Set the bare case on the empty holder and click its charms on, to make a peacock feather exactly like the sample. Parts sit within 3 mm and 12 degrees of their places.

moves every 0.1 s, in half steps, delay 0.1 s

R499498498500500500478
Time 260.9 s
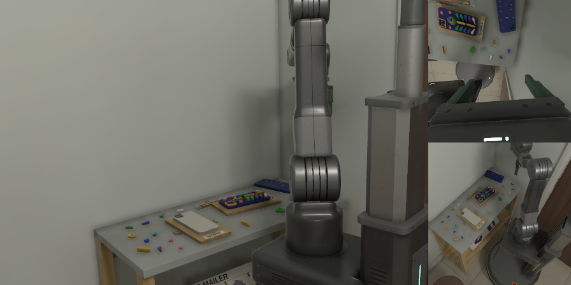C514 R586591658500600500570500571110e563495577

R492490496501500502500
R479478493504498505500
R459464489510496510500
R436454484515494516500
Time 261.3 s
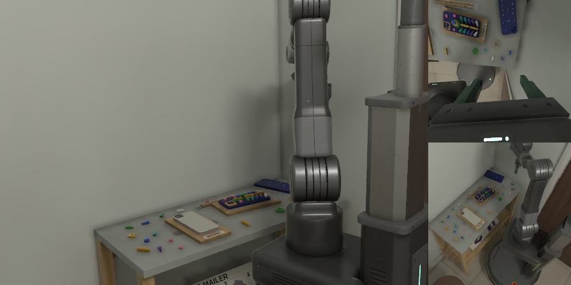C514 R583588658498600502569500572088e562494575

R423460479518494519500
R420478479519494521500
R434492483514494517500
R454496490510496513500
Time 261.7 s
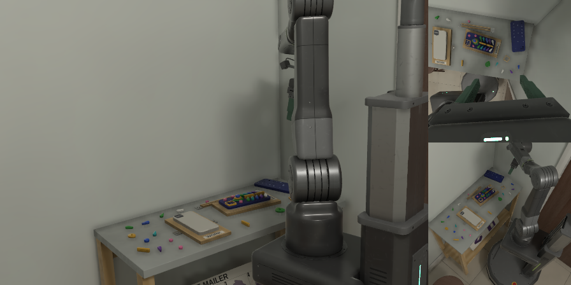C514 R567581654483597515566500575088e561492561

R474500495
R490500497502500503500
hold
hold
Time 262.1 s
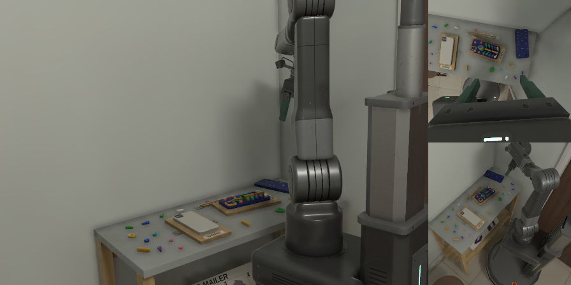C514 R562581653479596518565500576088e560491557

R500500500
R501508507499500498500
R499520518498500497500
R497542538496500495500
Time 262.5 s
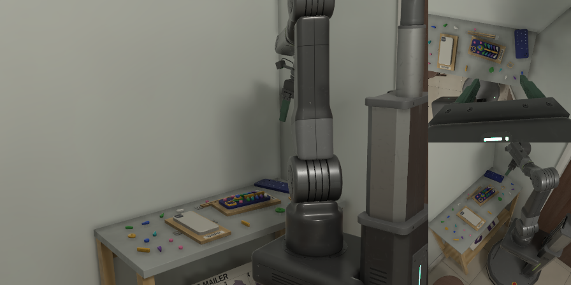C514 R562582654480596518565500576088e560491558

R495562555494500492500
R495584565493500491500
R495600568494500492500
R496612569494500492500
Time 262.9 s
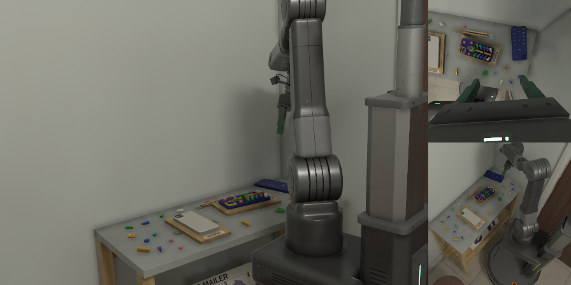C514 R562598667485598512565500576088e559494575

R496620569494502492500
R496624569494502489500
R497622568494500489500
R497616568494500492500
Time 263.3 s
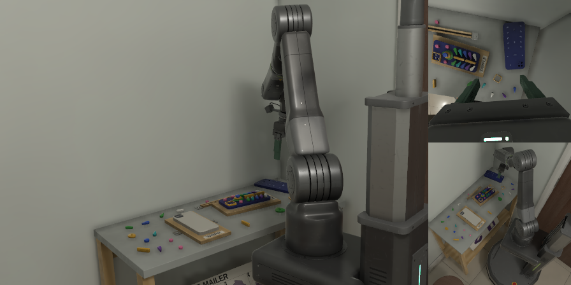C514 R561624682492599507566500575088e556506603

R497606568494500492500
R495588565495500491500
R494570558497502492500
R498546542496502495500
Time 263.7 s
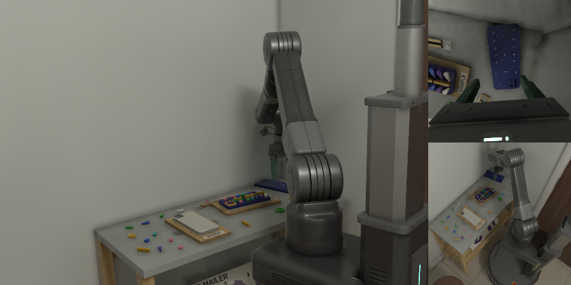C514 R560646697498600501566500575088e552524626

R500526526498500497500
R500508510
hold
hold
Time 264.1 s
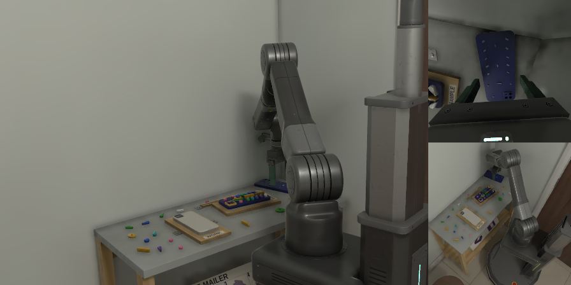C514 R560652702500600500566500575088e551532633

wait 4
R499496496
hold
R500498497
hold
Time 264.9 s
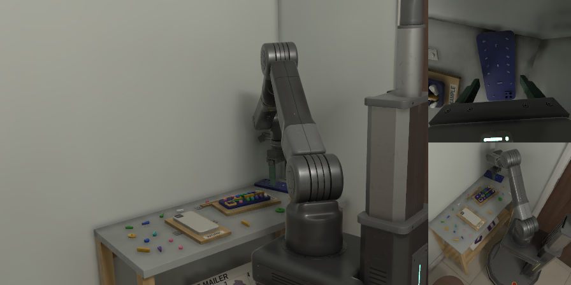C514 R560651702500600500566500575088e551532633

hold
R500510497
R501520494
R501524494
R500520497
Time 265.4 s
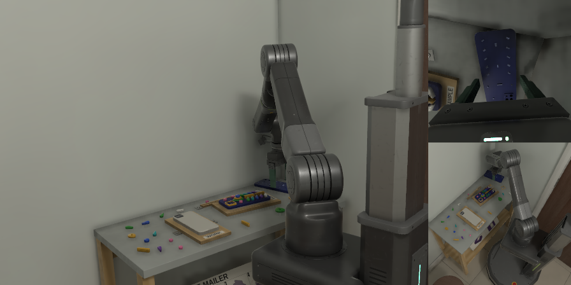C514 R560655702500600500566500575088e551533634

R500512497
hold
hold
R499498498502500499486
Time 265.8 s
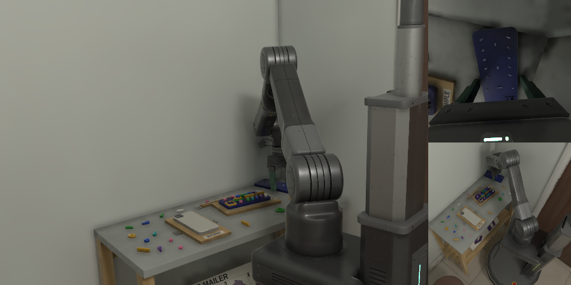C514 R560657702500600500566500575088e551534635

hold
R500498497500500500500
hold
hold
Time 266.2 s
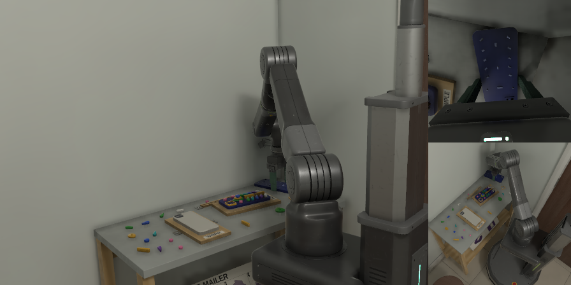C514 R560657702500600500566500575078e551534635

hold
hold
R499498498500500500495
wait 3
R499484496
R498468491500496500500
R485452471500486500500
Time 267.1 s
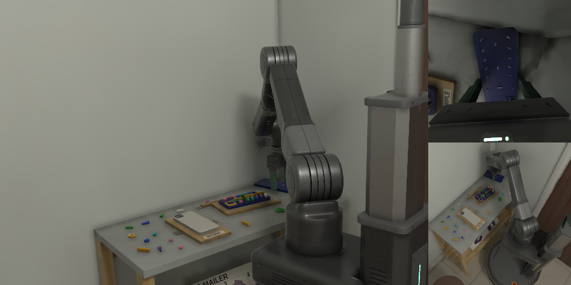C514 R560656702500600500566500575078e551534635

R467444445500472500500
R445446413500454500500
R431458389500438500500
R425476378500430500500
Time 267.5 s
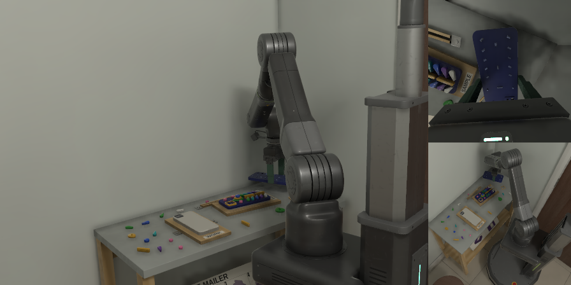C514 R553645691500600500548500587078e547522624

R422492378498430501500
R424500384498430501500
R425500388498428501500
R426498395498428501500
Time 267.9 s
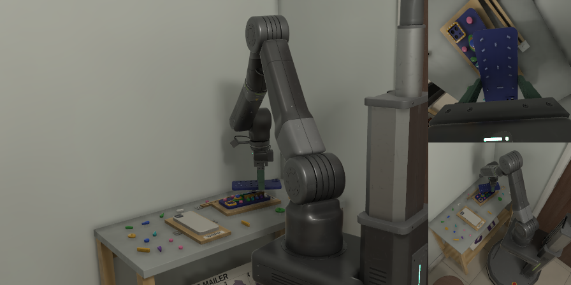C514 R536643665500600500497500600078e539511608

R426498403500430500500
R428498411500430500500
R430498420498428501500
R433500431498428501500
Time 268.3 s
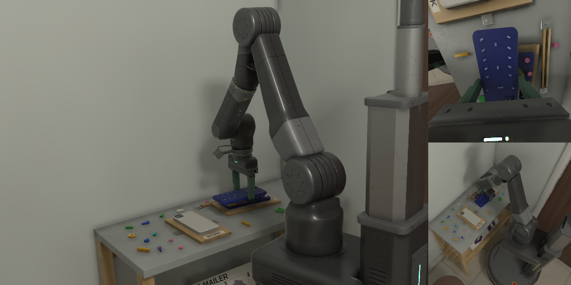C514 R520643643501600500446500584078e531506595

R435500439498430501500
R435498446498430501500
R436498456498430501500
R438500462500430503500
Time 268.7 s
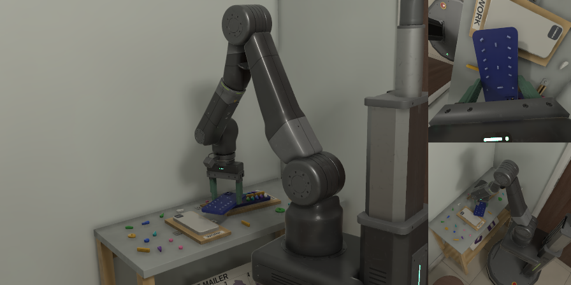C514 R505643630501600500410501543078e524504586

R440500468500428503500
R442500477500428500500
R442504482500430500500
R445516485498434501500
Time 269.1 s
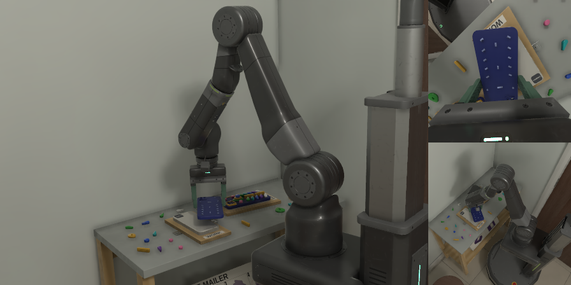C514 R492643623501600500401500490078e518505582

R453524489498440501500
R467526493501456502500
R481520495501472502500
R492510496500486500500
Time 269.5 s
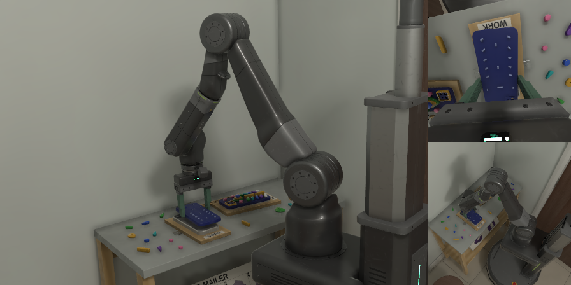C514 R481648620500600500414500448078e510510582

hold
hold
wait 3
R503500500
hold
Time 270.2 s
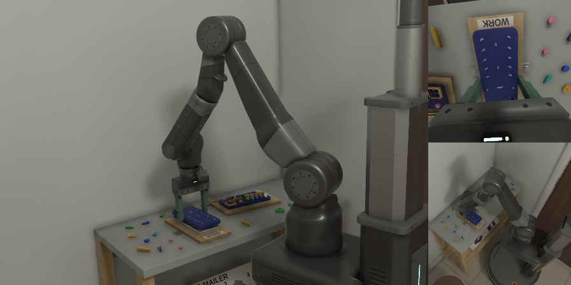C514 R480649620501600500418500443078e508511582

R503500500
hold
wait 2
R499502498
R496504498
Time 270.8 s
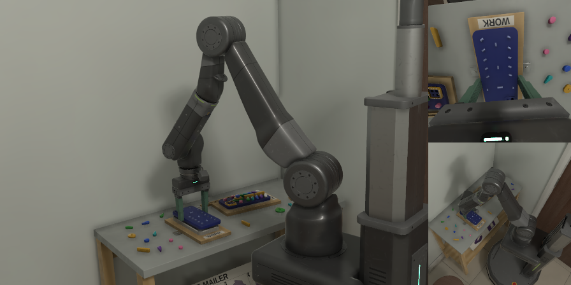C514 R480649620501600500418500443078e508511583

R499508498
R502508499
R502508499
R502508499
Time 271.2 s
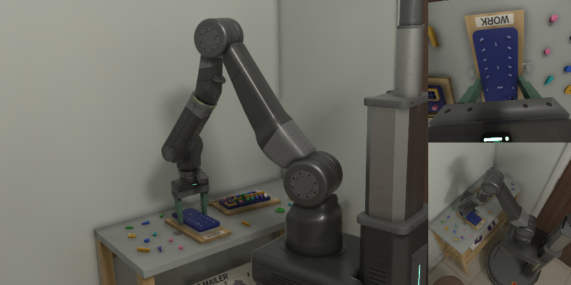C514 R479651620501600500418500443078e507512583

R502508499
R502506499
R502504499
hold
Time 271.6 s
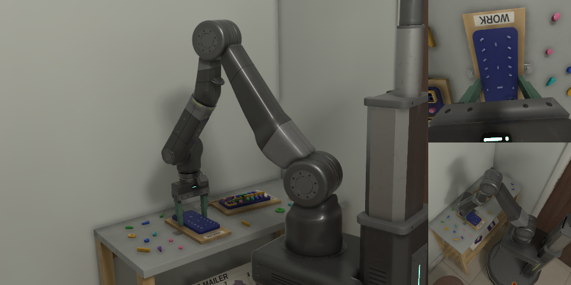C514 R479653620500600500418500443078e505513584

hold
R502500499499500498511
hold
hold
hold
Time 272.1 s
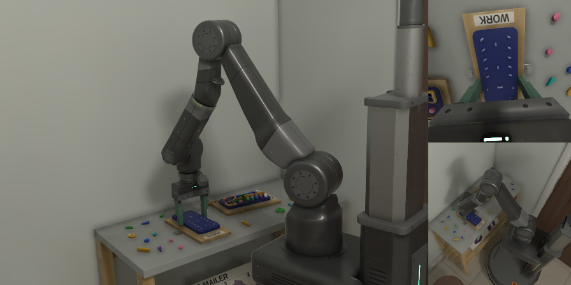C514 R479653620500600500418500443078e505513584

hold
hold
hold
hold
R504484499
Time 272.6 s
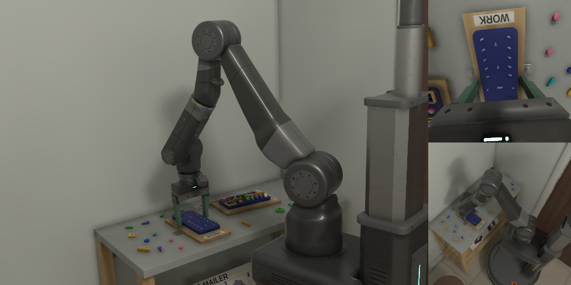C514 R479653620501600500418500443089e505513584

R507468499501504502500
R522456506501518502500
R541454514500532500461
R566466522500552500500
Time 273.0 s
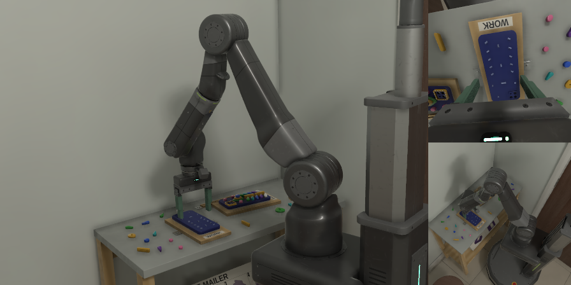C514 R483646621500600500413500451089e510510582

R588482528500568500500
R599492532500576500500
R601496532502578499500
R600498531502580499500
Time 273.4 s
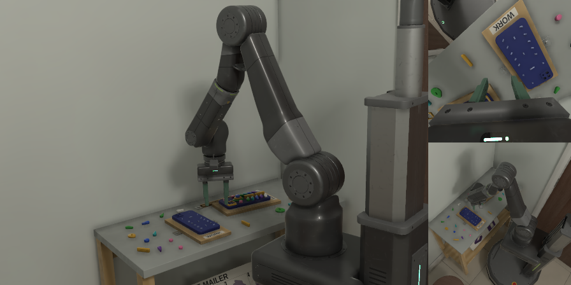C514 R502643628500600500400500501050e521505585

R599500532502580499500
R600500534500580497500
R601500532499580498500
R601508532500580500500
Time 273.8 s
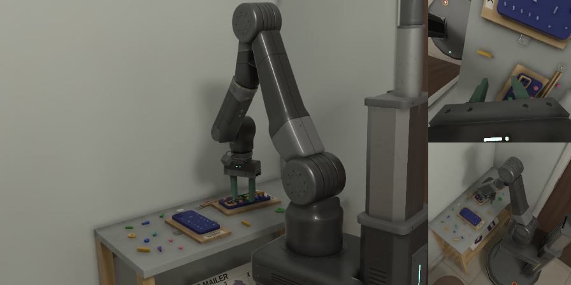C514 R523643635500600500419500558050e532503590

R599516532502578499500
R595530530500574497500
R585540528500568497500
R563538522502550499500
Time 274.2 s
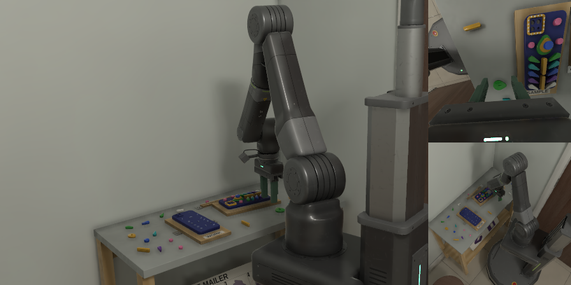C514 R545648642500600499465500594050e541505599

R540526512502530499500
R518512504502514499500
R506504501
hold
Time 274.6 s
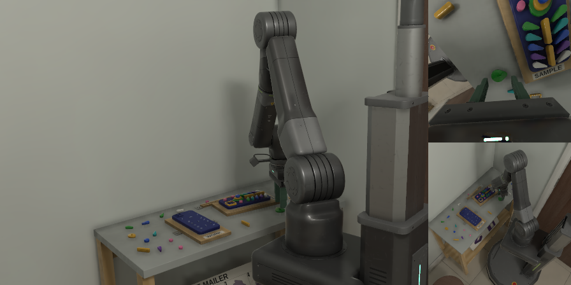C514 R552652644500600500485500599050e545509607

hold
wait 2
R498498497
hold
R498498497
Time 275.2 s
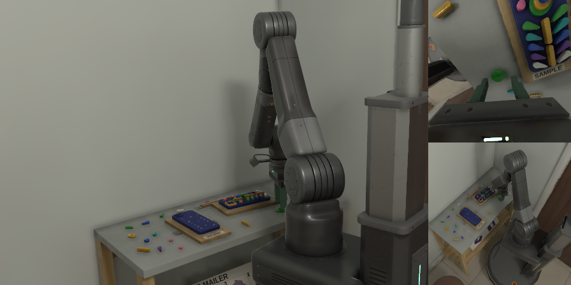C514 R552653644500600500484500599050e545509607

hold
hold
hold
R499510498
R499520498
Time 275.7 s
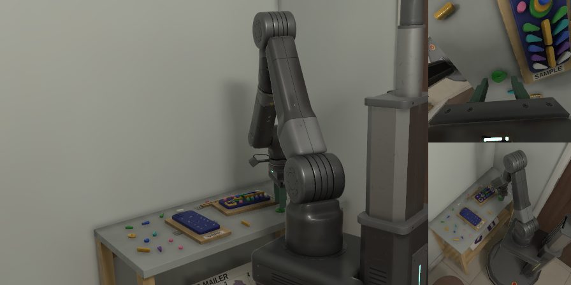C514 R552653644500600500484500599050e545509607

R499522498
R500516497
R500510497
hold
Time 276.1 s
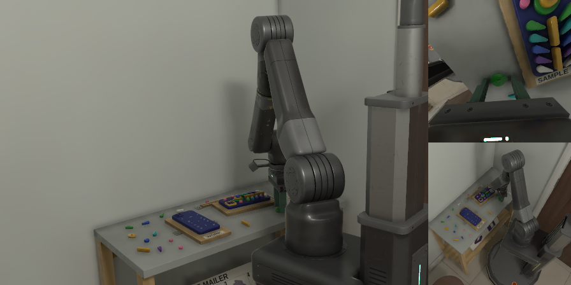C514 R551657644500600500484500599050e543512611

hold
R500498497500500500483
hold
hold
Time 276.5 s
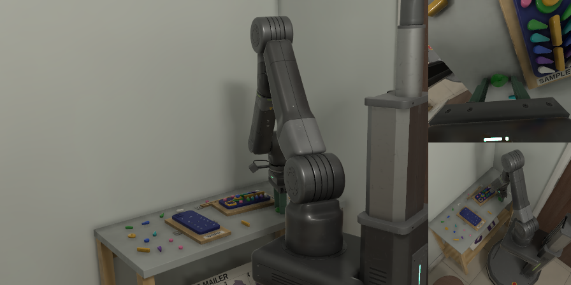C514 R551657644500600500484500599048e543513611

hold
hold
R499500498500500500493
R499500498500500500504
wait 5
R499484498
R495468497
R475452491500498500500
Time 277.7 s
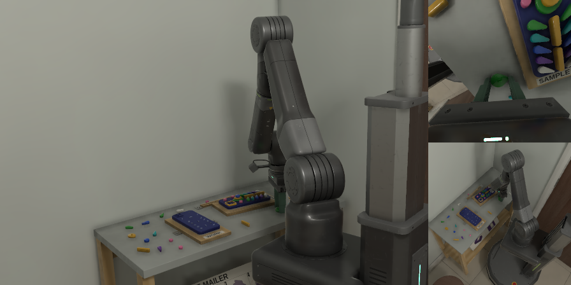C514 R551656644500600500484500599038e544512610

R452444484500494500500
R422448475500490500500
R399458468500490500500
R385476463500488500500
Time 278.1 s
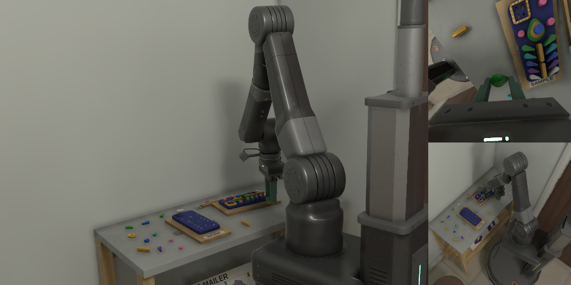C514 R541645641500600500480500598038e541505598

R380492464498488501500
R380498464500488503500
R380500464500488503500
R380502464500488503500
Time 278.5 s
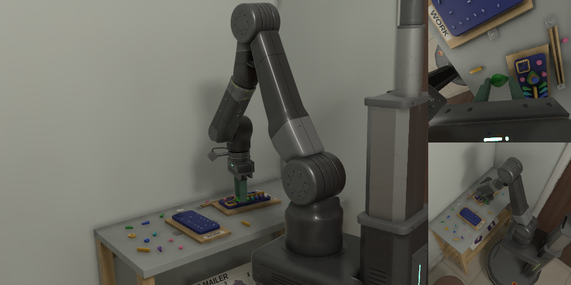C514 R516642634501600500472500596038e529504589

R382506466500488500500
R387516466500488500500
R398526470500490503500
R424528478500492503500
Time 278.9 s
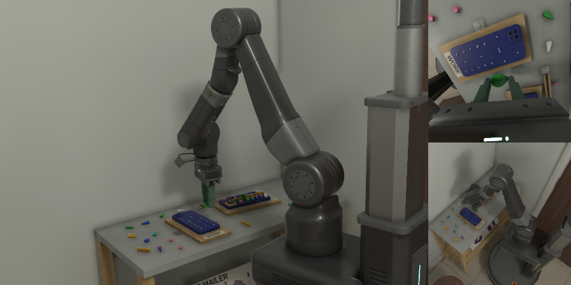C514 R490644626501600500463500593038e516507584

R453522486
R479512493
hold
hold
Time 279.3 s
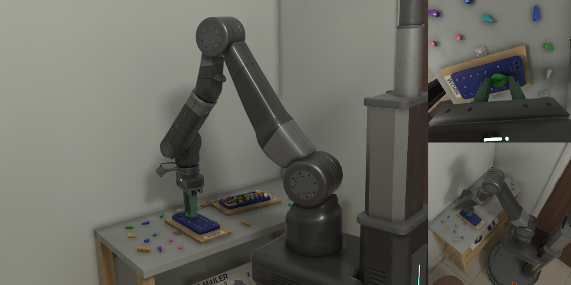C514 R478649622500600500460500591038e508511583

R503500500500498500500
hold
hold
hold
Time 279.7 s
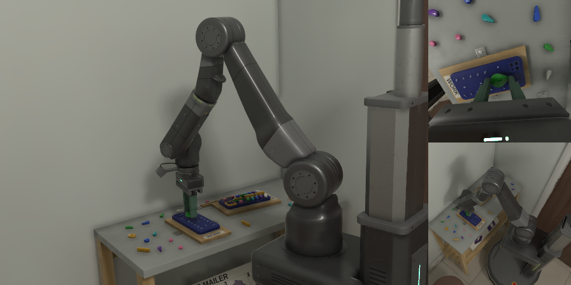C514 R478649623500600500459500591038e508511584

hold
hold
R504498499
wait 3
R502500499
R503504500
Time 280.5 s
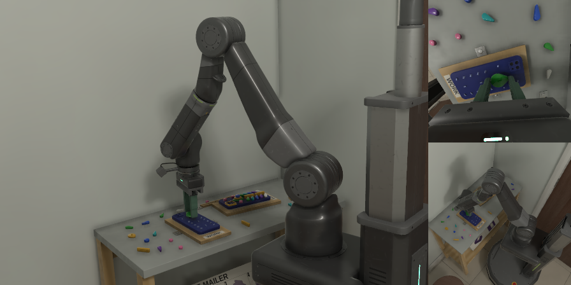C514 R478649623500600500459500591038e508511584

R503506500
R502508499
R502506499
R502506499
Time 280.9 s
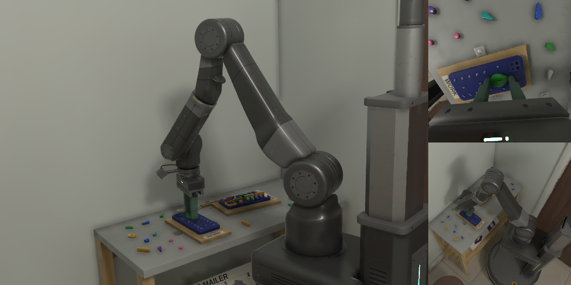C514 R479650623500600500459500591038e507512584

R502504499
R502502499
hold
hold
R502498499500502500510
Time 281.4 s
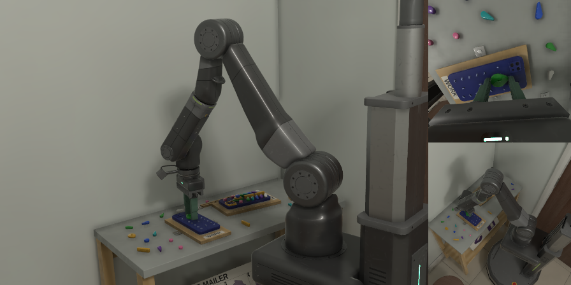C514 R479651623500600500459500591038e506512585

R502498499500502500506
hold
hold
R502492499
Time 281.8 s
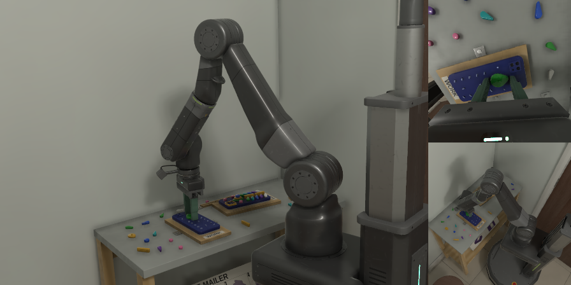C514 R479651623500600500460500592044e507512585

R502478499
R502476499500500500460
R502486499500500500460
R500496500500500500477
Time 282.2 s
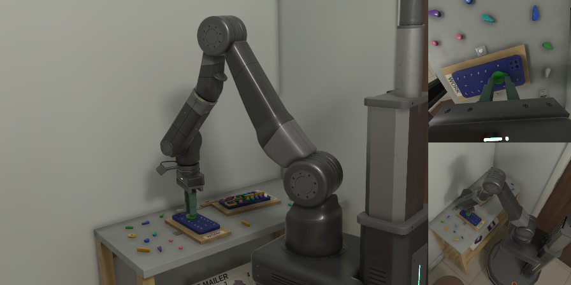C514 R479647623500600500460500592012e509511583

hold
R502504499
R500510497
R498520497
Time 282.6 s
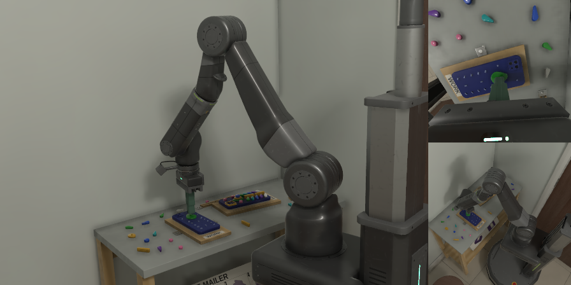C514 R478648623500600500460500592000e509511583

R499530498
R502530499
R502532499
hold
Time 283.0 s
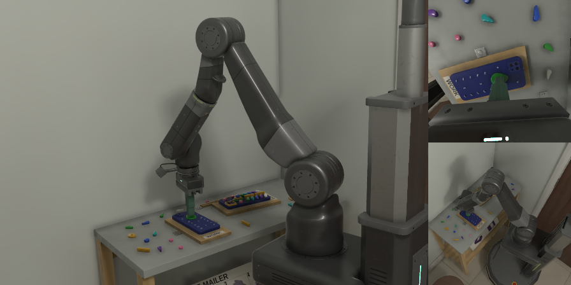C514 R478649623500600501460499591000e507512584

hold
R502512499
R502494499
R502482499
R496472498500498500500
R480472490500494500500
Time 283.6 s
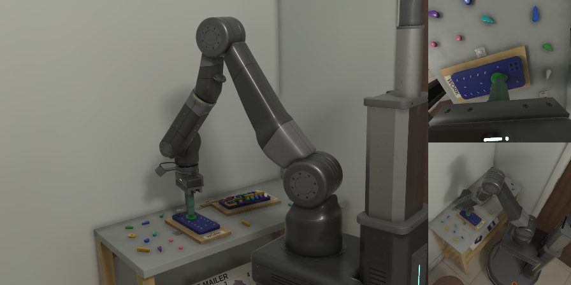C514 R478648623500600500460500591000e508511583

R457474480500490500539
R427484471500486500500
R406496464500480500500
R395508460498478501500
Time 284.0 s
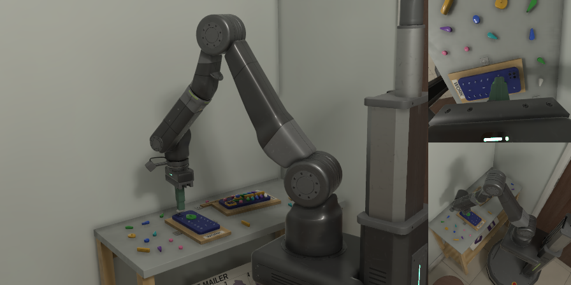C514 R468643619501600500453500588000e507510579

R394516459500478503500
R398530460501478502500
R408540463500480500500
R432536472498486501500
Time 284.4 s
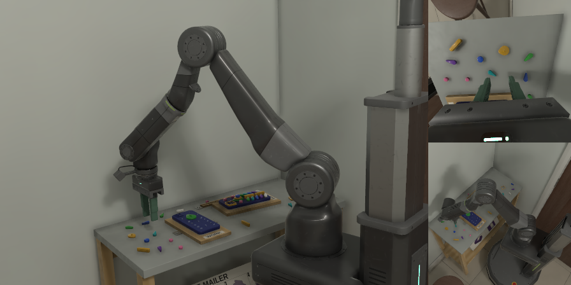C514 R445647610500600500439500579039e494518574

R461524482500490503500
R485510494
R497502500
hold
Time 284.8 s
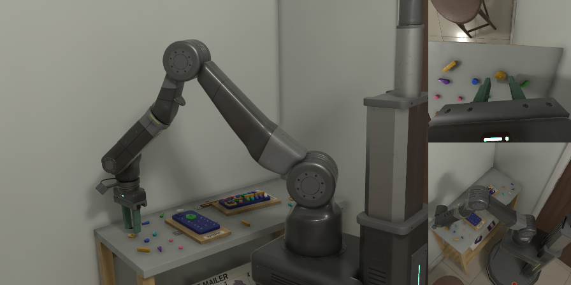C514 R434653606500600500433500574039e486524572

hold
R499502498500502500500
R496506495
R498510497
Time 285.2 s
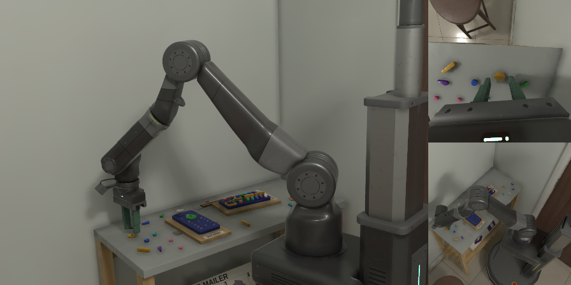C514 R434653606500600500433500575039e486525572

R500514500
R503516500
R503514500
R503508500
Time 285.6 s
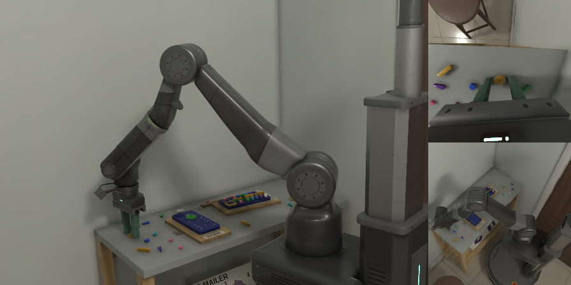C514 R433657606500600500433500575039e484527573

R503504500
hold
hold
R502498499500500500482
hold
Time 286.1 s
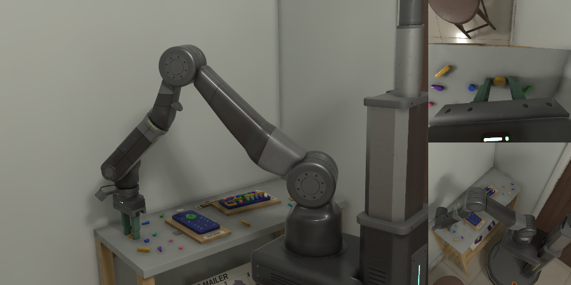C514 R434658606500600500433500575039e483528573

hold
hold
hold
hold
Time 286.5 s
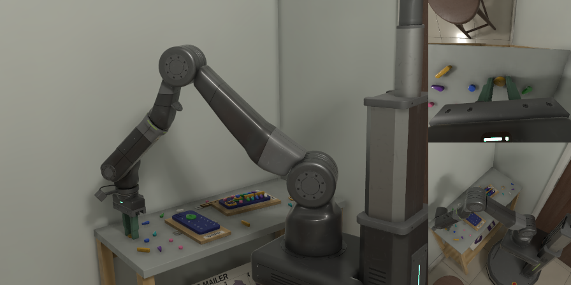C514 R433658605500600500433500575027e483528573

hold
R503498500500500500493
R503498500500500500504
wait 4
R503484500500502500500
R503468500500506500500
R510452503500518500500
R519444508500536500500
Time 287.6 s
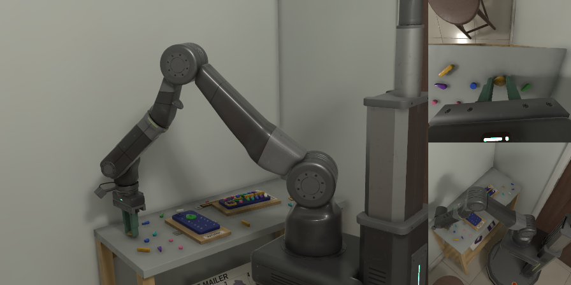C514 R434654606500600500435500576027e485526572

R531446511500558500500
R538458513500576500500
R542476515500586500500
R545492516500590500500
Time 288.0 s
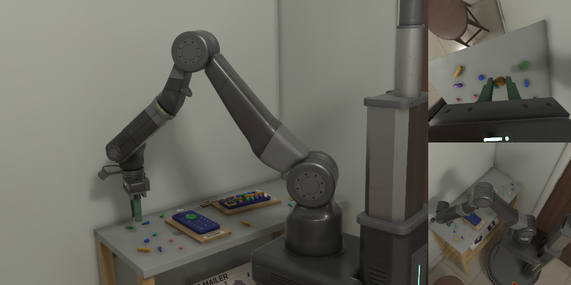C514 R439644608500600500471500596027e493518572

R545498516500590500500
R544498517500588500500
R542498515500588500500
R544500514500590500500
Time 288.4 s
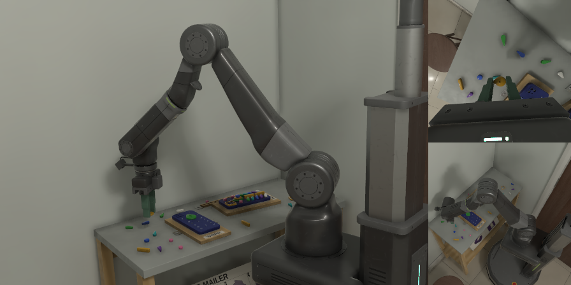C514 R449643611500600500537500593027e498515574

R545498516500590500500
R545498516500590500500
R544498517500590500500
R542500515500590500500
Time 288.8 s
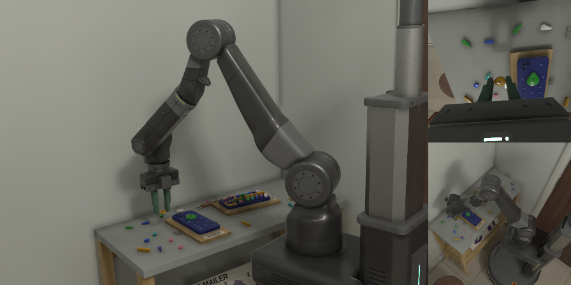C514 R458643615500600500588500548027e502512576

R542500515500590500500
R544498514500590500500
R545498516500590500500
R542500515500588500500
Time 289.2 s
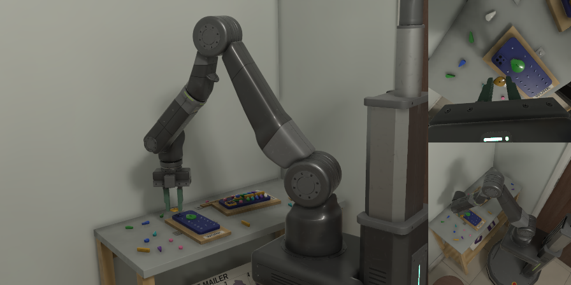C514 R467643618500600500598500482027e507510579

R541510514499584498500
R538518513500576497500
R529520511502558499500
R518516504501536502500
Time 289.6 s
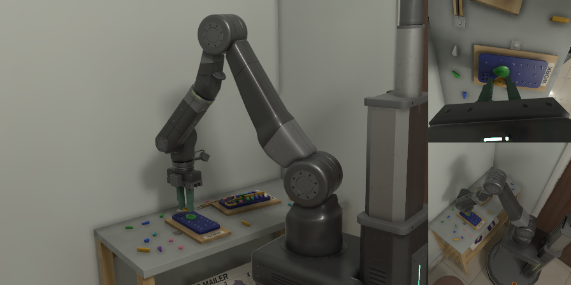C514 R476645622500600499568499427027e509510582

R508510501500518500500
hold
R502498499500500500500
hold
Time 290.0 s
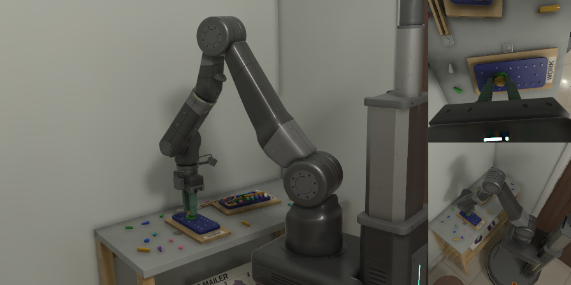C514 R478648623500600500554500416027e508511583

hold
hold
R502502499500502500500
R502506499
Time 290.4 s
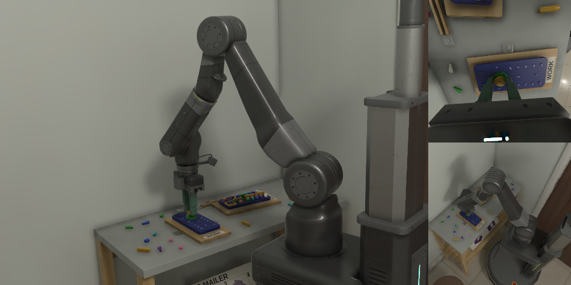C514 R478647622500600500555500416027e508511583

R502508499500502500500
R502508499
R502506499
R502504499
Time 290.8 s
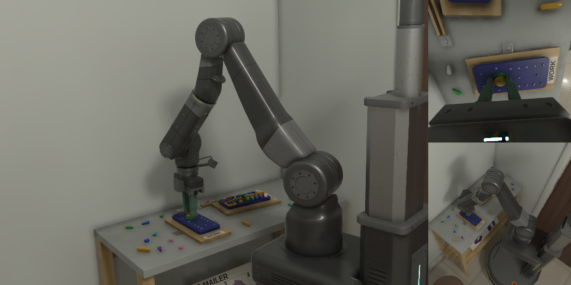C514 R478649622500600499553499415027e507512584

hold
R502500499
hold
hold
R502498499500500500510
R502498499500500500506
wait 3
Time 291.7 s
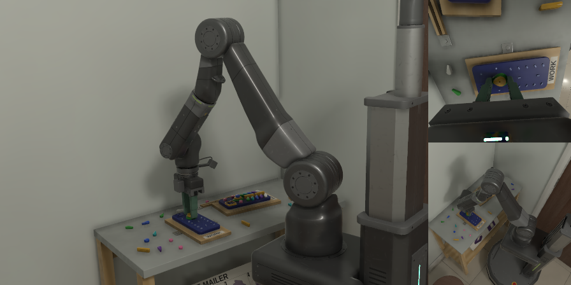C514 R478650622500600500553500415037e507512584

hold
R502492499
R502478499
R502476499501500502467
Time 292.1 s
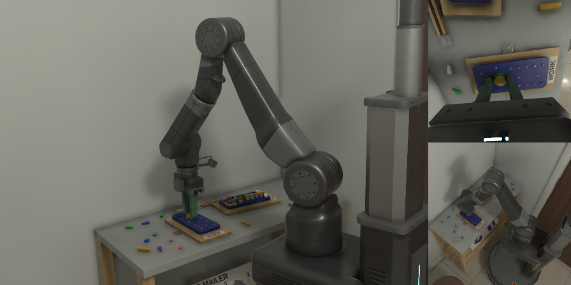C514 R478648622500600500553499415033e507512584

R503486500
hold
hold
R500504500
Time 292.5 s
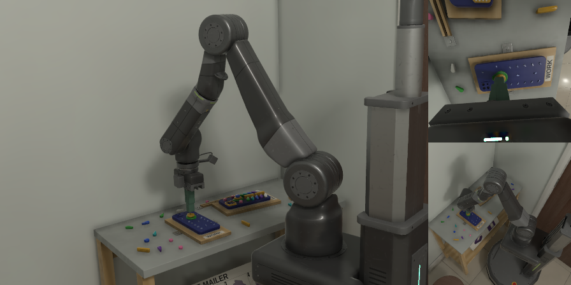C514 R478646623500600500553500415000e510510582

R498510501
R500520503
R501530502
R500532500
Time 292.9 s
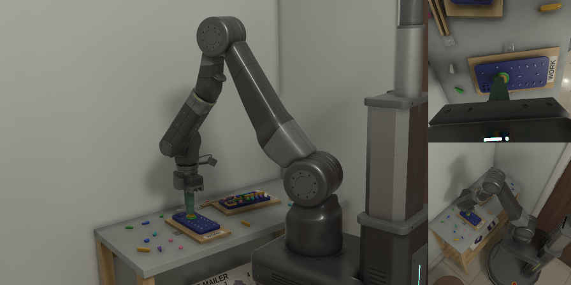C514 R478648623499600500553500416000e508511584

hold
hold
R503514500
R500496500
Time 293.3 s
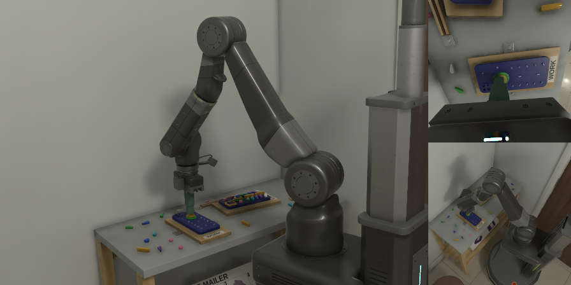C514 R478648623499600500553501416000e508511584

R500484500
R498476497500498500500
R488476484500488500500
R469482471500478500526
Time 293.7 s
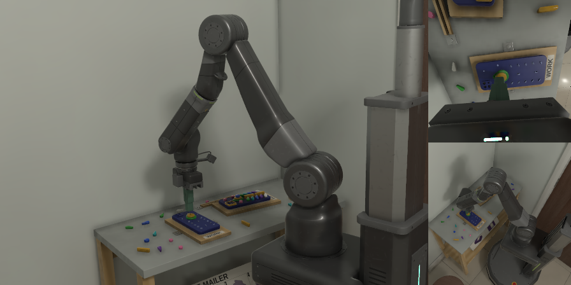C514 R477645623500600500555500416000e510510582

R449490454500464500500
R433496441500452500500
R427506433500448500500
R426516431500446500500
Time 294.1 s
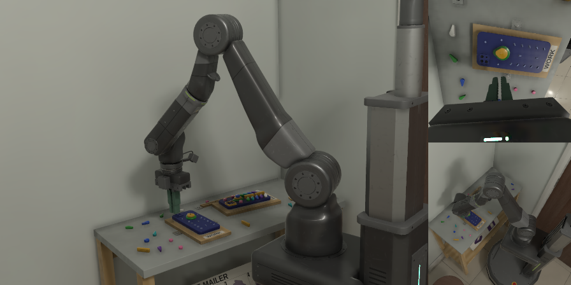C514 R465643612500600500577500436017e506510576

R430530433500448500500
R436538441500454503500
R454534457500466503500
R472524474498480501500
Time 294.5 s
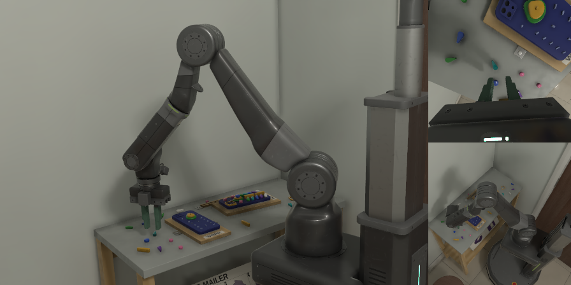C514 R449650598500600500595500469026e495515569

R487512487498490501500
hold
hold
hold
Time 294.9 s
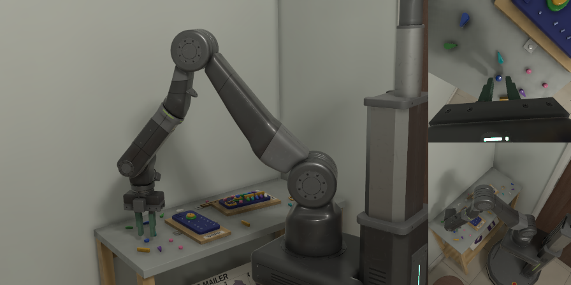C514 R447653596500600500597500475026e491518567

R500510500
R497518500
R500520500
R503516500
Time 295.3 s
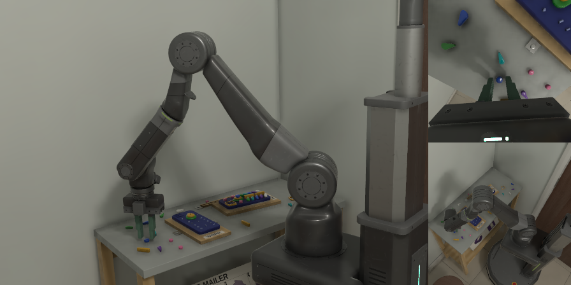C514 R446655596500600500597500475026e490519568

R503510500
hold
hold
R502498499500500500483
hold
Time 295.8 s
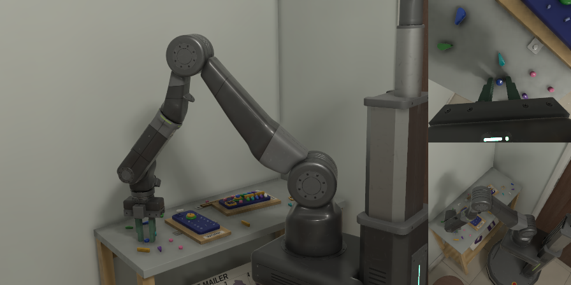C514 R446657596500600500597500475026e488521568

hold
hold
hold
hold
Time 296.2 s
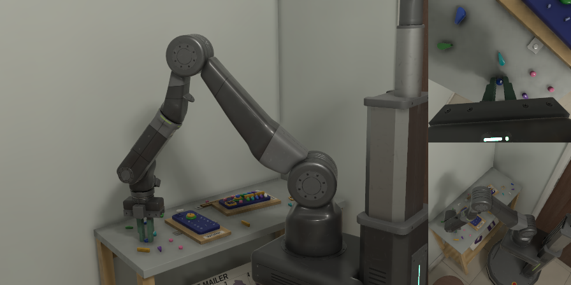C514 R446657596500600500597500475015e488521568

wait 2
R503484500
R505468503500498500500
R520452515500492500500
R537444527500482500500
R556444545500472500500
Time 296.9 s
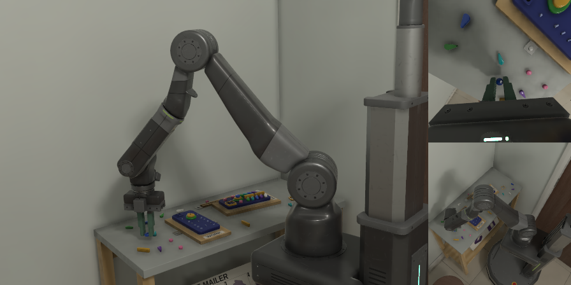C514 R448651597500600500597500478015e493517568

R571454559500464500500
R579472565500458500500
R582490566502458499500
R578506564502460499500
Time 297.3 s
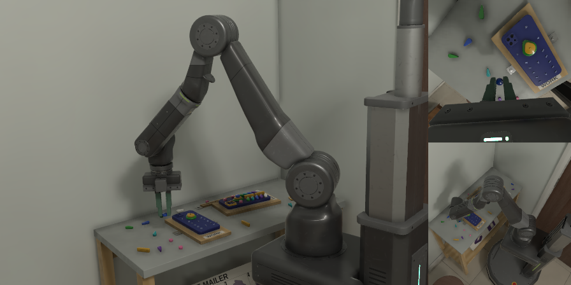C514 R462642609500600499600500503015e505510573

R570516557502462499500
R552518541500472500500
R533516525500482500500
R516510510
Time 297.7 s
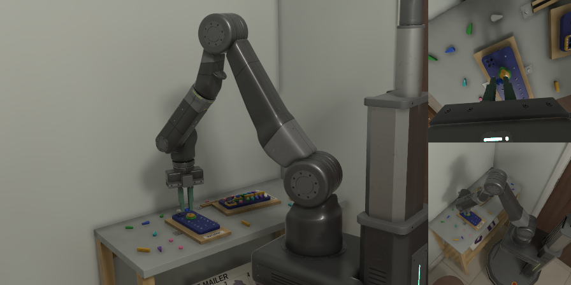C514 R476644621500600500595500530015e510509581

hold
R502498499
hold
hold
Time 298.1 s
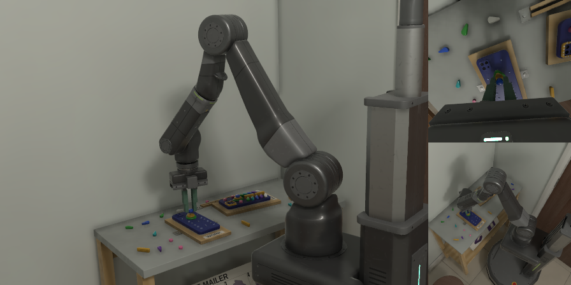C514 R478646623500600500594500533015e509510582

R502502499
R499504498
R499506498
R502506499
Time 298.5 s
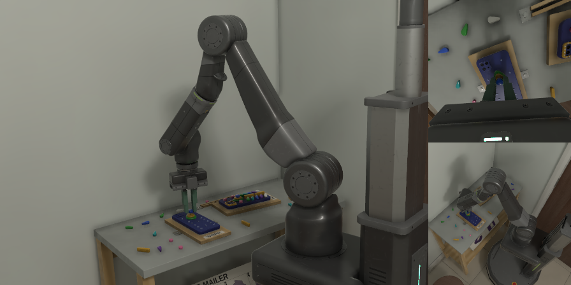C514 R478647623500600500594500533015e509510583

R503506500
R502506499
R502502499
hold
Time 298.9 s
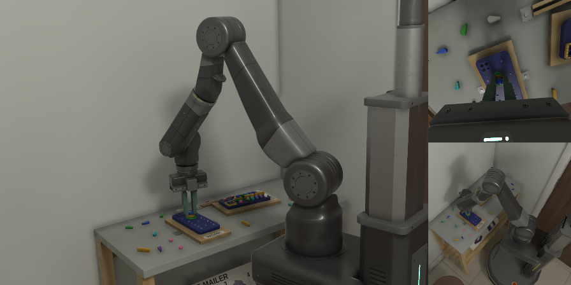C514 R478648623500600500594500533015e508511583

R502498499
hold
hold
R502498499500500500510
R502498499500500500506
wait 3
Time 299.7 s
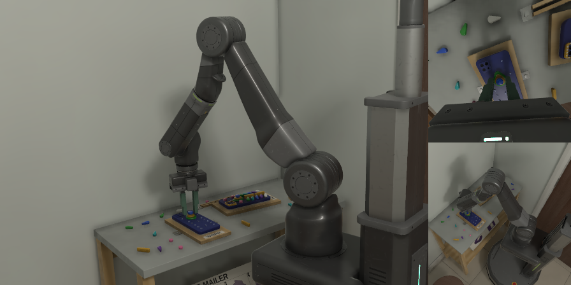C514 R478648623500600500594500533025e508511583

hold
R502494499
R503482498
R503478498500500500479
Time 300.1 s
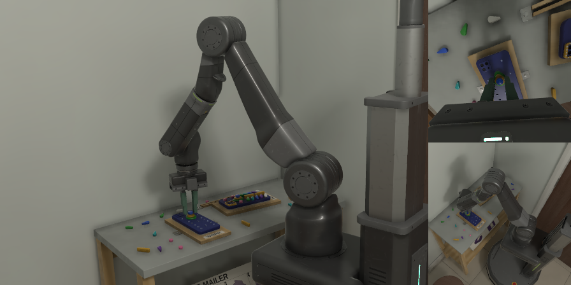C514 R478647623500600500594500533021e508511583

hold
hold
hold
R502502499
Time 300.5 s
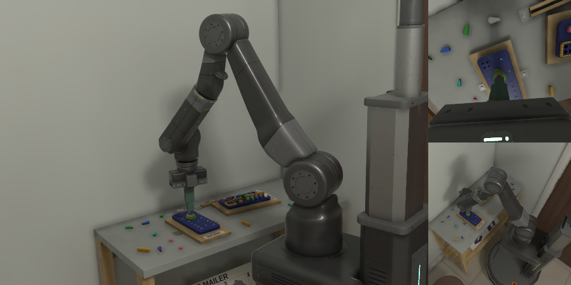C514 R478645623500600500594500533000e510509582

R502510499
R502520499501500502500
R502528499
R502530499
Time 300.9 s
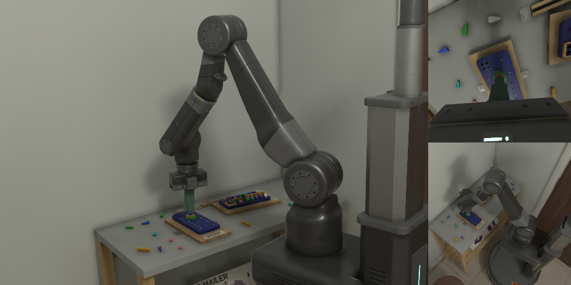C514 R478647623500600500594500533000e509510583

R502532499
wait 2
R502512499
R503494500
R503482500
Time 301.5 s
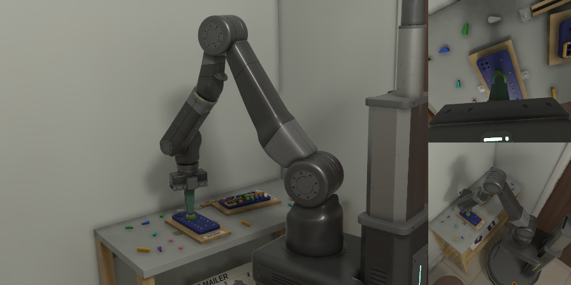C514 R478647623500600500594500533000e509510583

R507470499500496500500
R526468505500488500500
R550472512500478500537
R578482522500464500500
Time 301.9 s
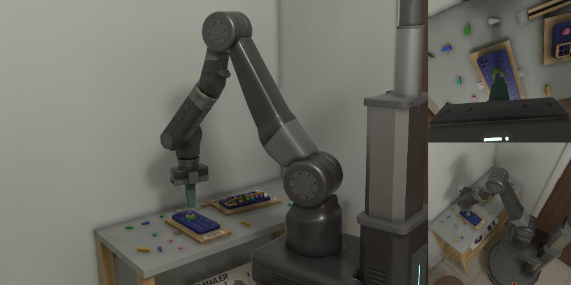C514 R480642623500600500593500537000e513507581

R602492530500452500500
R614498533500448500500
R618500534500446500500
R620500533500444500500
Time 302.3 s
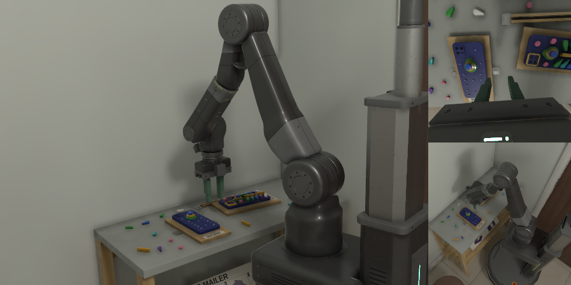C514 R501639629500600500576500565037e524504584

R620498533502444499500
R618498534502444499500
R618500534502444499500
R618502534502444499500
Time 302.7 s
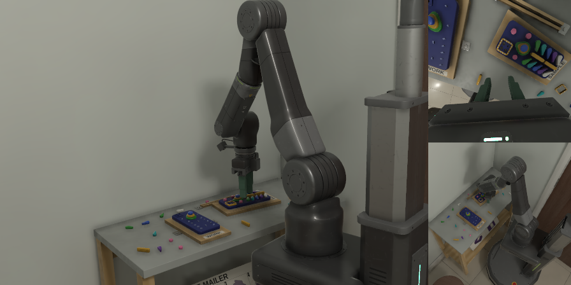C514 R526639637499600500543501590037e536502590

R618504534502444499500
R618516534502444499500
R618532534502444499500
R611544532500448497500
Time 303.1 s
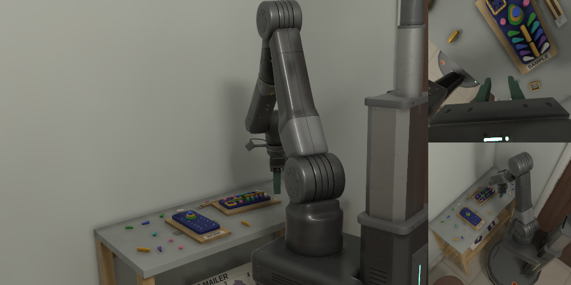C514 R552641644499600500502500600037e548503597

R602548530500452497500
R576540522502464499500
R547528514502478499500
R521514504
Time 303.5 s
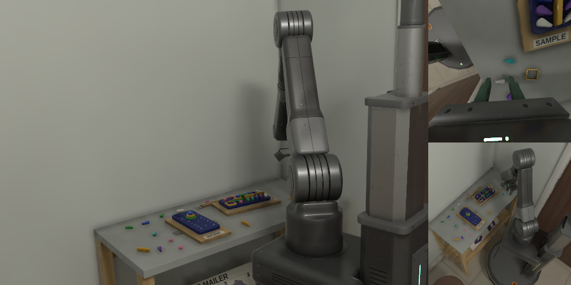C514 R574651651499600500468500595037e559510610

hold
hold
R500498500500498500500
hold
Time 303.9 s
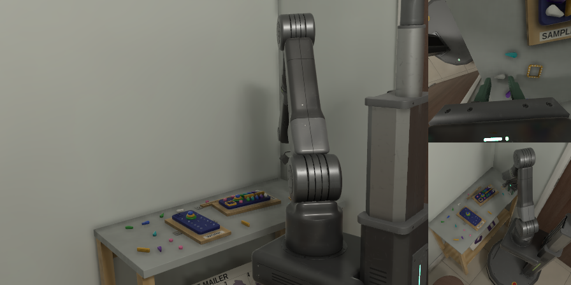C514 R576653651500600500464500593037e560511612

hold
hold
hold
R496500498
hold
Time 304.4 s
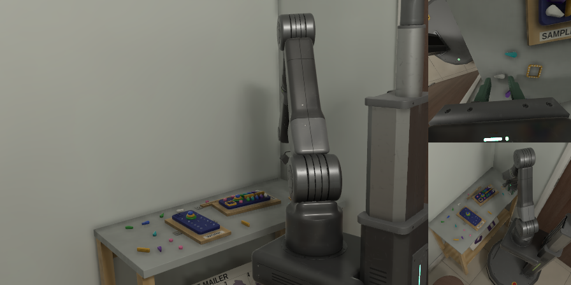C514 R576652652500600500463500593037e560512612

hold
R499498498
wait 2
R499510496500502500500
R499518496
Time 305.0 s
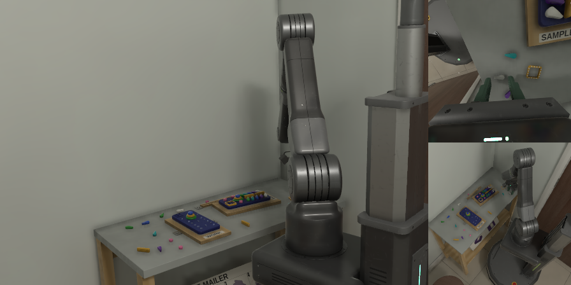C514 R576653652500600500463500593037e560512612

R498520497
R498516497
R500510497
R502504499
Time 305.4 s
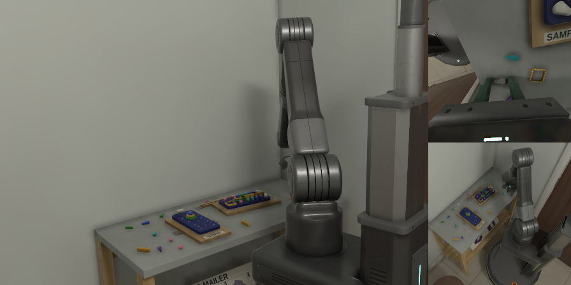C514 R576657651500600499464500593037e560514616

hold
R499498498
R499498498502502499482
hold
R499498498500500500500
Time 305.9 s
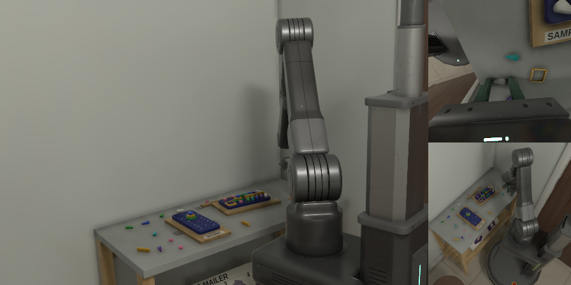C514 R576657651500600500464500593037e560514616

hold
R500500497
hold
R500498497500500500493
R499498498500500500504
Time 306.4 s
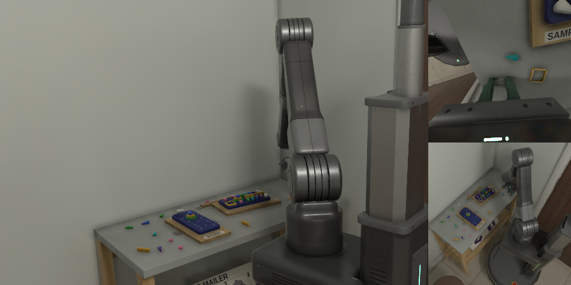C514 R576657651500600500464500593025e560514616

R499500498
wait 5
R499484498
R495468494500502500500
R478452484500506500500
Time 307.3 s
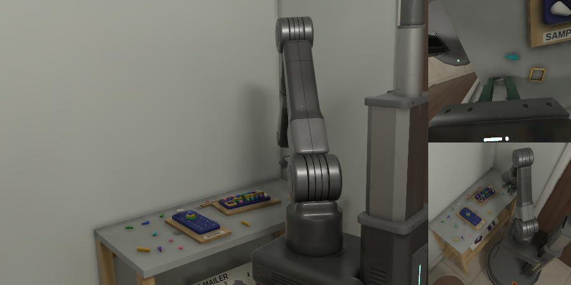C514 R575655651500600500464500593025e560514615

R455444472500512500500
R427446458500522500500
R404458443500528500500
R392476437500530500500
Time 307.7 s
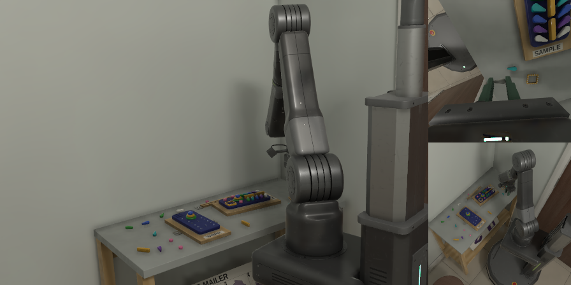C514 R563644644500600500476500597025e554505603

R390492437498532501500
R390500437500534503500
R390500434501532502500
R390500434500532500500
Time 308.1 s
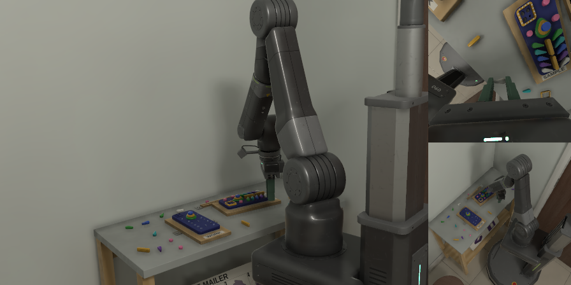C514 R539642630500600501501499600025e542501590

R388500435498532501500
R388502438500532503500
R390506437500532503500
R395516437498532501500
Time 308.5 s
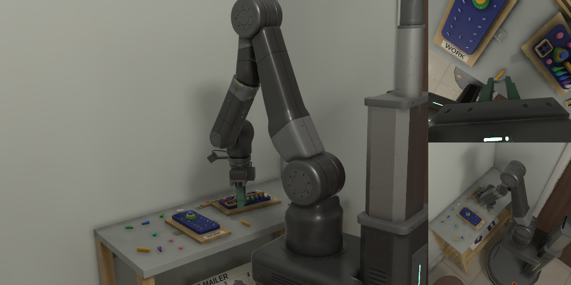C514 R515642617501600501525499597025e531500580

R404526446498528501500
R428528460500520503500
R456522473500514503500
R480512488
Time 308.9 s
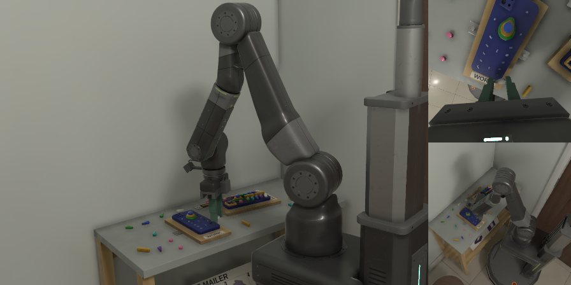C514 R497647606500600501542499591025e518503575

hold
hold
hold
R500500500
hold
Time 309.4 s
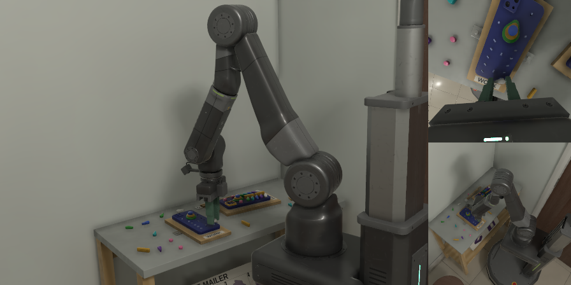C514 R496648605500600500544500590025e515504575

R501500502
hold
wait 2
R502502499
R503506500
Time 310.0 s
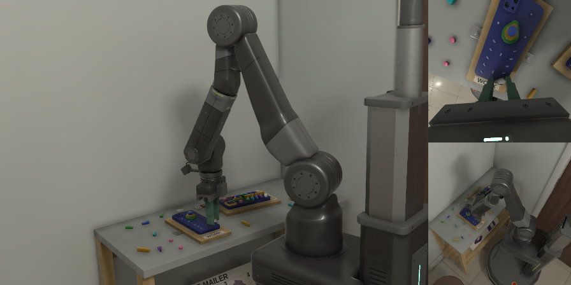C514 R496649605500600500544500590025e515505575

R503508500
R502508499
R502506499
R502506499
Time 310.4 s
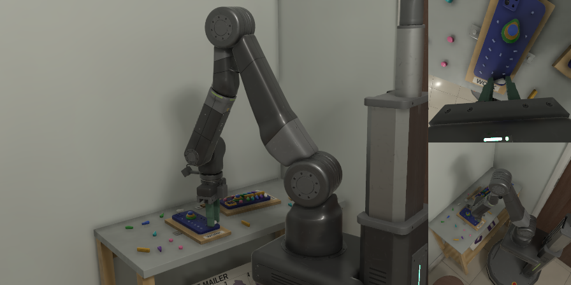C514 R496650605500600500544500590025e514505576

hold
R502500499
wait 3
R502500499500500500510
R502500499500500500506
hold
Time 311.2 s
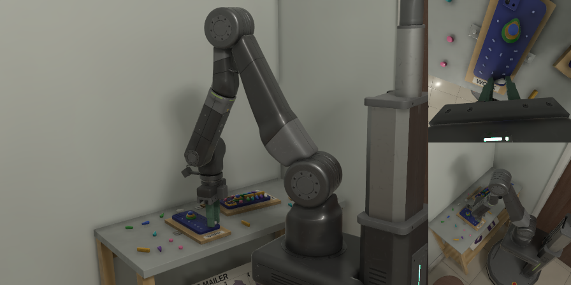C514 R496651605500600500544500590025e513506576

hold
R500498500
R500486500
R502478499
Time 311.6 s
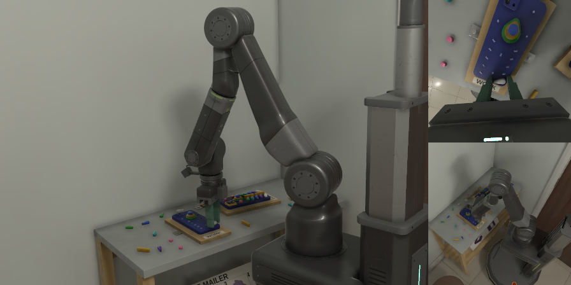C514 R496650605500600500543500590031e513506576

R503484500
R503494500
hold
R502498499500500500469
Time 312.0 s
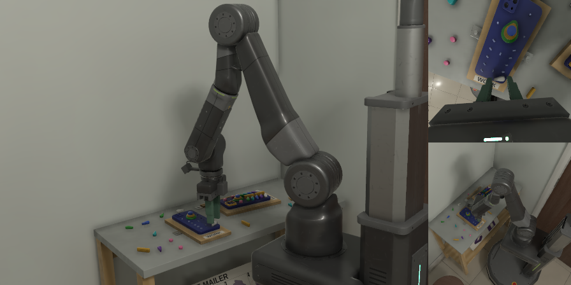C514 R496648605500600500544500590031e516504575

hold
hold
hold
hold
hold
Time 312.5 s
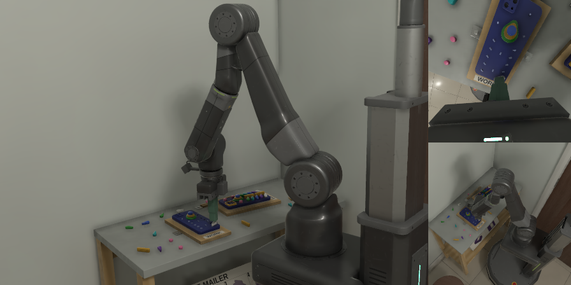C514 R496647605500600500543500590000e516504575

R500502500
R501508502
R501514502
R503522500
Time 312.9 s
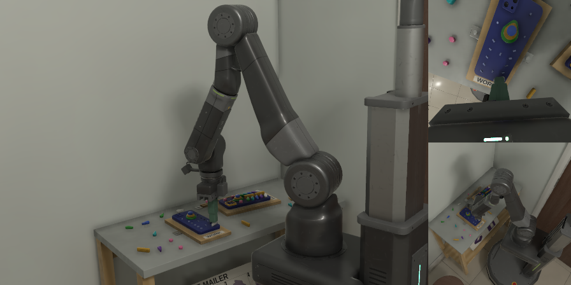C514 R496649606500600500544500590000e515504575

R503526500
R503528500
R503528500499500498500
hold
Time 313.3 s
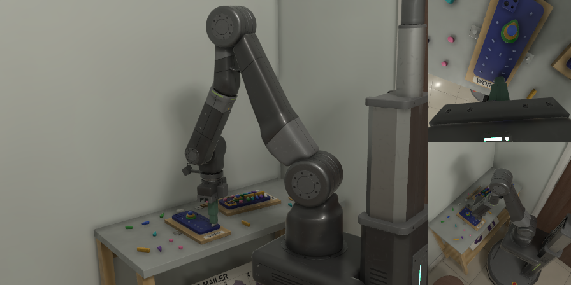C514 R496649606499600501543500590000e514505576

hold
R503512500
R503496500
R501482502
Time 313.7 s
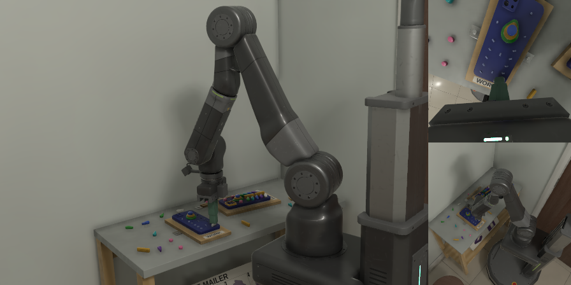C514 R496649606500600500543500590000e514505576

R499472506500502500500
R487470523500512500500
R472474545500522500537
R452486575500536500500
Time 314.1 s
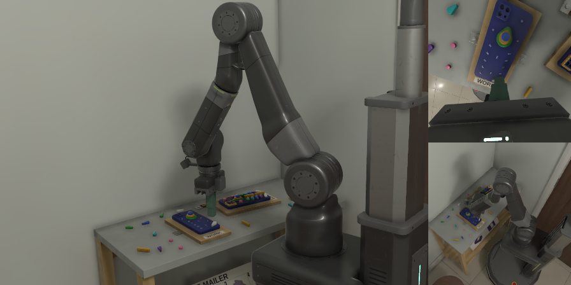C514 R494644609500600500549500587000e518503575

R438496599500548500500
R431508613500552500500
R429518614500554500500
R433530609503552500500
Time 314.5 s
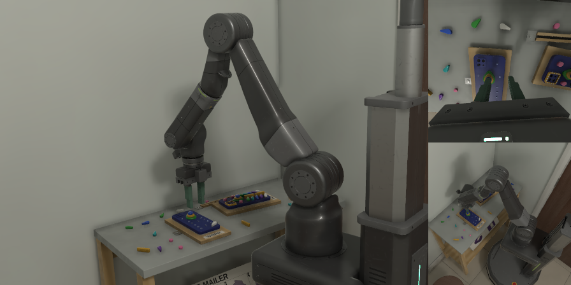C514 R480644631500600499576500565037e513509585

R440538598503546500500
R457536572501534502500
R475526543501522502500
R489512519501510502500
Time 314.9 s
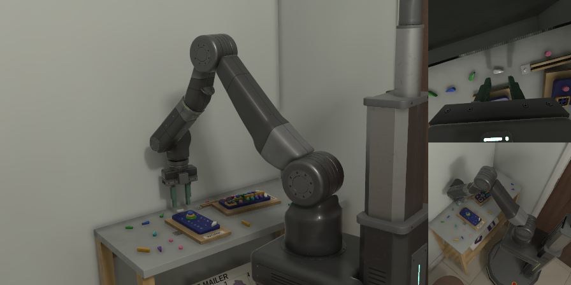C514 R469652650500600500592500538037e503522599

hold
hold
hold
hold
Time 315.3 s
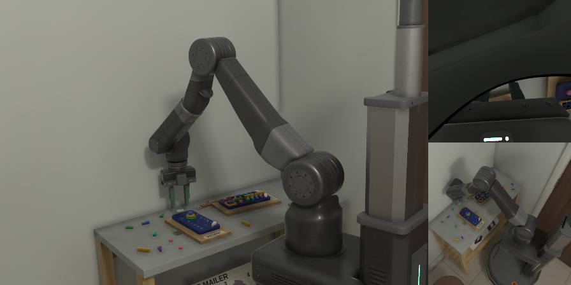C514 R468653652500600500593500536037e502525600

hold
hold
R502498496
hold
R502498499
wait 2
R502508499
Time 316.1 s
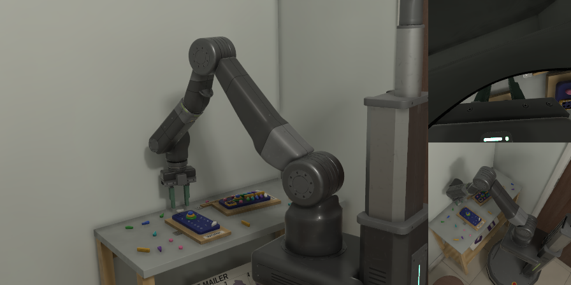C514 R468653651500600500593500536037e502524600

R503518500
R503520500
R500516500
R500510497
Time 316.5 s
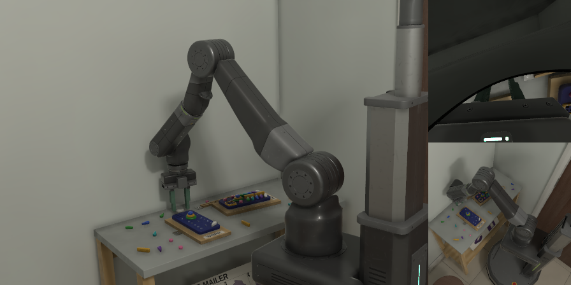C514 R468656652500600500593500536037e500526601

hold
R502500499
R502498499500500500482
hold
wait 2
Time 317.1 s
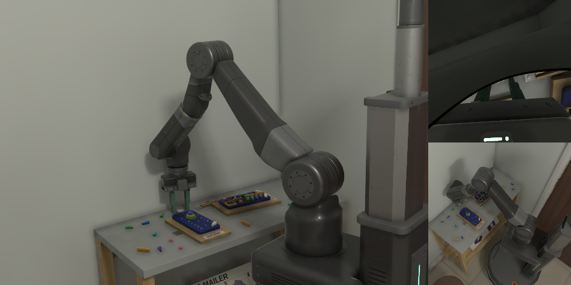C514 R468657651500600500593500536037e500527602

hold
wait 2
R500500500500500500493
R500500500500500500504
hold
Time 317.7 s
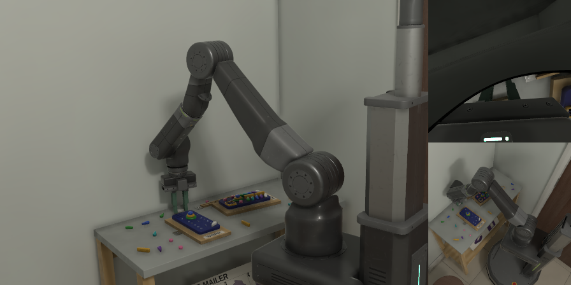C514 R468657652500600500593500536025e500527602

R502500499
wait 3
R502486499
R503470495
R510452477500504500500
R517442456500508500500
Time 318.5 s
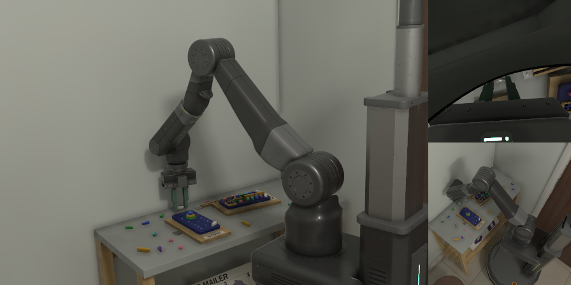C514 R468653651500600500593500536025e501525601

R526446429500510500500
R534458407500514500500
R538478396500516500500
R541492394499516498500
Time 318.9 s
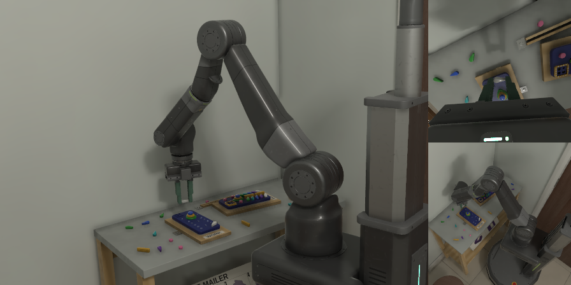C514 R474643634500600500596500527025e508513589

R540500395499516498500
R540502395500516500500
R538512399500516500500
R535522409498514501500
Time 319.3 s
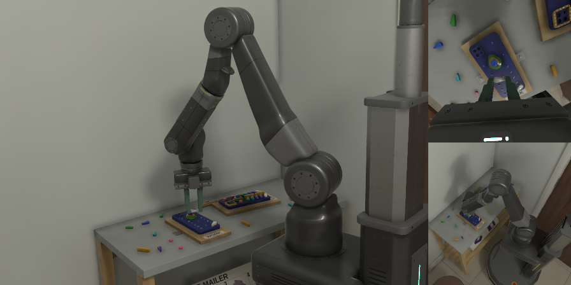C514 R483643611500600501599500515025e513506576

R525524435498510501500
R516520459500506500500
R508512481500504500500
hold
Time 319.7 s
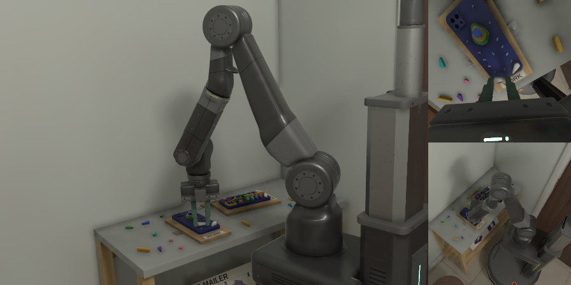C514 R488648598500600501600500508025e512505570

hold
hold
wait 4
R500502500
R500506500
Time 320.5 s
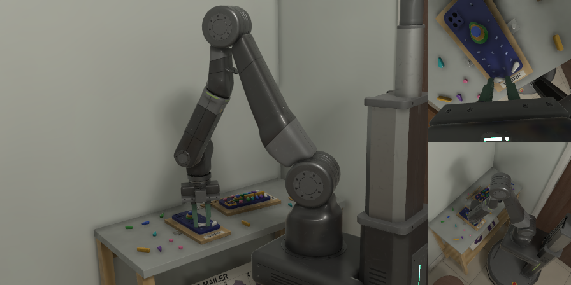C514 R487648598500600500600500507025e512505570

R502508499
R502506499
R502506499
R502506499
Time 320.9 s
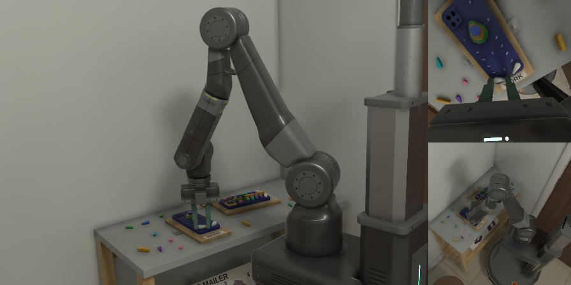C514 R487650598500600500600500507025e510506570

hold
R501498502
hold
hold
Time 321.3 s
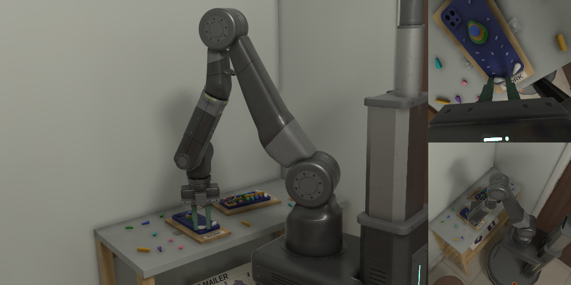C514 R487650598500600500600500508025e510506571

hold
R502498499500500500510
R502498499500500500506
hold
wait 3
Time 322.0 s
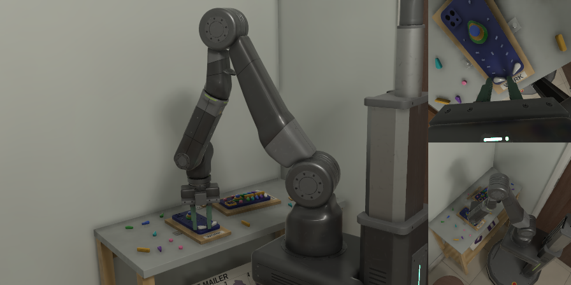C514 R487650598500600500600500507031e510506571

R502494499
R502482499
R501480502
R498490507
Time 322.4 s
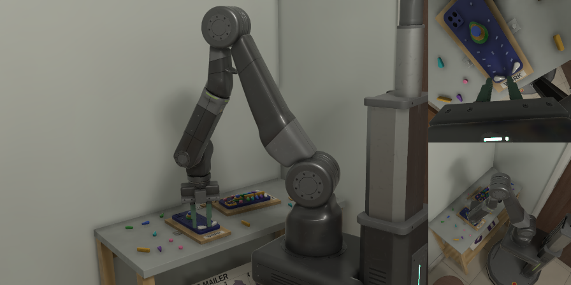C514 R487648598500600500600500507031e511505570

hold
R500500503
hold
R502500499500500500469
hold
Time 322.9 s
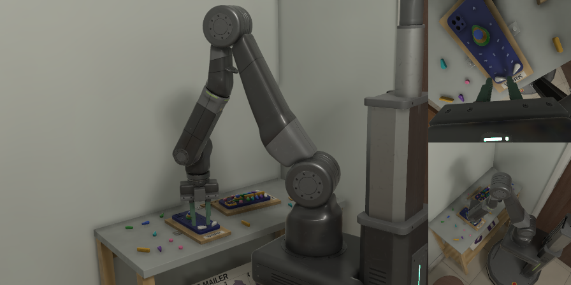C514 R487648599500600500600500508031e512505570

hold
hold
hold
hold
R501502502
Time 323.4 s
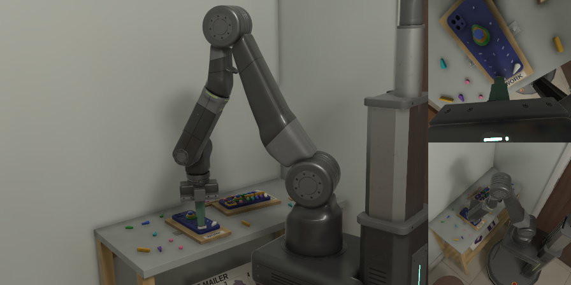C514 R487648599500600500600500508000e512505570

R501508502
R502518499
R502526499
R502528499
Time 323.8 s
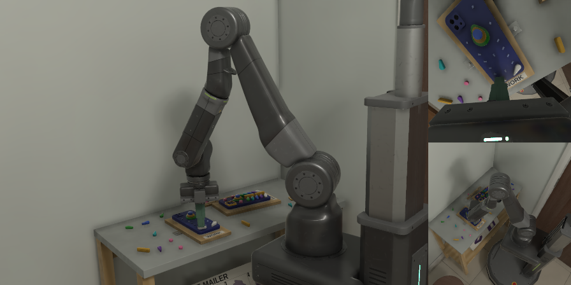C514 R487649599500600500600500508000e510506571

R502528499
hold
hold
R502510499
R502494499
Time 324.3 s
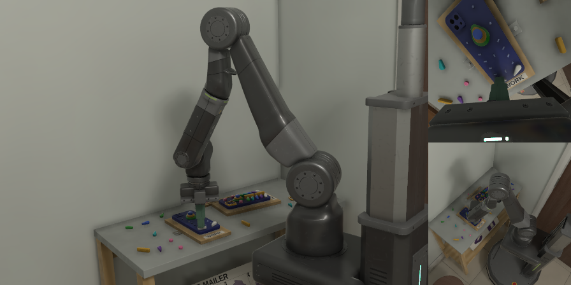C514 R487649599499600501600501508000e510506571

R504482499
R507472502
R523468513500502500500
R544470527500504500537
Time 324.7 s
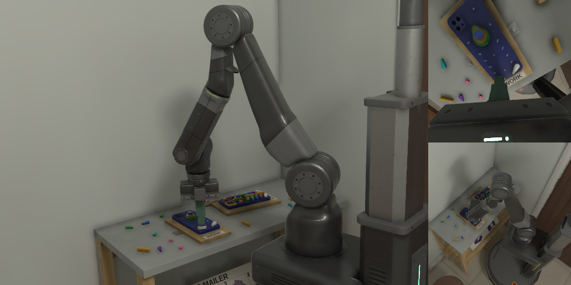C514 R487646600500600500600500508000e514504570

R572482543500506500500
R592494555500508500500
R602500562500508500500
R605500566500508500500
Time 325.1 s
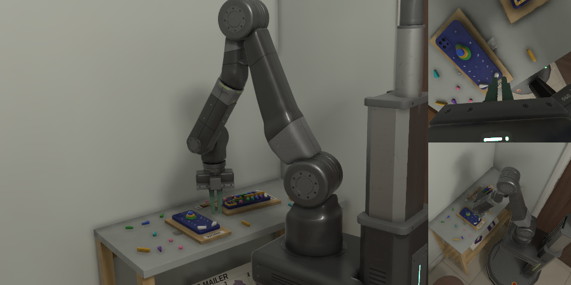C514 R501642608500600500600500503019e523501574

R607500566500508500500
R607500566502508499500
R606500564502508499500
R606500564502508499500
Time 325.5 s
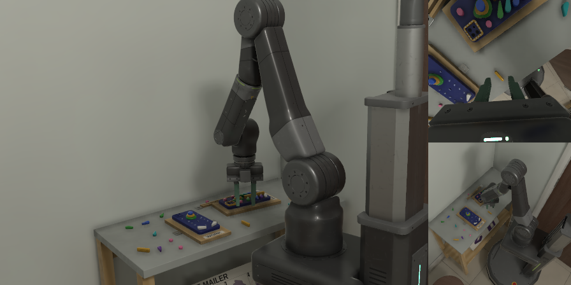C514 R524642623499600500600501497037e534500584

R607500566500508497500
R606500567500508497500
R606500567502508499500
R606500564502508499500
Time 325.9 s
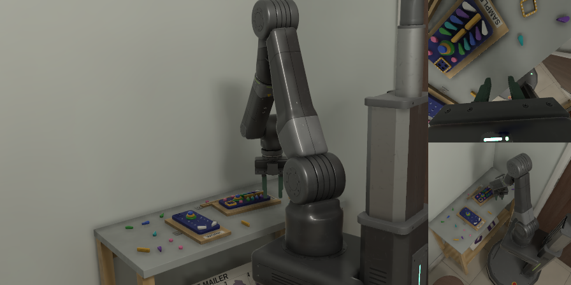C514 R547642637499600499600501491037e545502594

R606506564500508497500
R605516566500508497500
R600530564502508499500
R590540557502506499500
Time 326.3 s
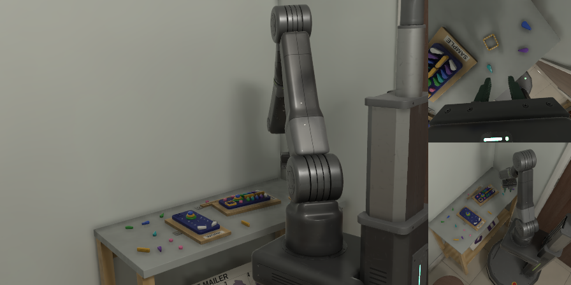C514 R570644651499600499599500485037e557507605

R568536541502504499500
R541526526
R519512511502502499500
R505504503
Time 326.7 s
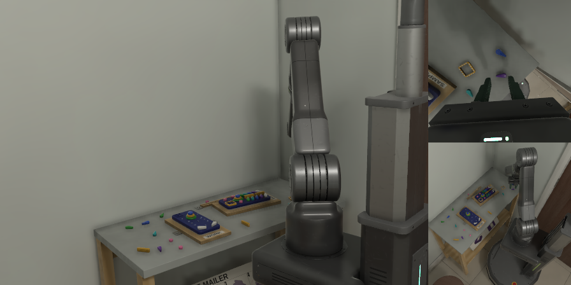C514 R585652661499600500598501481037e566514616

hold
hold
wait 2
R498498497
hold
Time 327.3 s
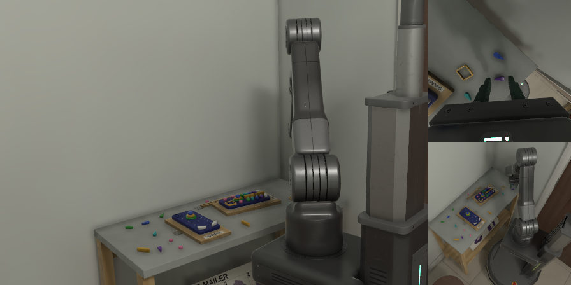C514 R586652661500600500598500481037e566515617

hold
hold
R500510497
R500520497500502500500
R502520499
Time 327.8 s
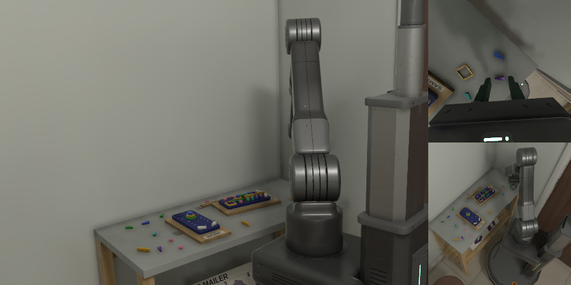C514 R586653661500600500598500481037e566515617

R500514500
R499508498
R499504498
hold
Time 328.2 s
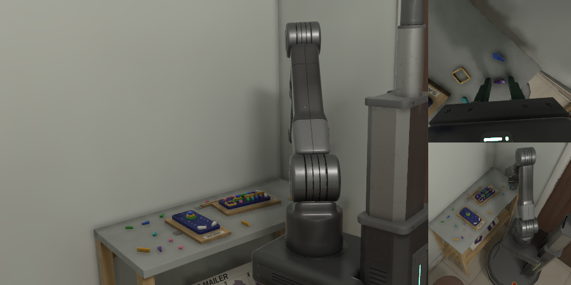C514 R586657661500600500598500480037e566518620

hold
R500498497500500500482
hold
R499500498
hold
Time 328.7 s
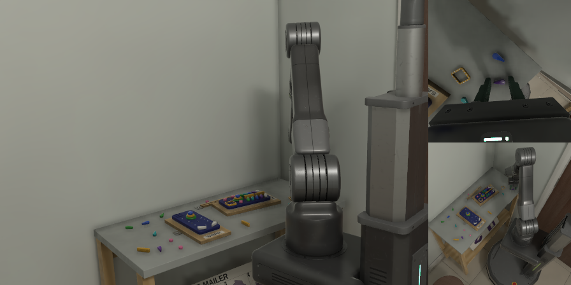C514 R586657661500600500598500480031e566518620

R499500498
hold
R499500498500500500493
R499500498500500500504
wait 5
R498486497
R493470495500498500500
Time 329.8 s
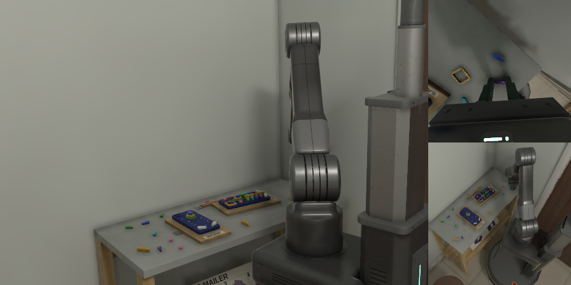C514 R586657661500600500598500480025e566518620

R478452484500490500500
R456442473500482500500
R426444457500470500500
R403456444500460500500
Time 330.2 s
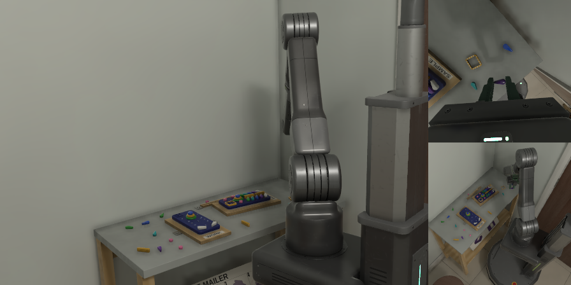C514 R579646657500600500599500490025e563511612

R391476438500456500500
R390492437500454500500
R390498437498454501500
R388500435498454501500
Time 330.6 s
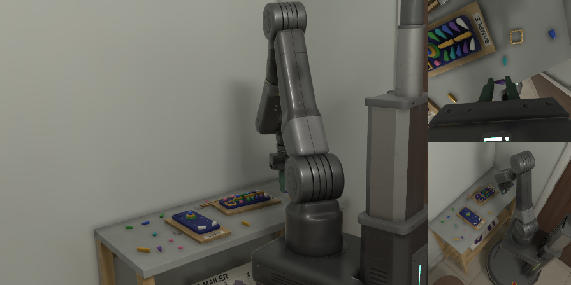C514 R555642644501600500597499523025e551504599

R387500436500454503500
R387500436500454503500
R388500438500454503500
R388500435498454501500
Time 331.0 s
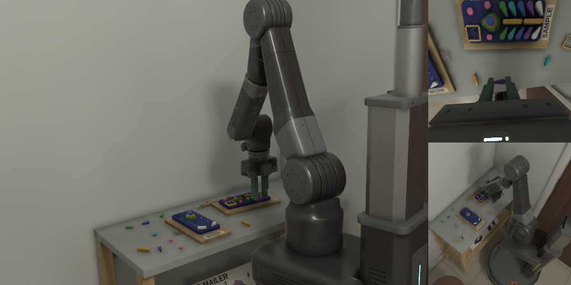C514 R531642630500600500583500555025e539501589

R388502435498454501500
R390506437498456501500
R393516441500458503500
R403526447500460503500
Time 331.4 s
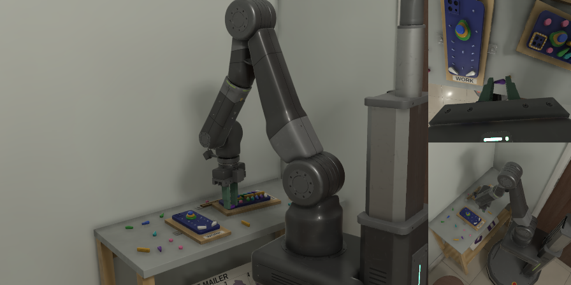C514 R507643617501600500560500580025e527501580

R428528460498470501500
R455524474498482501500
R479512489
R495502497501498502500
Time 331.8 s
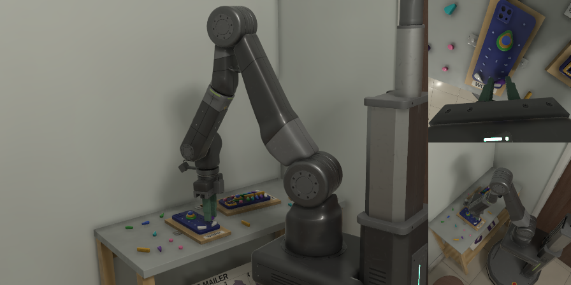C514 R493648609500600499544500590025e515505577

R500500500
hold
hold
hold
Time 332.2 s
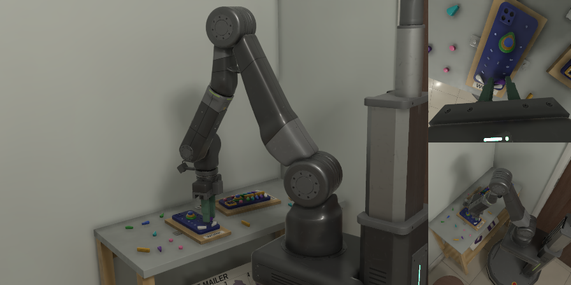C514 R493648609500600500543500590025e514505577

R504498499
R506500501
R503500500
hold
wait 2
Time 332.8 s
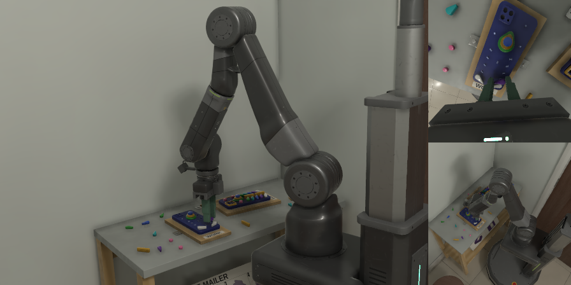C514 R493648609500600500543500590025e514505577

R502502499
R500504500
R500506500
R502508499
R502508499
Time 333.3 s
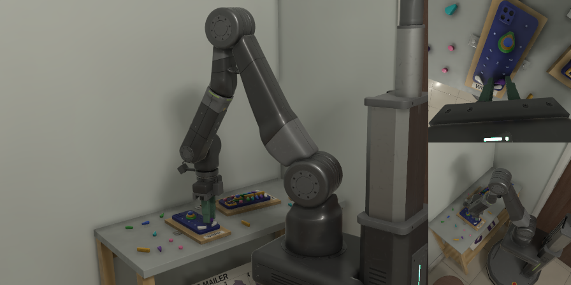C514 R493649609500600500543500590025e514506577

hold
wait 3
R503498500500500500510
R503498500500500500506
hold
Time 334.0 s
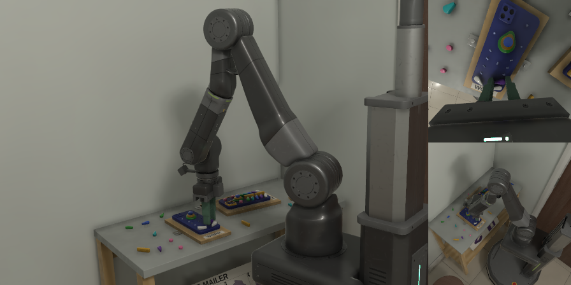C514 R493650609500600500543500590025e513507578

R500500500
hold
hold
R502492499
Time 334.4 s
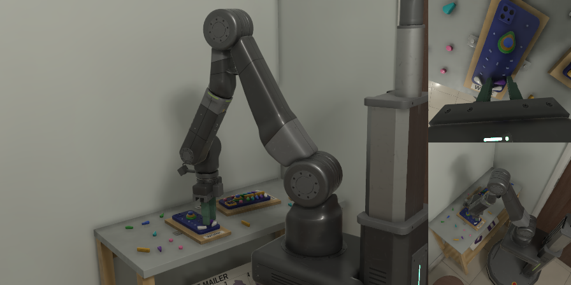C514 R493650609500600500543500590031e513507578

R502484499
R502482499500500500469
hold
hold
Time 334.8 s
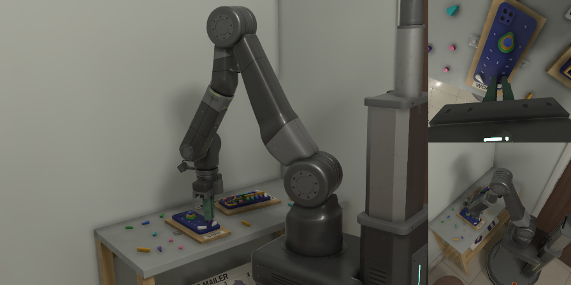C514 R493647609500600500543500590000e515505577

hold
R503504500
R506510501
R507518499
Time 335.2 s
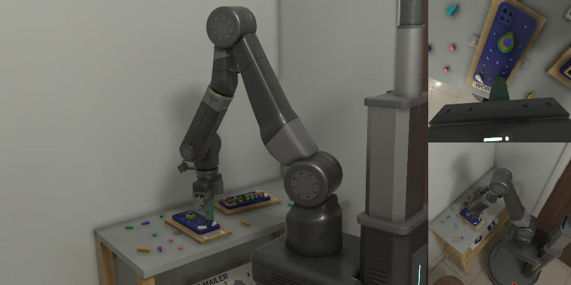C514 R493648609500600500543500590000e515505577

R504526499
R504530499
hold
hold
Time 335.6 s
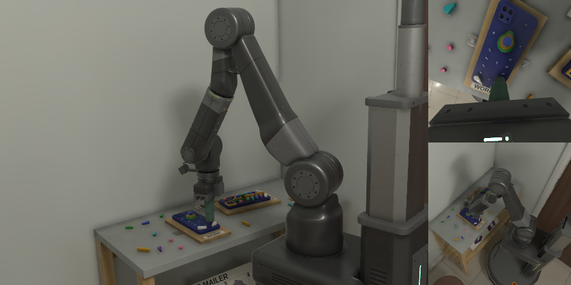C514 R493649609499600500543500590000e513506578

R504512499
R504494499
R504482499
R502472499500504500500
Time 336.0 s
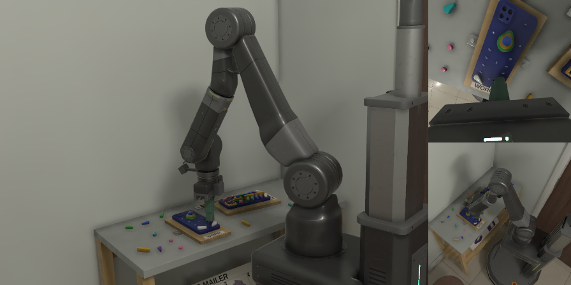C514 R494649609500600500543500590000e514506578

R492470493500518500500
R483474485500534500537
R473484475500554500500
R465494469500570500500
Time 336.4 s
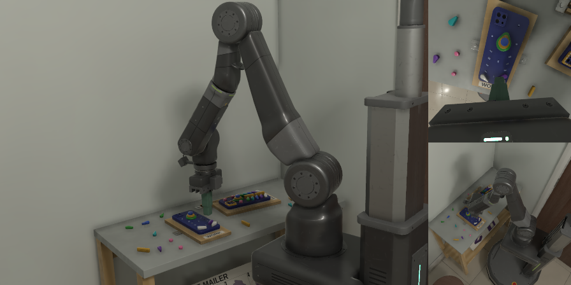C514 R491643607500600500560500580000e518503574

R460500465500580500500
R459500466500582500500
R459500466500582500500
R460500465500584500500
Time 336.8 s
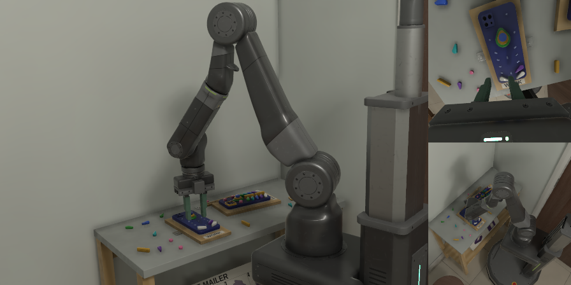C514 R482643600500600500594500533037e515503569

R460500465500584500500
R460498465500584500500
R460498465501584502500
R460500465500584503500
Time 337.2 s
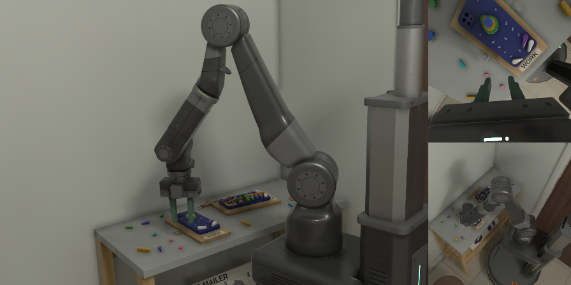C514 R473643592501600500595499470037e511504564

R460506465498584501500
R460514465500582500500
R461528467500578500500
R467538470500572500500
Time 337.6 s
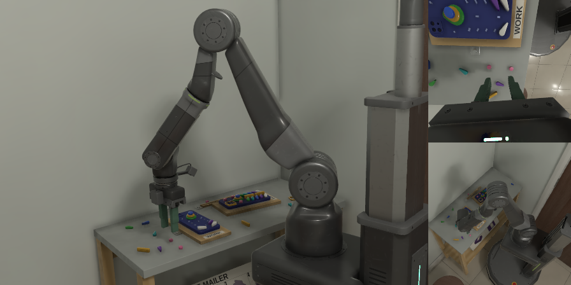C514 R464645585500600500560500420037e506507560

R476534478500554500500
R485524487500532503500
R495512494500516503500
hold
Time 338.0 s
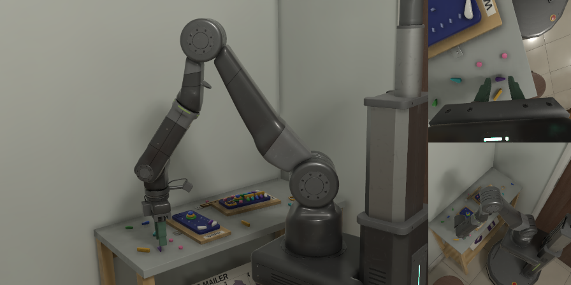C514 R459652580500600500529500404037e497512558

hold
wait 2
R500508500
R499518498
R499520498
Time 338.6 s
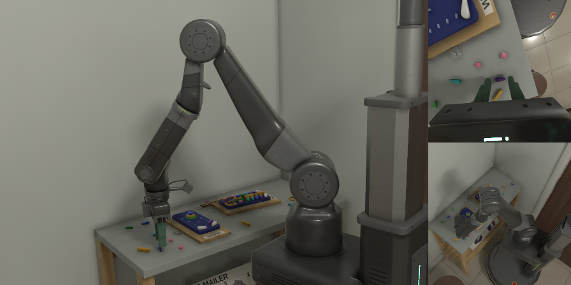C514 R459653580500600500528500404037e496513558

R500518500500502500500
R500510500
R502504499500500500500
hold
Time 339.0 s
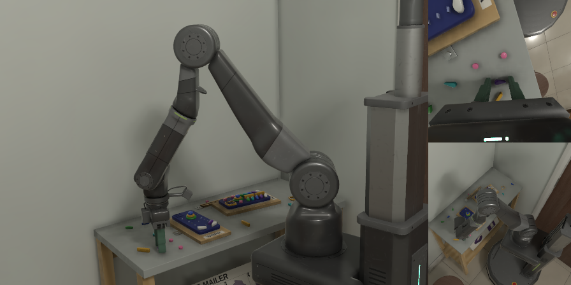C514 R458657580500600500527500404037e493515559

hold
R503498500500500500482
hold
hold
hold
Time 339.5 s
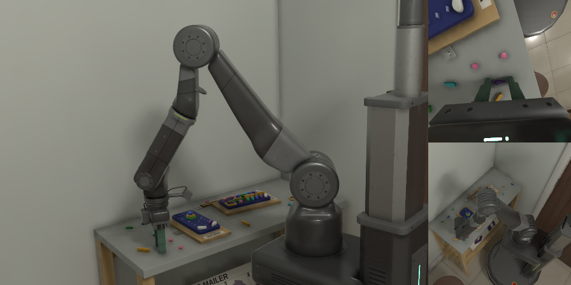C514 R458657580500600500528500404027e493515559

hold
hold
R503498500500500500493
R503498500500500500504
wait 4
R503484500
R504468502500496500500
R513454510500484500500
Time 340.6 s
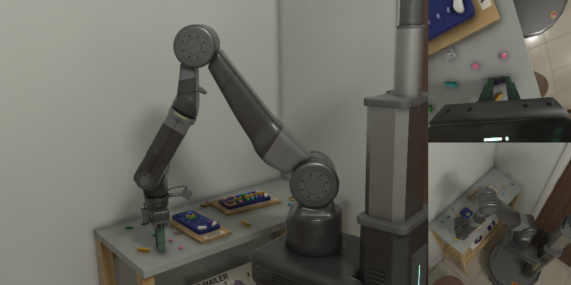C514 R458656580501600500528500404025e494514558

R523446520500468500500
R536450530500448500500
R548462539500434500500
R554480544500426500500
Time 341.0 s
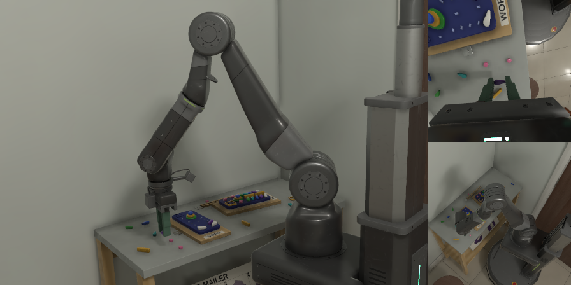C514 R463645584500600500550500413025e504508560

R554492547500422500500
R554500547500422500500
R553502545500422500500
R552510543502424499500
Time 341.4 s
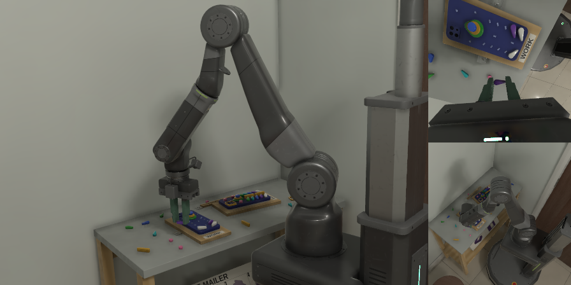C514 R474643594500600500589500454025e511504565

R548520539502432499500
R535524529500450500500
R521520517500468500500
R511510507
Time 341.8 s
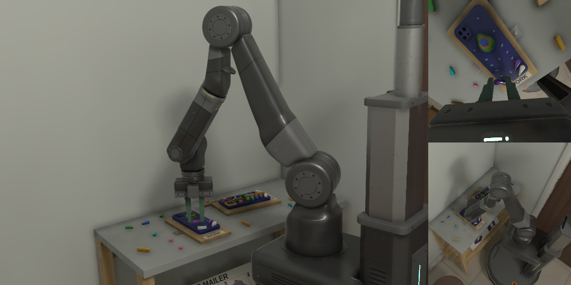C514 R484647602500600500600500502025e512505572

R504502502502496499500
hold
hold
R502502499
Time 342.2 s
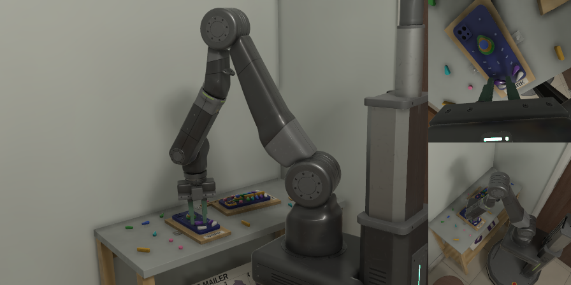C514 R485648604501600501600499508025e511506573

R502504499
R502506499
R502508499
R502508499
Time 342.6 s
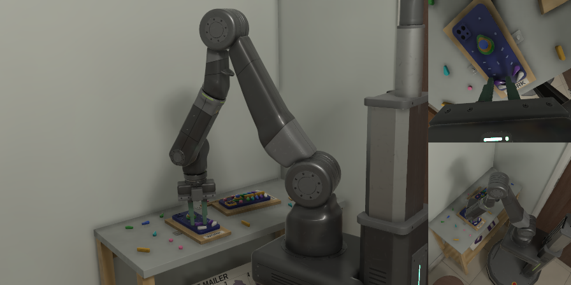C514 R485649603501600501600499508025e510507573

R502506499
R502502499
R502498499
hold
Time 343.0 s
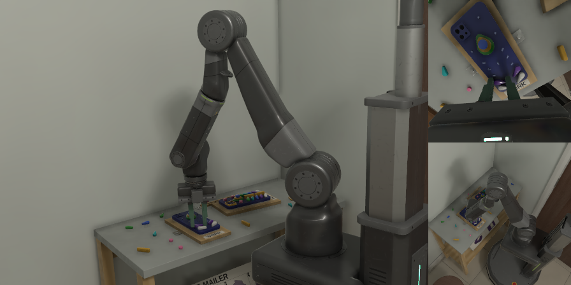C514 R485650603501600501600499508025e509507573

hold
R503498500498500501510
R503498500498500501506
hold
hold
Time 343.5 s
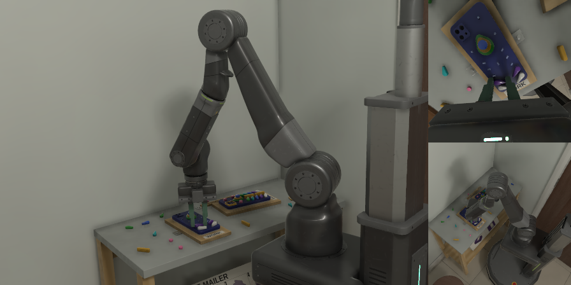C514 R485650603500600500600500508029e509507574

R500498500
R502490499
R502482499
R502484499
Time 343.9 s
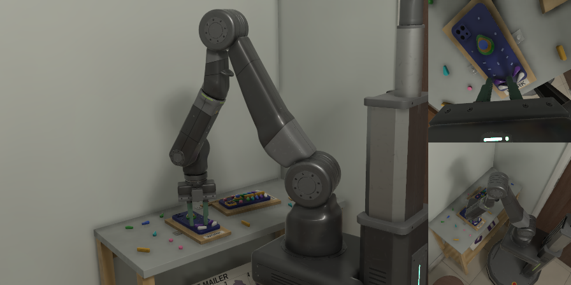C514 R485649603500600500600500508031e510507573

hold
hold
R502500499500500500469
hold
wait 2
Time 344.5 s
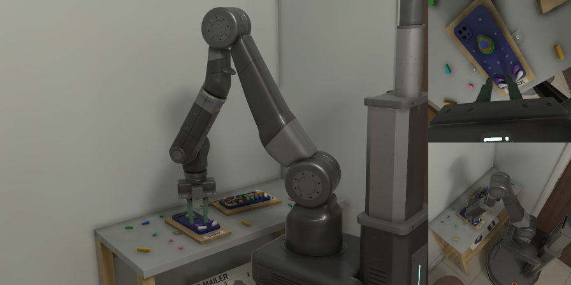C514 R485647603500600500600500508031e511506572

hold
hold
R500500500
R499506498
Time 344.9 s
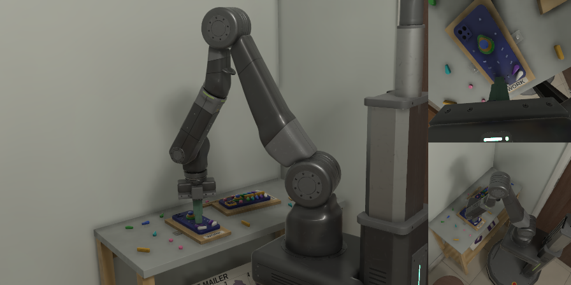C514 R485648603500600500600500508000e511506572

R499514496
R499524496
R499528498
R502528499
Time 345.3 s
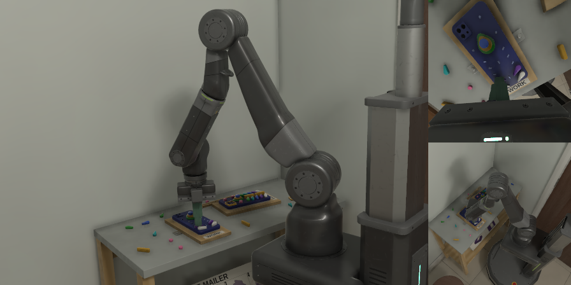C514 R485649603500600500600500508000e509507573

hold
hold
R502512499
R502494499
R500482500
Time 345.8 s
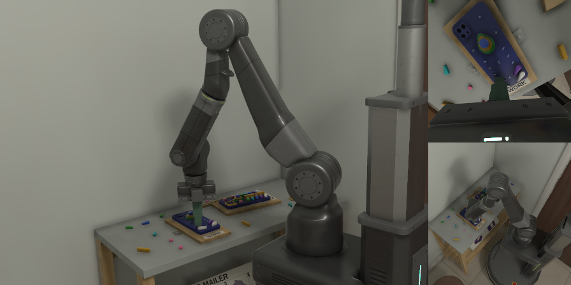C514 R485649603500600500600500508000e509507573

R496472501
R480470513500494500500
R457474529500486500537
R429484545500478500500
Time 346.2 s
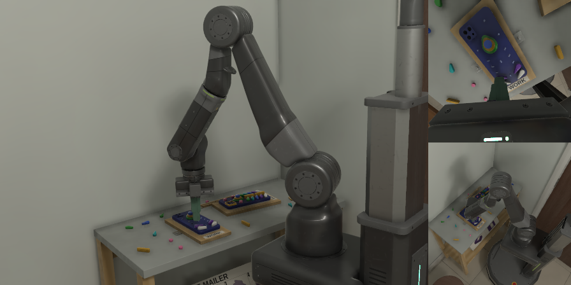C514 R482645604500600500599500510000e513505572

R406496558500472500500
R396506566500468500500
R395514567501466502500
R400528563501468502500
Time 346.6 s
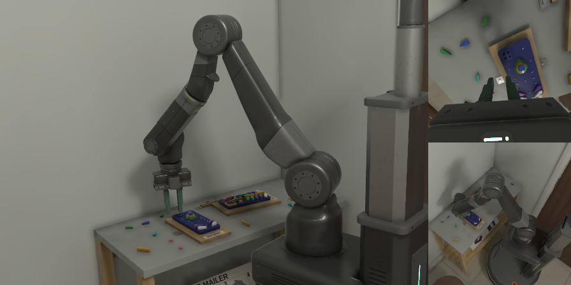C514 R463643616501600500595499530036e504511577

R409538556500472500500
R434534542498478501500
R460524526500486503500
R484512512
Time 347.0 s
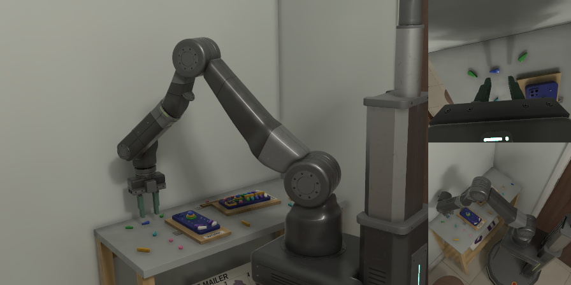C514 R444650628501600499587499549037e491525585

hold
hold
R502498499
hold
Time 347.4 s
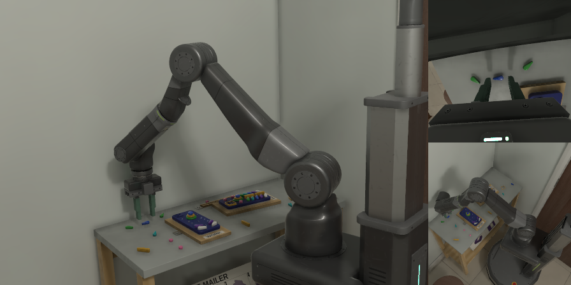C514 R441652630500600500586500551037e489527586

hold
R502498499
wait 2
R499508498500496500500
R498518497500494500500
R499522498
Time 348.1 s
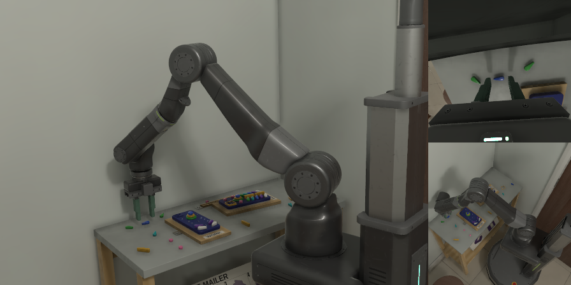C514 R441653630500600500585500553037e489527586

R500516500
R502508499
R502504499
hold
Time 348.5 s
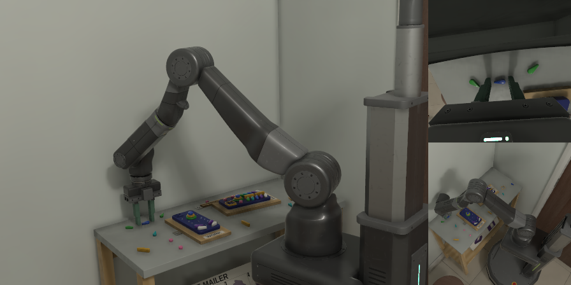C514 R441657629500600500584500554037e487530587

hold
R503498500500500500482
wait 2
R502498499
hold
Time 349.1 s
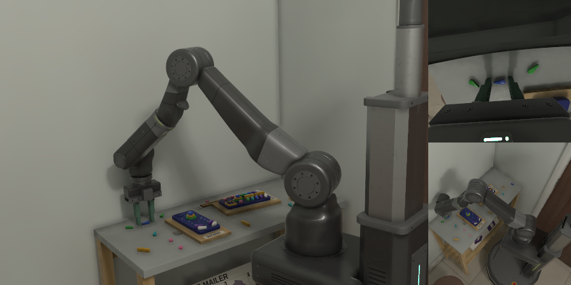C514 R441657630500600500584500554026e487530587

hold
R502498499500500500493
R502498499500500500504
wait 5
R503486500
R509470498501498502500
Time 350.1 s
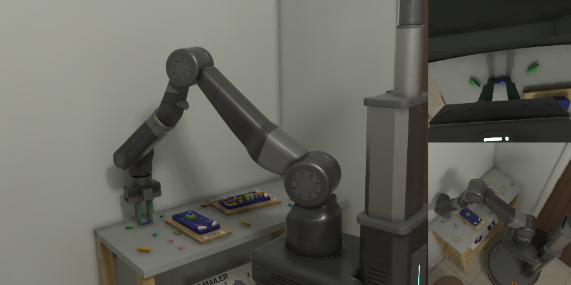C514 R441657629500600500584500554025e487530587

R528450491500492500500
R554438481500484500500
R585438472500472500500
R611446464500464500500
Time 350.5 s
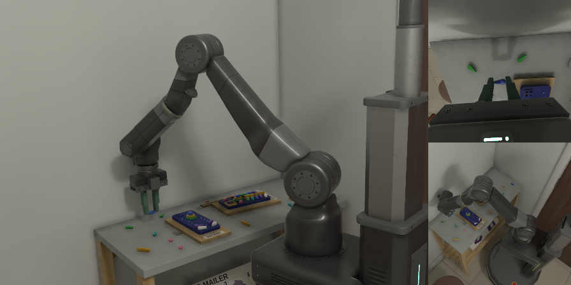C514 R449646627500600500579500561025e494521584

R625470458500462500500
R626496457499460498500
R620520459500462497500
R608534463500466497500
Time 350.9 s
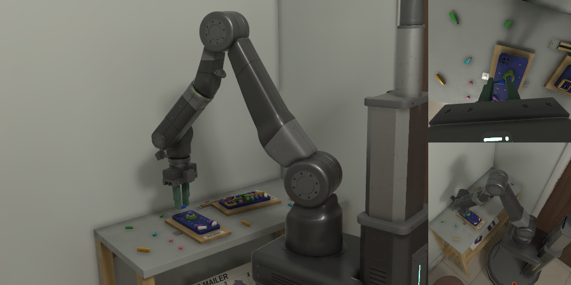C514 R475641618500600500558500582025e510508578

R582532472499474498500
R550524483500484500500
R524512492500492500500
hold
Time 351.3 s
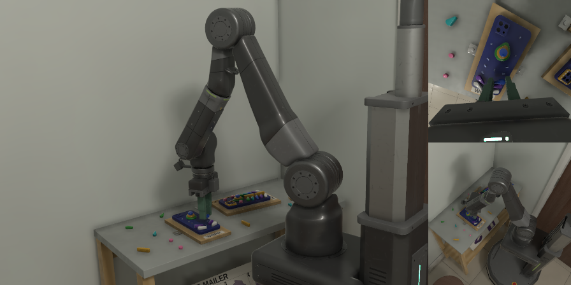C514 R491648613500600500543500590025e514506578

hold
hold
R502502499500502500500
R502506499
R502508499
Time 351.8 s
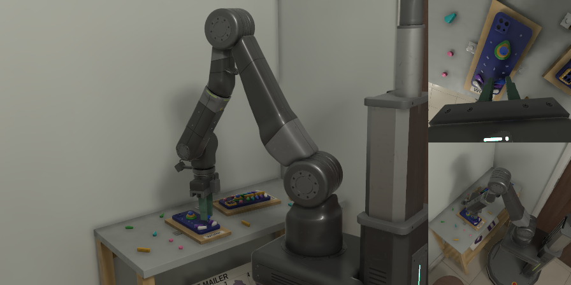C514 R491648612500600500543500590025e514506579

R500508500
R500506500
R502506499
R502502499
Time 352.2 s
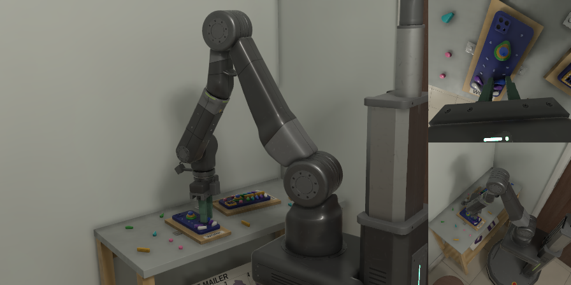C514 R491650613500600500543500590025e512507580

R502498499
hold
R502498499
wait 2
R502498499500500500510
R502498499500500500506
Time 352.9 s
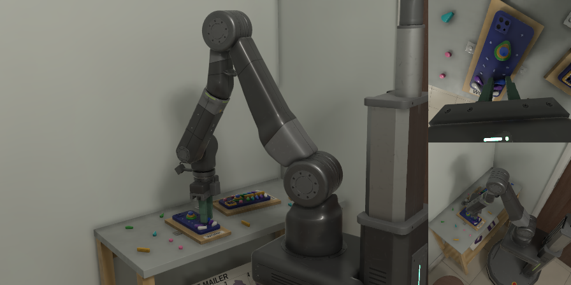C514 R491650612500600500543500590025e512508580

hold
hold
R500494500
R500486500
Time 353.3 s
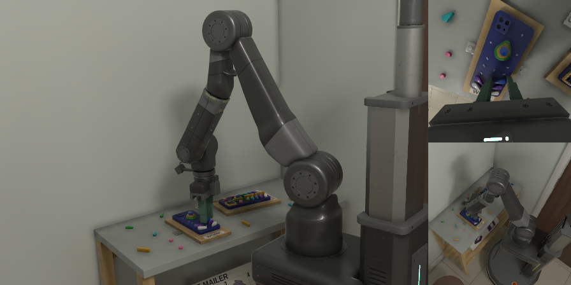C514 R491650612501600500543500590031e512507580

R502484499500500500469
hold
R502496499
hold
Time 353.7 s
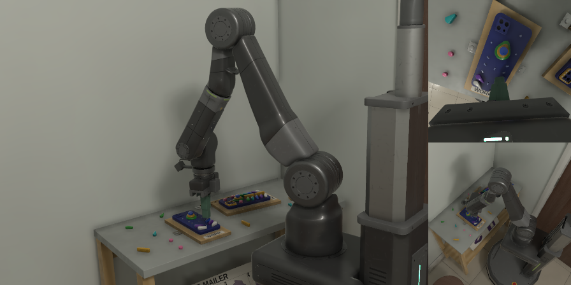C514 R491648612501600500543500590000e514506578

R503502500
R506510501501500502500
R506520501
R503528500
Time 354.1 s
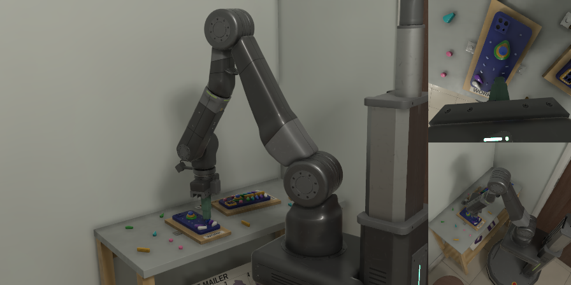C514 R491649613500600500543500590000e513507579

R503530500
hold
hold
R503512500
R503494500
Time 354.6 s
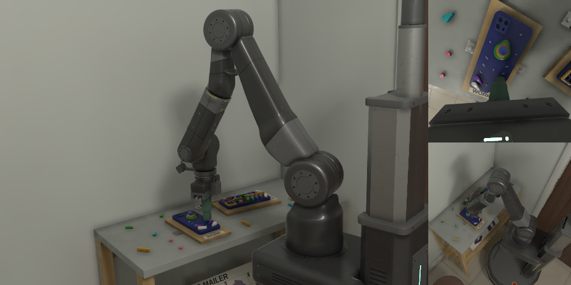C514 R491649613499600501543500590000e512507580

R503482500
R507470502500504500500
R523468513502512499500
R544472527503524498537
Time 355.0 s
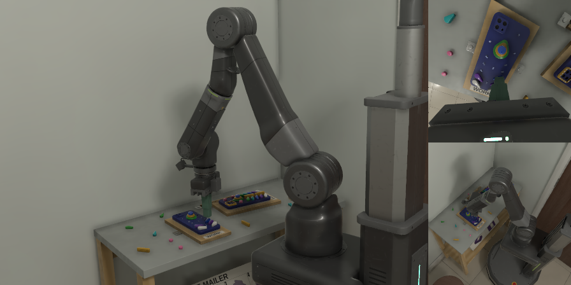C514 R492646613500600500544500590000e516505578

R572482543505538496500
R592492555505550496500
R602500562508556497500
R605500566509558495500
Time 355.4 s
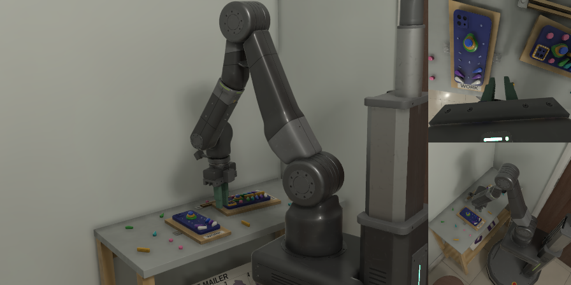C514 R506642622502600502567497574030e524502581

R606500564509558495500
R606500564510558497500
R606500564510558497500
R607500566512558499500
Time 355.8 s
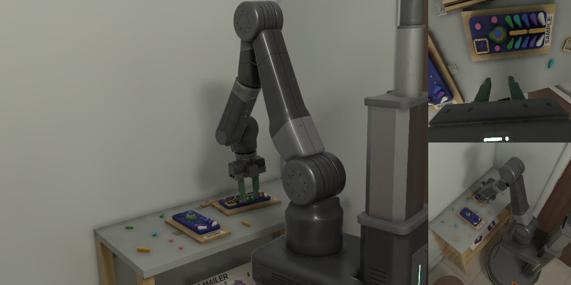C514 R529642636506600506592492539037e534503590

R607500566512558499500
R605498566513558497500
R605498566514558499500
R605500566516558500500
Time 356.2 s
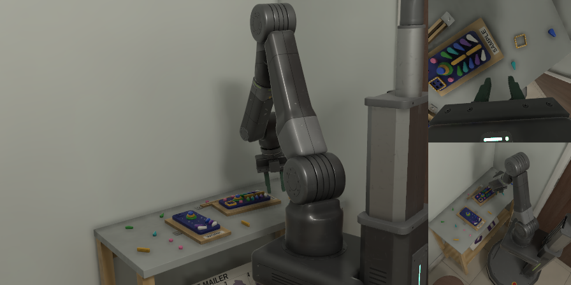C514 R552642651511599510599490495037e544505599

R607508566514558502500
R605518566514558502500
R599530562516554500500
R590538557516548500500
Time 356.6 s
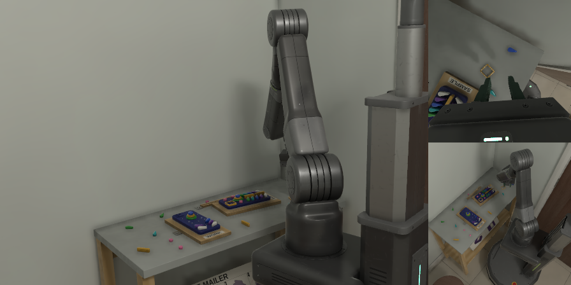C514 R575644665515598515588494452037e555509609

R566534542511536501500
R541526526507524499500
R519512511504512499500
hold
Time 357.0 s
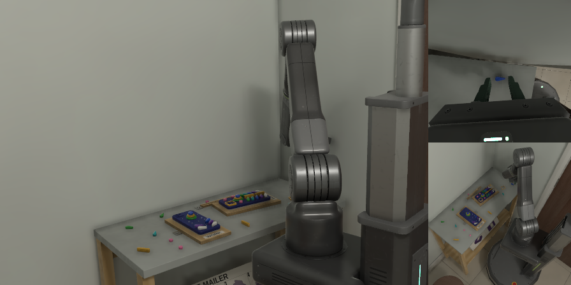C514 R590652675518597517571499429037e563517619

hold
R499500498
hold
hold
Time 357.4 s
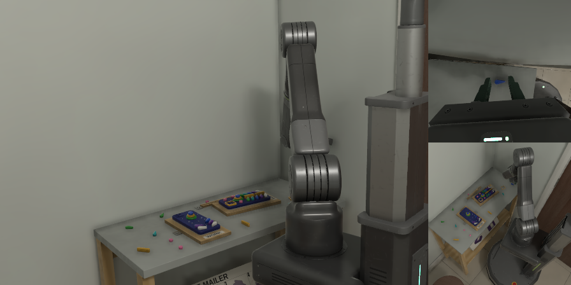C514 R591652675519597518570500428037e563517619

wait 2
R499500498
hold
R499498498
hold
R499504498
R499514496
R499518496
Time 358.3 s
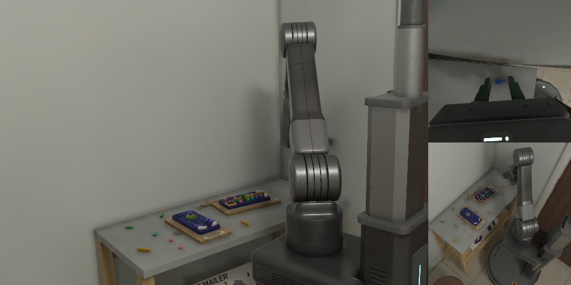C514 R590653675519597518570500428037e563518620

R499518496
R499512498
R499506498
hold
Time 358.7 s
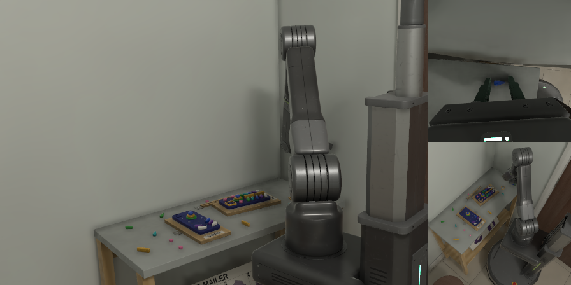C514 R590657675519597518570500428037e563520623

R500500497
R502498499500500500482
hold
hold
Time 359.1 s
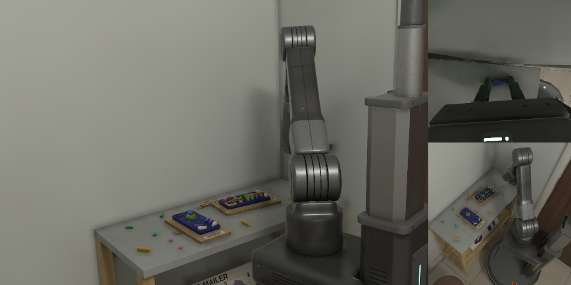C514 R590657675519597518570500428037e563520623

R499500498
hold
hold
R499500498500500500493
R499500498500500500504
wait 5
R499486496
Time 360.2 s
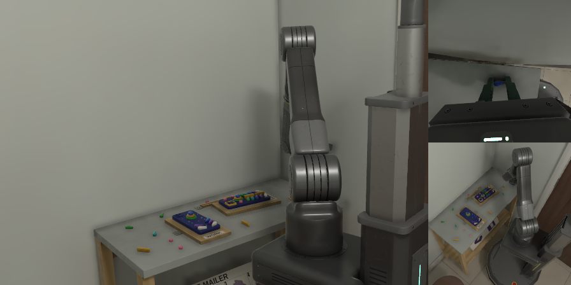C514 R590657675519597518570500428025e563520623

R495470494
R479452486500496500500
R458442472500490500500
R431444457498484501500
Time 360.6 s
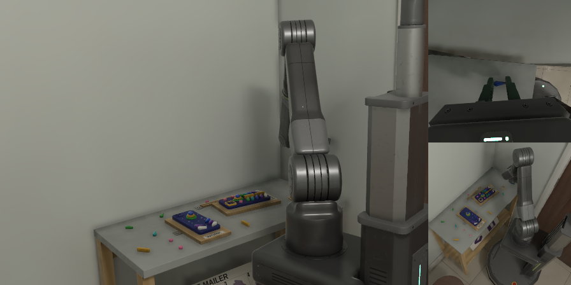C514 R587649673518597518571500430025e562516618

R412456442498480501500
R402476437498476501500
R398492435498476501500
R397498436497476502500
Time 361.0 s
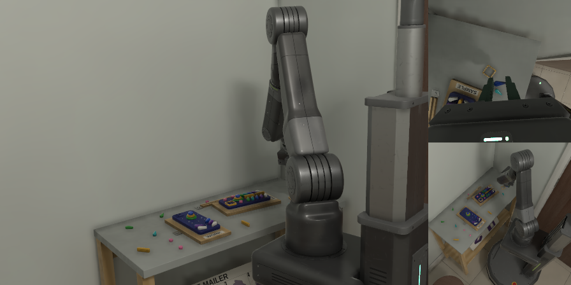C514 R568642661515597520582499442025e553507604

R395500434498476501500
R397500433500476503500
R397502433500476503500
R398502435498476501500
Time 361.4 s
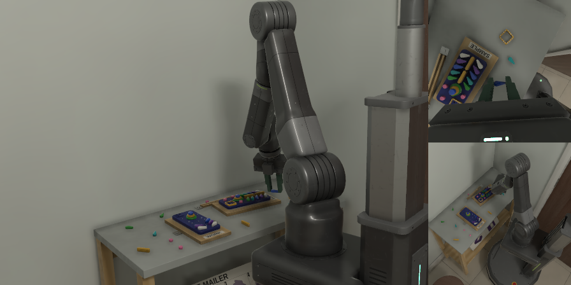C514 R545641647511597522591500458025e542503595

R397502436498476501500
R395500434500476503500
R397500433501476502500
R398502435501474502500
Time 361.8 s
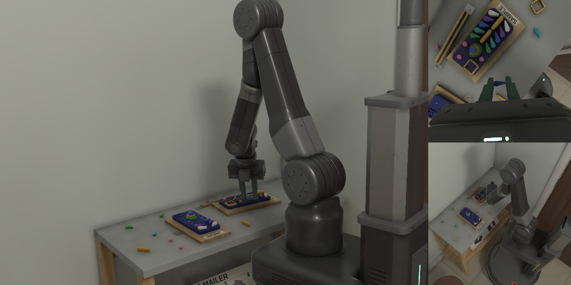C514 R523641633507597523597500475025e532501585

R397502436498474501500
R397504436498476501500
R397506436501476502500
R401516438501476502500
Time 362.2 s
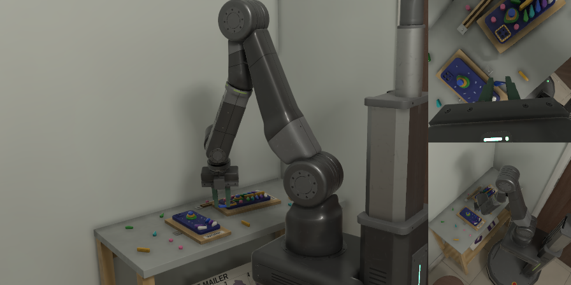C514 R501642619502597525600499493025e522502576

R410526443501480502500
R435530459500486500500
R460524475500490500500
R480514490
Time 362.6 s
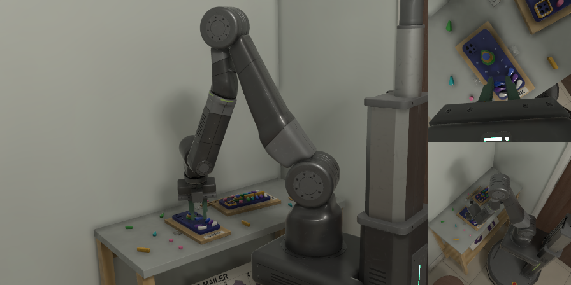C514 R484647608499597526600499506025e511505570

R495504497
hold
hold
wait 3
R504500502
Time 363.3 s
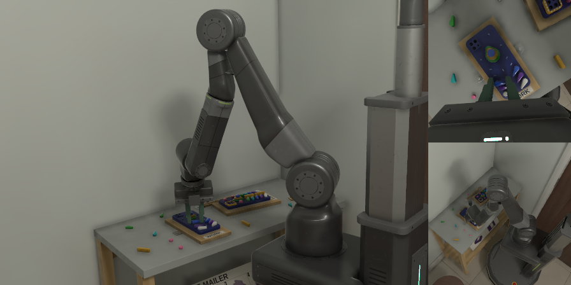C514 R482648607499597526600499508025e508507570

hold
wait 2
R500500500
R500504500
R501506502
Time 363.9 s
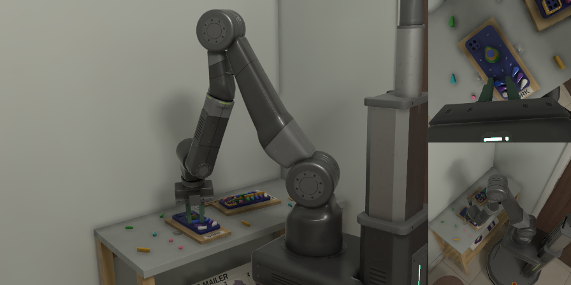C514 R482648607499597526600499508025e508507570

R503508500
R502508499
R502506499
hold
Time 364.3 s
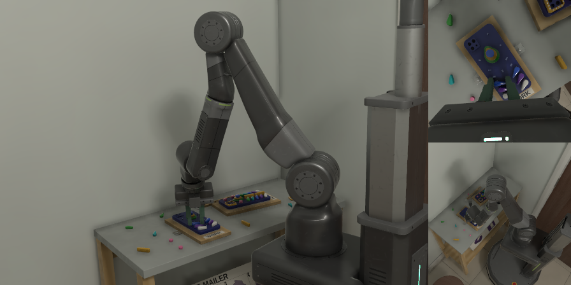C514 R482650608499597526600499508025e506508571

R503498500
hold
hold
R500498500500500500510
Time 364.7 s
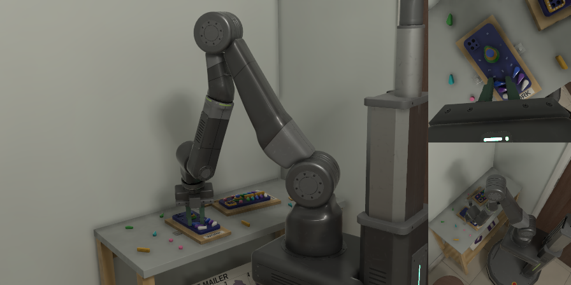C514 R482650608498597526600500508025e506508571

R500498500500500500506
hold
hold
R502498499
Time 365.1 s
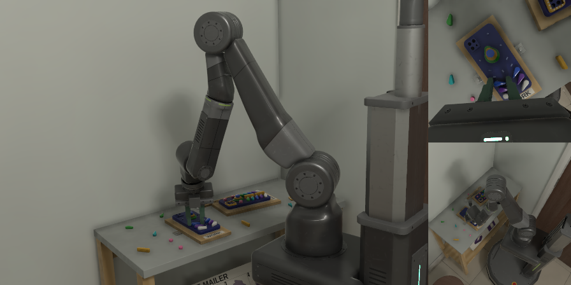C514 R482650608499597526600499508035e506508571

R502486499
R503476500
R503484500489500499500
R500496497476500498500
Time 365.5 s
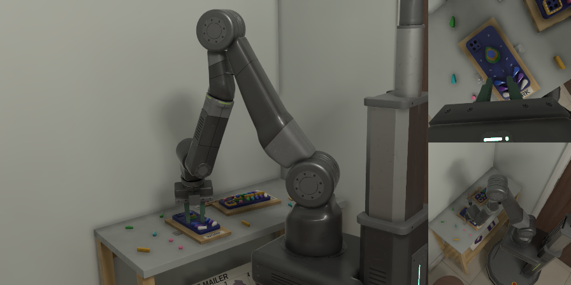C514 R482647608498597526600500508031e509506570

R498502494468500497500
R499504493465500497500
R499502493476498498500
R499500496490498500500
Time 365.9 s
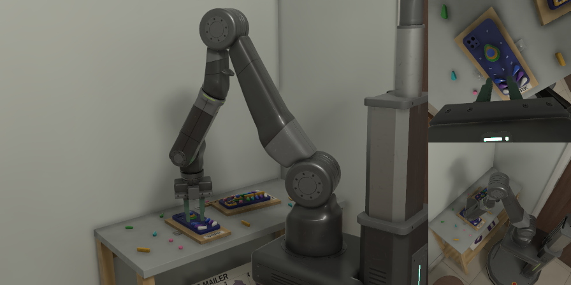C514 R482648607500600505600500508031e510507573

hold
R503500498500502500469
hold
R502498499500500500500
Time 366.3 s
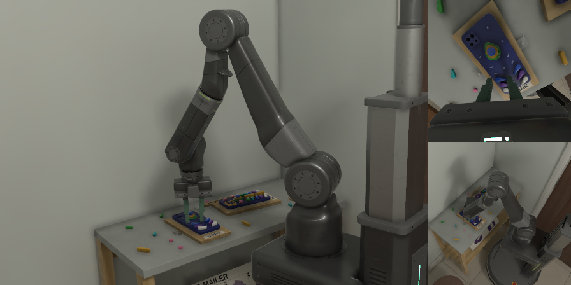C514 R482648606500600500600500508031e510507574

hold
hold
R503504500
R503510500
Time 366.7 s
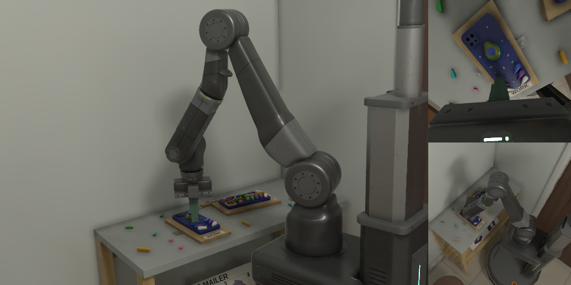C514 R482648606500600500600500508000e510507574

R502522499
R502530499
R502530499
R502532499
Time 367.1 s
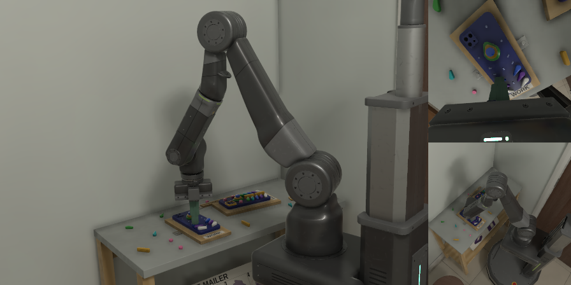C514 R482649606500600500600500508000e508508575

hold
hold
R502512499
R502494499
R502482499
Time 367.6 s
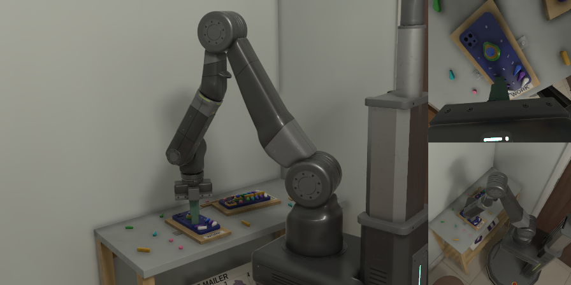C514 R482649606500600500600500508000e509508575

R507472502500496500500
R523468513500486500500
R545470526500474500537
R574482543500458500500
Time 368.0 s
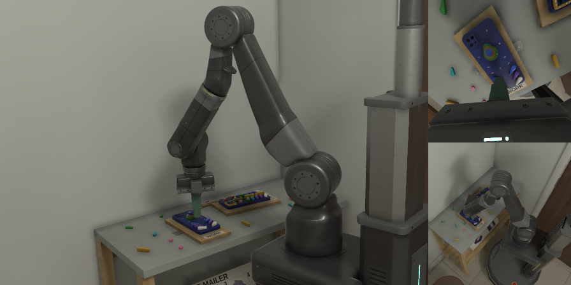C514 R485644608500600500599500516000e513505574

R596494557500444500500
R606498561500436500500
R610500563500434500500
R612500565500432500500
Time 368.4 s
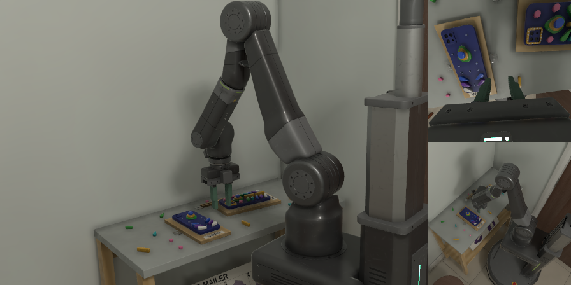C514 R506642621500600499583501555037e524502580

R610500566502432499500
R610500566502434499500
R610500566502434499500
R610506566502434499500
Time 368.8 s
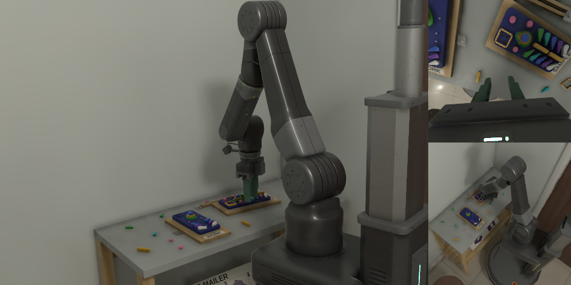C514 R530642635499600499546501589037e535502590

R609516565502434499500
R604530561502436499500
R594540556502442499500
R570536541502458499500
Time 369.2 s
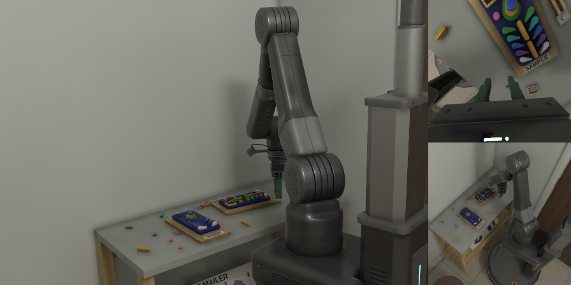C514 R553647649499600499499501600037e546506603

R545526526502474499500
R521514511502486499500
hold
hold
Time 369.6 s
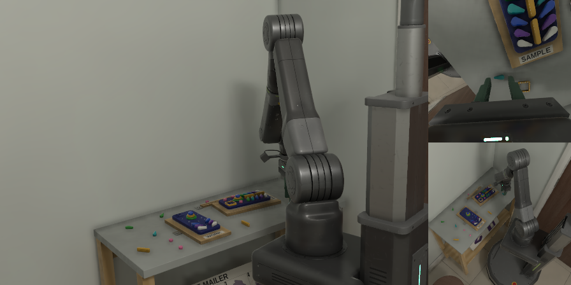C514 R561652654500600500482500598037e551512612

hold
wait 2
R498498497
hold
hold
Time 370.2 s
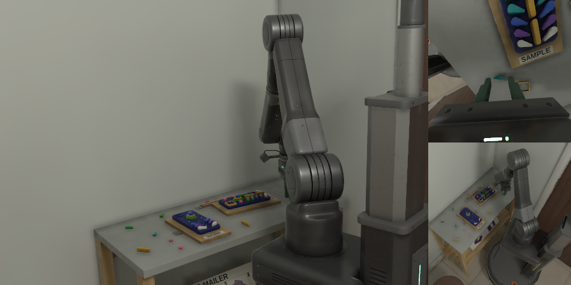C514 R561652654500600500482500598037e551512612

hold
R499510496
R498520494
R498520497
R499516498
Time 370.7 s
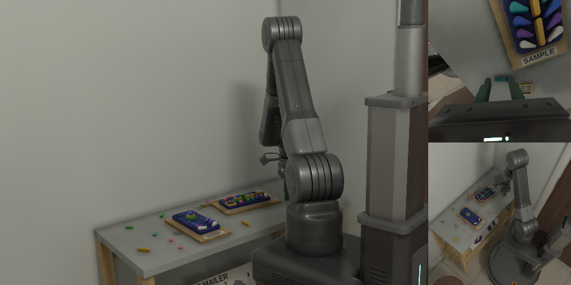C514 R561655653500600500482500598037e551513613

R500510497
R500504497
hold
R499498498
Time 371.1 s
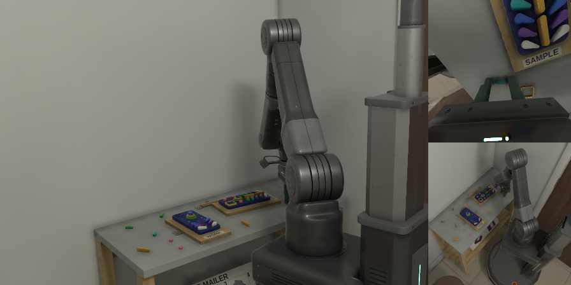C514 R561657653500600500482500598037e550514615

R499498498500498500482
hold
hold
hold
hold
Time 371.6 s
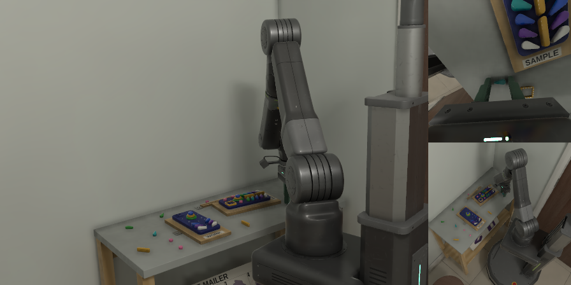C514 R561657653500600500481500598029e550514615

hold
hold
R500498497502500499493
R500498497502500499504
hold
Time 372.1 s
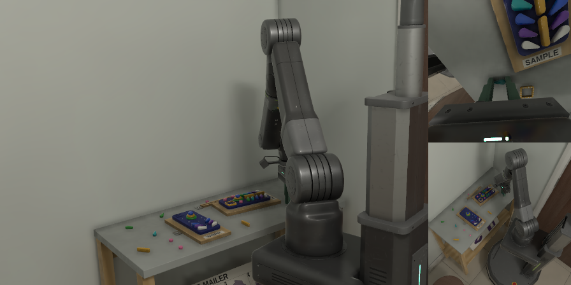C514 R561657653500600500481500598025e550514615

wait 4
R499486498
R495468497500502500500
R477452487500506500500
R459444476500510500500
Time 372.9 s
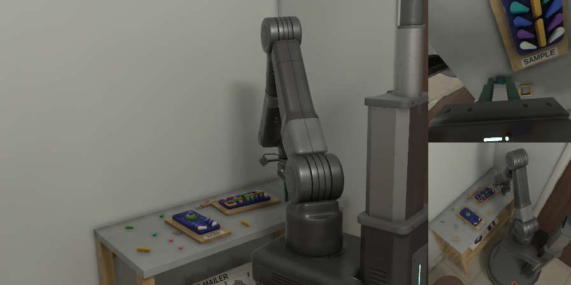C514 R560654653500600500482500598025e550512613

R433446463500516500500
R413458454500522500500
R404476448498524501500
R401492448498524501500
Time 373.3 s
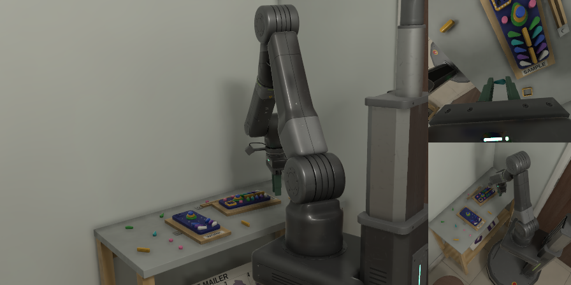C514 R547643646501600500493500600025e544505599

R401500448500526500500
R400500446501526502500
R400500446500524503500
R400500446498524501500
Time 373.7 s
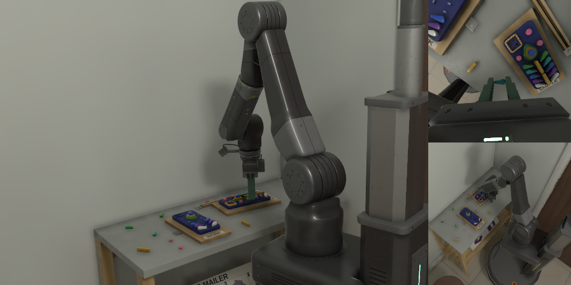C514 R525642635501600501513499599025e534503590

R399502449498526501500
R399504449500526500500
R405516450500524500500
R414526455500522503500
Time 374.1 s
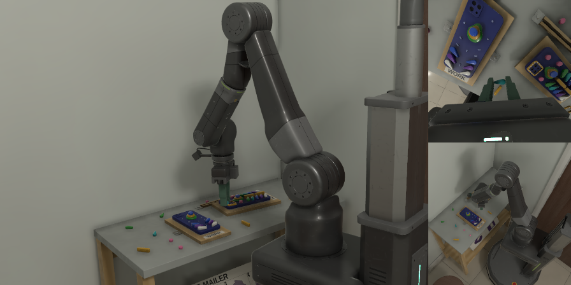C514 R503642624501600500531499595025e523503582

R437528468500516503500
R461522480498510501500
R483514491
hold
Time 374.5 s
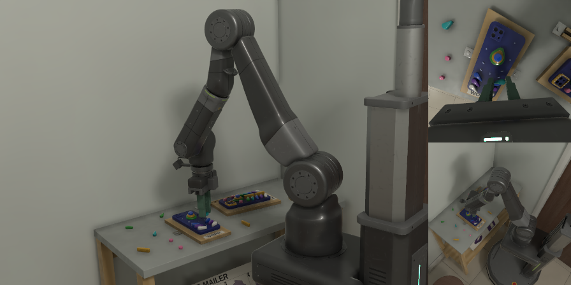C514 R489647616501600500543500590025e513507580

hold
R502498499
hold
hold
R503500500
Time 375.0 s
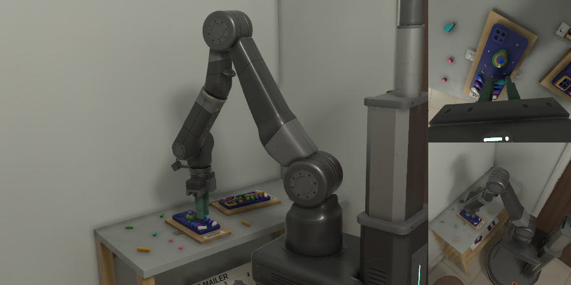C514 R488648616501600500543500590025e512508580

hold
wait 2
R503500500
R503504500
R502506499
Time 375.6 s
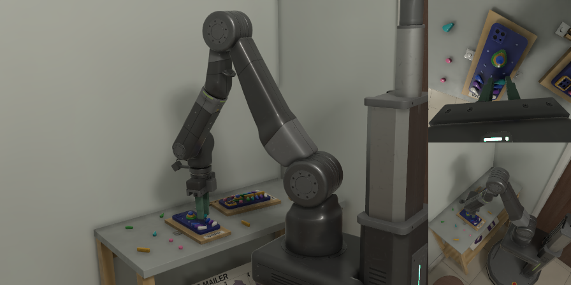C514 R488648616501600500543500590025e512508581

R502506499
R502506499
R502506499501502502500
hold
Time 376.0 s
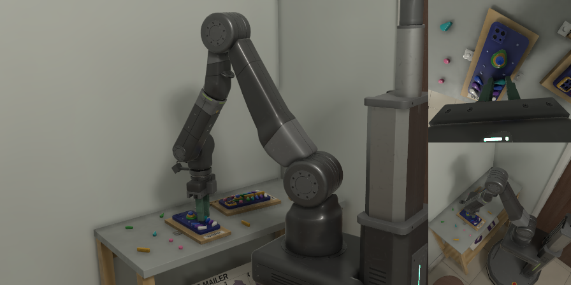C514 R488650616500600500543500590025e511509582

R502498499
hold
hold
R502498499500500500510
R502498499500500500506
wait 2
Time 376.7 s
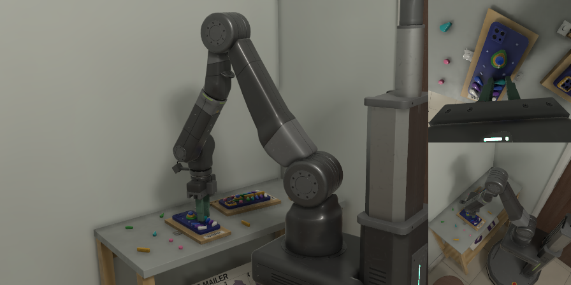C514 R488650616500600500544500590025e511509581

hold
hold
R502494499
R502484499
R502482499500500500469
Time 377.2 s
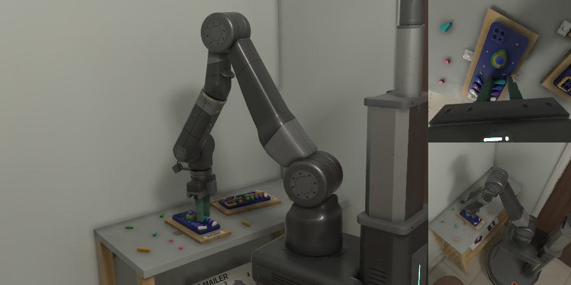C514 R488650616500600500544500590031e511508581

hold
hold
hold
hold
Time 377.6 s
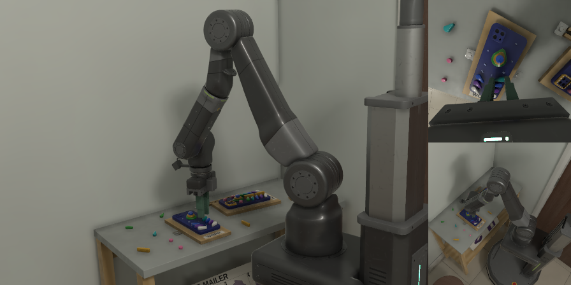C514 R488648616500600500544500590010e513507580

R503498500
R503502500
R506510501
R506520501
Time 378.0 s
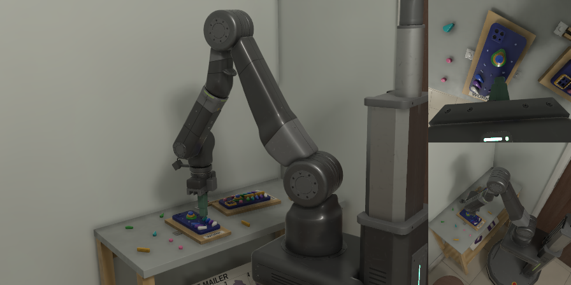C514 R488648616500600500544500590000e513507580

R504528499
R502532499
hold
R502532499
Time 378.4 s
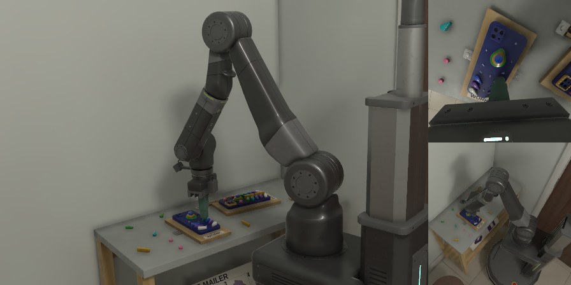C514 R489649616500600500544500590000e511508582

hold
hold
R502512499
R502494499
R502482499
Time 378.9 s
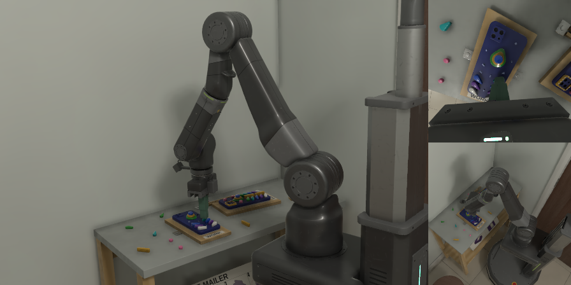C514 R489649616500600500544500590000e512508581

R498472497500498500500
R475470491500490500500
R446474486501484502537
R413490479500474500500
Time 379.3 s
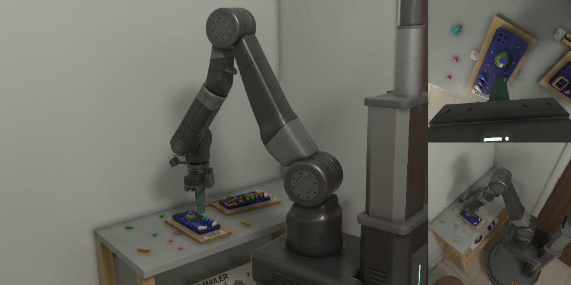C514 R485644615500600500539500592000e514506578

R388510473500466500500
R379528472500464500500
R388538473498464501500
R417536478498474501500
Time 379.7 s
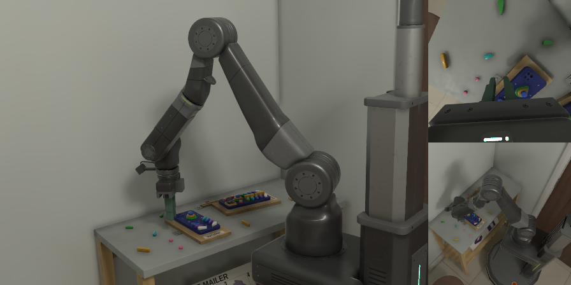C514 R461647610501600500515500599027e503511575

R450526485501484502500
R479512493
hold
hold
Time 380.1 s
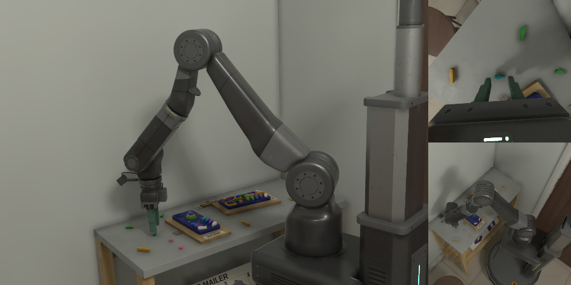C514 R451652607501600501505499600037e493518574

R503498500498500501500
hold
R500500500500498500500
R497502500500496500500
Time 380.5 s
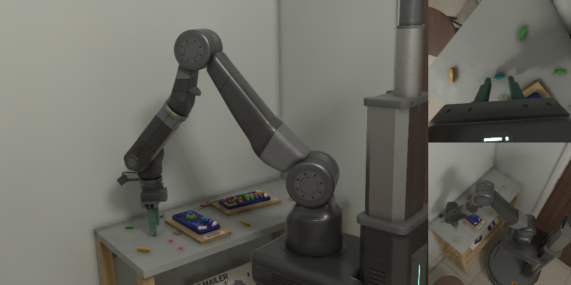C514 R451652607500600500505500600037e493518574

R497508500500496500500
R500512500
R502514499
R502516499
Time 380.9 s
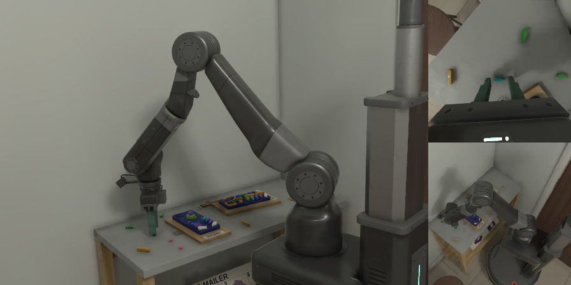C514 R450654607500600500502500600037e492519574

R502514499
R503506500
R503500500
R503500500501500502482
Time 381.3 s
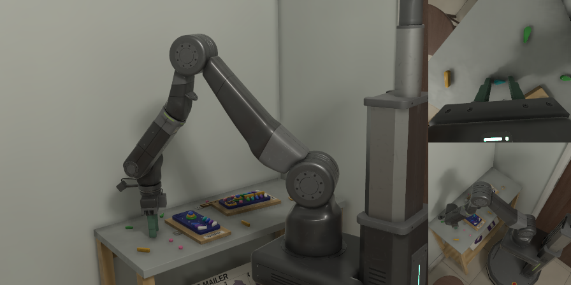C514 R450657607501600500502500600037e490521575

hold
R502498499
hold
hold
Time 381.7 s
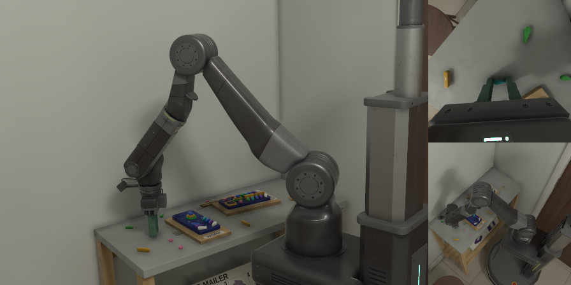C514 R450657607500600500502500600026e490521575

hold
hold
R503498500500500500493
R503498500500500500504
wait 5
R502484499
R504468499500504500500
R514454502500518500500
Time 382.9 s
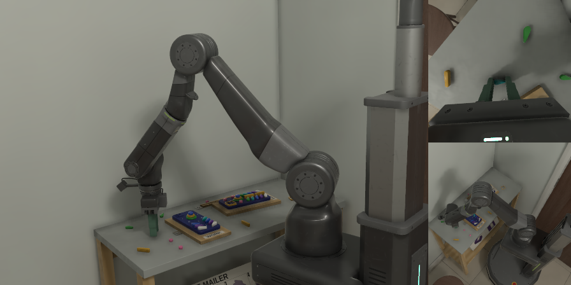C514 R450656607500600500502500600025e491520574

R527446502500532500500
R541450504500552500500
R552462505500570500500
R558480506499580498500
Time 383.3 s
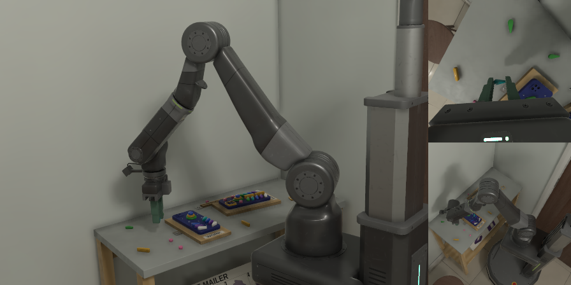C514 R455645608500600501527499596025e500513573

R561492506499582498500
R561500506500582500500
R561502506500582500500
R558510506502578499500
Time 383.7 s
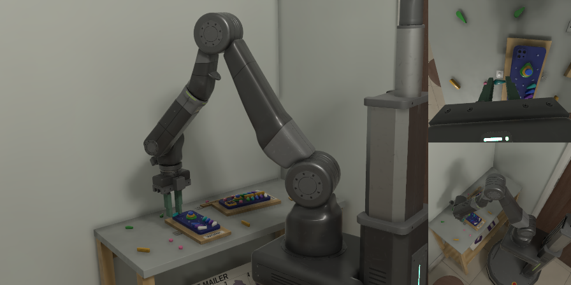C514 R468643609500600500578500563025e507508573

R552520505502570499500
R538524503500552500500
R524520502500532500500
R513510500500516500500
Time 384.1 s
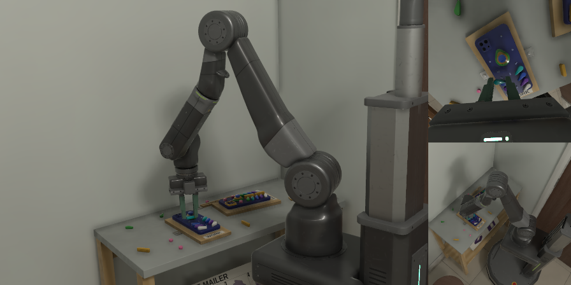C514 R479647610500600500599500517025e509508576

hold
hold
hold
R500502500
R500504500500502500500
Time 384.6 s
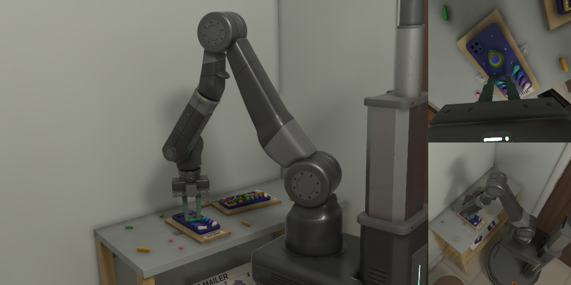C514 R480648610501600500600499510025e509508577

R500506500
R502508499
R502508499
R502506499
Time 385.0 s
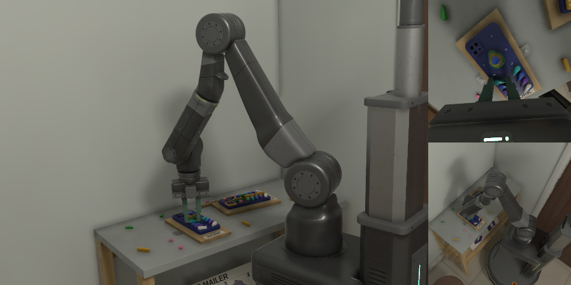C514 R480650610501600500600499509025e508509577

R502500499
hold
R502498499
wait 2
R502498499500500500510
R502498499500500500506
hold
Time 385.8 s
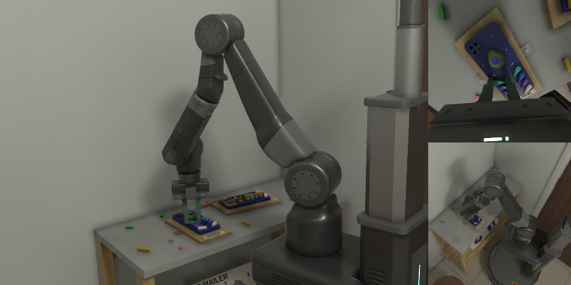C514 R480650610501600500600499509025e507509577

hold
hold
hold
R503494500
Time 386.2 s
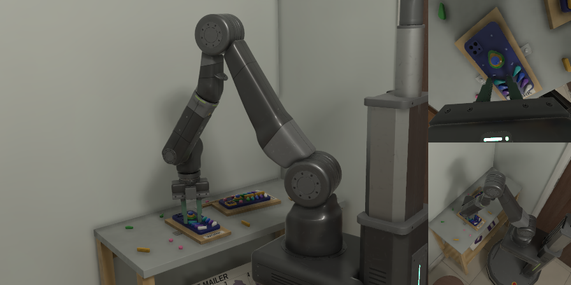C514 R480650610501600500600499509031e507509577

R503484500
R502482499501500502469
hold
hold
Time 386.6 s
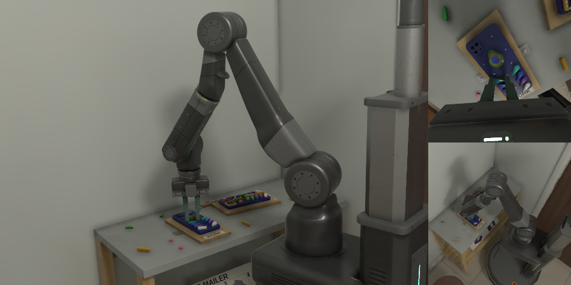C514 R480648610500600500600500509010e509508576

hold
R500502500
R499510498
R498520497
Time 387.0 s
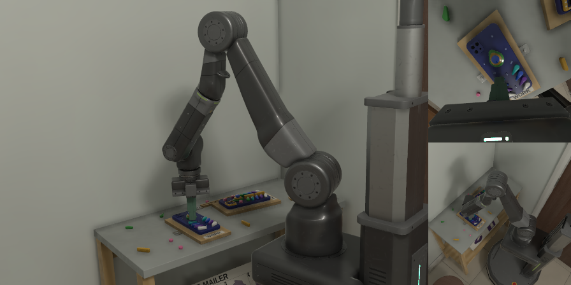C514 R480648610500600500600500509000e509508576

R500530497
R502532499
hold
hold
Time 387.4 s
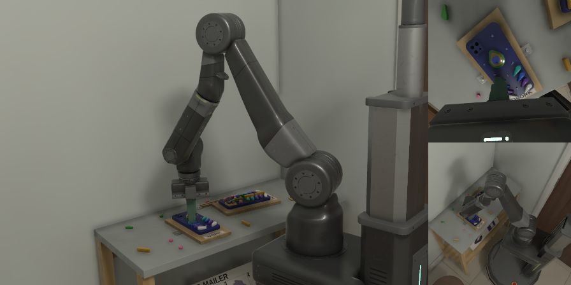C514 R480649610500600501600500509000e507509577

R502512499
R502494499
R502482499
R499472498500498500500
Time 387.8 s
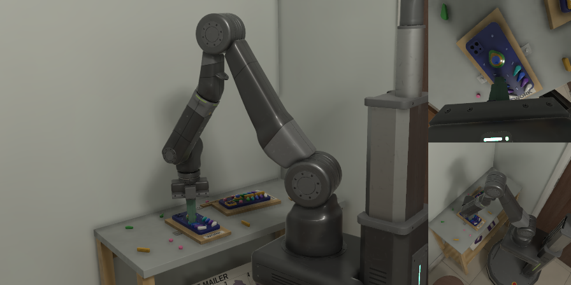C514 R480649610500600500600500509000e508509577

R490470500501484502500
R481474505503466500537
R468484507502446499500
R456494509503430498500
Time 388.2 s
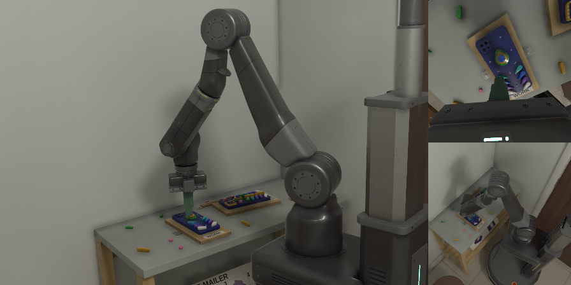C514 R477643611500600501598500522000e511506574

R450498511503420498500
R449498512502418496500
R449500512503418495500
R449500512503418495500
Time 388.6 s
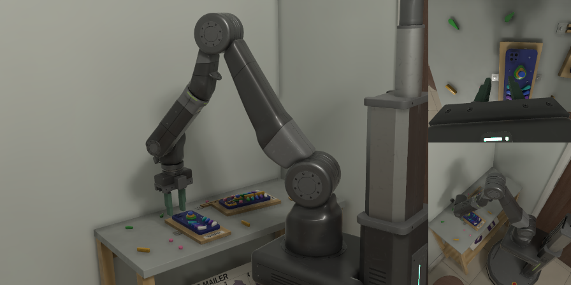C514 R466643613501600503570497571037e506509574

R450498511502418496500
R450498514502418496500
R449500512502418493500
R450500511502418493500
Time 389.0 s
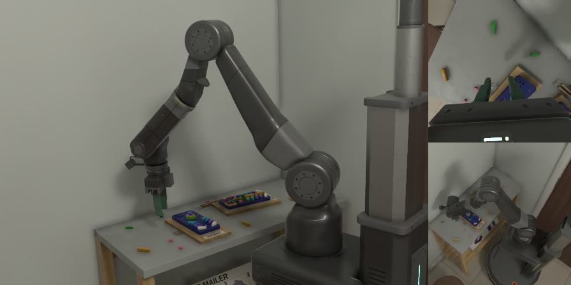C514 R455643616503600506515493599037e500513575

R450498511502418493500
R450500511501418492500
R449506512501418492500
R450514514501418492500
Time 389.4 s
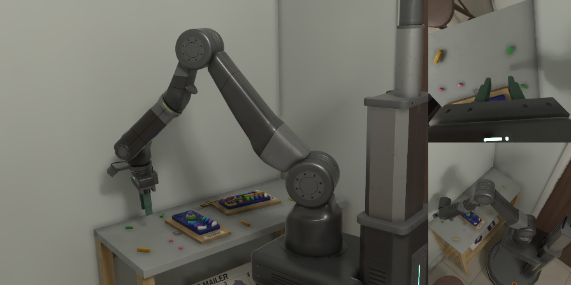C514 R443643618504599510454493588037e493519575

R453526511501422492500
R457536510500430490500
R469534506499448493500
R482524504500468497500
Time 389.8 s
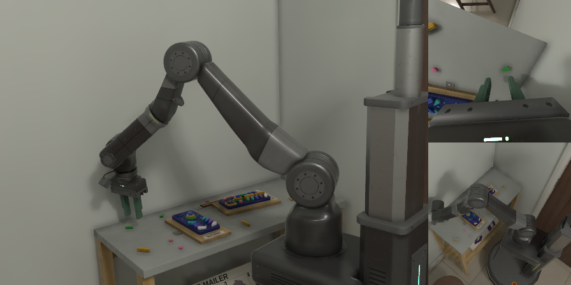C514 R432648621505599512412499548037e485527576

R494510502500486500500
R500502500500496500500
hold
hold
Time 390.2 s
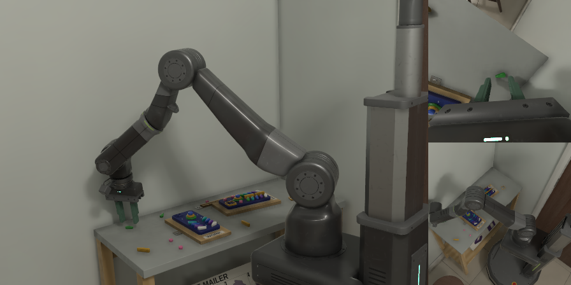C514 R430652622505599513406500534037e482530577

R500510500500502500500
R497520500500504500500
R497520500
R500514500
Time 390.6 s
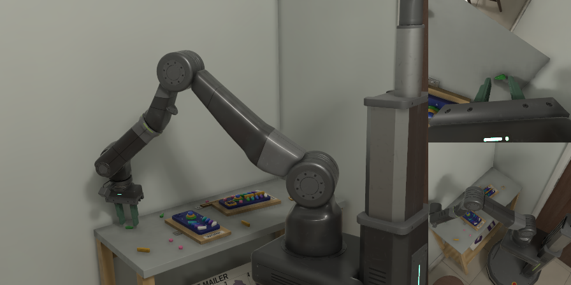C514 R429654622506599513407501536037e481532577

R503510500
hold
hold
R502498499501500502482
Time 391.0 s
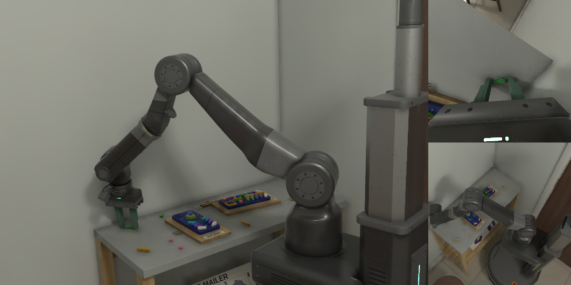C514 R429657622506599513407501536037e480533578

hold
hold
R503498500
hold
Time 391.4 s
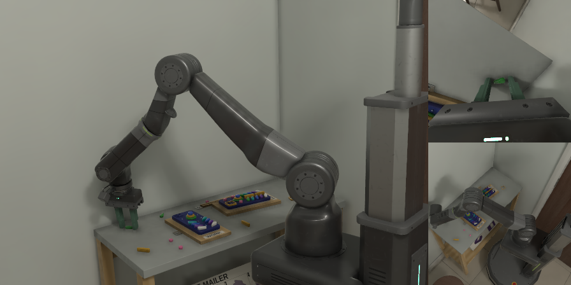C514 R429657621505599514407500536029e480533577

hold
hold
R502498499500500500493
R502498499500500500504
hold
R503498500
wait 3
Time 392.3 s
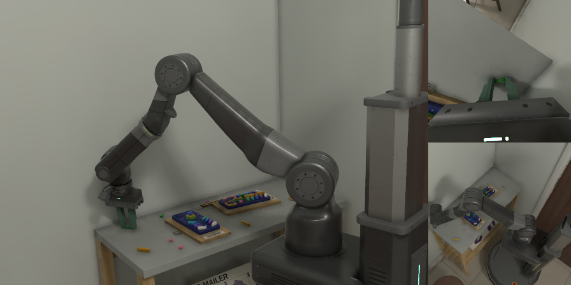C514 R429657622505599513407500536025e480533577

hold
hold
R503498500
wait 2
R503484500
R506468501498504501500
R520452500498516501500
R540440499497532502500
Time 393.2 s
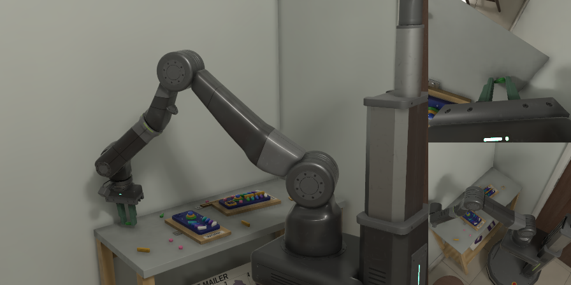C514 R430652622505599513408500539025e481531577

R562438498497552502500
R580444498495568504500
R589464497497576502500
R592484497497580502500
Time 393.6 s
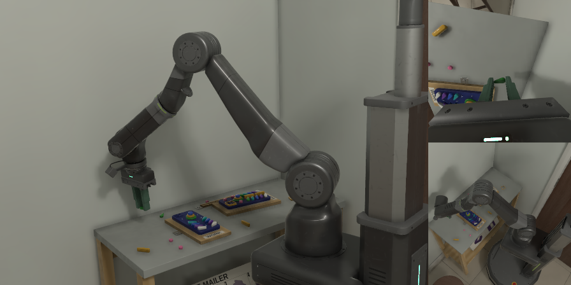C514 R444640621506600508432499573025e492520577

R590496495497580500500
R590498495496580498500
R590498495498580497500
R592500497499580496500
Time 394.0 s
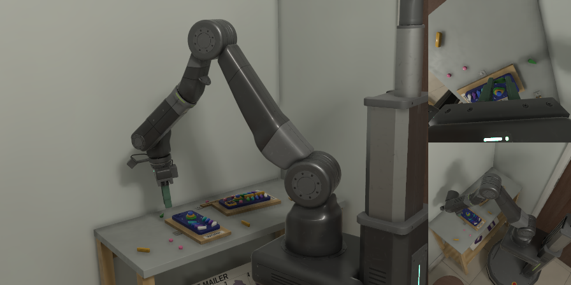C514 R464639620509600500487501599025e503513578

R589504497499578493500
R583510496499574493500
R568524495499560496500
R549536497499542496500
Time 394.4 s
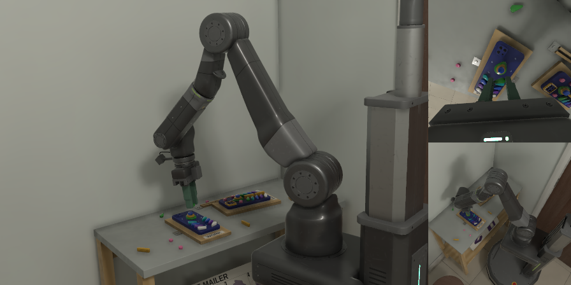C514 R482641620511599494543501590025e510509581

R527534499499522496500
R509524498
R502512499
hold
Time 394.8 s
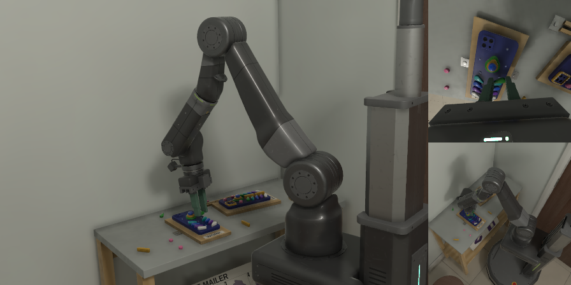C514 R487648620512599492555500583025e509511585

hold
hold
R500502497
R500504497
R500506497
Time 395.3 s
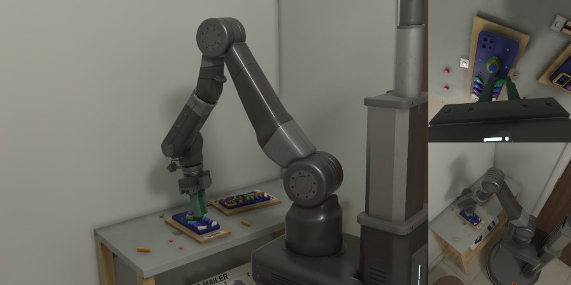C514 R486649620512599492555500584025e508512585

R500506497
R502506499
R502506499
R502502499
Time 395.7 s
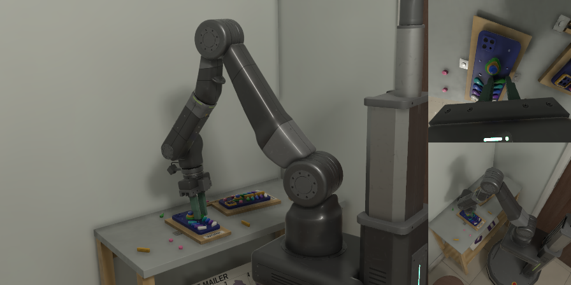C514 R486650619512599492555500584025e507513585

R502498499
hold
R502498499
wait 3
R502498499501500502510
R502498499501500502506
hold
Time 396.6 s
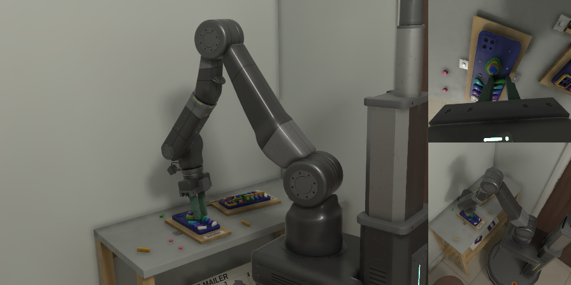C514 R486650619512599492555500584025e507513585

hold
R502496499
R502486499
R502478499501500502500
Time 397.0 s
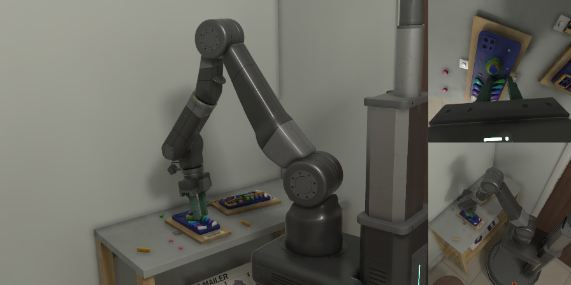C514 R486650619512599492555500584031e507512585

R502486503510500513500
R504498505516500523500
R502500503511500517500
hold
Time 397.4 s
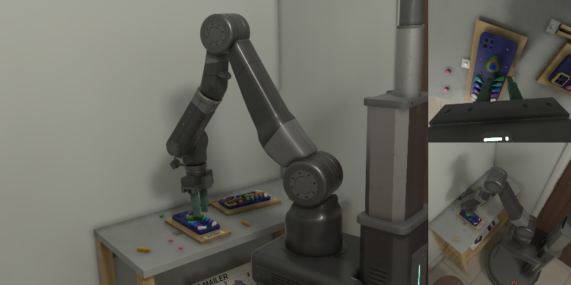C514 R487647620503600498555500584031e512509583

R500500500501500502500
R502498499501500502469
hold
hold
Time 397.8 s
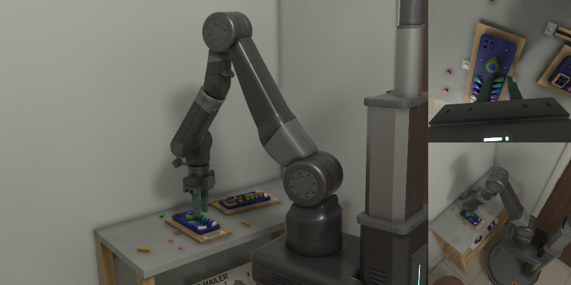C514 R486648620500600500555500584031e512508582

R502500499
hold
hold
R502500499
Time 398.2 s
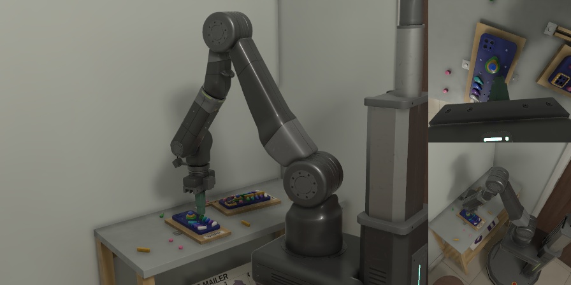C514 R487648620500600500555500584000e512508582

R502506499
R502514499
R502524499
R502530499
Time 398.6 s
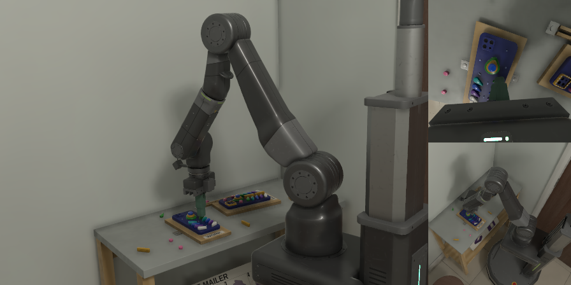C514 R487649620500600500555500584000e511509583

R502532499
R502532499
hold
hold
hold
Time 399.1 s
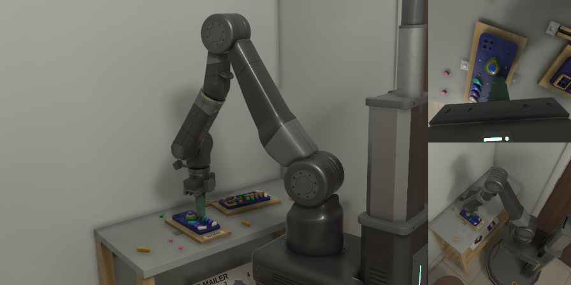C514 R486649620499600501555500584000e510510583

R502512499
R502494499
R502482499
R498472501
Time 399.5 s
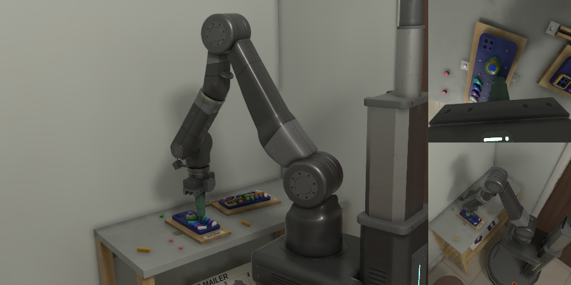C514 R486649620500600500555500584000e511509583

R486470511501496502500
R467472523501492504537
R445484540502488506500
R428496554503486508500
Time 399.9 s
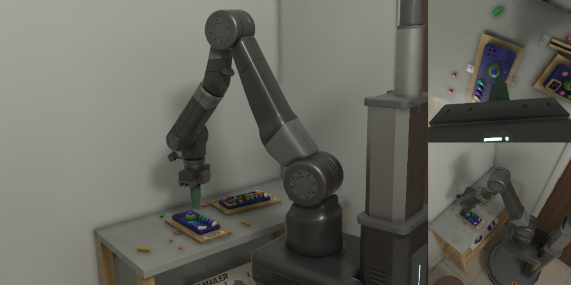C514 R481643624498600501551500586000e514507581

R419506558505484509500
R417514560506482511500
R422528556505484509500
R429536553505486509500
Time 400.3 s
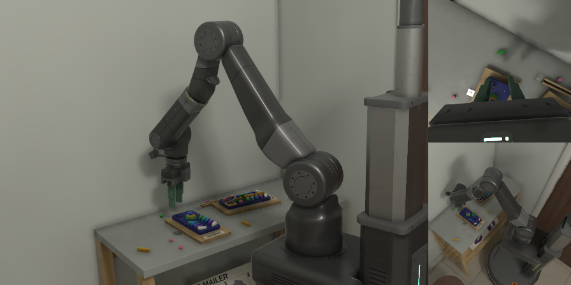C514 R463645637491600503540500592037e506514587

R448534538503488508500
R469524522504492505500
R486512508
hold
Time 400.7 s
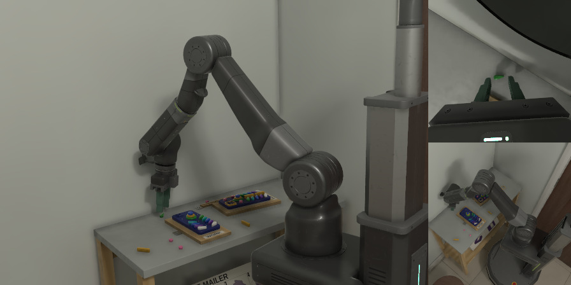C514 R453652644487599505533500594037e499523594

hold
hold
R499508498
R496518498500498500500
R499522498
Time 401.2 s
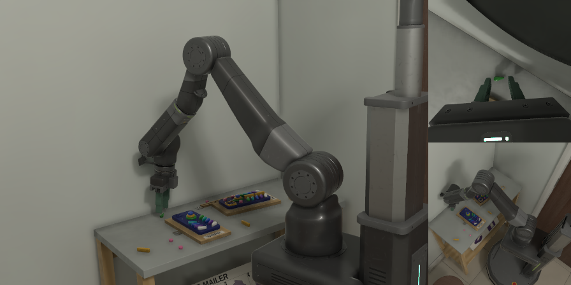C514 R453653644487599505533500594037e498524594

R502518499
R502510499
hold
hold
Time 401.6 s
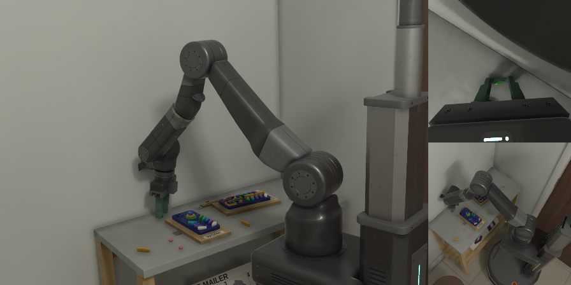C514 R452657644487599505533500595037e496526595

R502498499500500500482
hold
hold
hold
hold
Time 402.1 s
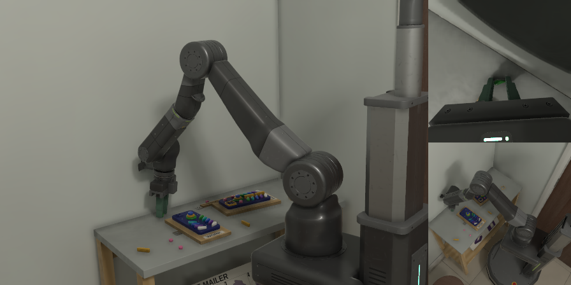C514 R452657644487599505532500595025e496526595

hold
R503486498500500500493
R505470493500504500504
R512452473500518500500
R523440449499536498500
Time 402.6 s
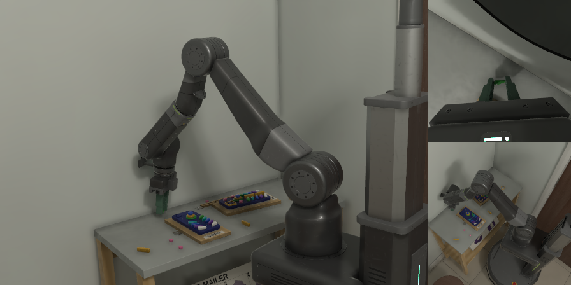C514 R453652643487599505535500594025e497524594

R539438424498560497500
R553448408498578497500
R561472412499586498500
R563496425499590498500
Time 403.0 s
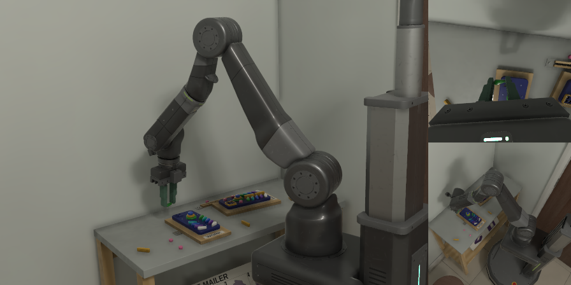C514 R462640626492599509575500566025e506511581

R564520445502586499500
R560532463503578500500
R547532476503558500500
R530524487501538502500
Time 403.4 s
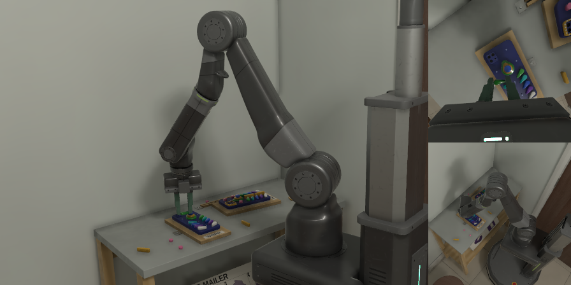C514 R475645615499599513599499512025e509508574

R513514495501518502500
hold
R502498499
R502498499500500500500
hold
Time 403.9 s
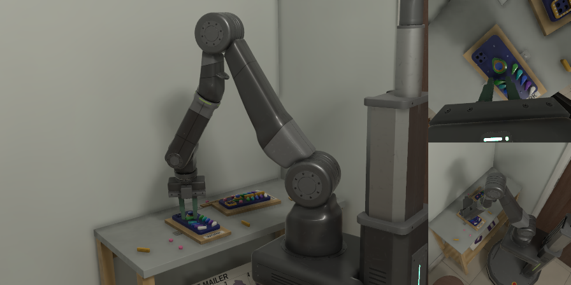C514 R478648614500599514600500500025e507509574

R500502500
R501504502
R503506500
R502508499
R502508499
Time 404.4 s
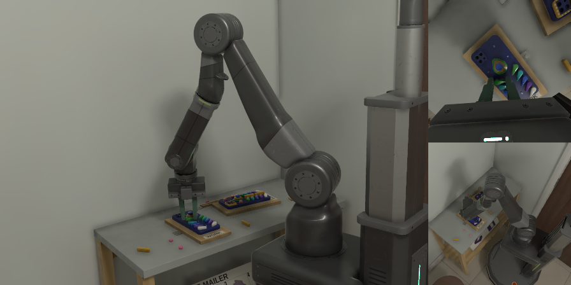C514 R477649614500599514600500500025e506509575

R502506499
R503500500
R503498500
R502498499
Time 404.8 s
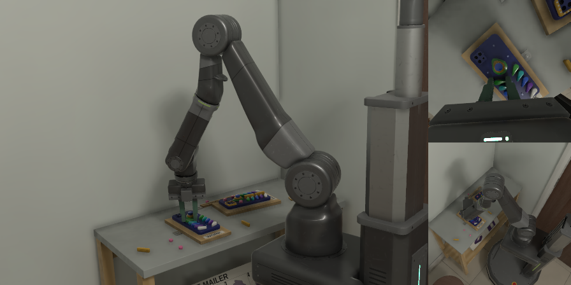C514 R478650614500599514600500500025e505510575

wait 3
R502498499500498500510
R502498499500498500506
R503498500500500500500
hold
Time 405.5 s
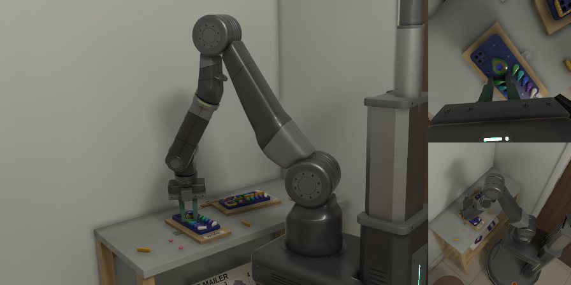C514 R477650614500599514600499501025e505510575

hold
hold
R502494499
R502484499
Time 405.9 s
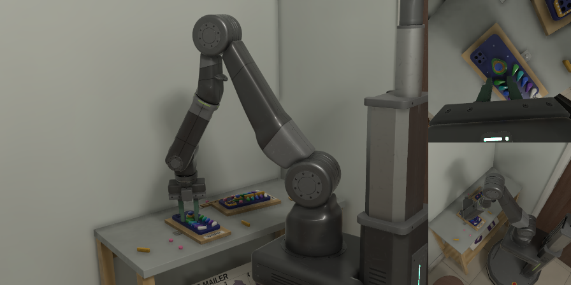C514 R478650614501599514600499500031e506510575

R502482499493500501500
R499492498477500500500
R498500497476500501500
R498502497486500501500
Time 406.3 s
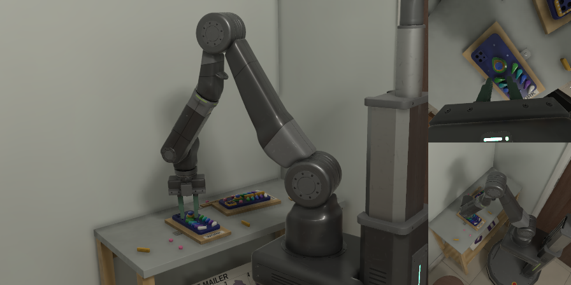C514 R477647614500600504600500500031e508509576

hold
hold
R502498499500500500469
hold
hold
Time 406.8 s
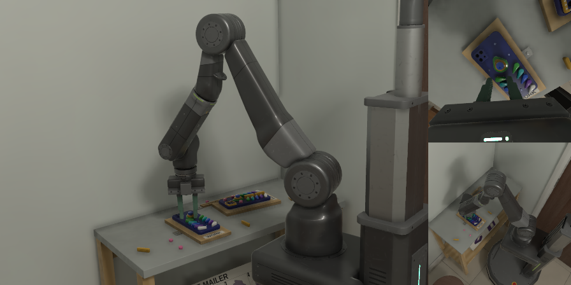C514 R477648614500600500600500501031e508509578

hold
hold
hold
R502502499
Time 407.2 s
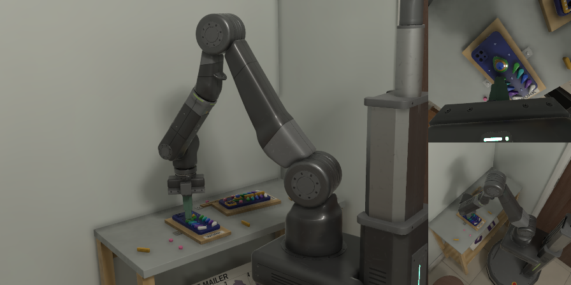C514 R477648614500600500600500501000e508509578

R502510499
R502520499
R502528499
R502530499
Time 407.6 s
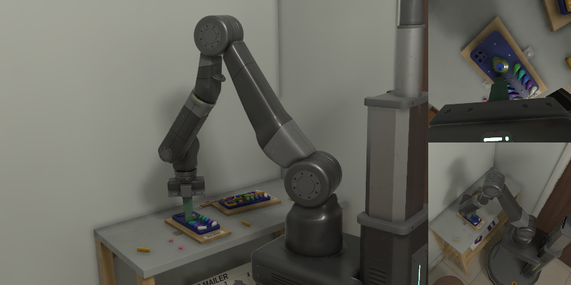C514 R477649614500600500600500501000e506510579

R502532499
hold
hold
R502512499
R502494499
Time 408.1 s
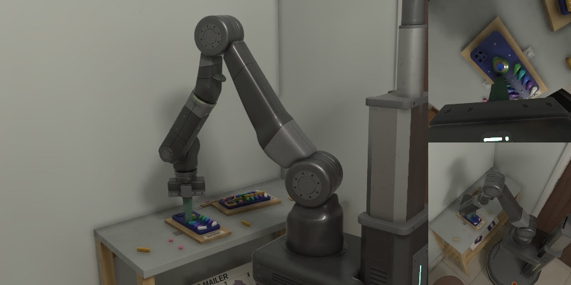C514 R477649614500600500600500501000e506511579

R502482499
R499472496501496502500
R487470480501482502500
R470472462500464500519
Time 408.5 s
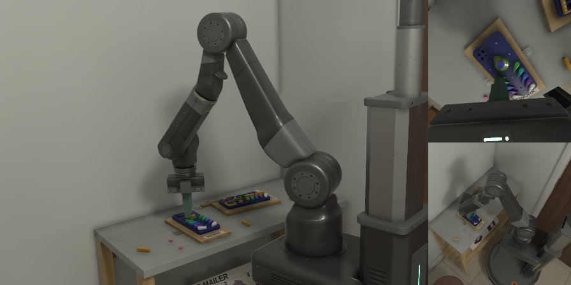C514 R476646613500600500600500504000e509509577

R448482444500440500500
R432494426500422500500
R425504417500414500500
R425512414500410500500
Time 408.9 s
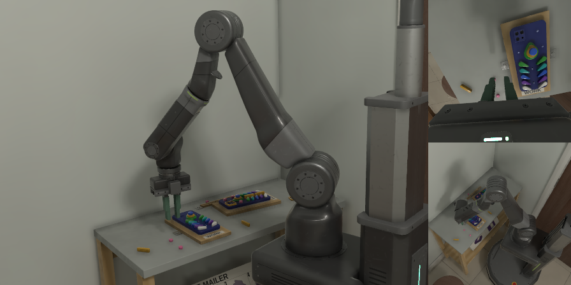C514 R464643599500600501587500550019e507507569

R428524417498414501500
R434534425498422501500
R453532446500442500500
R473524468500466500500
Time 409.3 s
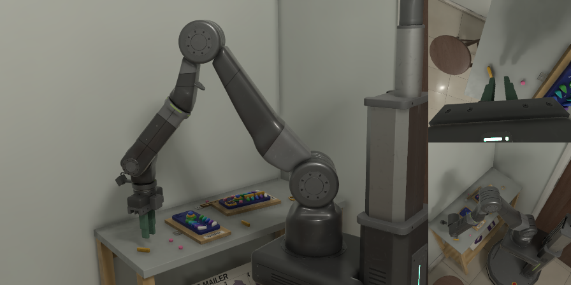C514 R448649582500600501541499591019e496513559

R489512486498484501500
hold
hold
R503508500
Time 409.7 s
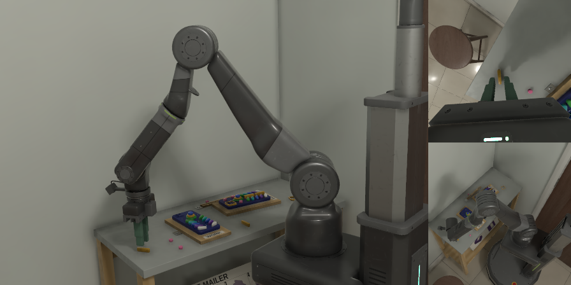C514 R446651579500600500531500595019e492516557

R503518500
R501520502
R501516502
R502510499
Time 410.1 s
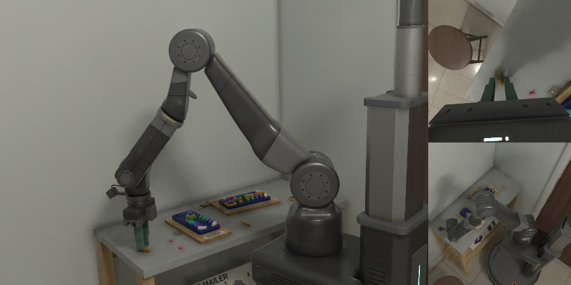C514 R446655579500600500531500595019e490517557

hold
R503500500
R503500500500500500481
R503498500
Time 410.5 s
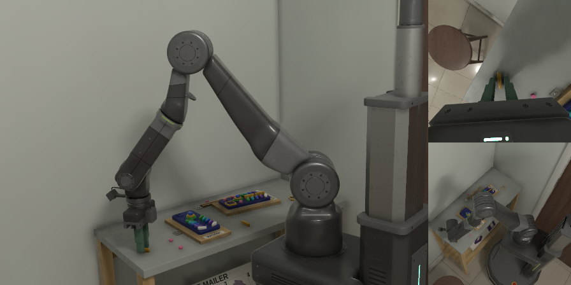C514 R446656579500600500531500595019e489518557

hold
hold
hold
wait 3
R503486500
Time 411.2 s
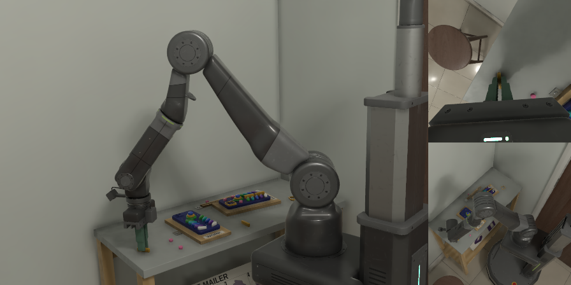C514 R446656579500600500531500595007e489518557

R508470504500502500500
R525450513500510500500
R550440525500520500500
R578440541500532500500
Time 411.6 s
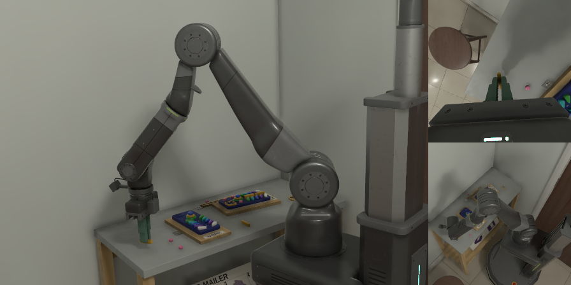C514 R449648581500600500536500593007e494514558

R599448555500542500500
R609470562500546500500
R613496564502548499500
R608520560502546499500
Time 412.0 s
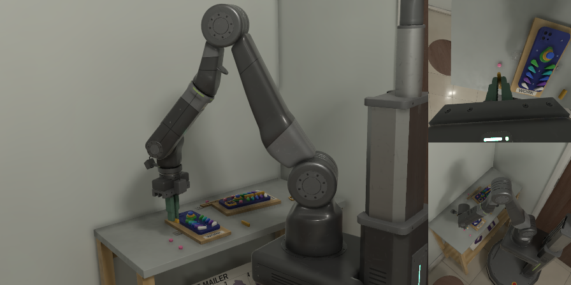C514 R470640593500600500563501577007e511504563

R599534555502542499500
R572534540502530499500
R545524526502518499500
R521514511
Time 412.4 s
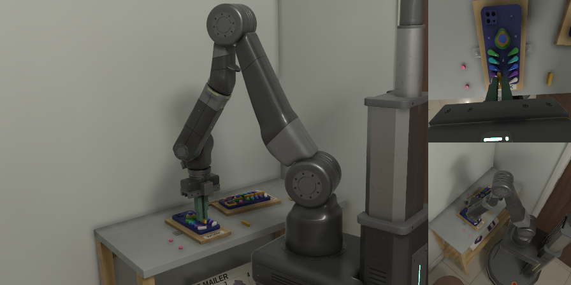C514 R489646604500600500582500558007e515504571

R507504502500502500500
hold
hold
hold
hold
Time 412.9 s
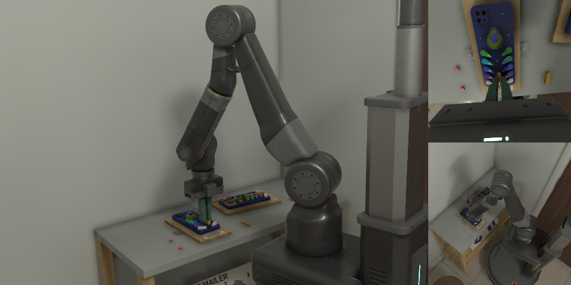C514 R490647604500600500583500556007e514505573

hold
R500500500
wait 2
R502500499
hold
R502500499
R502504499500496500500
R502506499
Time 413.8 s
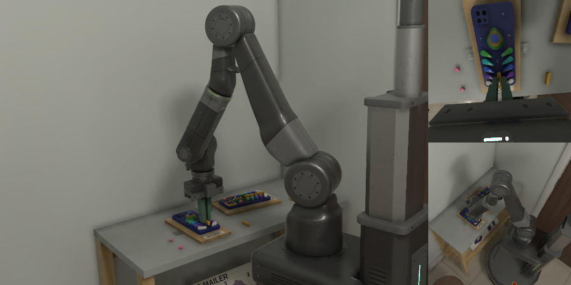C514 R490647604500600500583500556007e514505573

R500508500500498500500
R502508499
R502506499
hold
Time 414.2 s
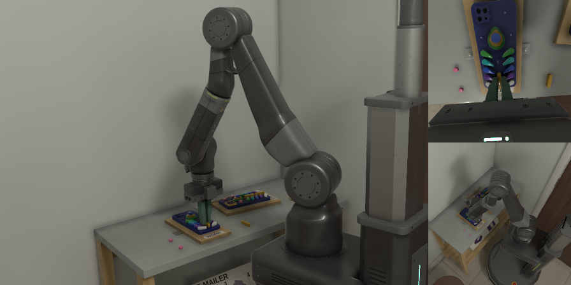C514 R490649604500600500582500558007e512506574

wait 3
R502498499500500500510
R502498499500500500507
hold
R501500502
hold
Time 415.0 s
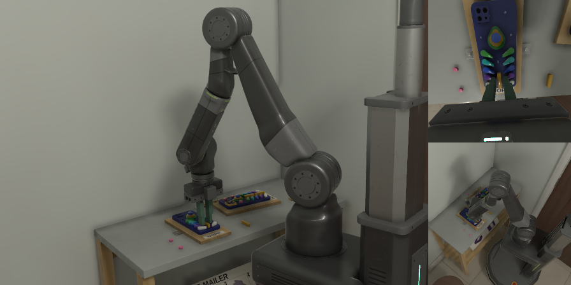C514 R490649604501600500582499558017e512506574

hold
R502494499
R502484499
R502484499500500500486
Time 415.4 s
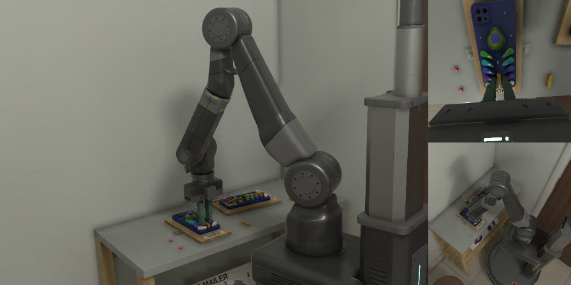C514 R490649605501600500582499558014e512506574

R502490499
hold
hold
R502504499
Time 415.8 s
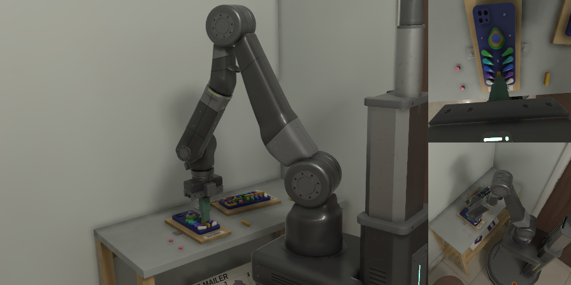C514 R490647604501600500582499558000e514504573

R502510499
R502520499
R502528499
R502528499
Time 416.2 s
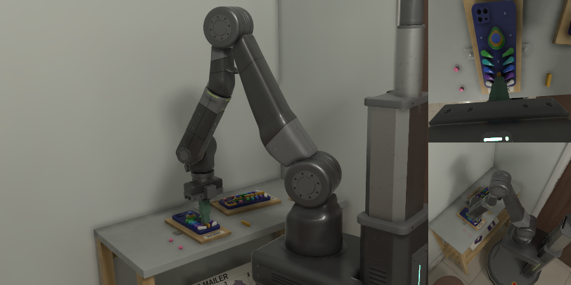C514 R490649604500600500582499558000e512506574

hold
hold
R503512498
R503496498
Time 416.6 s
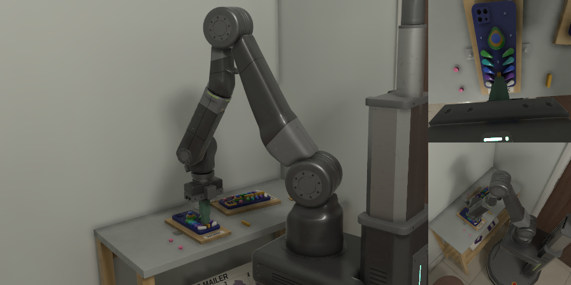C514 R490649604500600501582500558000e512506574

R504484499
R507474502
R523472510
R545478518498500501519
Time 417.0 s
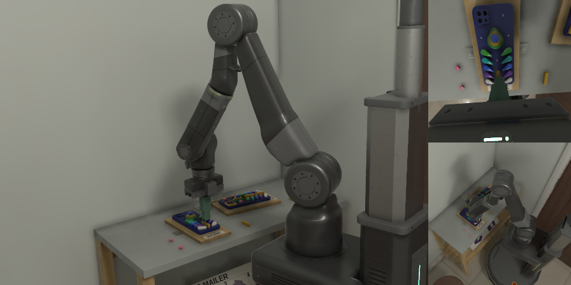C514 R491645605501600500582499558000e515504573

R573492529500502503500
R594506539
R599522542502502499500
R592534540
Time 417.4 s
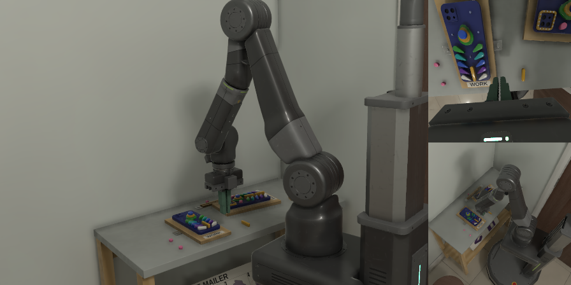C514 R508644612499600500582501557014e524501577

R569534530
R545526518
R521514507
R507504499500502500500
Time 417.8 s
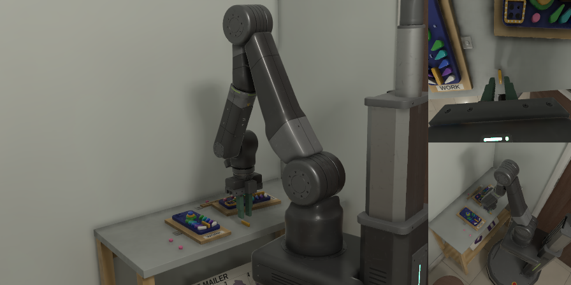C514 R521651618500600500583500556019e525504588

hold
R500498500
R500500500
R499510498
R497518500
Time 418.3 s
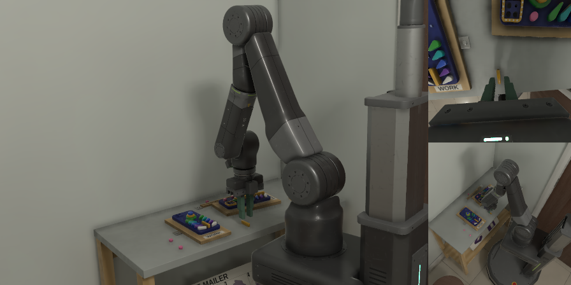C514 R521651618500600500583500556019e525505589

R497520500
R499518498
R502510499
R502504499
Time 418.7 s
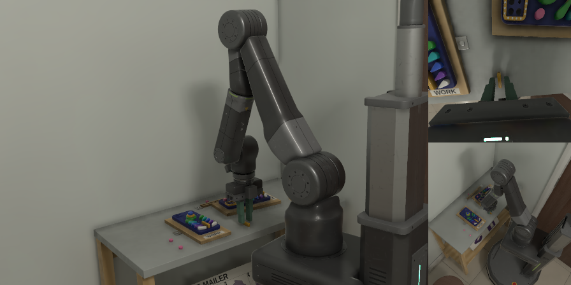C514 R521655618500600500583500556019e522508592

hold
hold
R500498500500498500481
hold
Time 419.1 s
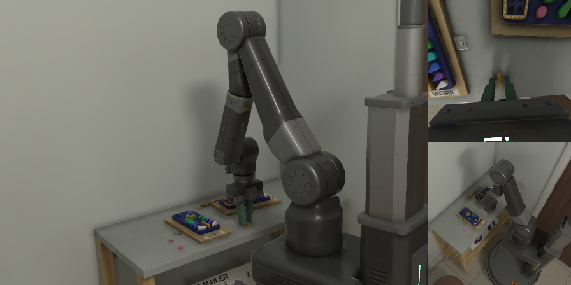C514 R521656618500600500583500556019e521508593

R502500499
hold
hold
hold
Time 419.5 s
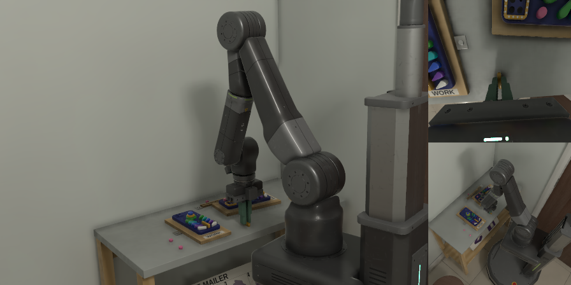C514 R521656618500600500583500556007e521508593

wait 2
R499484498
R495468497
R476454496
R452448494500502500500
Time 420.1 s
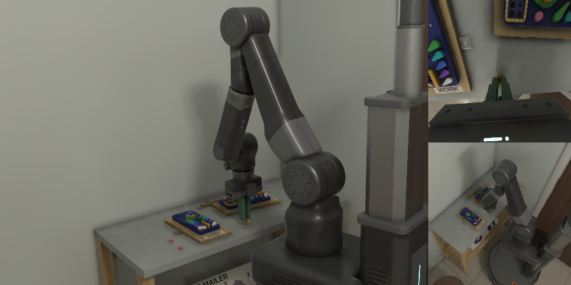C514 R520651617500600500583500556007e524506589

R424456491
R401468486
R389484485
R394498484
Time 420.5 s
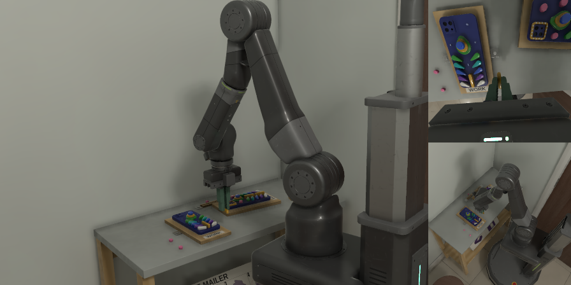C514 R501643615500600500583500555007e524502579

R415510488
R441518493501502502500
R471520495
R492516499
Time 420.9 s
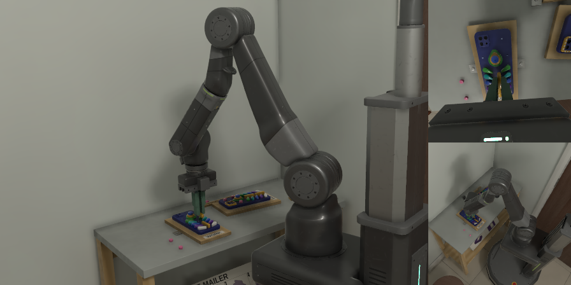C514 R485645613500600501584500555007e514506577

R500508500
hold
hold
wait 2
R502502499500496500500
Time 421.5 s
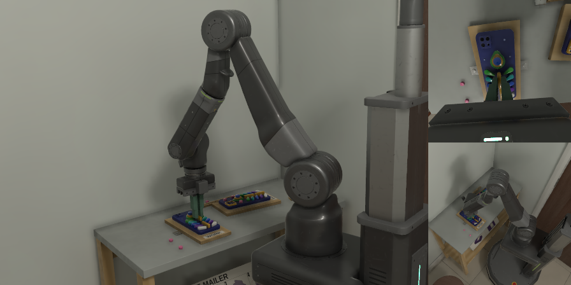C514 R484647613500600501584500555007e511507578

R502506499500494500500
R503508500
R503508500
R502506499
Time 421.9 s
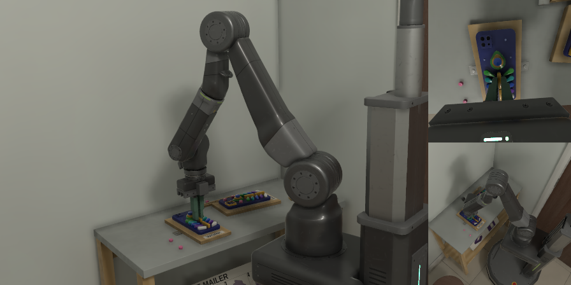C514 R484649613500600500582500557007e510508578

R502504499
hold
R502500499
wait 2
R502500499500500500510
R502500499500500500507
hold
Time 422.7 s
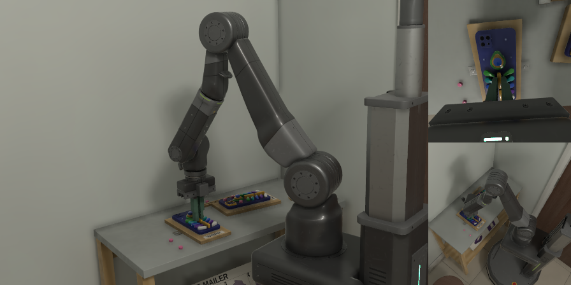C514 R484649613500600501582500557007e510508579

hold
R502494499
R502484499
R502482499500500500486
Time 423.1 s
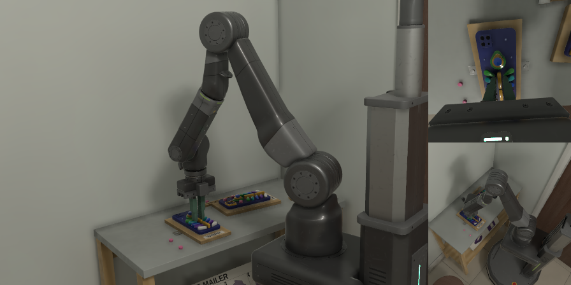C514 R484649613500600500582500557014e510508579

hold
hold
hold
R500502500
R502508499
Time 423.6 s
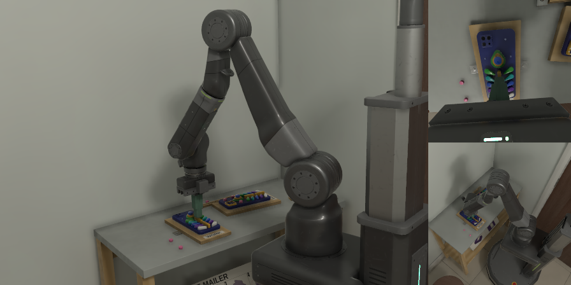C514 R484647613500600500582500557000e512507578

R502520499
R502530499
R502530499
R502530499
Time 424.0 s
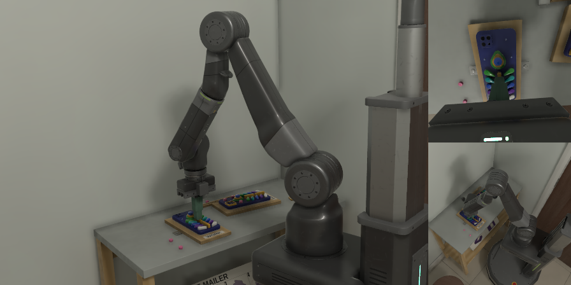C514 R484649613500600501582500557000e510508579

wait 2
R502512499
R502496499
R502484499
R501474494500496500500
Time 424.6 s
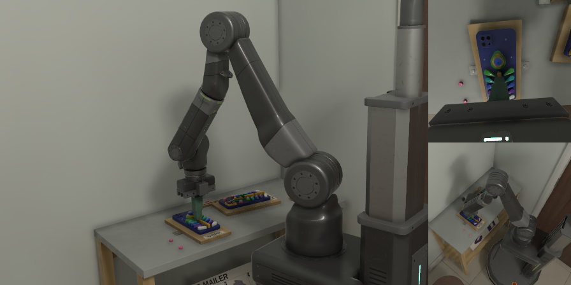C514 R484648613500600500582500557000e510508578

R494472477500484500500
R484478454500472500523
R475494426500454500500
R466512405500440500500
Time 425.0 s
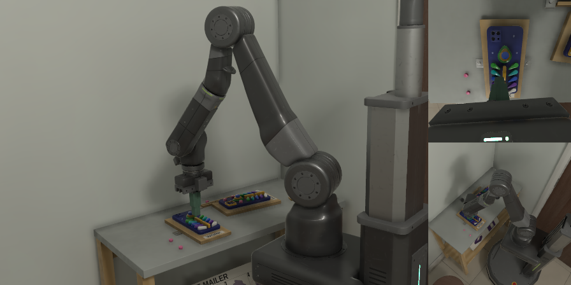C514 R482643608500600500575500566000e513505573

R466528397498436501500
R467538406498438501500
R476536430500454500500
R486526455500472500500
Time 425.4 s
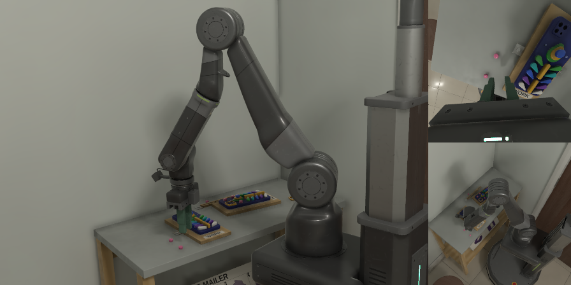C514 R475649587500600500538499593023e506507562

R495514481498486501500
R501504494
hold
hold
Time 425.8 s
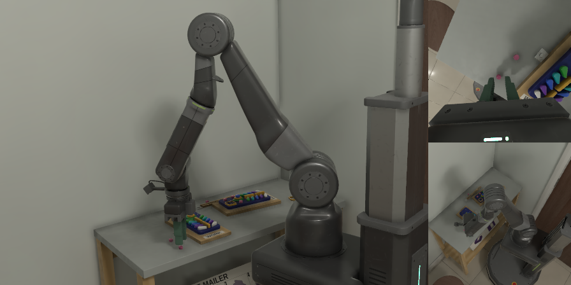C514 R473653581500600500525500597023e502509559

R499502498
R496506498
R497510500
R500514500
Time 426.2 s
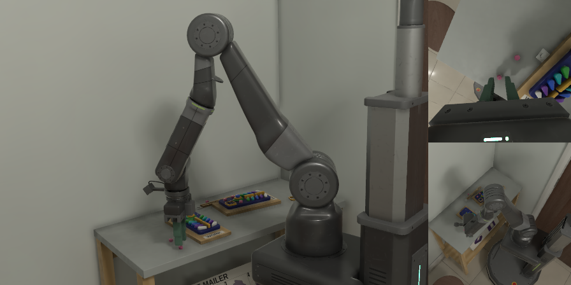C514 R472653581500600500525500597023e501509559

R502516499
R502516499
R503510500
R503504500
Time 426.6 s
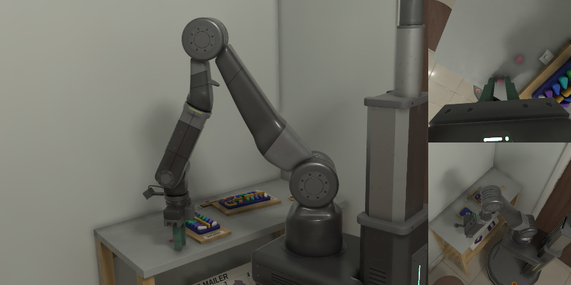C514 R472657581500600500525500597023e498512560

hold
hold
R501498502500500500485
hold
hold
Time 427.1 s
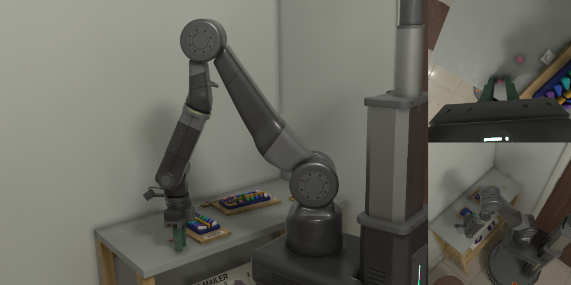C514 R472657581500600500525500597023e497512560

R502500499
hold
hold
hold
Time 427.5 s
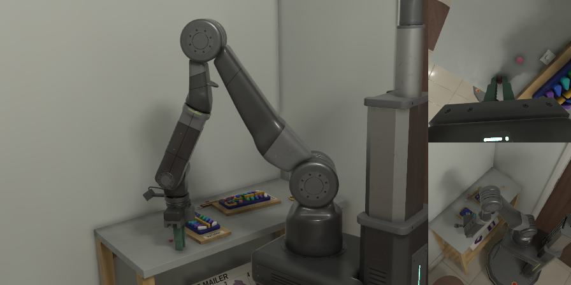C514 R472657581500600500525500597011e497512560

R503500500500500500496
R503500500500500500504
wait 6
R501486502
R502470506500496500500
R507452522500484500500
R512440544500470500500
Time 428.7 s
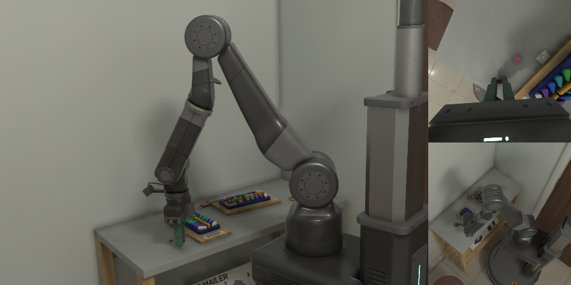C514 R472653582500600500522500598011e500510560

R518438572500452500500
R524446593500436500500
R527466606500426500500
R528486607500424500500
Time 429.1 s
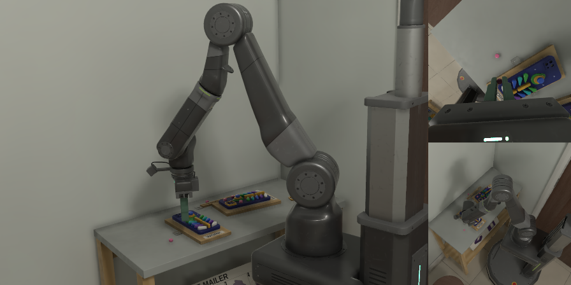C514 R476641599500600500482500598011e513504566

R527502606503426500500
R526512602503428500500
R521526582503442500500
R514538557502460499500
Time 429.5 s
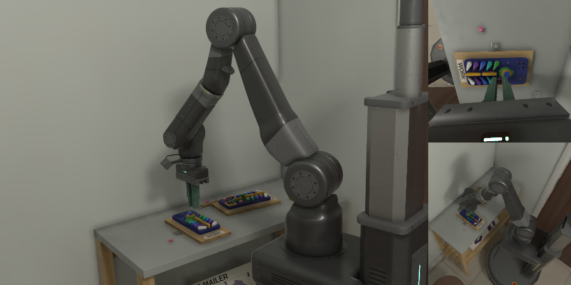C514 R482642621500600500434500575011e514506578

R508536529502478499500
R502524509501492502500
R502512499501498502500
hold
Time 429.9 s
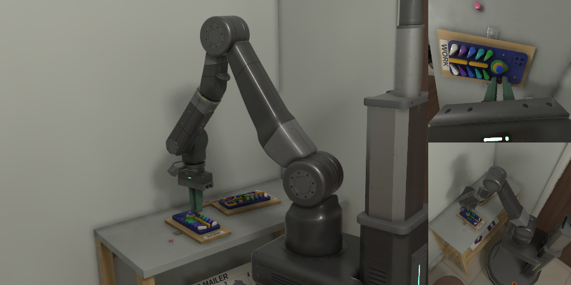C514 R483648627499600500424499565011e511511586

R502500499
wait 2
R502502499
R503504500
R503506500
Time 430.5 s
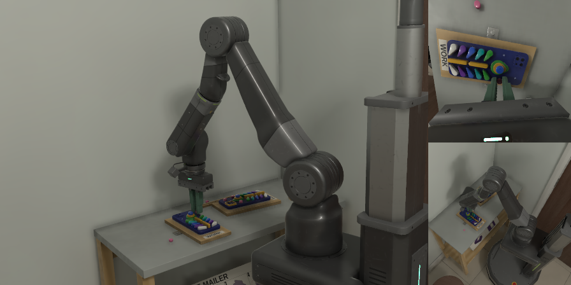C514 R483649627500600500424499565011e510511587

R502508499
R502508499
R502506499
hold
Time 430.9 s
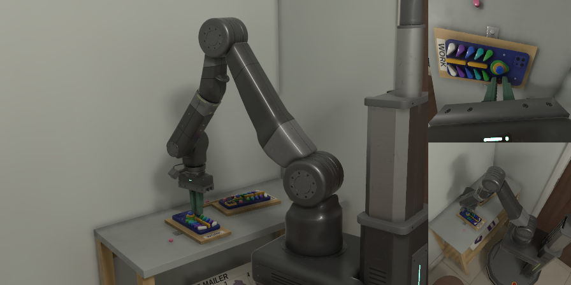C514 R483650627499600500424499565011e509512587

R502504499
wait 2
R502498496
R502494496
hold
R502498499
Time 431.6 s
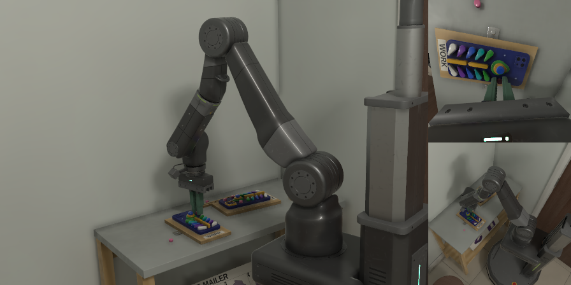C514 R483650627500600500424499565011e510512587

R502502499
R502504499
R502506499
R502506499
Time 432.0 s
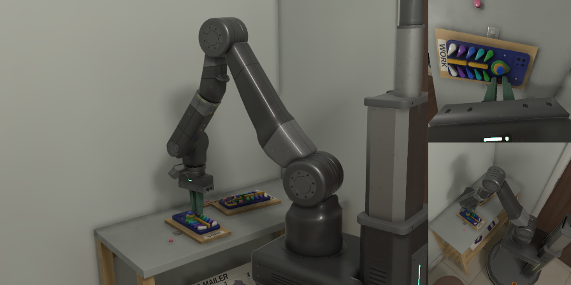C514 R483650627500600500424499565011e509512587

R502502499
hold
R502500499
hold
hold
R502500499500500500510
R502500499500500500506
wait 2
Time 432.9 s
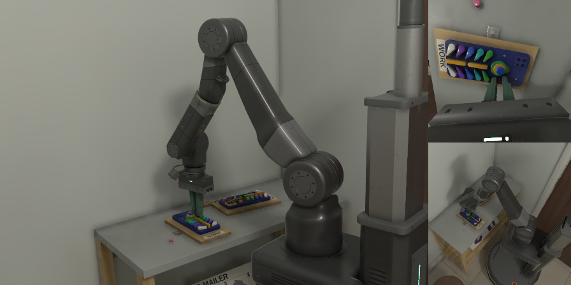C514 R483651627500600500424499565011e509512587

hold
hold
R502490499
R502480499
R502478499500500500483
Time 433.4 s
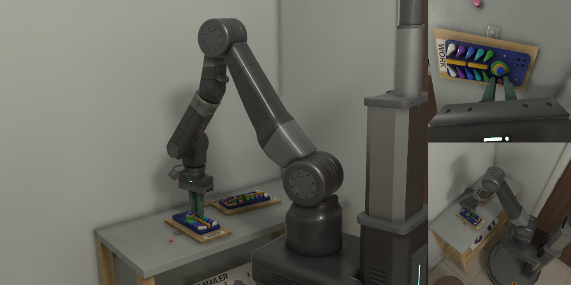C514 R483650627500600500424500565017e509512587

hold
hold
hold
R502502499
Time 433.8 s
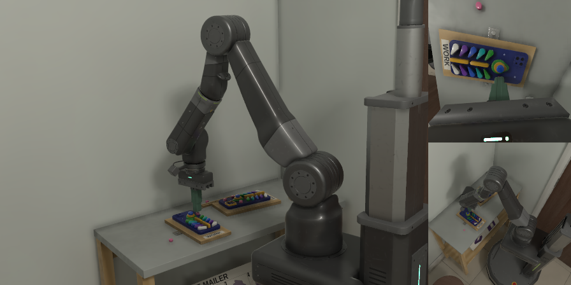C514 R483648627500600500424500565000e511510586

R501510502
R501520502
R502530499
R503532498
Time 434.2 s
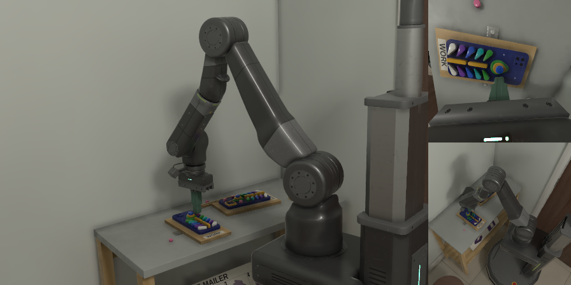C514 R483649627500600500424499565000e510512587

R503532498499500498500
hold
hold
R503514498
R503496498
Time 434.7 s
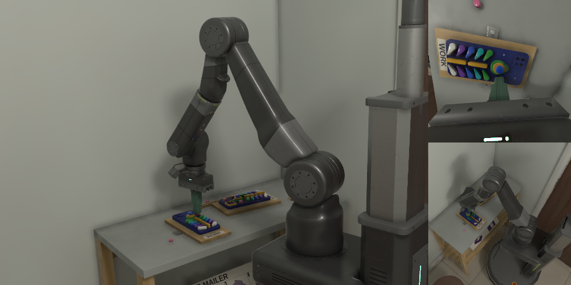C514 R483649627499600501424499565000e509512587

R502482496
R499472493
R489470476500502500500
R476474453500504500523
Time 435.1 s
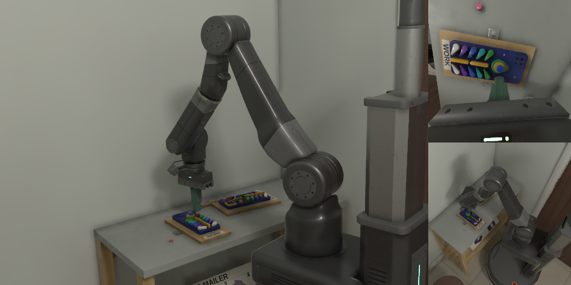C514 R483646627500600500424500565000e511510585

R457490422500504500500
R445510401500506500500
R443530395500506500500
R446540402500506500500
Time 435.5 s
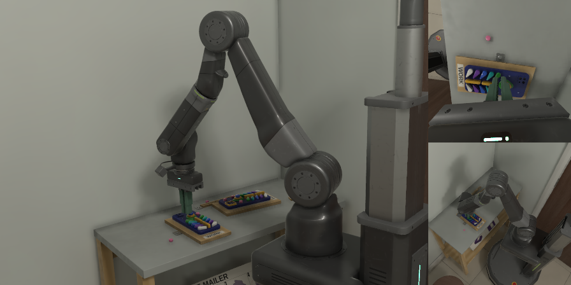C514 R474645611500600500426500568017e509508575

R461536427
R477526454498502501500
R491512479498502501500
R498504494
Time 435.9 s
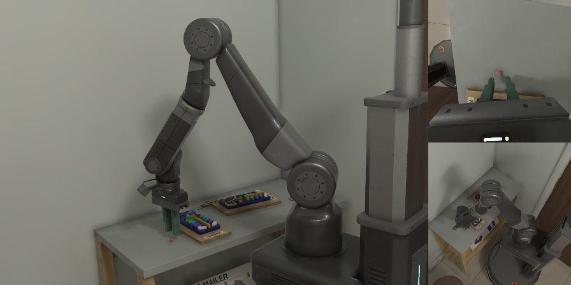C514 R465652595501600500428500570023e499512567

R502500499
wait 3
R503498500
hold
hold
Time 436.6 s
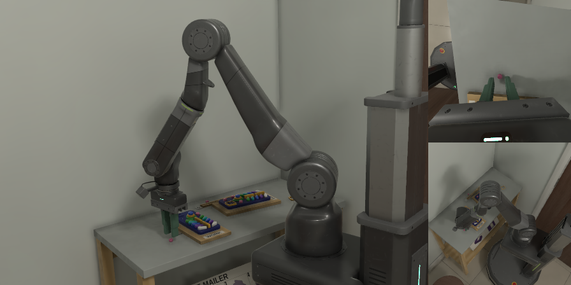C514 R465652594500600500429500570023e499512567

R502508499
R499518498
R499522498
R499518498
R502508499
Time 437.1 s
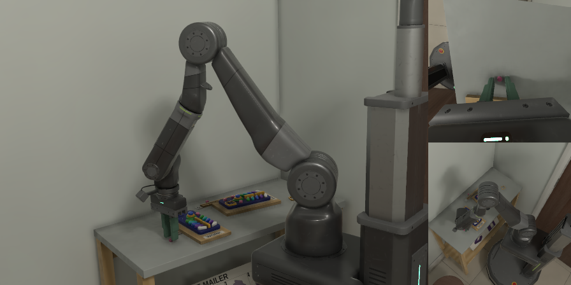C514 R464656594500600500429500570023e496514568

R503502500
R503500500
R502500499
R502500499500500500485
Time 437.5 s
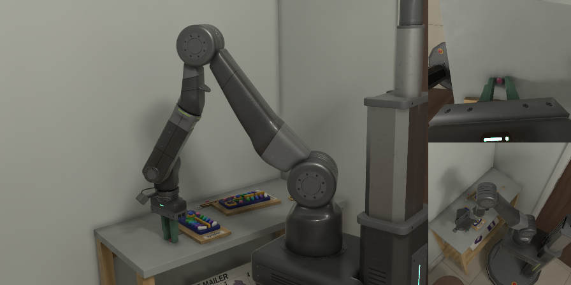C514 R464657594500600500429500570023e495515568

hold
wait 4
R503498500500500500496
R503498500500500500504
hold
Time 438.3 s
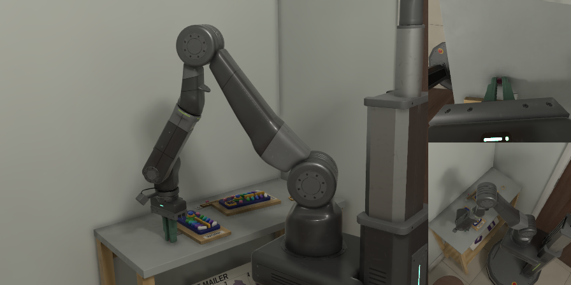C514 R464657594501600500429500570011e495515568

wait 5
R502486499
R502470503501502502500
R508450517501510502500
R514440535500518500500
R521444560500530500500
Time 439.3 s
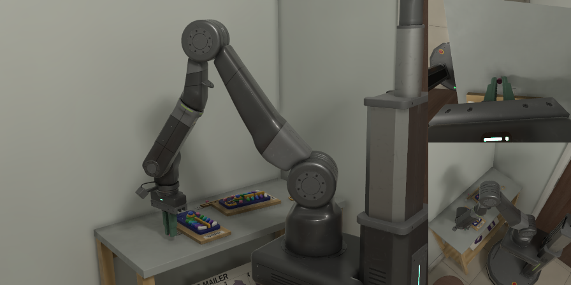C514 R465651596500600501431500572011e500512568

R524458576500538500500
R526490582499542498500
R524520576500538500500
R517532555502528499500
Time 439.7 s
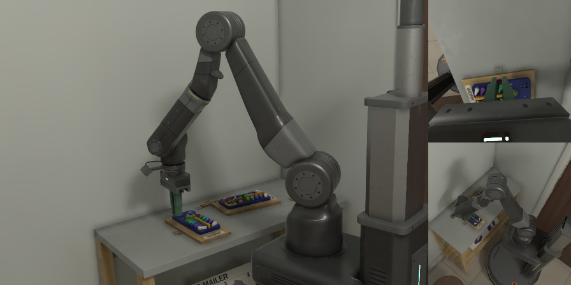C514 R469643611500600500452501588011e507509574

R513524533502518499500
R508512514
R504502505501502502500
hold
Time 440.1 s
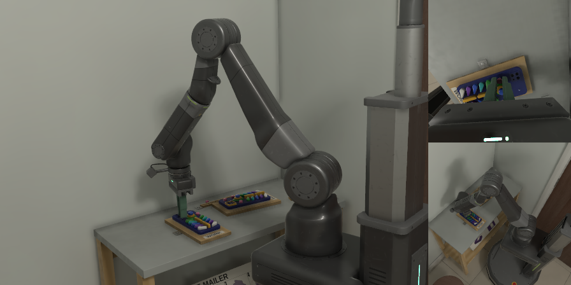C514 R472649619501600500466501594011e505512581

R500498497500500500500
R500500497
R500502497
R500504497
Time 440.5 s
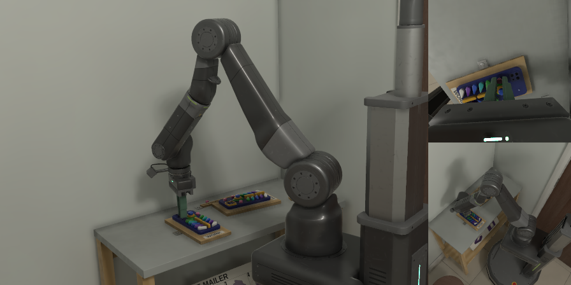C514 R472649619501600500466500594011e505512581

R502506499
R502508499
R502508499
R502506499
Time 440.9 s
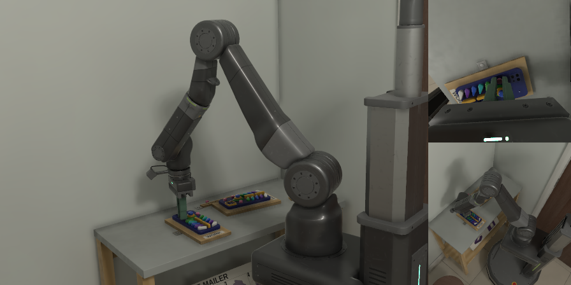C514 R472650619501600500466500594011e504513582

R502500499
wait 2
R502498499500500500510
R502498499500500500506
hold
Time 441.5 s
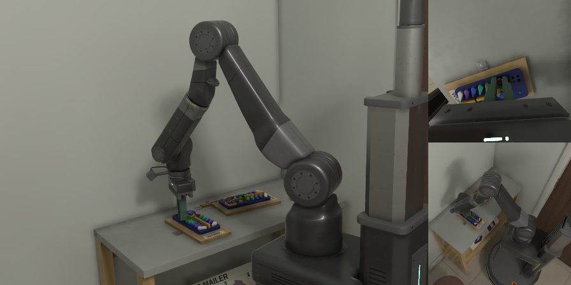C514 R472651619501600500466500594011e503513582

hold
R503492500
R503482500
R502480499500500500483
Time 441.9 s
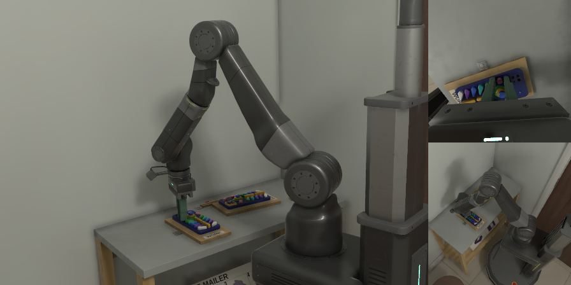C514 R472650619501600500466500594017e504513582

R502488499
hold
hold
R502502499
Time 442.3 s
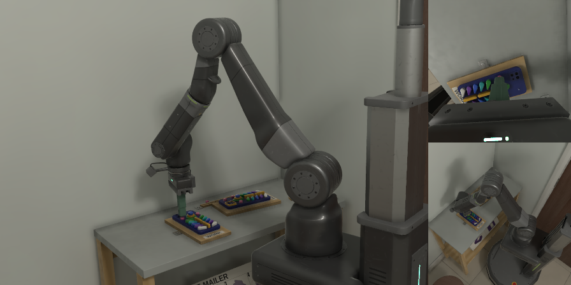C514 R472648619501600500466500594000e505512581

R502508499
R502520499501500502500
R502530499
R502532499
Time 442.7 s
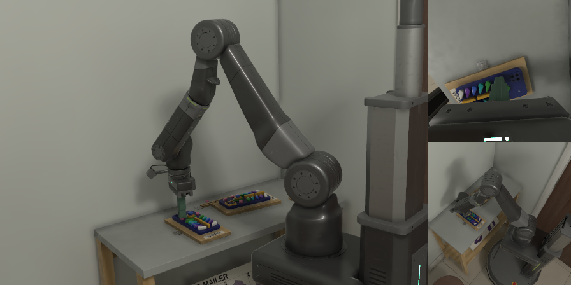C514 R472649619500600501466499594000e504513581

R502532499
hold
hold
R502514499
R502494499
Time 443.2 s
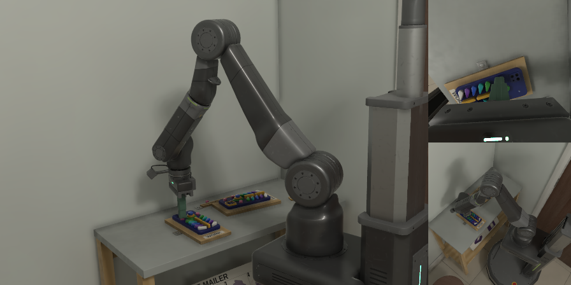C514 R472649619500600501466499594000e504513582

R503482500
R505472503500504500500
R510470520501518502500
R516472540502532503521
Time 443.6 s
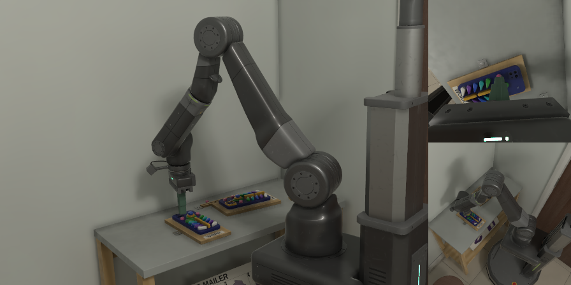C514 R472646620500600500469500595000e506511580

R525482567504550505500
R533494588505568506500
R538500600505576506500
R539500602505578506500
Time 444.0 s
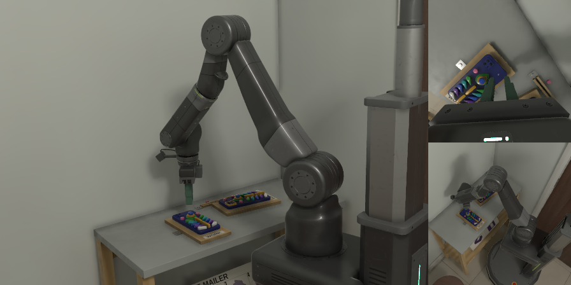C514 R478643636497600504511497599021e511510586

R540508600503578508500
R538516600505576509500
R537528596505574509500
R534538585505566509500
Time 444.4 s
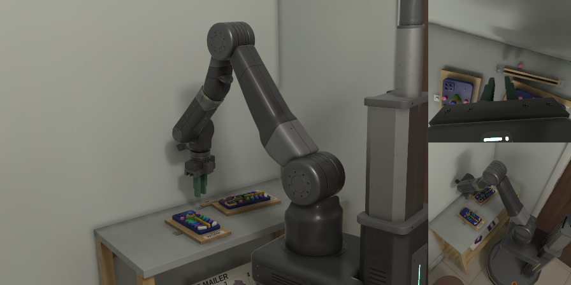C514 R486645659495599509565497576021e515515599

R524536563503548508500
R515524539502530506500
R507512515502514503500
R502502503500504500500
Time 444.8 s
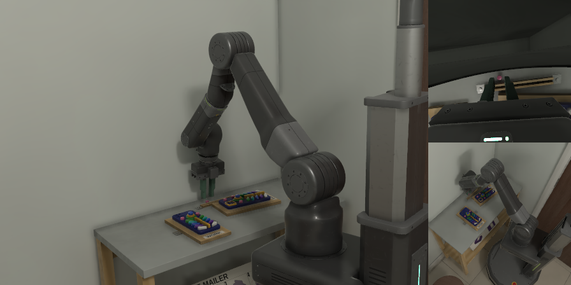C514 R491652671493599512586500551021e515522609

hold
hold
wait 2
R500500497
R499500496
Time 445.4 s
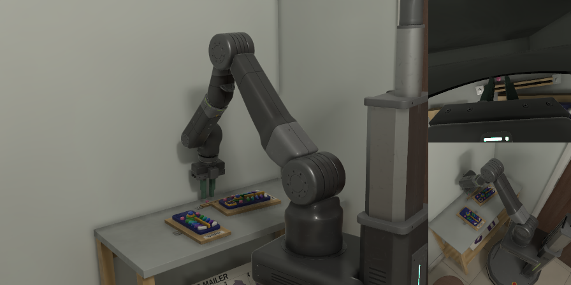C514 R491652671493599512586500551021e515522610

hold
hold
hold
R499508498
R499516498
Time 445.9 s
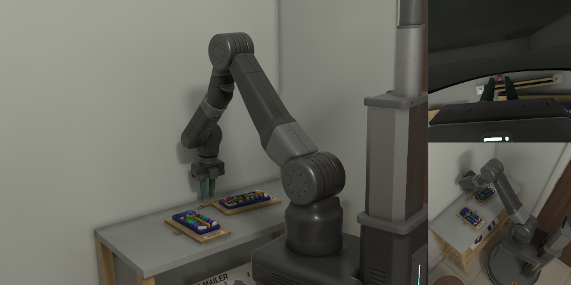C514 R491653671493599512586500551021e515522610

R499520498
R500516500
R502510499
hold
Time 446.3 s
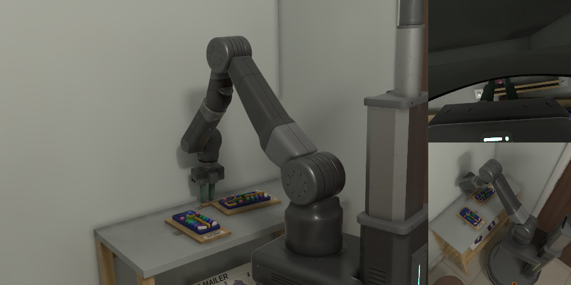C514 R490657671493599512586500551021e513525612

hold
R500498497501500502487
hold
hold
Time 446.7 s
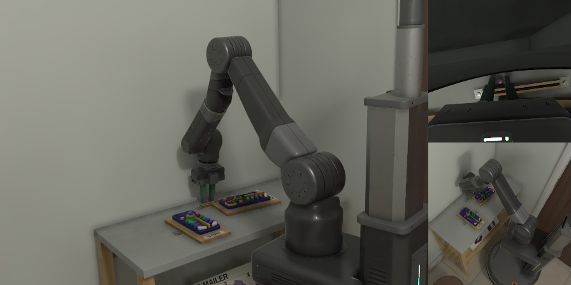C514 R490657671493599512586500551021e513525612

hold
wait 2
R500498500500500500496
hold
R502500499
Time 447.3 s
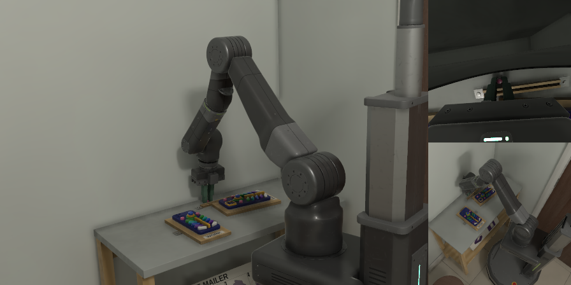C514 R490657671493599512586500551011e513525612

hold
hold
R500484497
R499468493
R493452478
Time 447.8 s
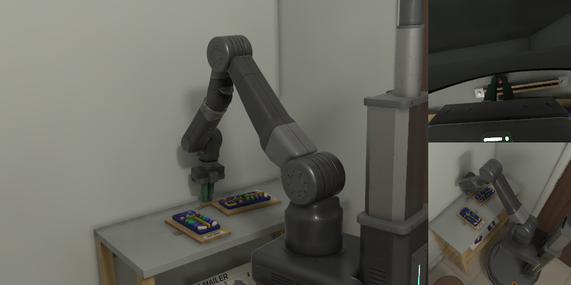C514 R490655671492599512586500551011e514524611

R486444460500498500500
R477448434500496500500
R471460414500496500500
R466478405500496500500
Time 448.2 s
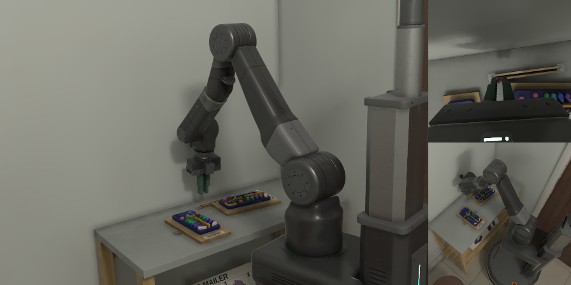C514 R486644660492599512585500552011e516516602

R466496405500494500500
R469512408500494500500
R472522415498496501500
R479524438498496501500
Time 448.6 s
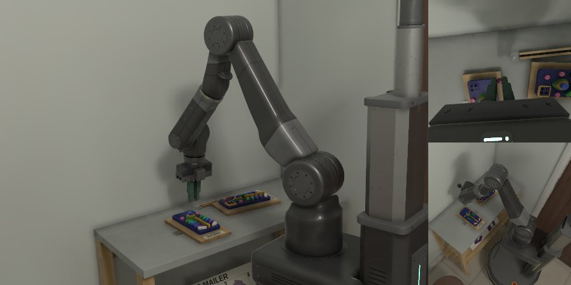C514 R479645640492599512583500556011e513511589

R488520461
R496512482
R501504494
hold
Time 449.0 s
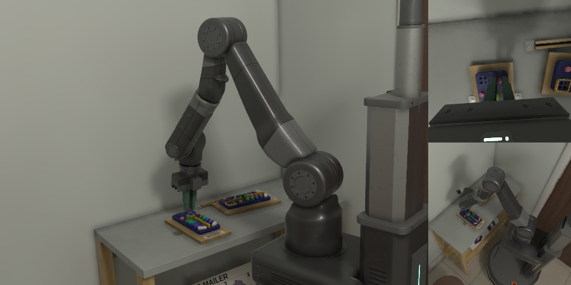C514 R476648633492599511582500557011e509512586

hold
hold
hold
R501498502
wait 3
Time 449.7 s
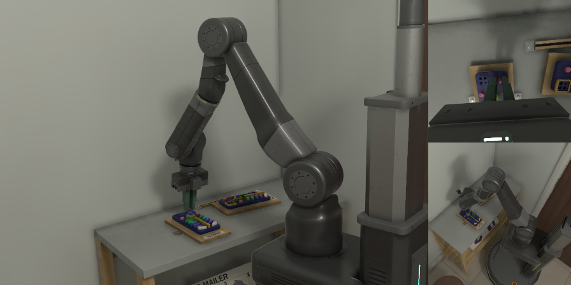C514 R476648633492599511582500557011e509512586

R502500499
R502504499
R502506499
R502506499
R503506498
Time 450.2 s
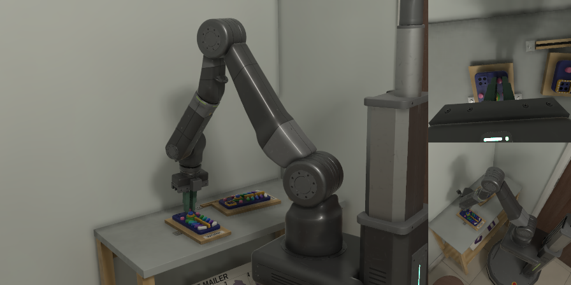C514 R476650633492599511582500557011e508512587

R503506498
R502502499
R502498499
hold
hold
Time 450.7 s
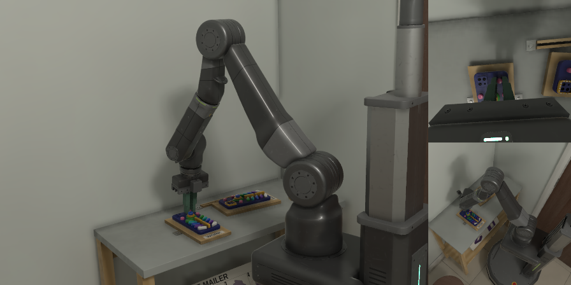C514 R477650633492599511582500557011e508513587

R502498499500500500510
R502498499500500500506
hold
hold
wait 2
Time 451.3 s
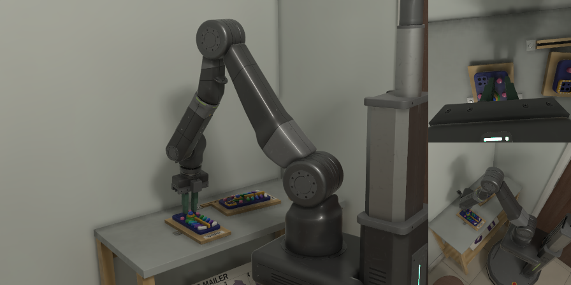C514 R477650633492599511582500557017e508513587

R502492499
R502480499
R500478500493500495500
R500490500482500486500
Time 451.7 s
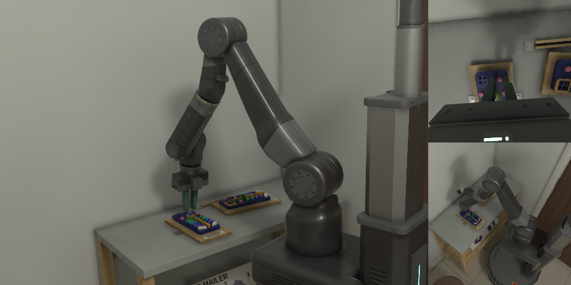C514 R477648633492599511582500557017e509512586

R500500500479500486500
R500500500488500491500
hold
hold
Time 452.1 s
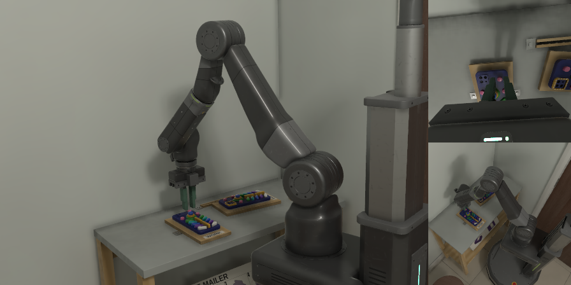C514 R476647633500600500582500557017e508514589

R502500499500500500483
hold
hold
hold
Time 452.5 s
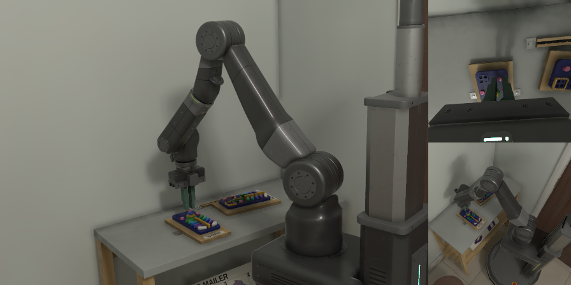C514 R476648633500600500582500557000e508514589

hold
hold
R502502499
R502508499
R501520502
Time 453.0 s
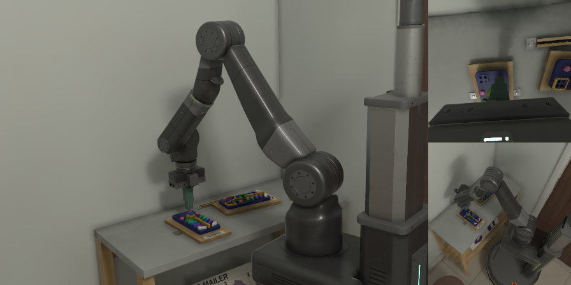C514 R476648633500600500582500557000e507514589

R501530502
R502532499
R502534499500500500500
hold
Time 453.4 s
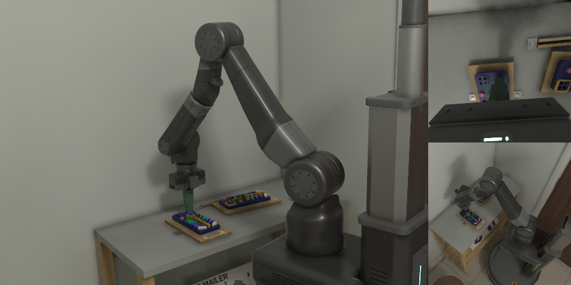C514 R476649633500600501582500557000e506515590

hold
R503514500
R503494500
R503480500
R507470502
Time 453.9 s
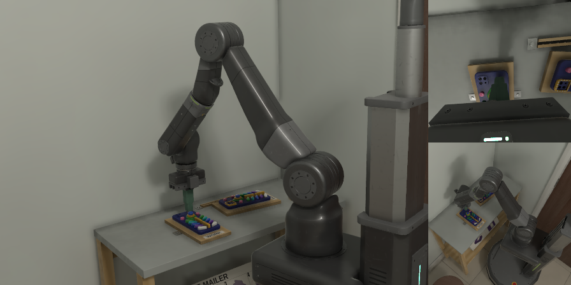C514 R476649633500600500582500557000e507515589

R523468507500502500500
R545470516500506500540
R573480529501510502540
R595494537500512500540
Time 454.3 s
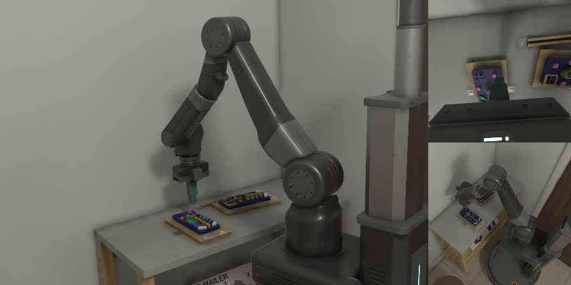C514 R481643635500600500583500555000e513511588

R606500541500512500540
R610500543500514500539
R610498543502514499500
R609498545502514499500
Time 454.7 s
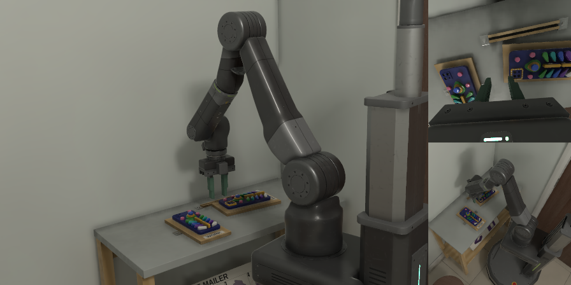C514 R503642644499600500588501547043e524508594

R609500542500514500500
R609500542500514500500
R610498543500512497500
R610500543500512497500
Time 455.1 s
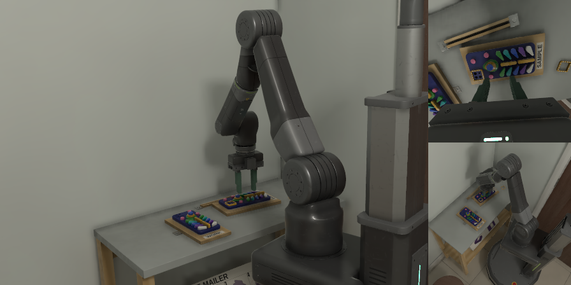C514 R527642654499600500593501537043e535508601

R607508543502514499500
R607520543502514499500
R603534541502512499500
R592540537502512499500
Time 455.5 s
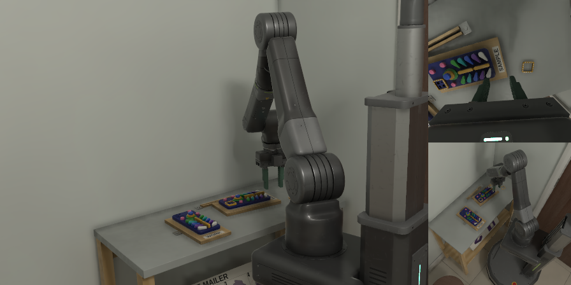C514 R551644664499600500596501527043e547511610

R567536527502508499500
R541526516499504498500
R518512506
R504502499502502499500
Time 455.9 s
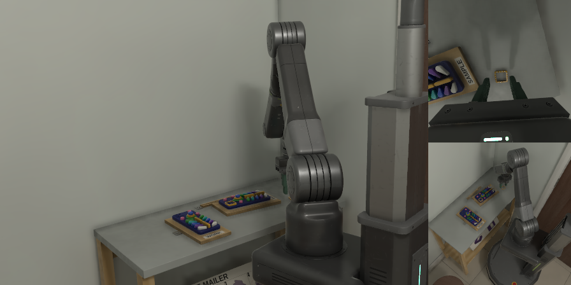C514 R567652670500600500598501521043e555517619

hold
hold
hold
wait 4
R498510497
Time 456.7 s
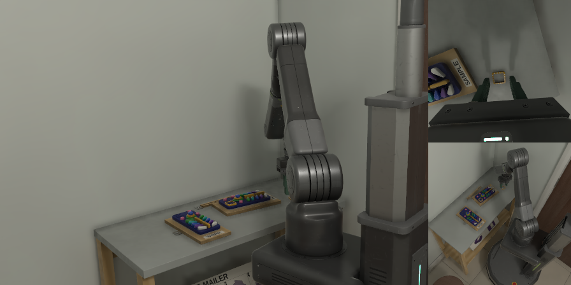C514 R567653670500600500598500521043e555517620

R496520495
R498520497
R500514497
R500510497
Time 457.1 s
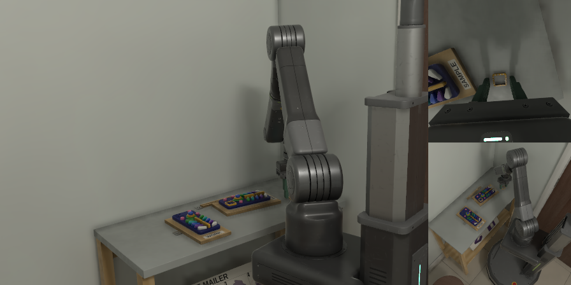C514 R567656670500600500598500521043e554519622

hold
hold
R499498498500500500483
hold
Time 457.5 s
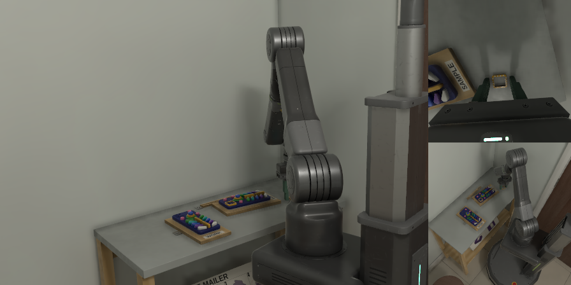C514 R567658670500600500598500521043e554520623

hold
hold
hold
hold
R500498497500500500493
R500498497500500500504
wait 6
R499484498
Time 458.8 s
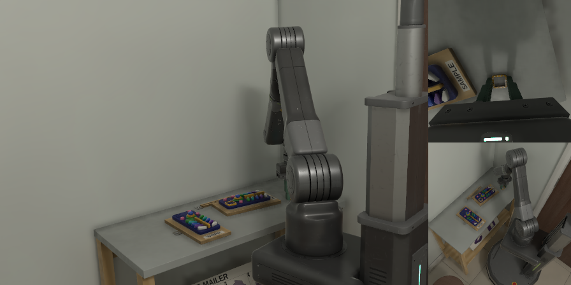C514 R567657670500600500598500521031e554520623

R495468497
R477452487500496500500
R453444476500494500500
R420446463500492500500
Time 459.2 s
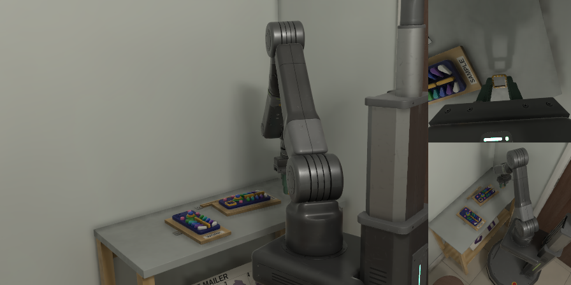C514 R563650669500600500597500522031e553516618

R397456453500488500500
R387476449500486500500
R383492447500486500500
R383498447500486503500
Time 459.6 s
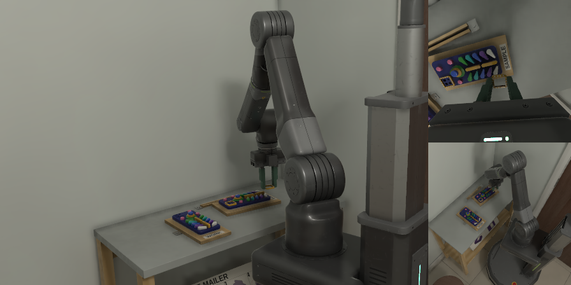C514 R541642659501600500595499531031e543509606

R383498447500486503500
R383500447498488501500
R381500448500488500500
R381500448500486500500
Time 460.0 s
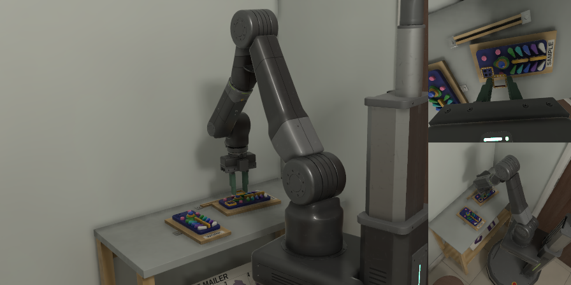C514 R515642648501600500592499540031e530507598

R383500447500486503500
R383502447500486503500
R384504449498486501500
R388516451498488501500
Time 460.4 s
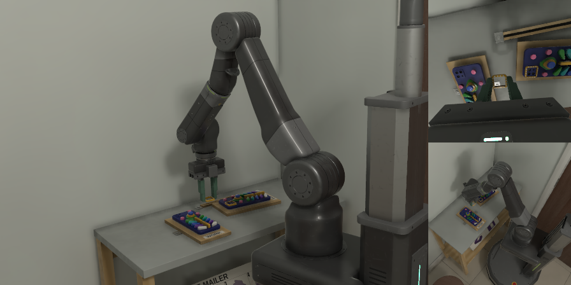C514 R489643636501600500587499550031e518509590

R399526455498488501500
R426528467501490502500
R454522480
R480512490
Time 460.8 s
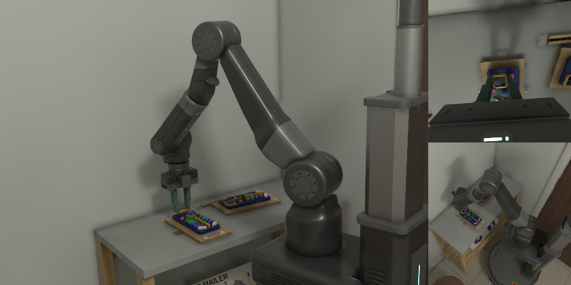C514 R470648628501600501583499556031e505514586

hold
hold
hold
hold
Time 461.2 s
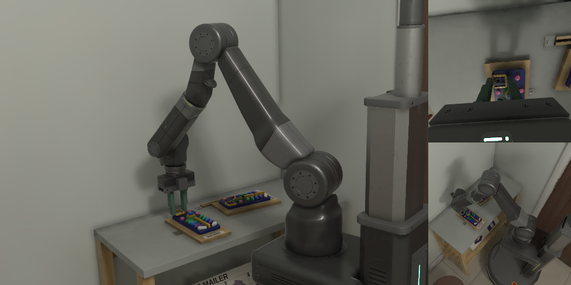C514 R468649627500600500583500556031e503515585

hold
R503498500
R504498502
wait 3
R500502500
R500506500
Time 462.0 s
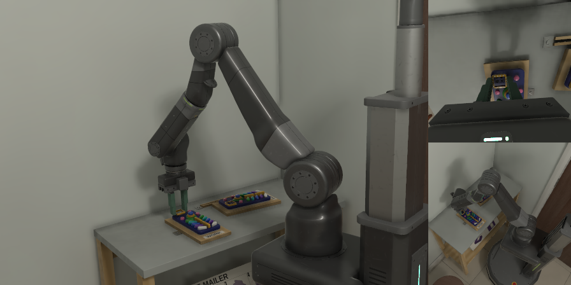C514 R469649627500600500583500556031e503515585

R502508499
R502506499
R502506499
R502506499
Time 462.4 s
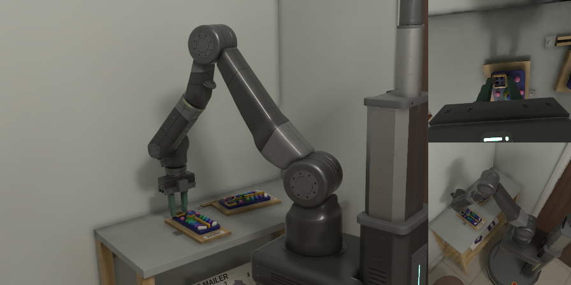C514 R468650628500600500583500556031e502516586

R502502499
R502498499
hold
hold
R502498499500500500510
R502498499500500500506
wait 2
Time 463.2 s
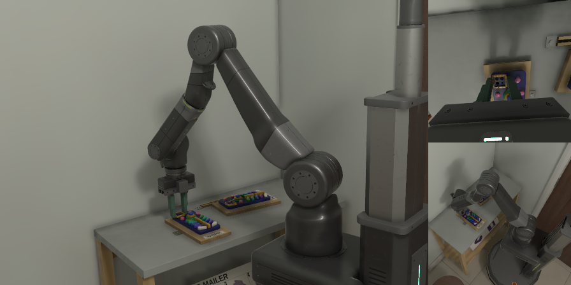C514 R468651627500600500583500556031e502516586

hold
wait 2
R503490500
R503480500500500500479
R502484499
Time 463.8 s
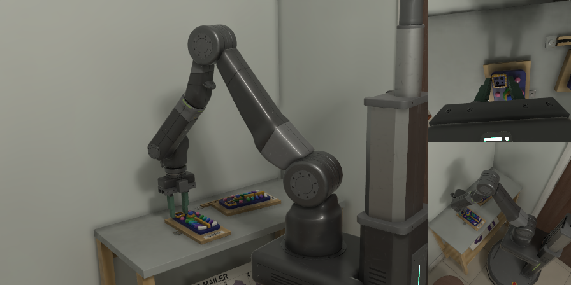C514 R468650627500600500583500556037e502516586

hold
hold
hold
R500506500
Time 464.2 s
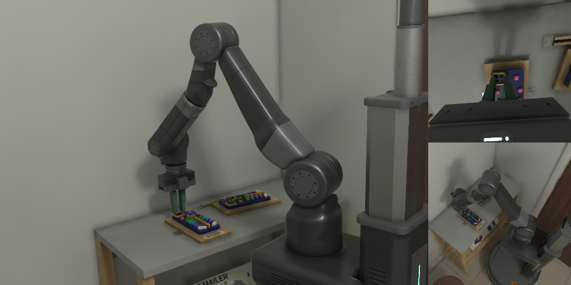C514 R469648628500600500583500556016e504515585

R500514500
R502526499
R502534499
R502536499
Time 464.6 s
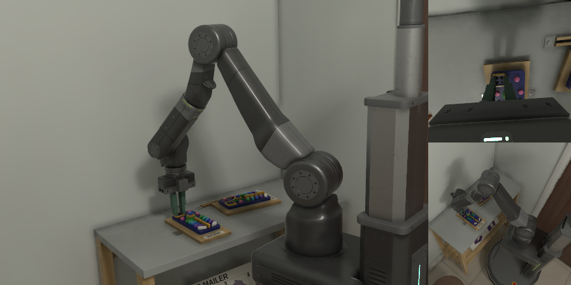C514 R468650628500600501583500556016e502516586

hold
hold
R502514499
R502494499
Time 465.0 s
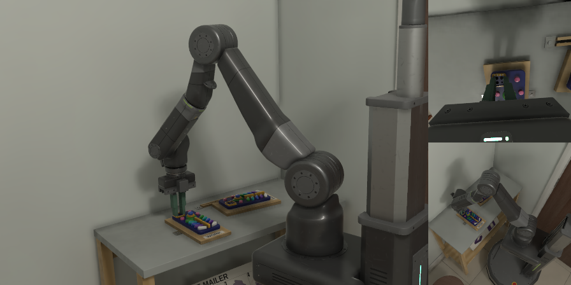C514 R468650628499600501583500556015e502516586

R502478499
R503462498
R509438493
R519416488500500500540
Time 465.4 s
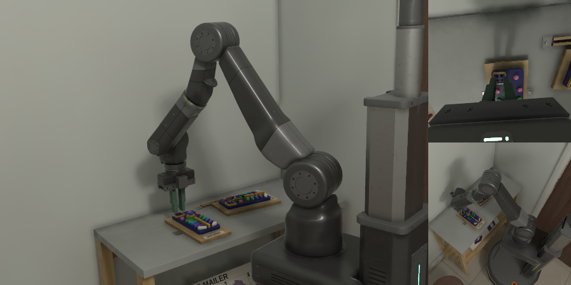C514 R468646628500600500583500556016e505514585

R528402481498500501540
R536400477498500501540
R537402476500500500540
R534410476500500500540
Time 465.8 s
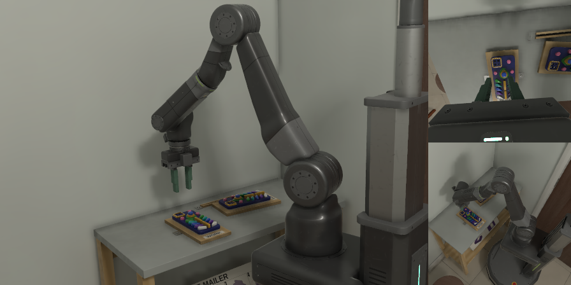C514 R474626624499600500583500556046e519503575

R526432482500500500540
R517458489499500498525
R508480494
R502494499
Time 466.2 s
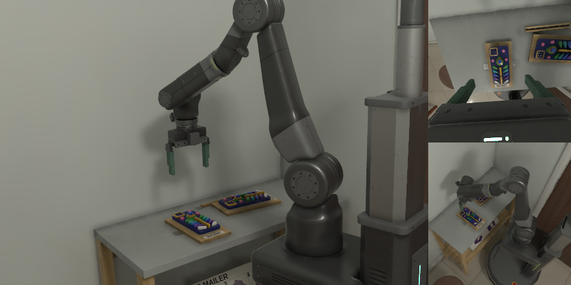C514 R480611620500600500583500556110e531497568

hold
hold
hold
hold
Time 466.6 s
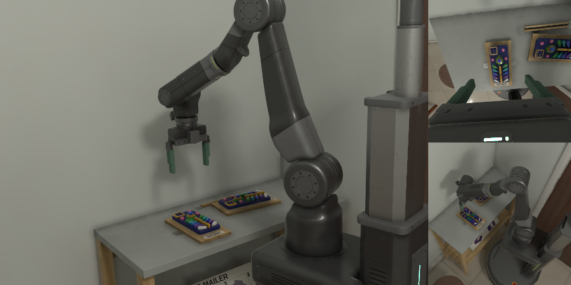C514 R480610620500600500583500556110e532496567

hold
hold
hold
hold
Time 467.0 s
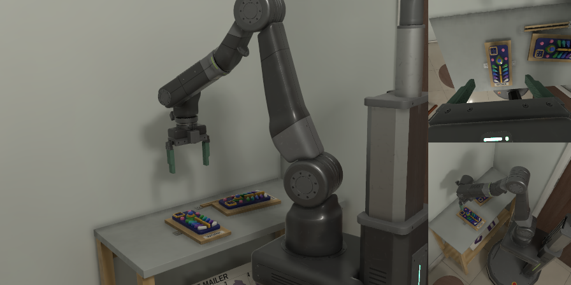C514 R480610620500600500583500556110e532496567

hold
hold
hold
hold
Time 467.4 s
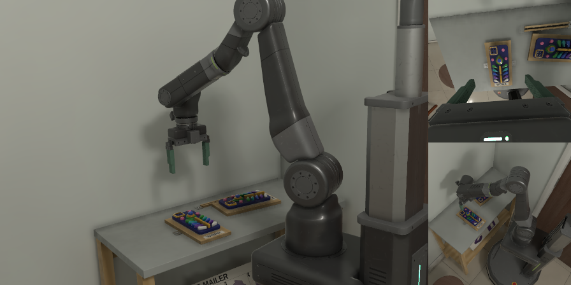C514 R480610620500600500583500556110e532496567

done
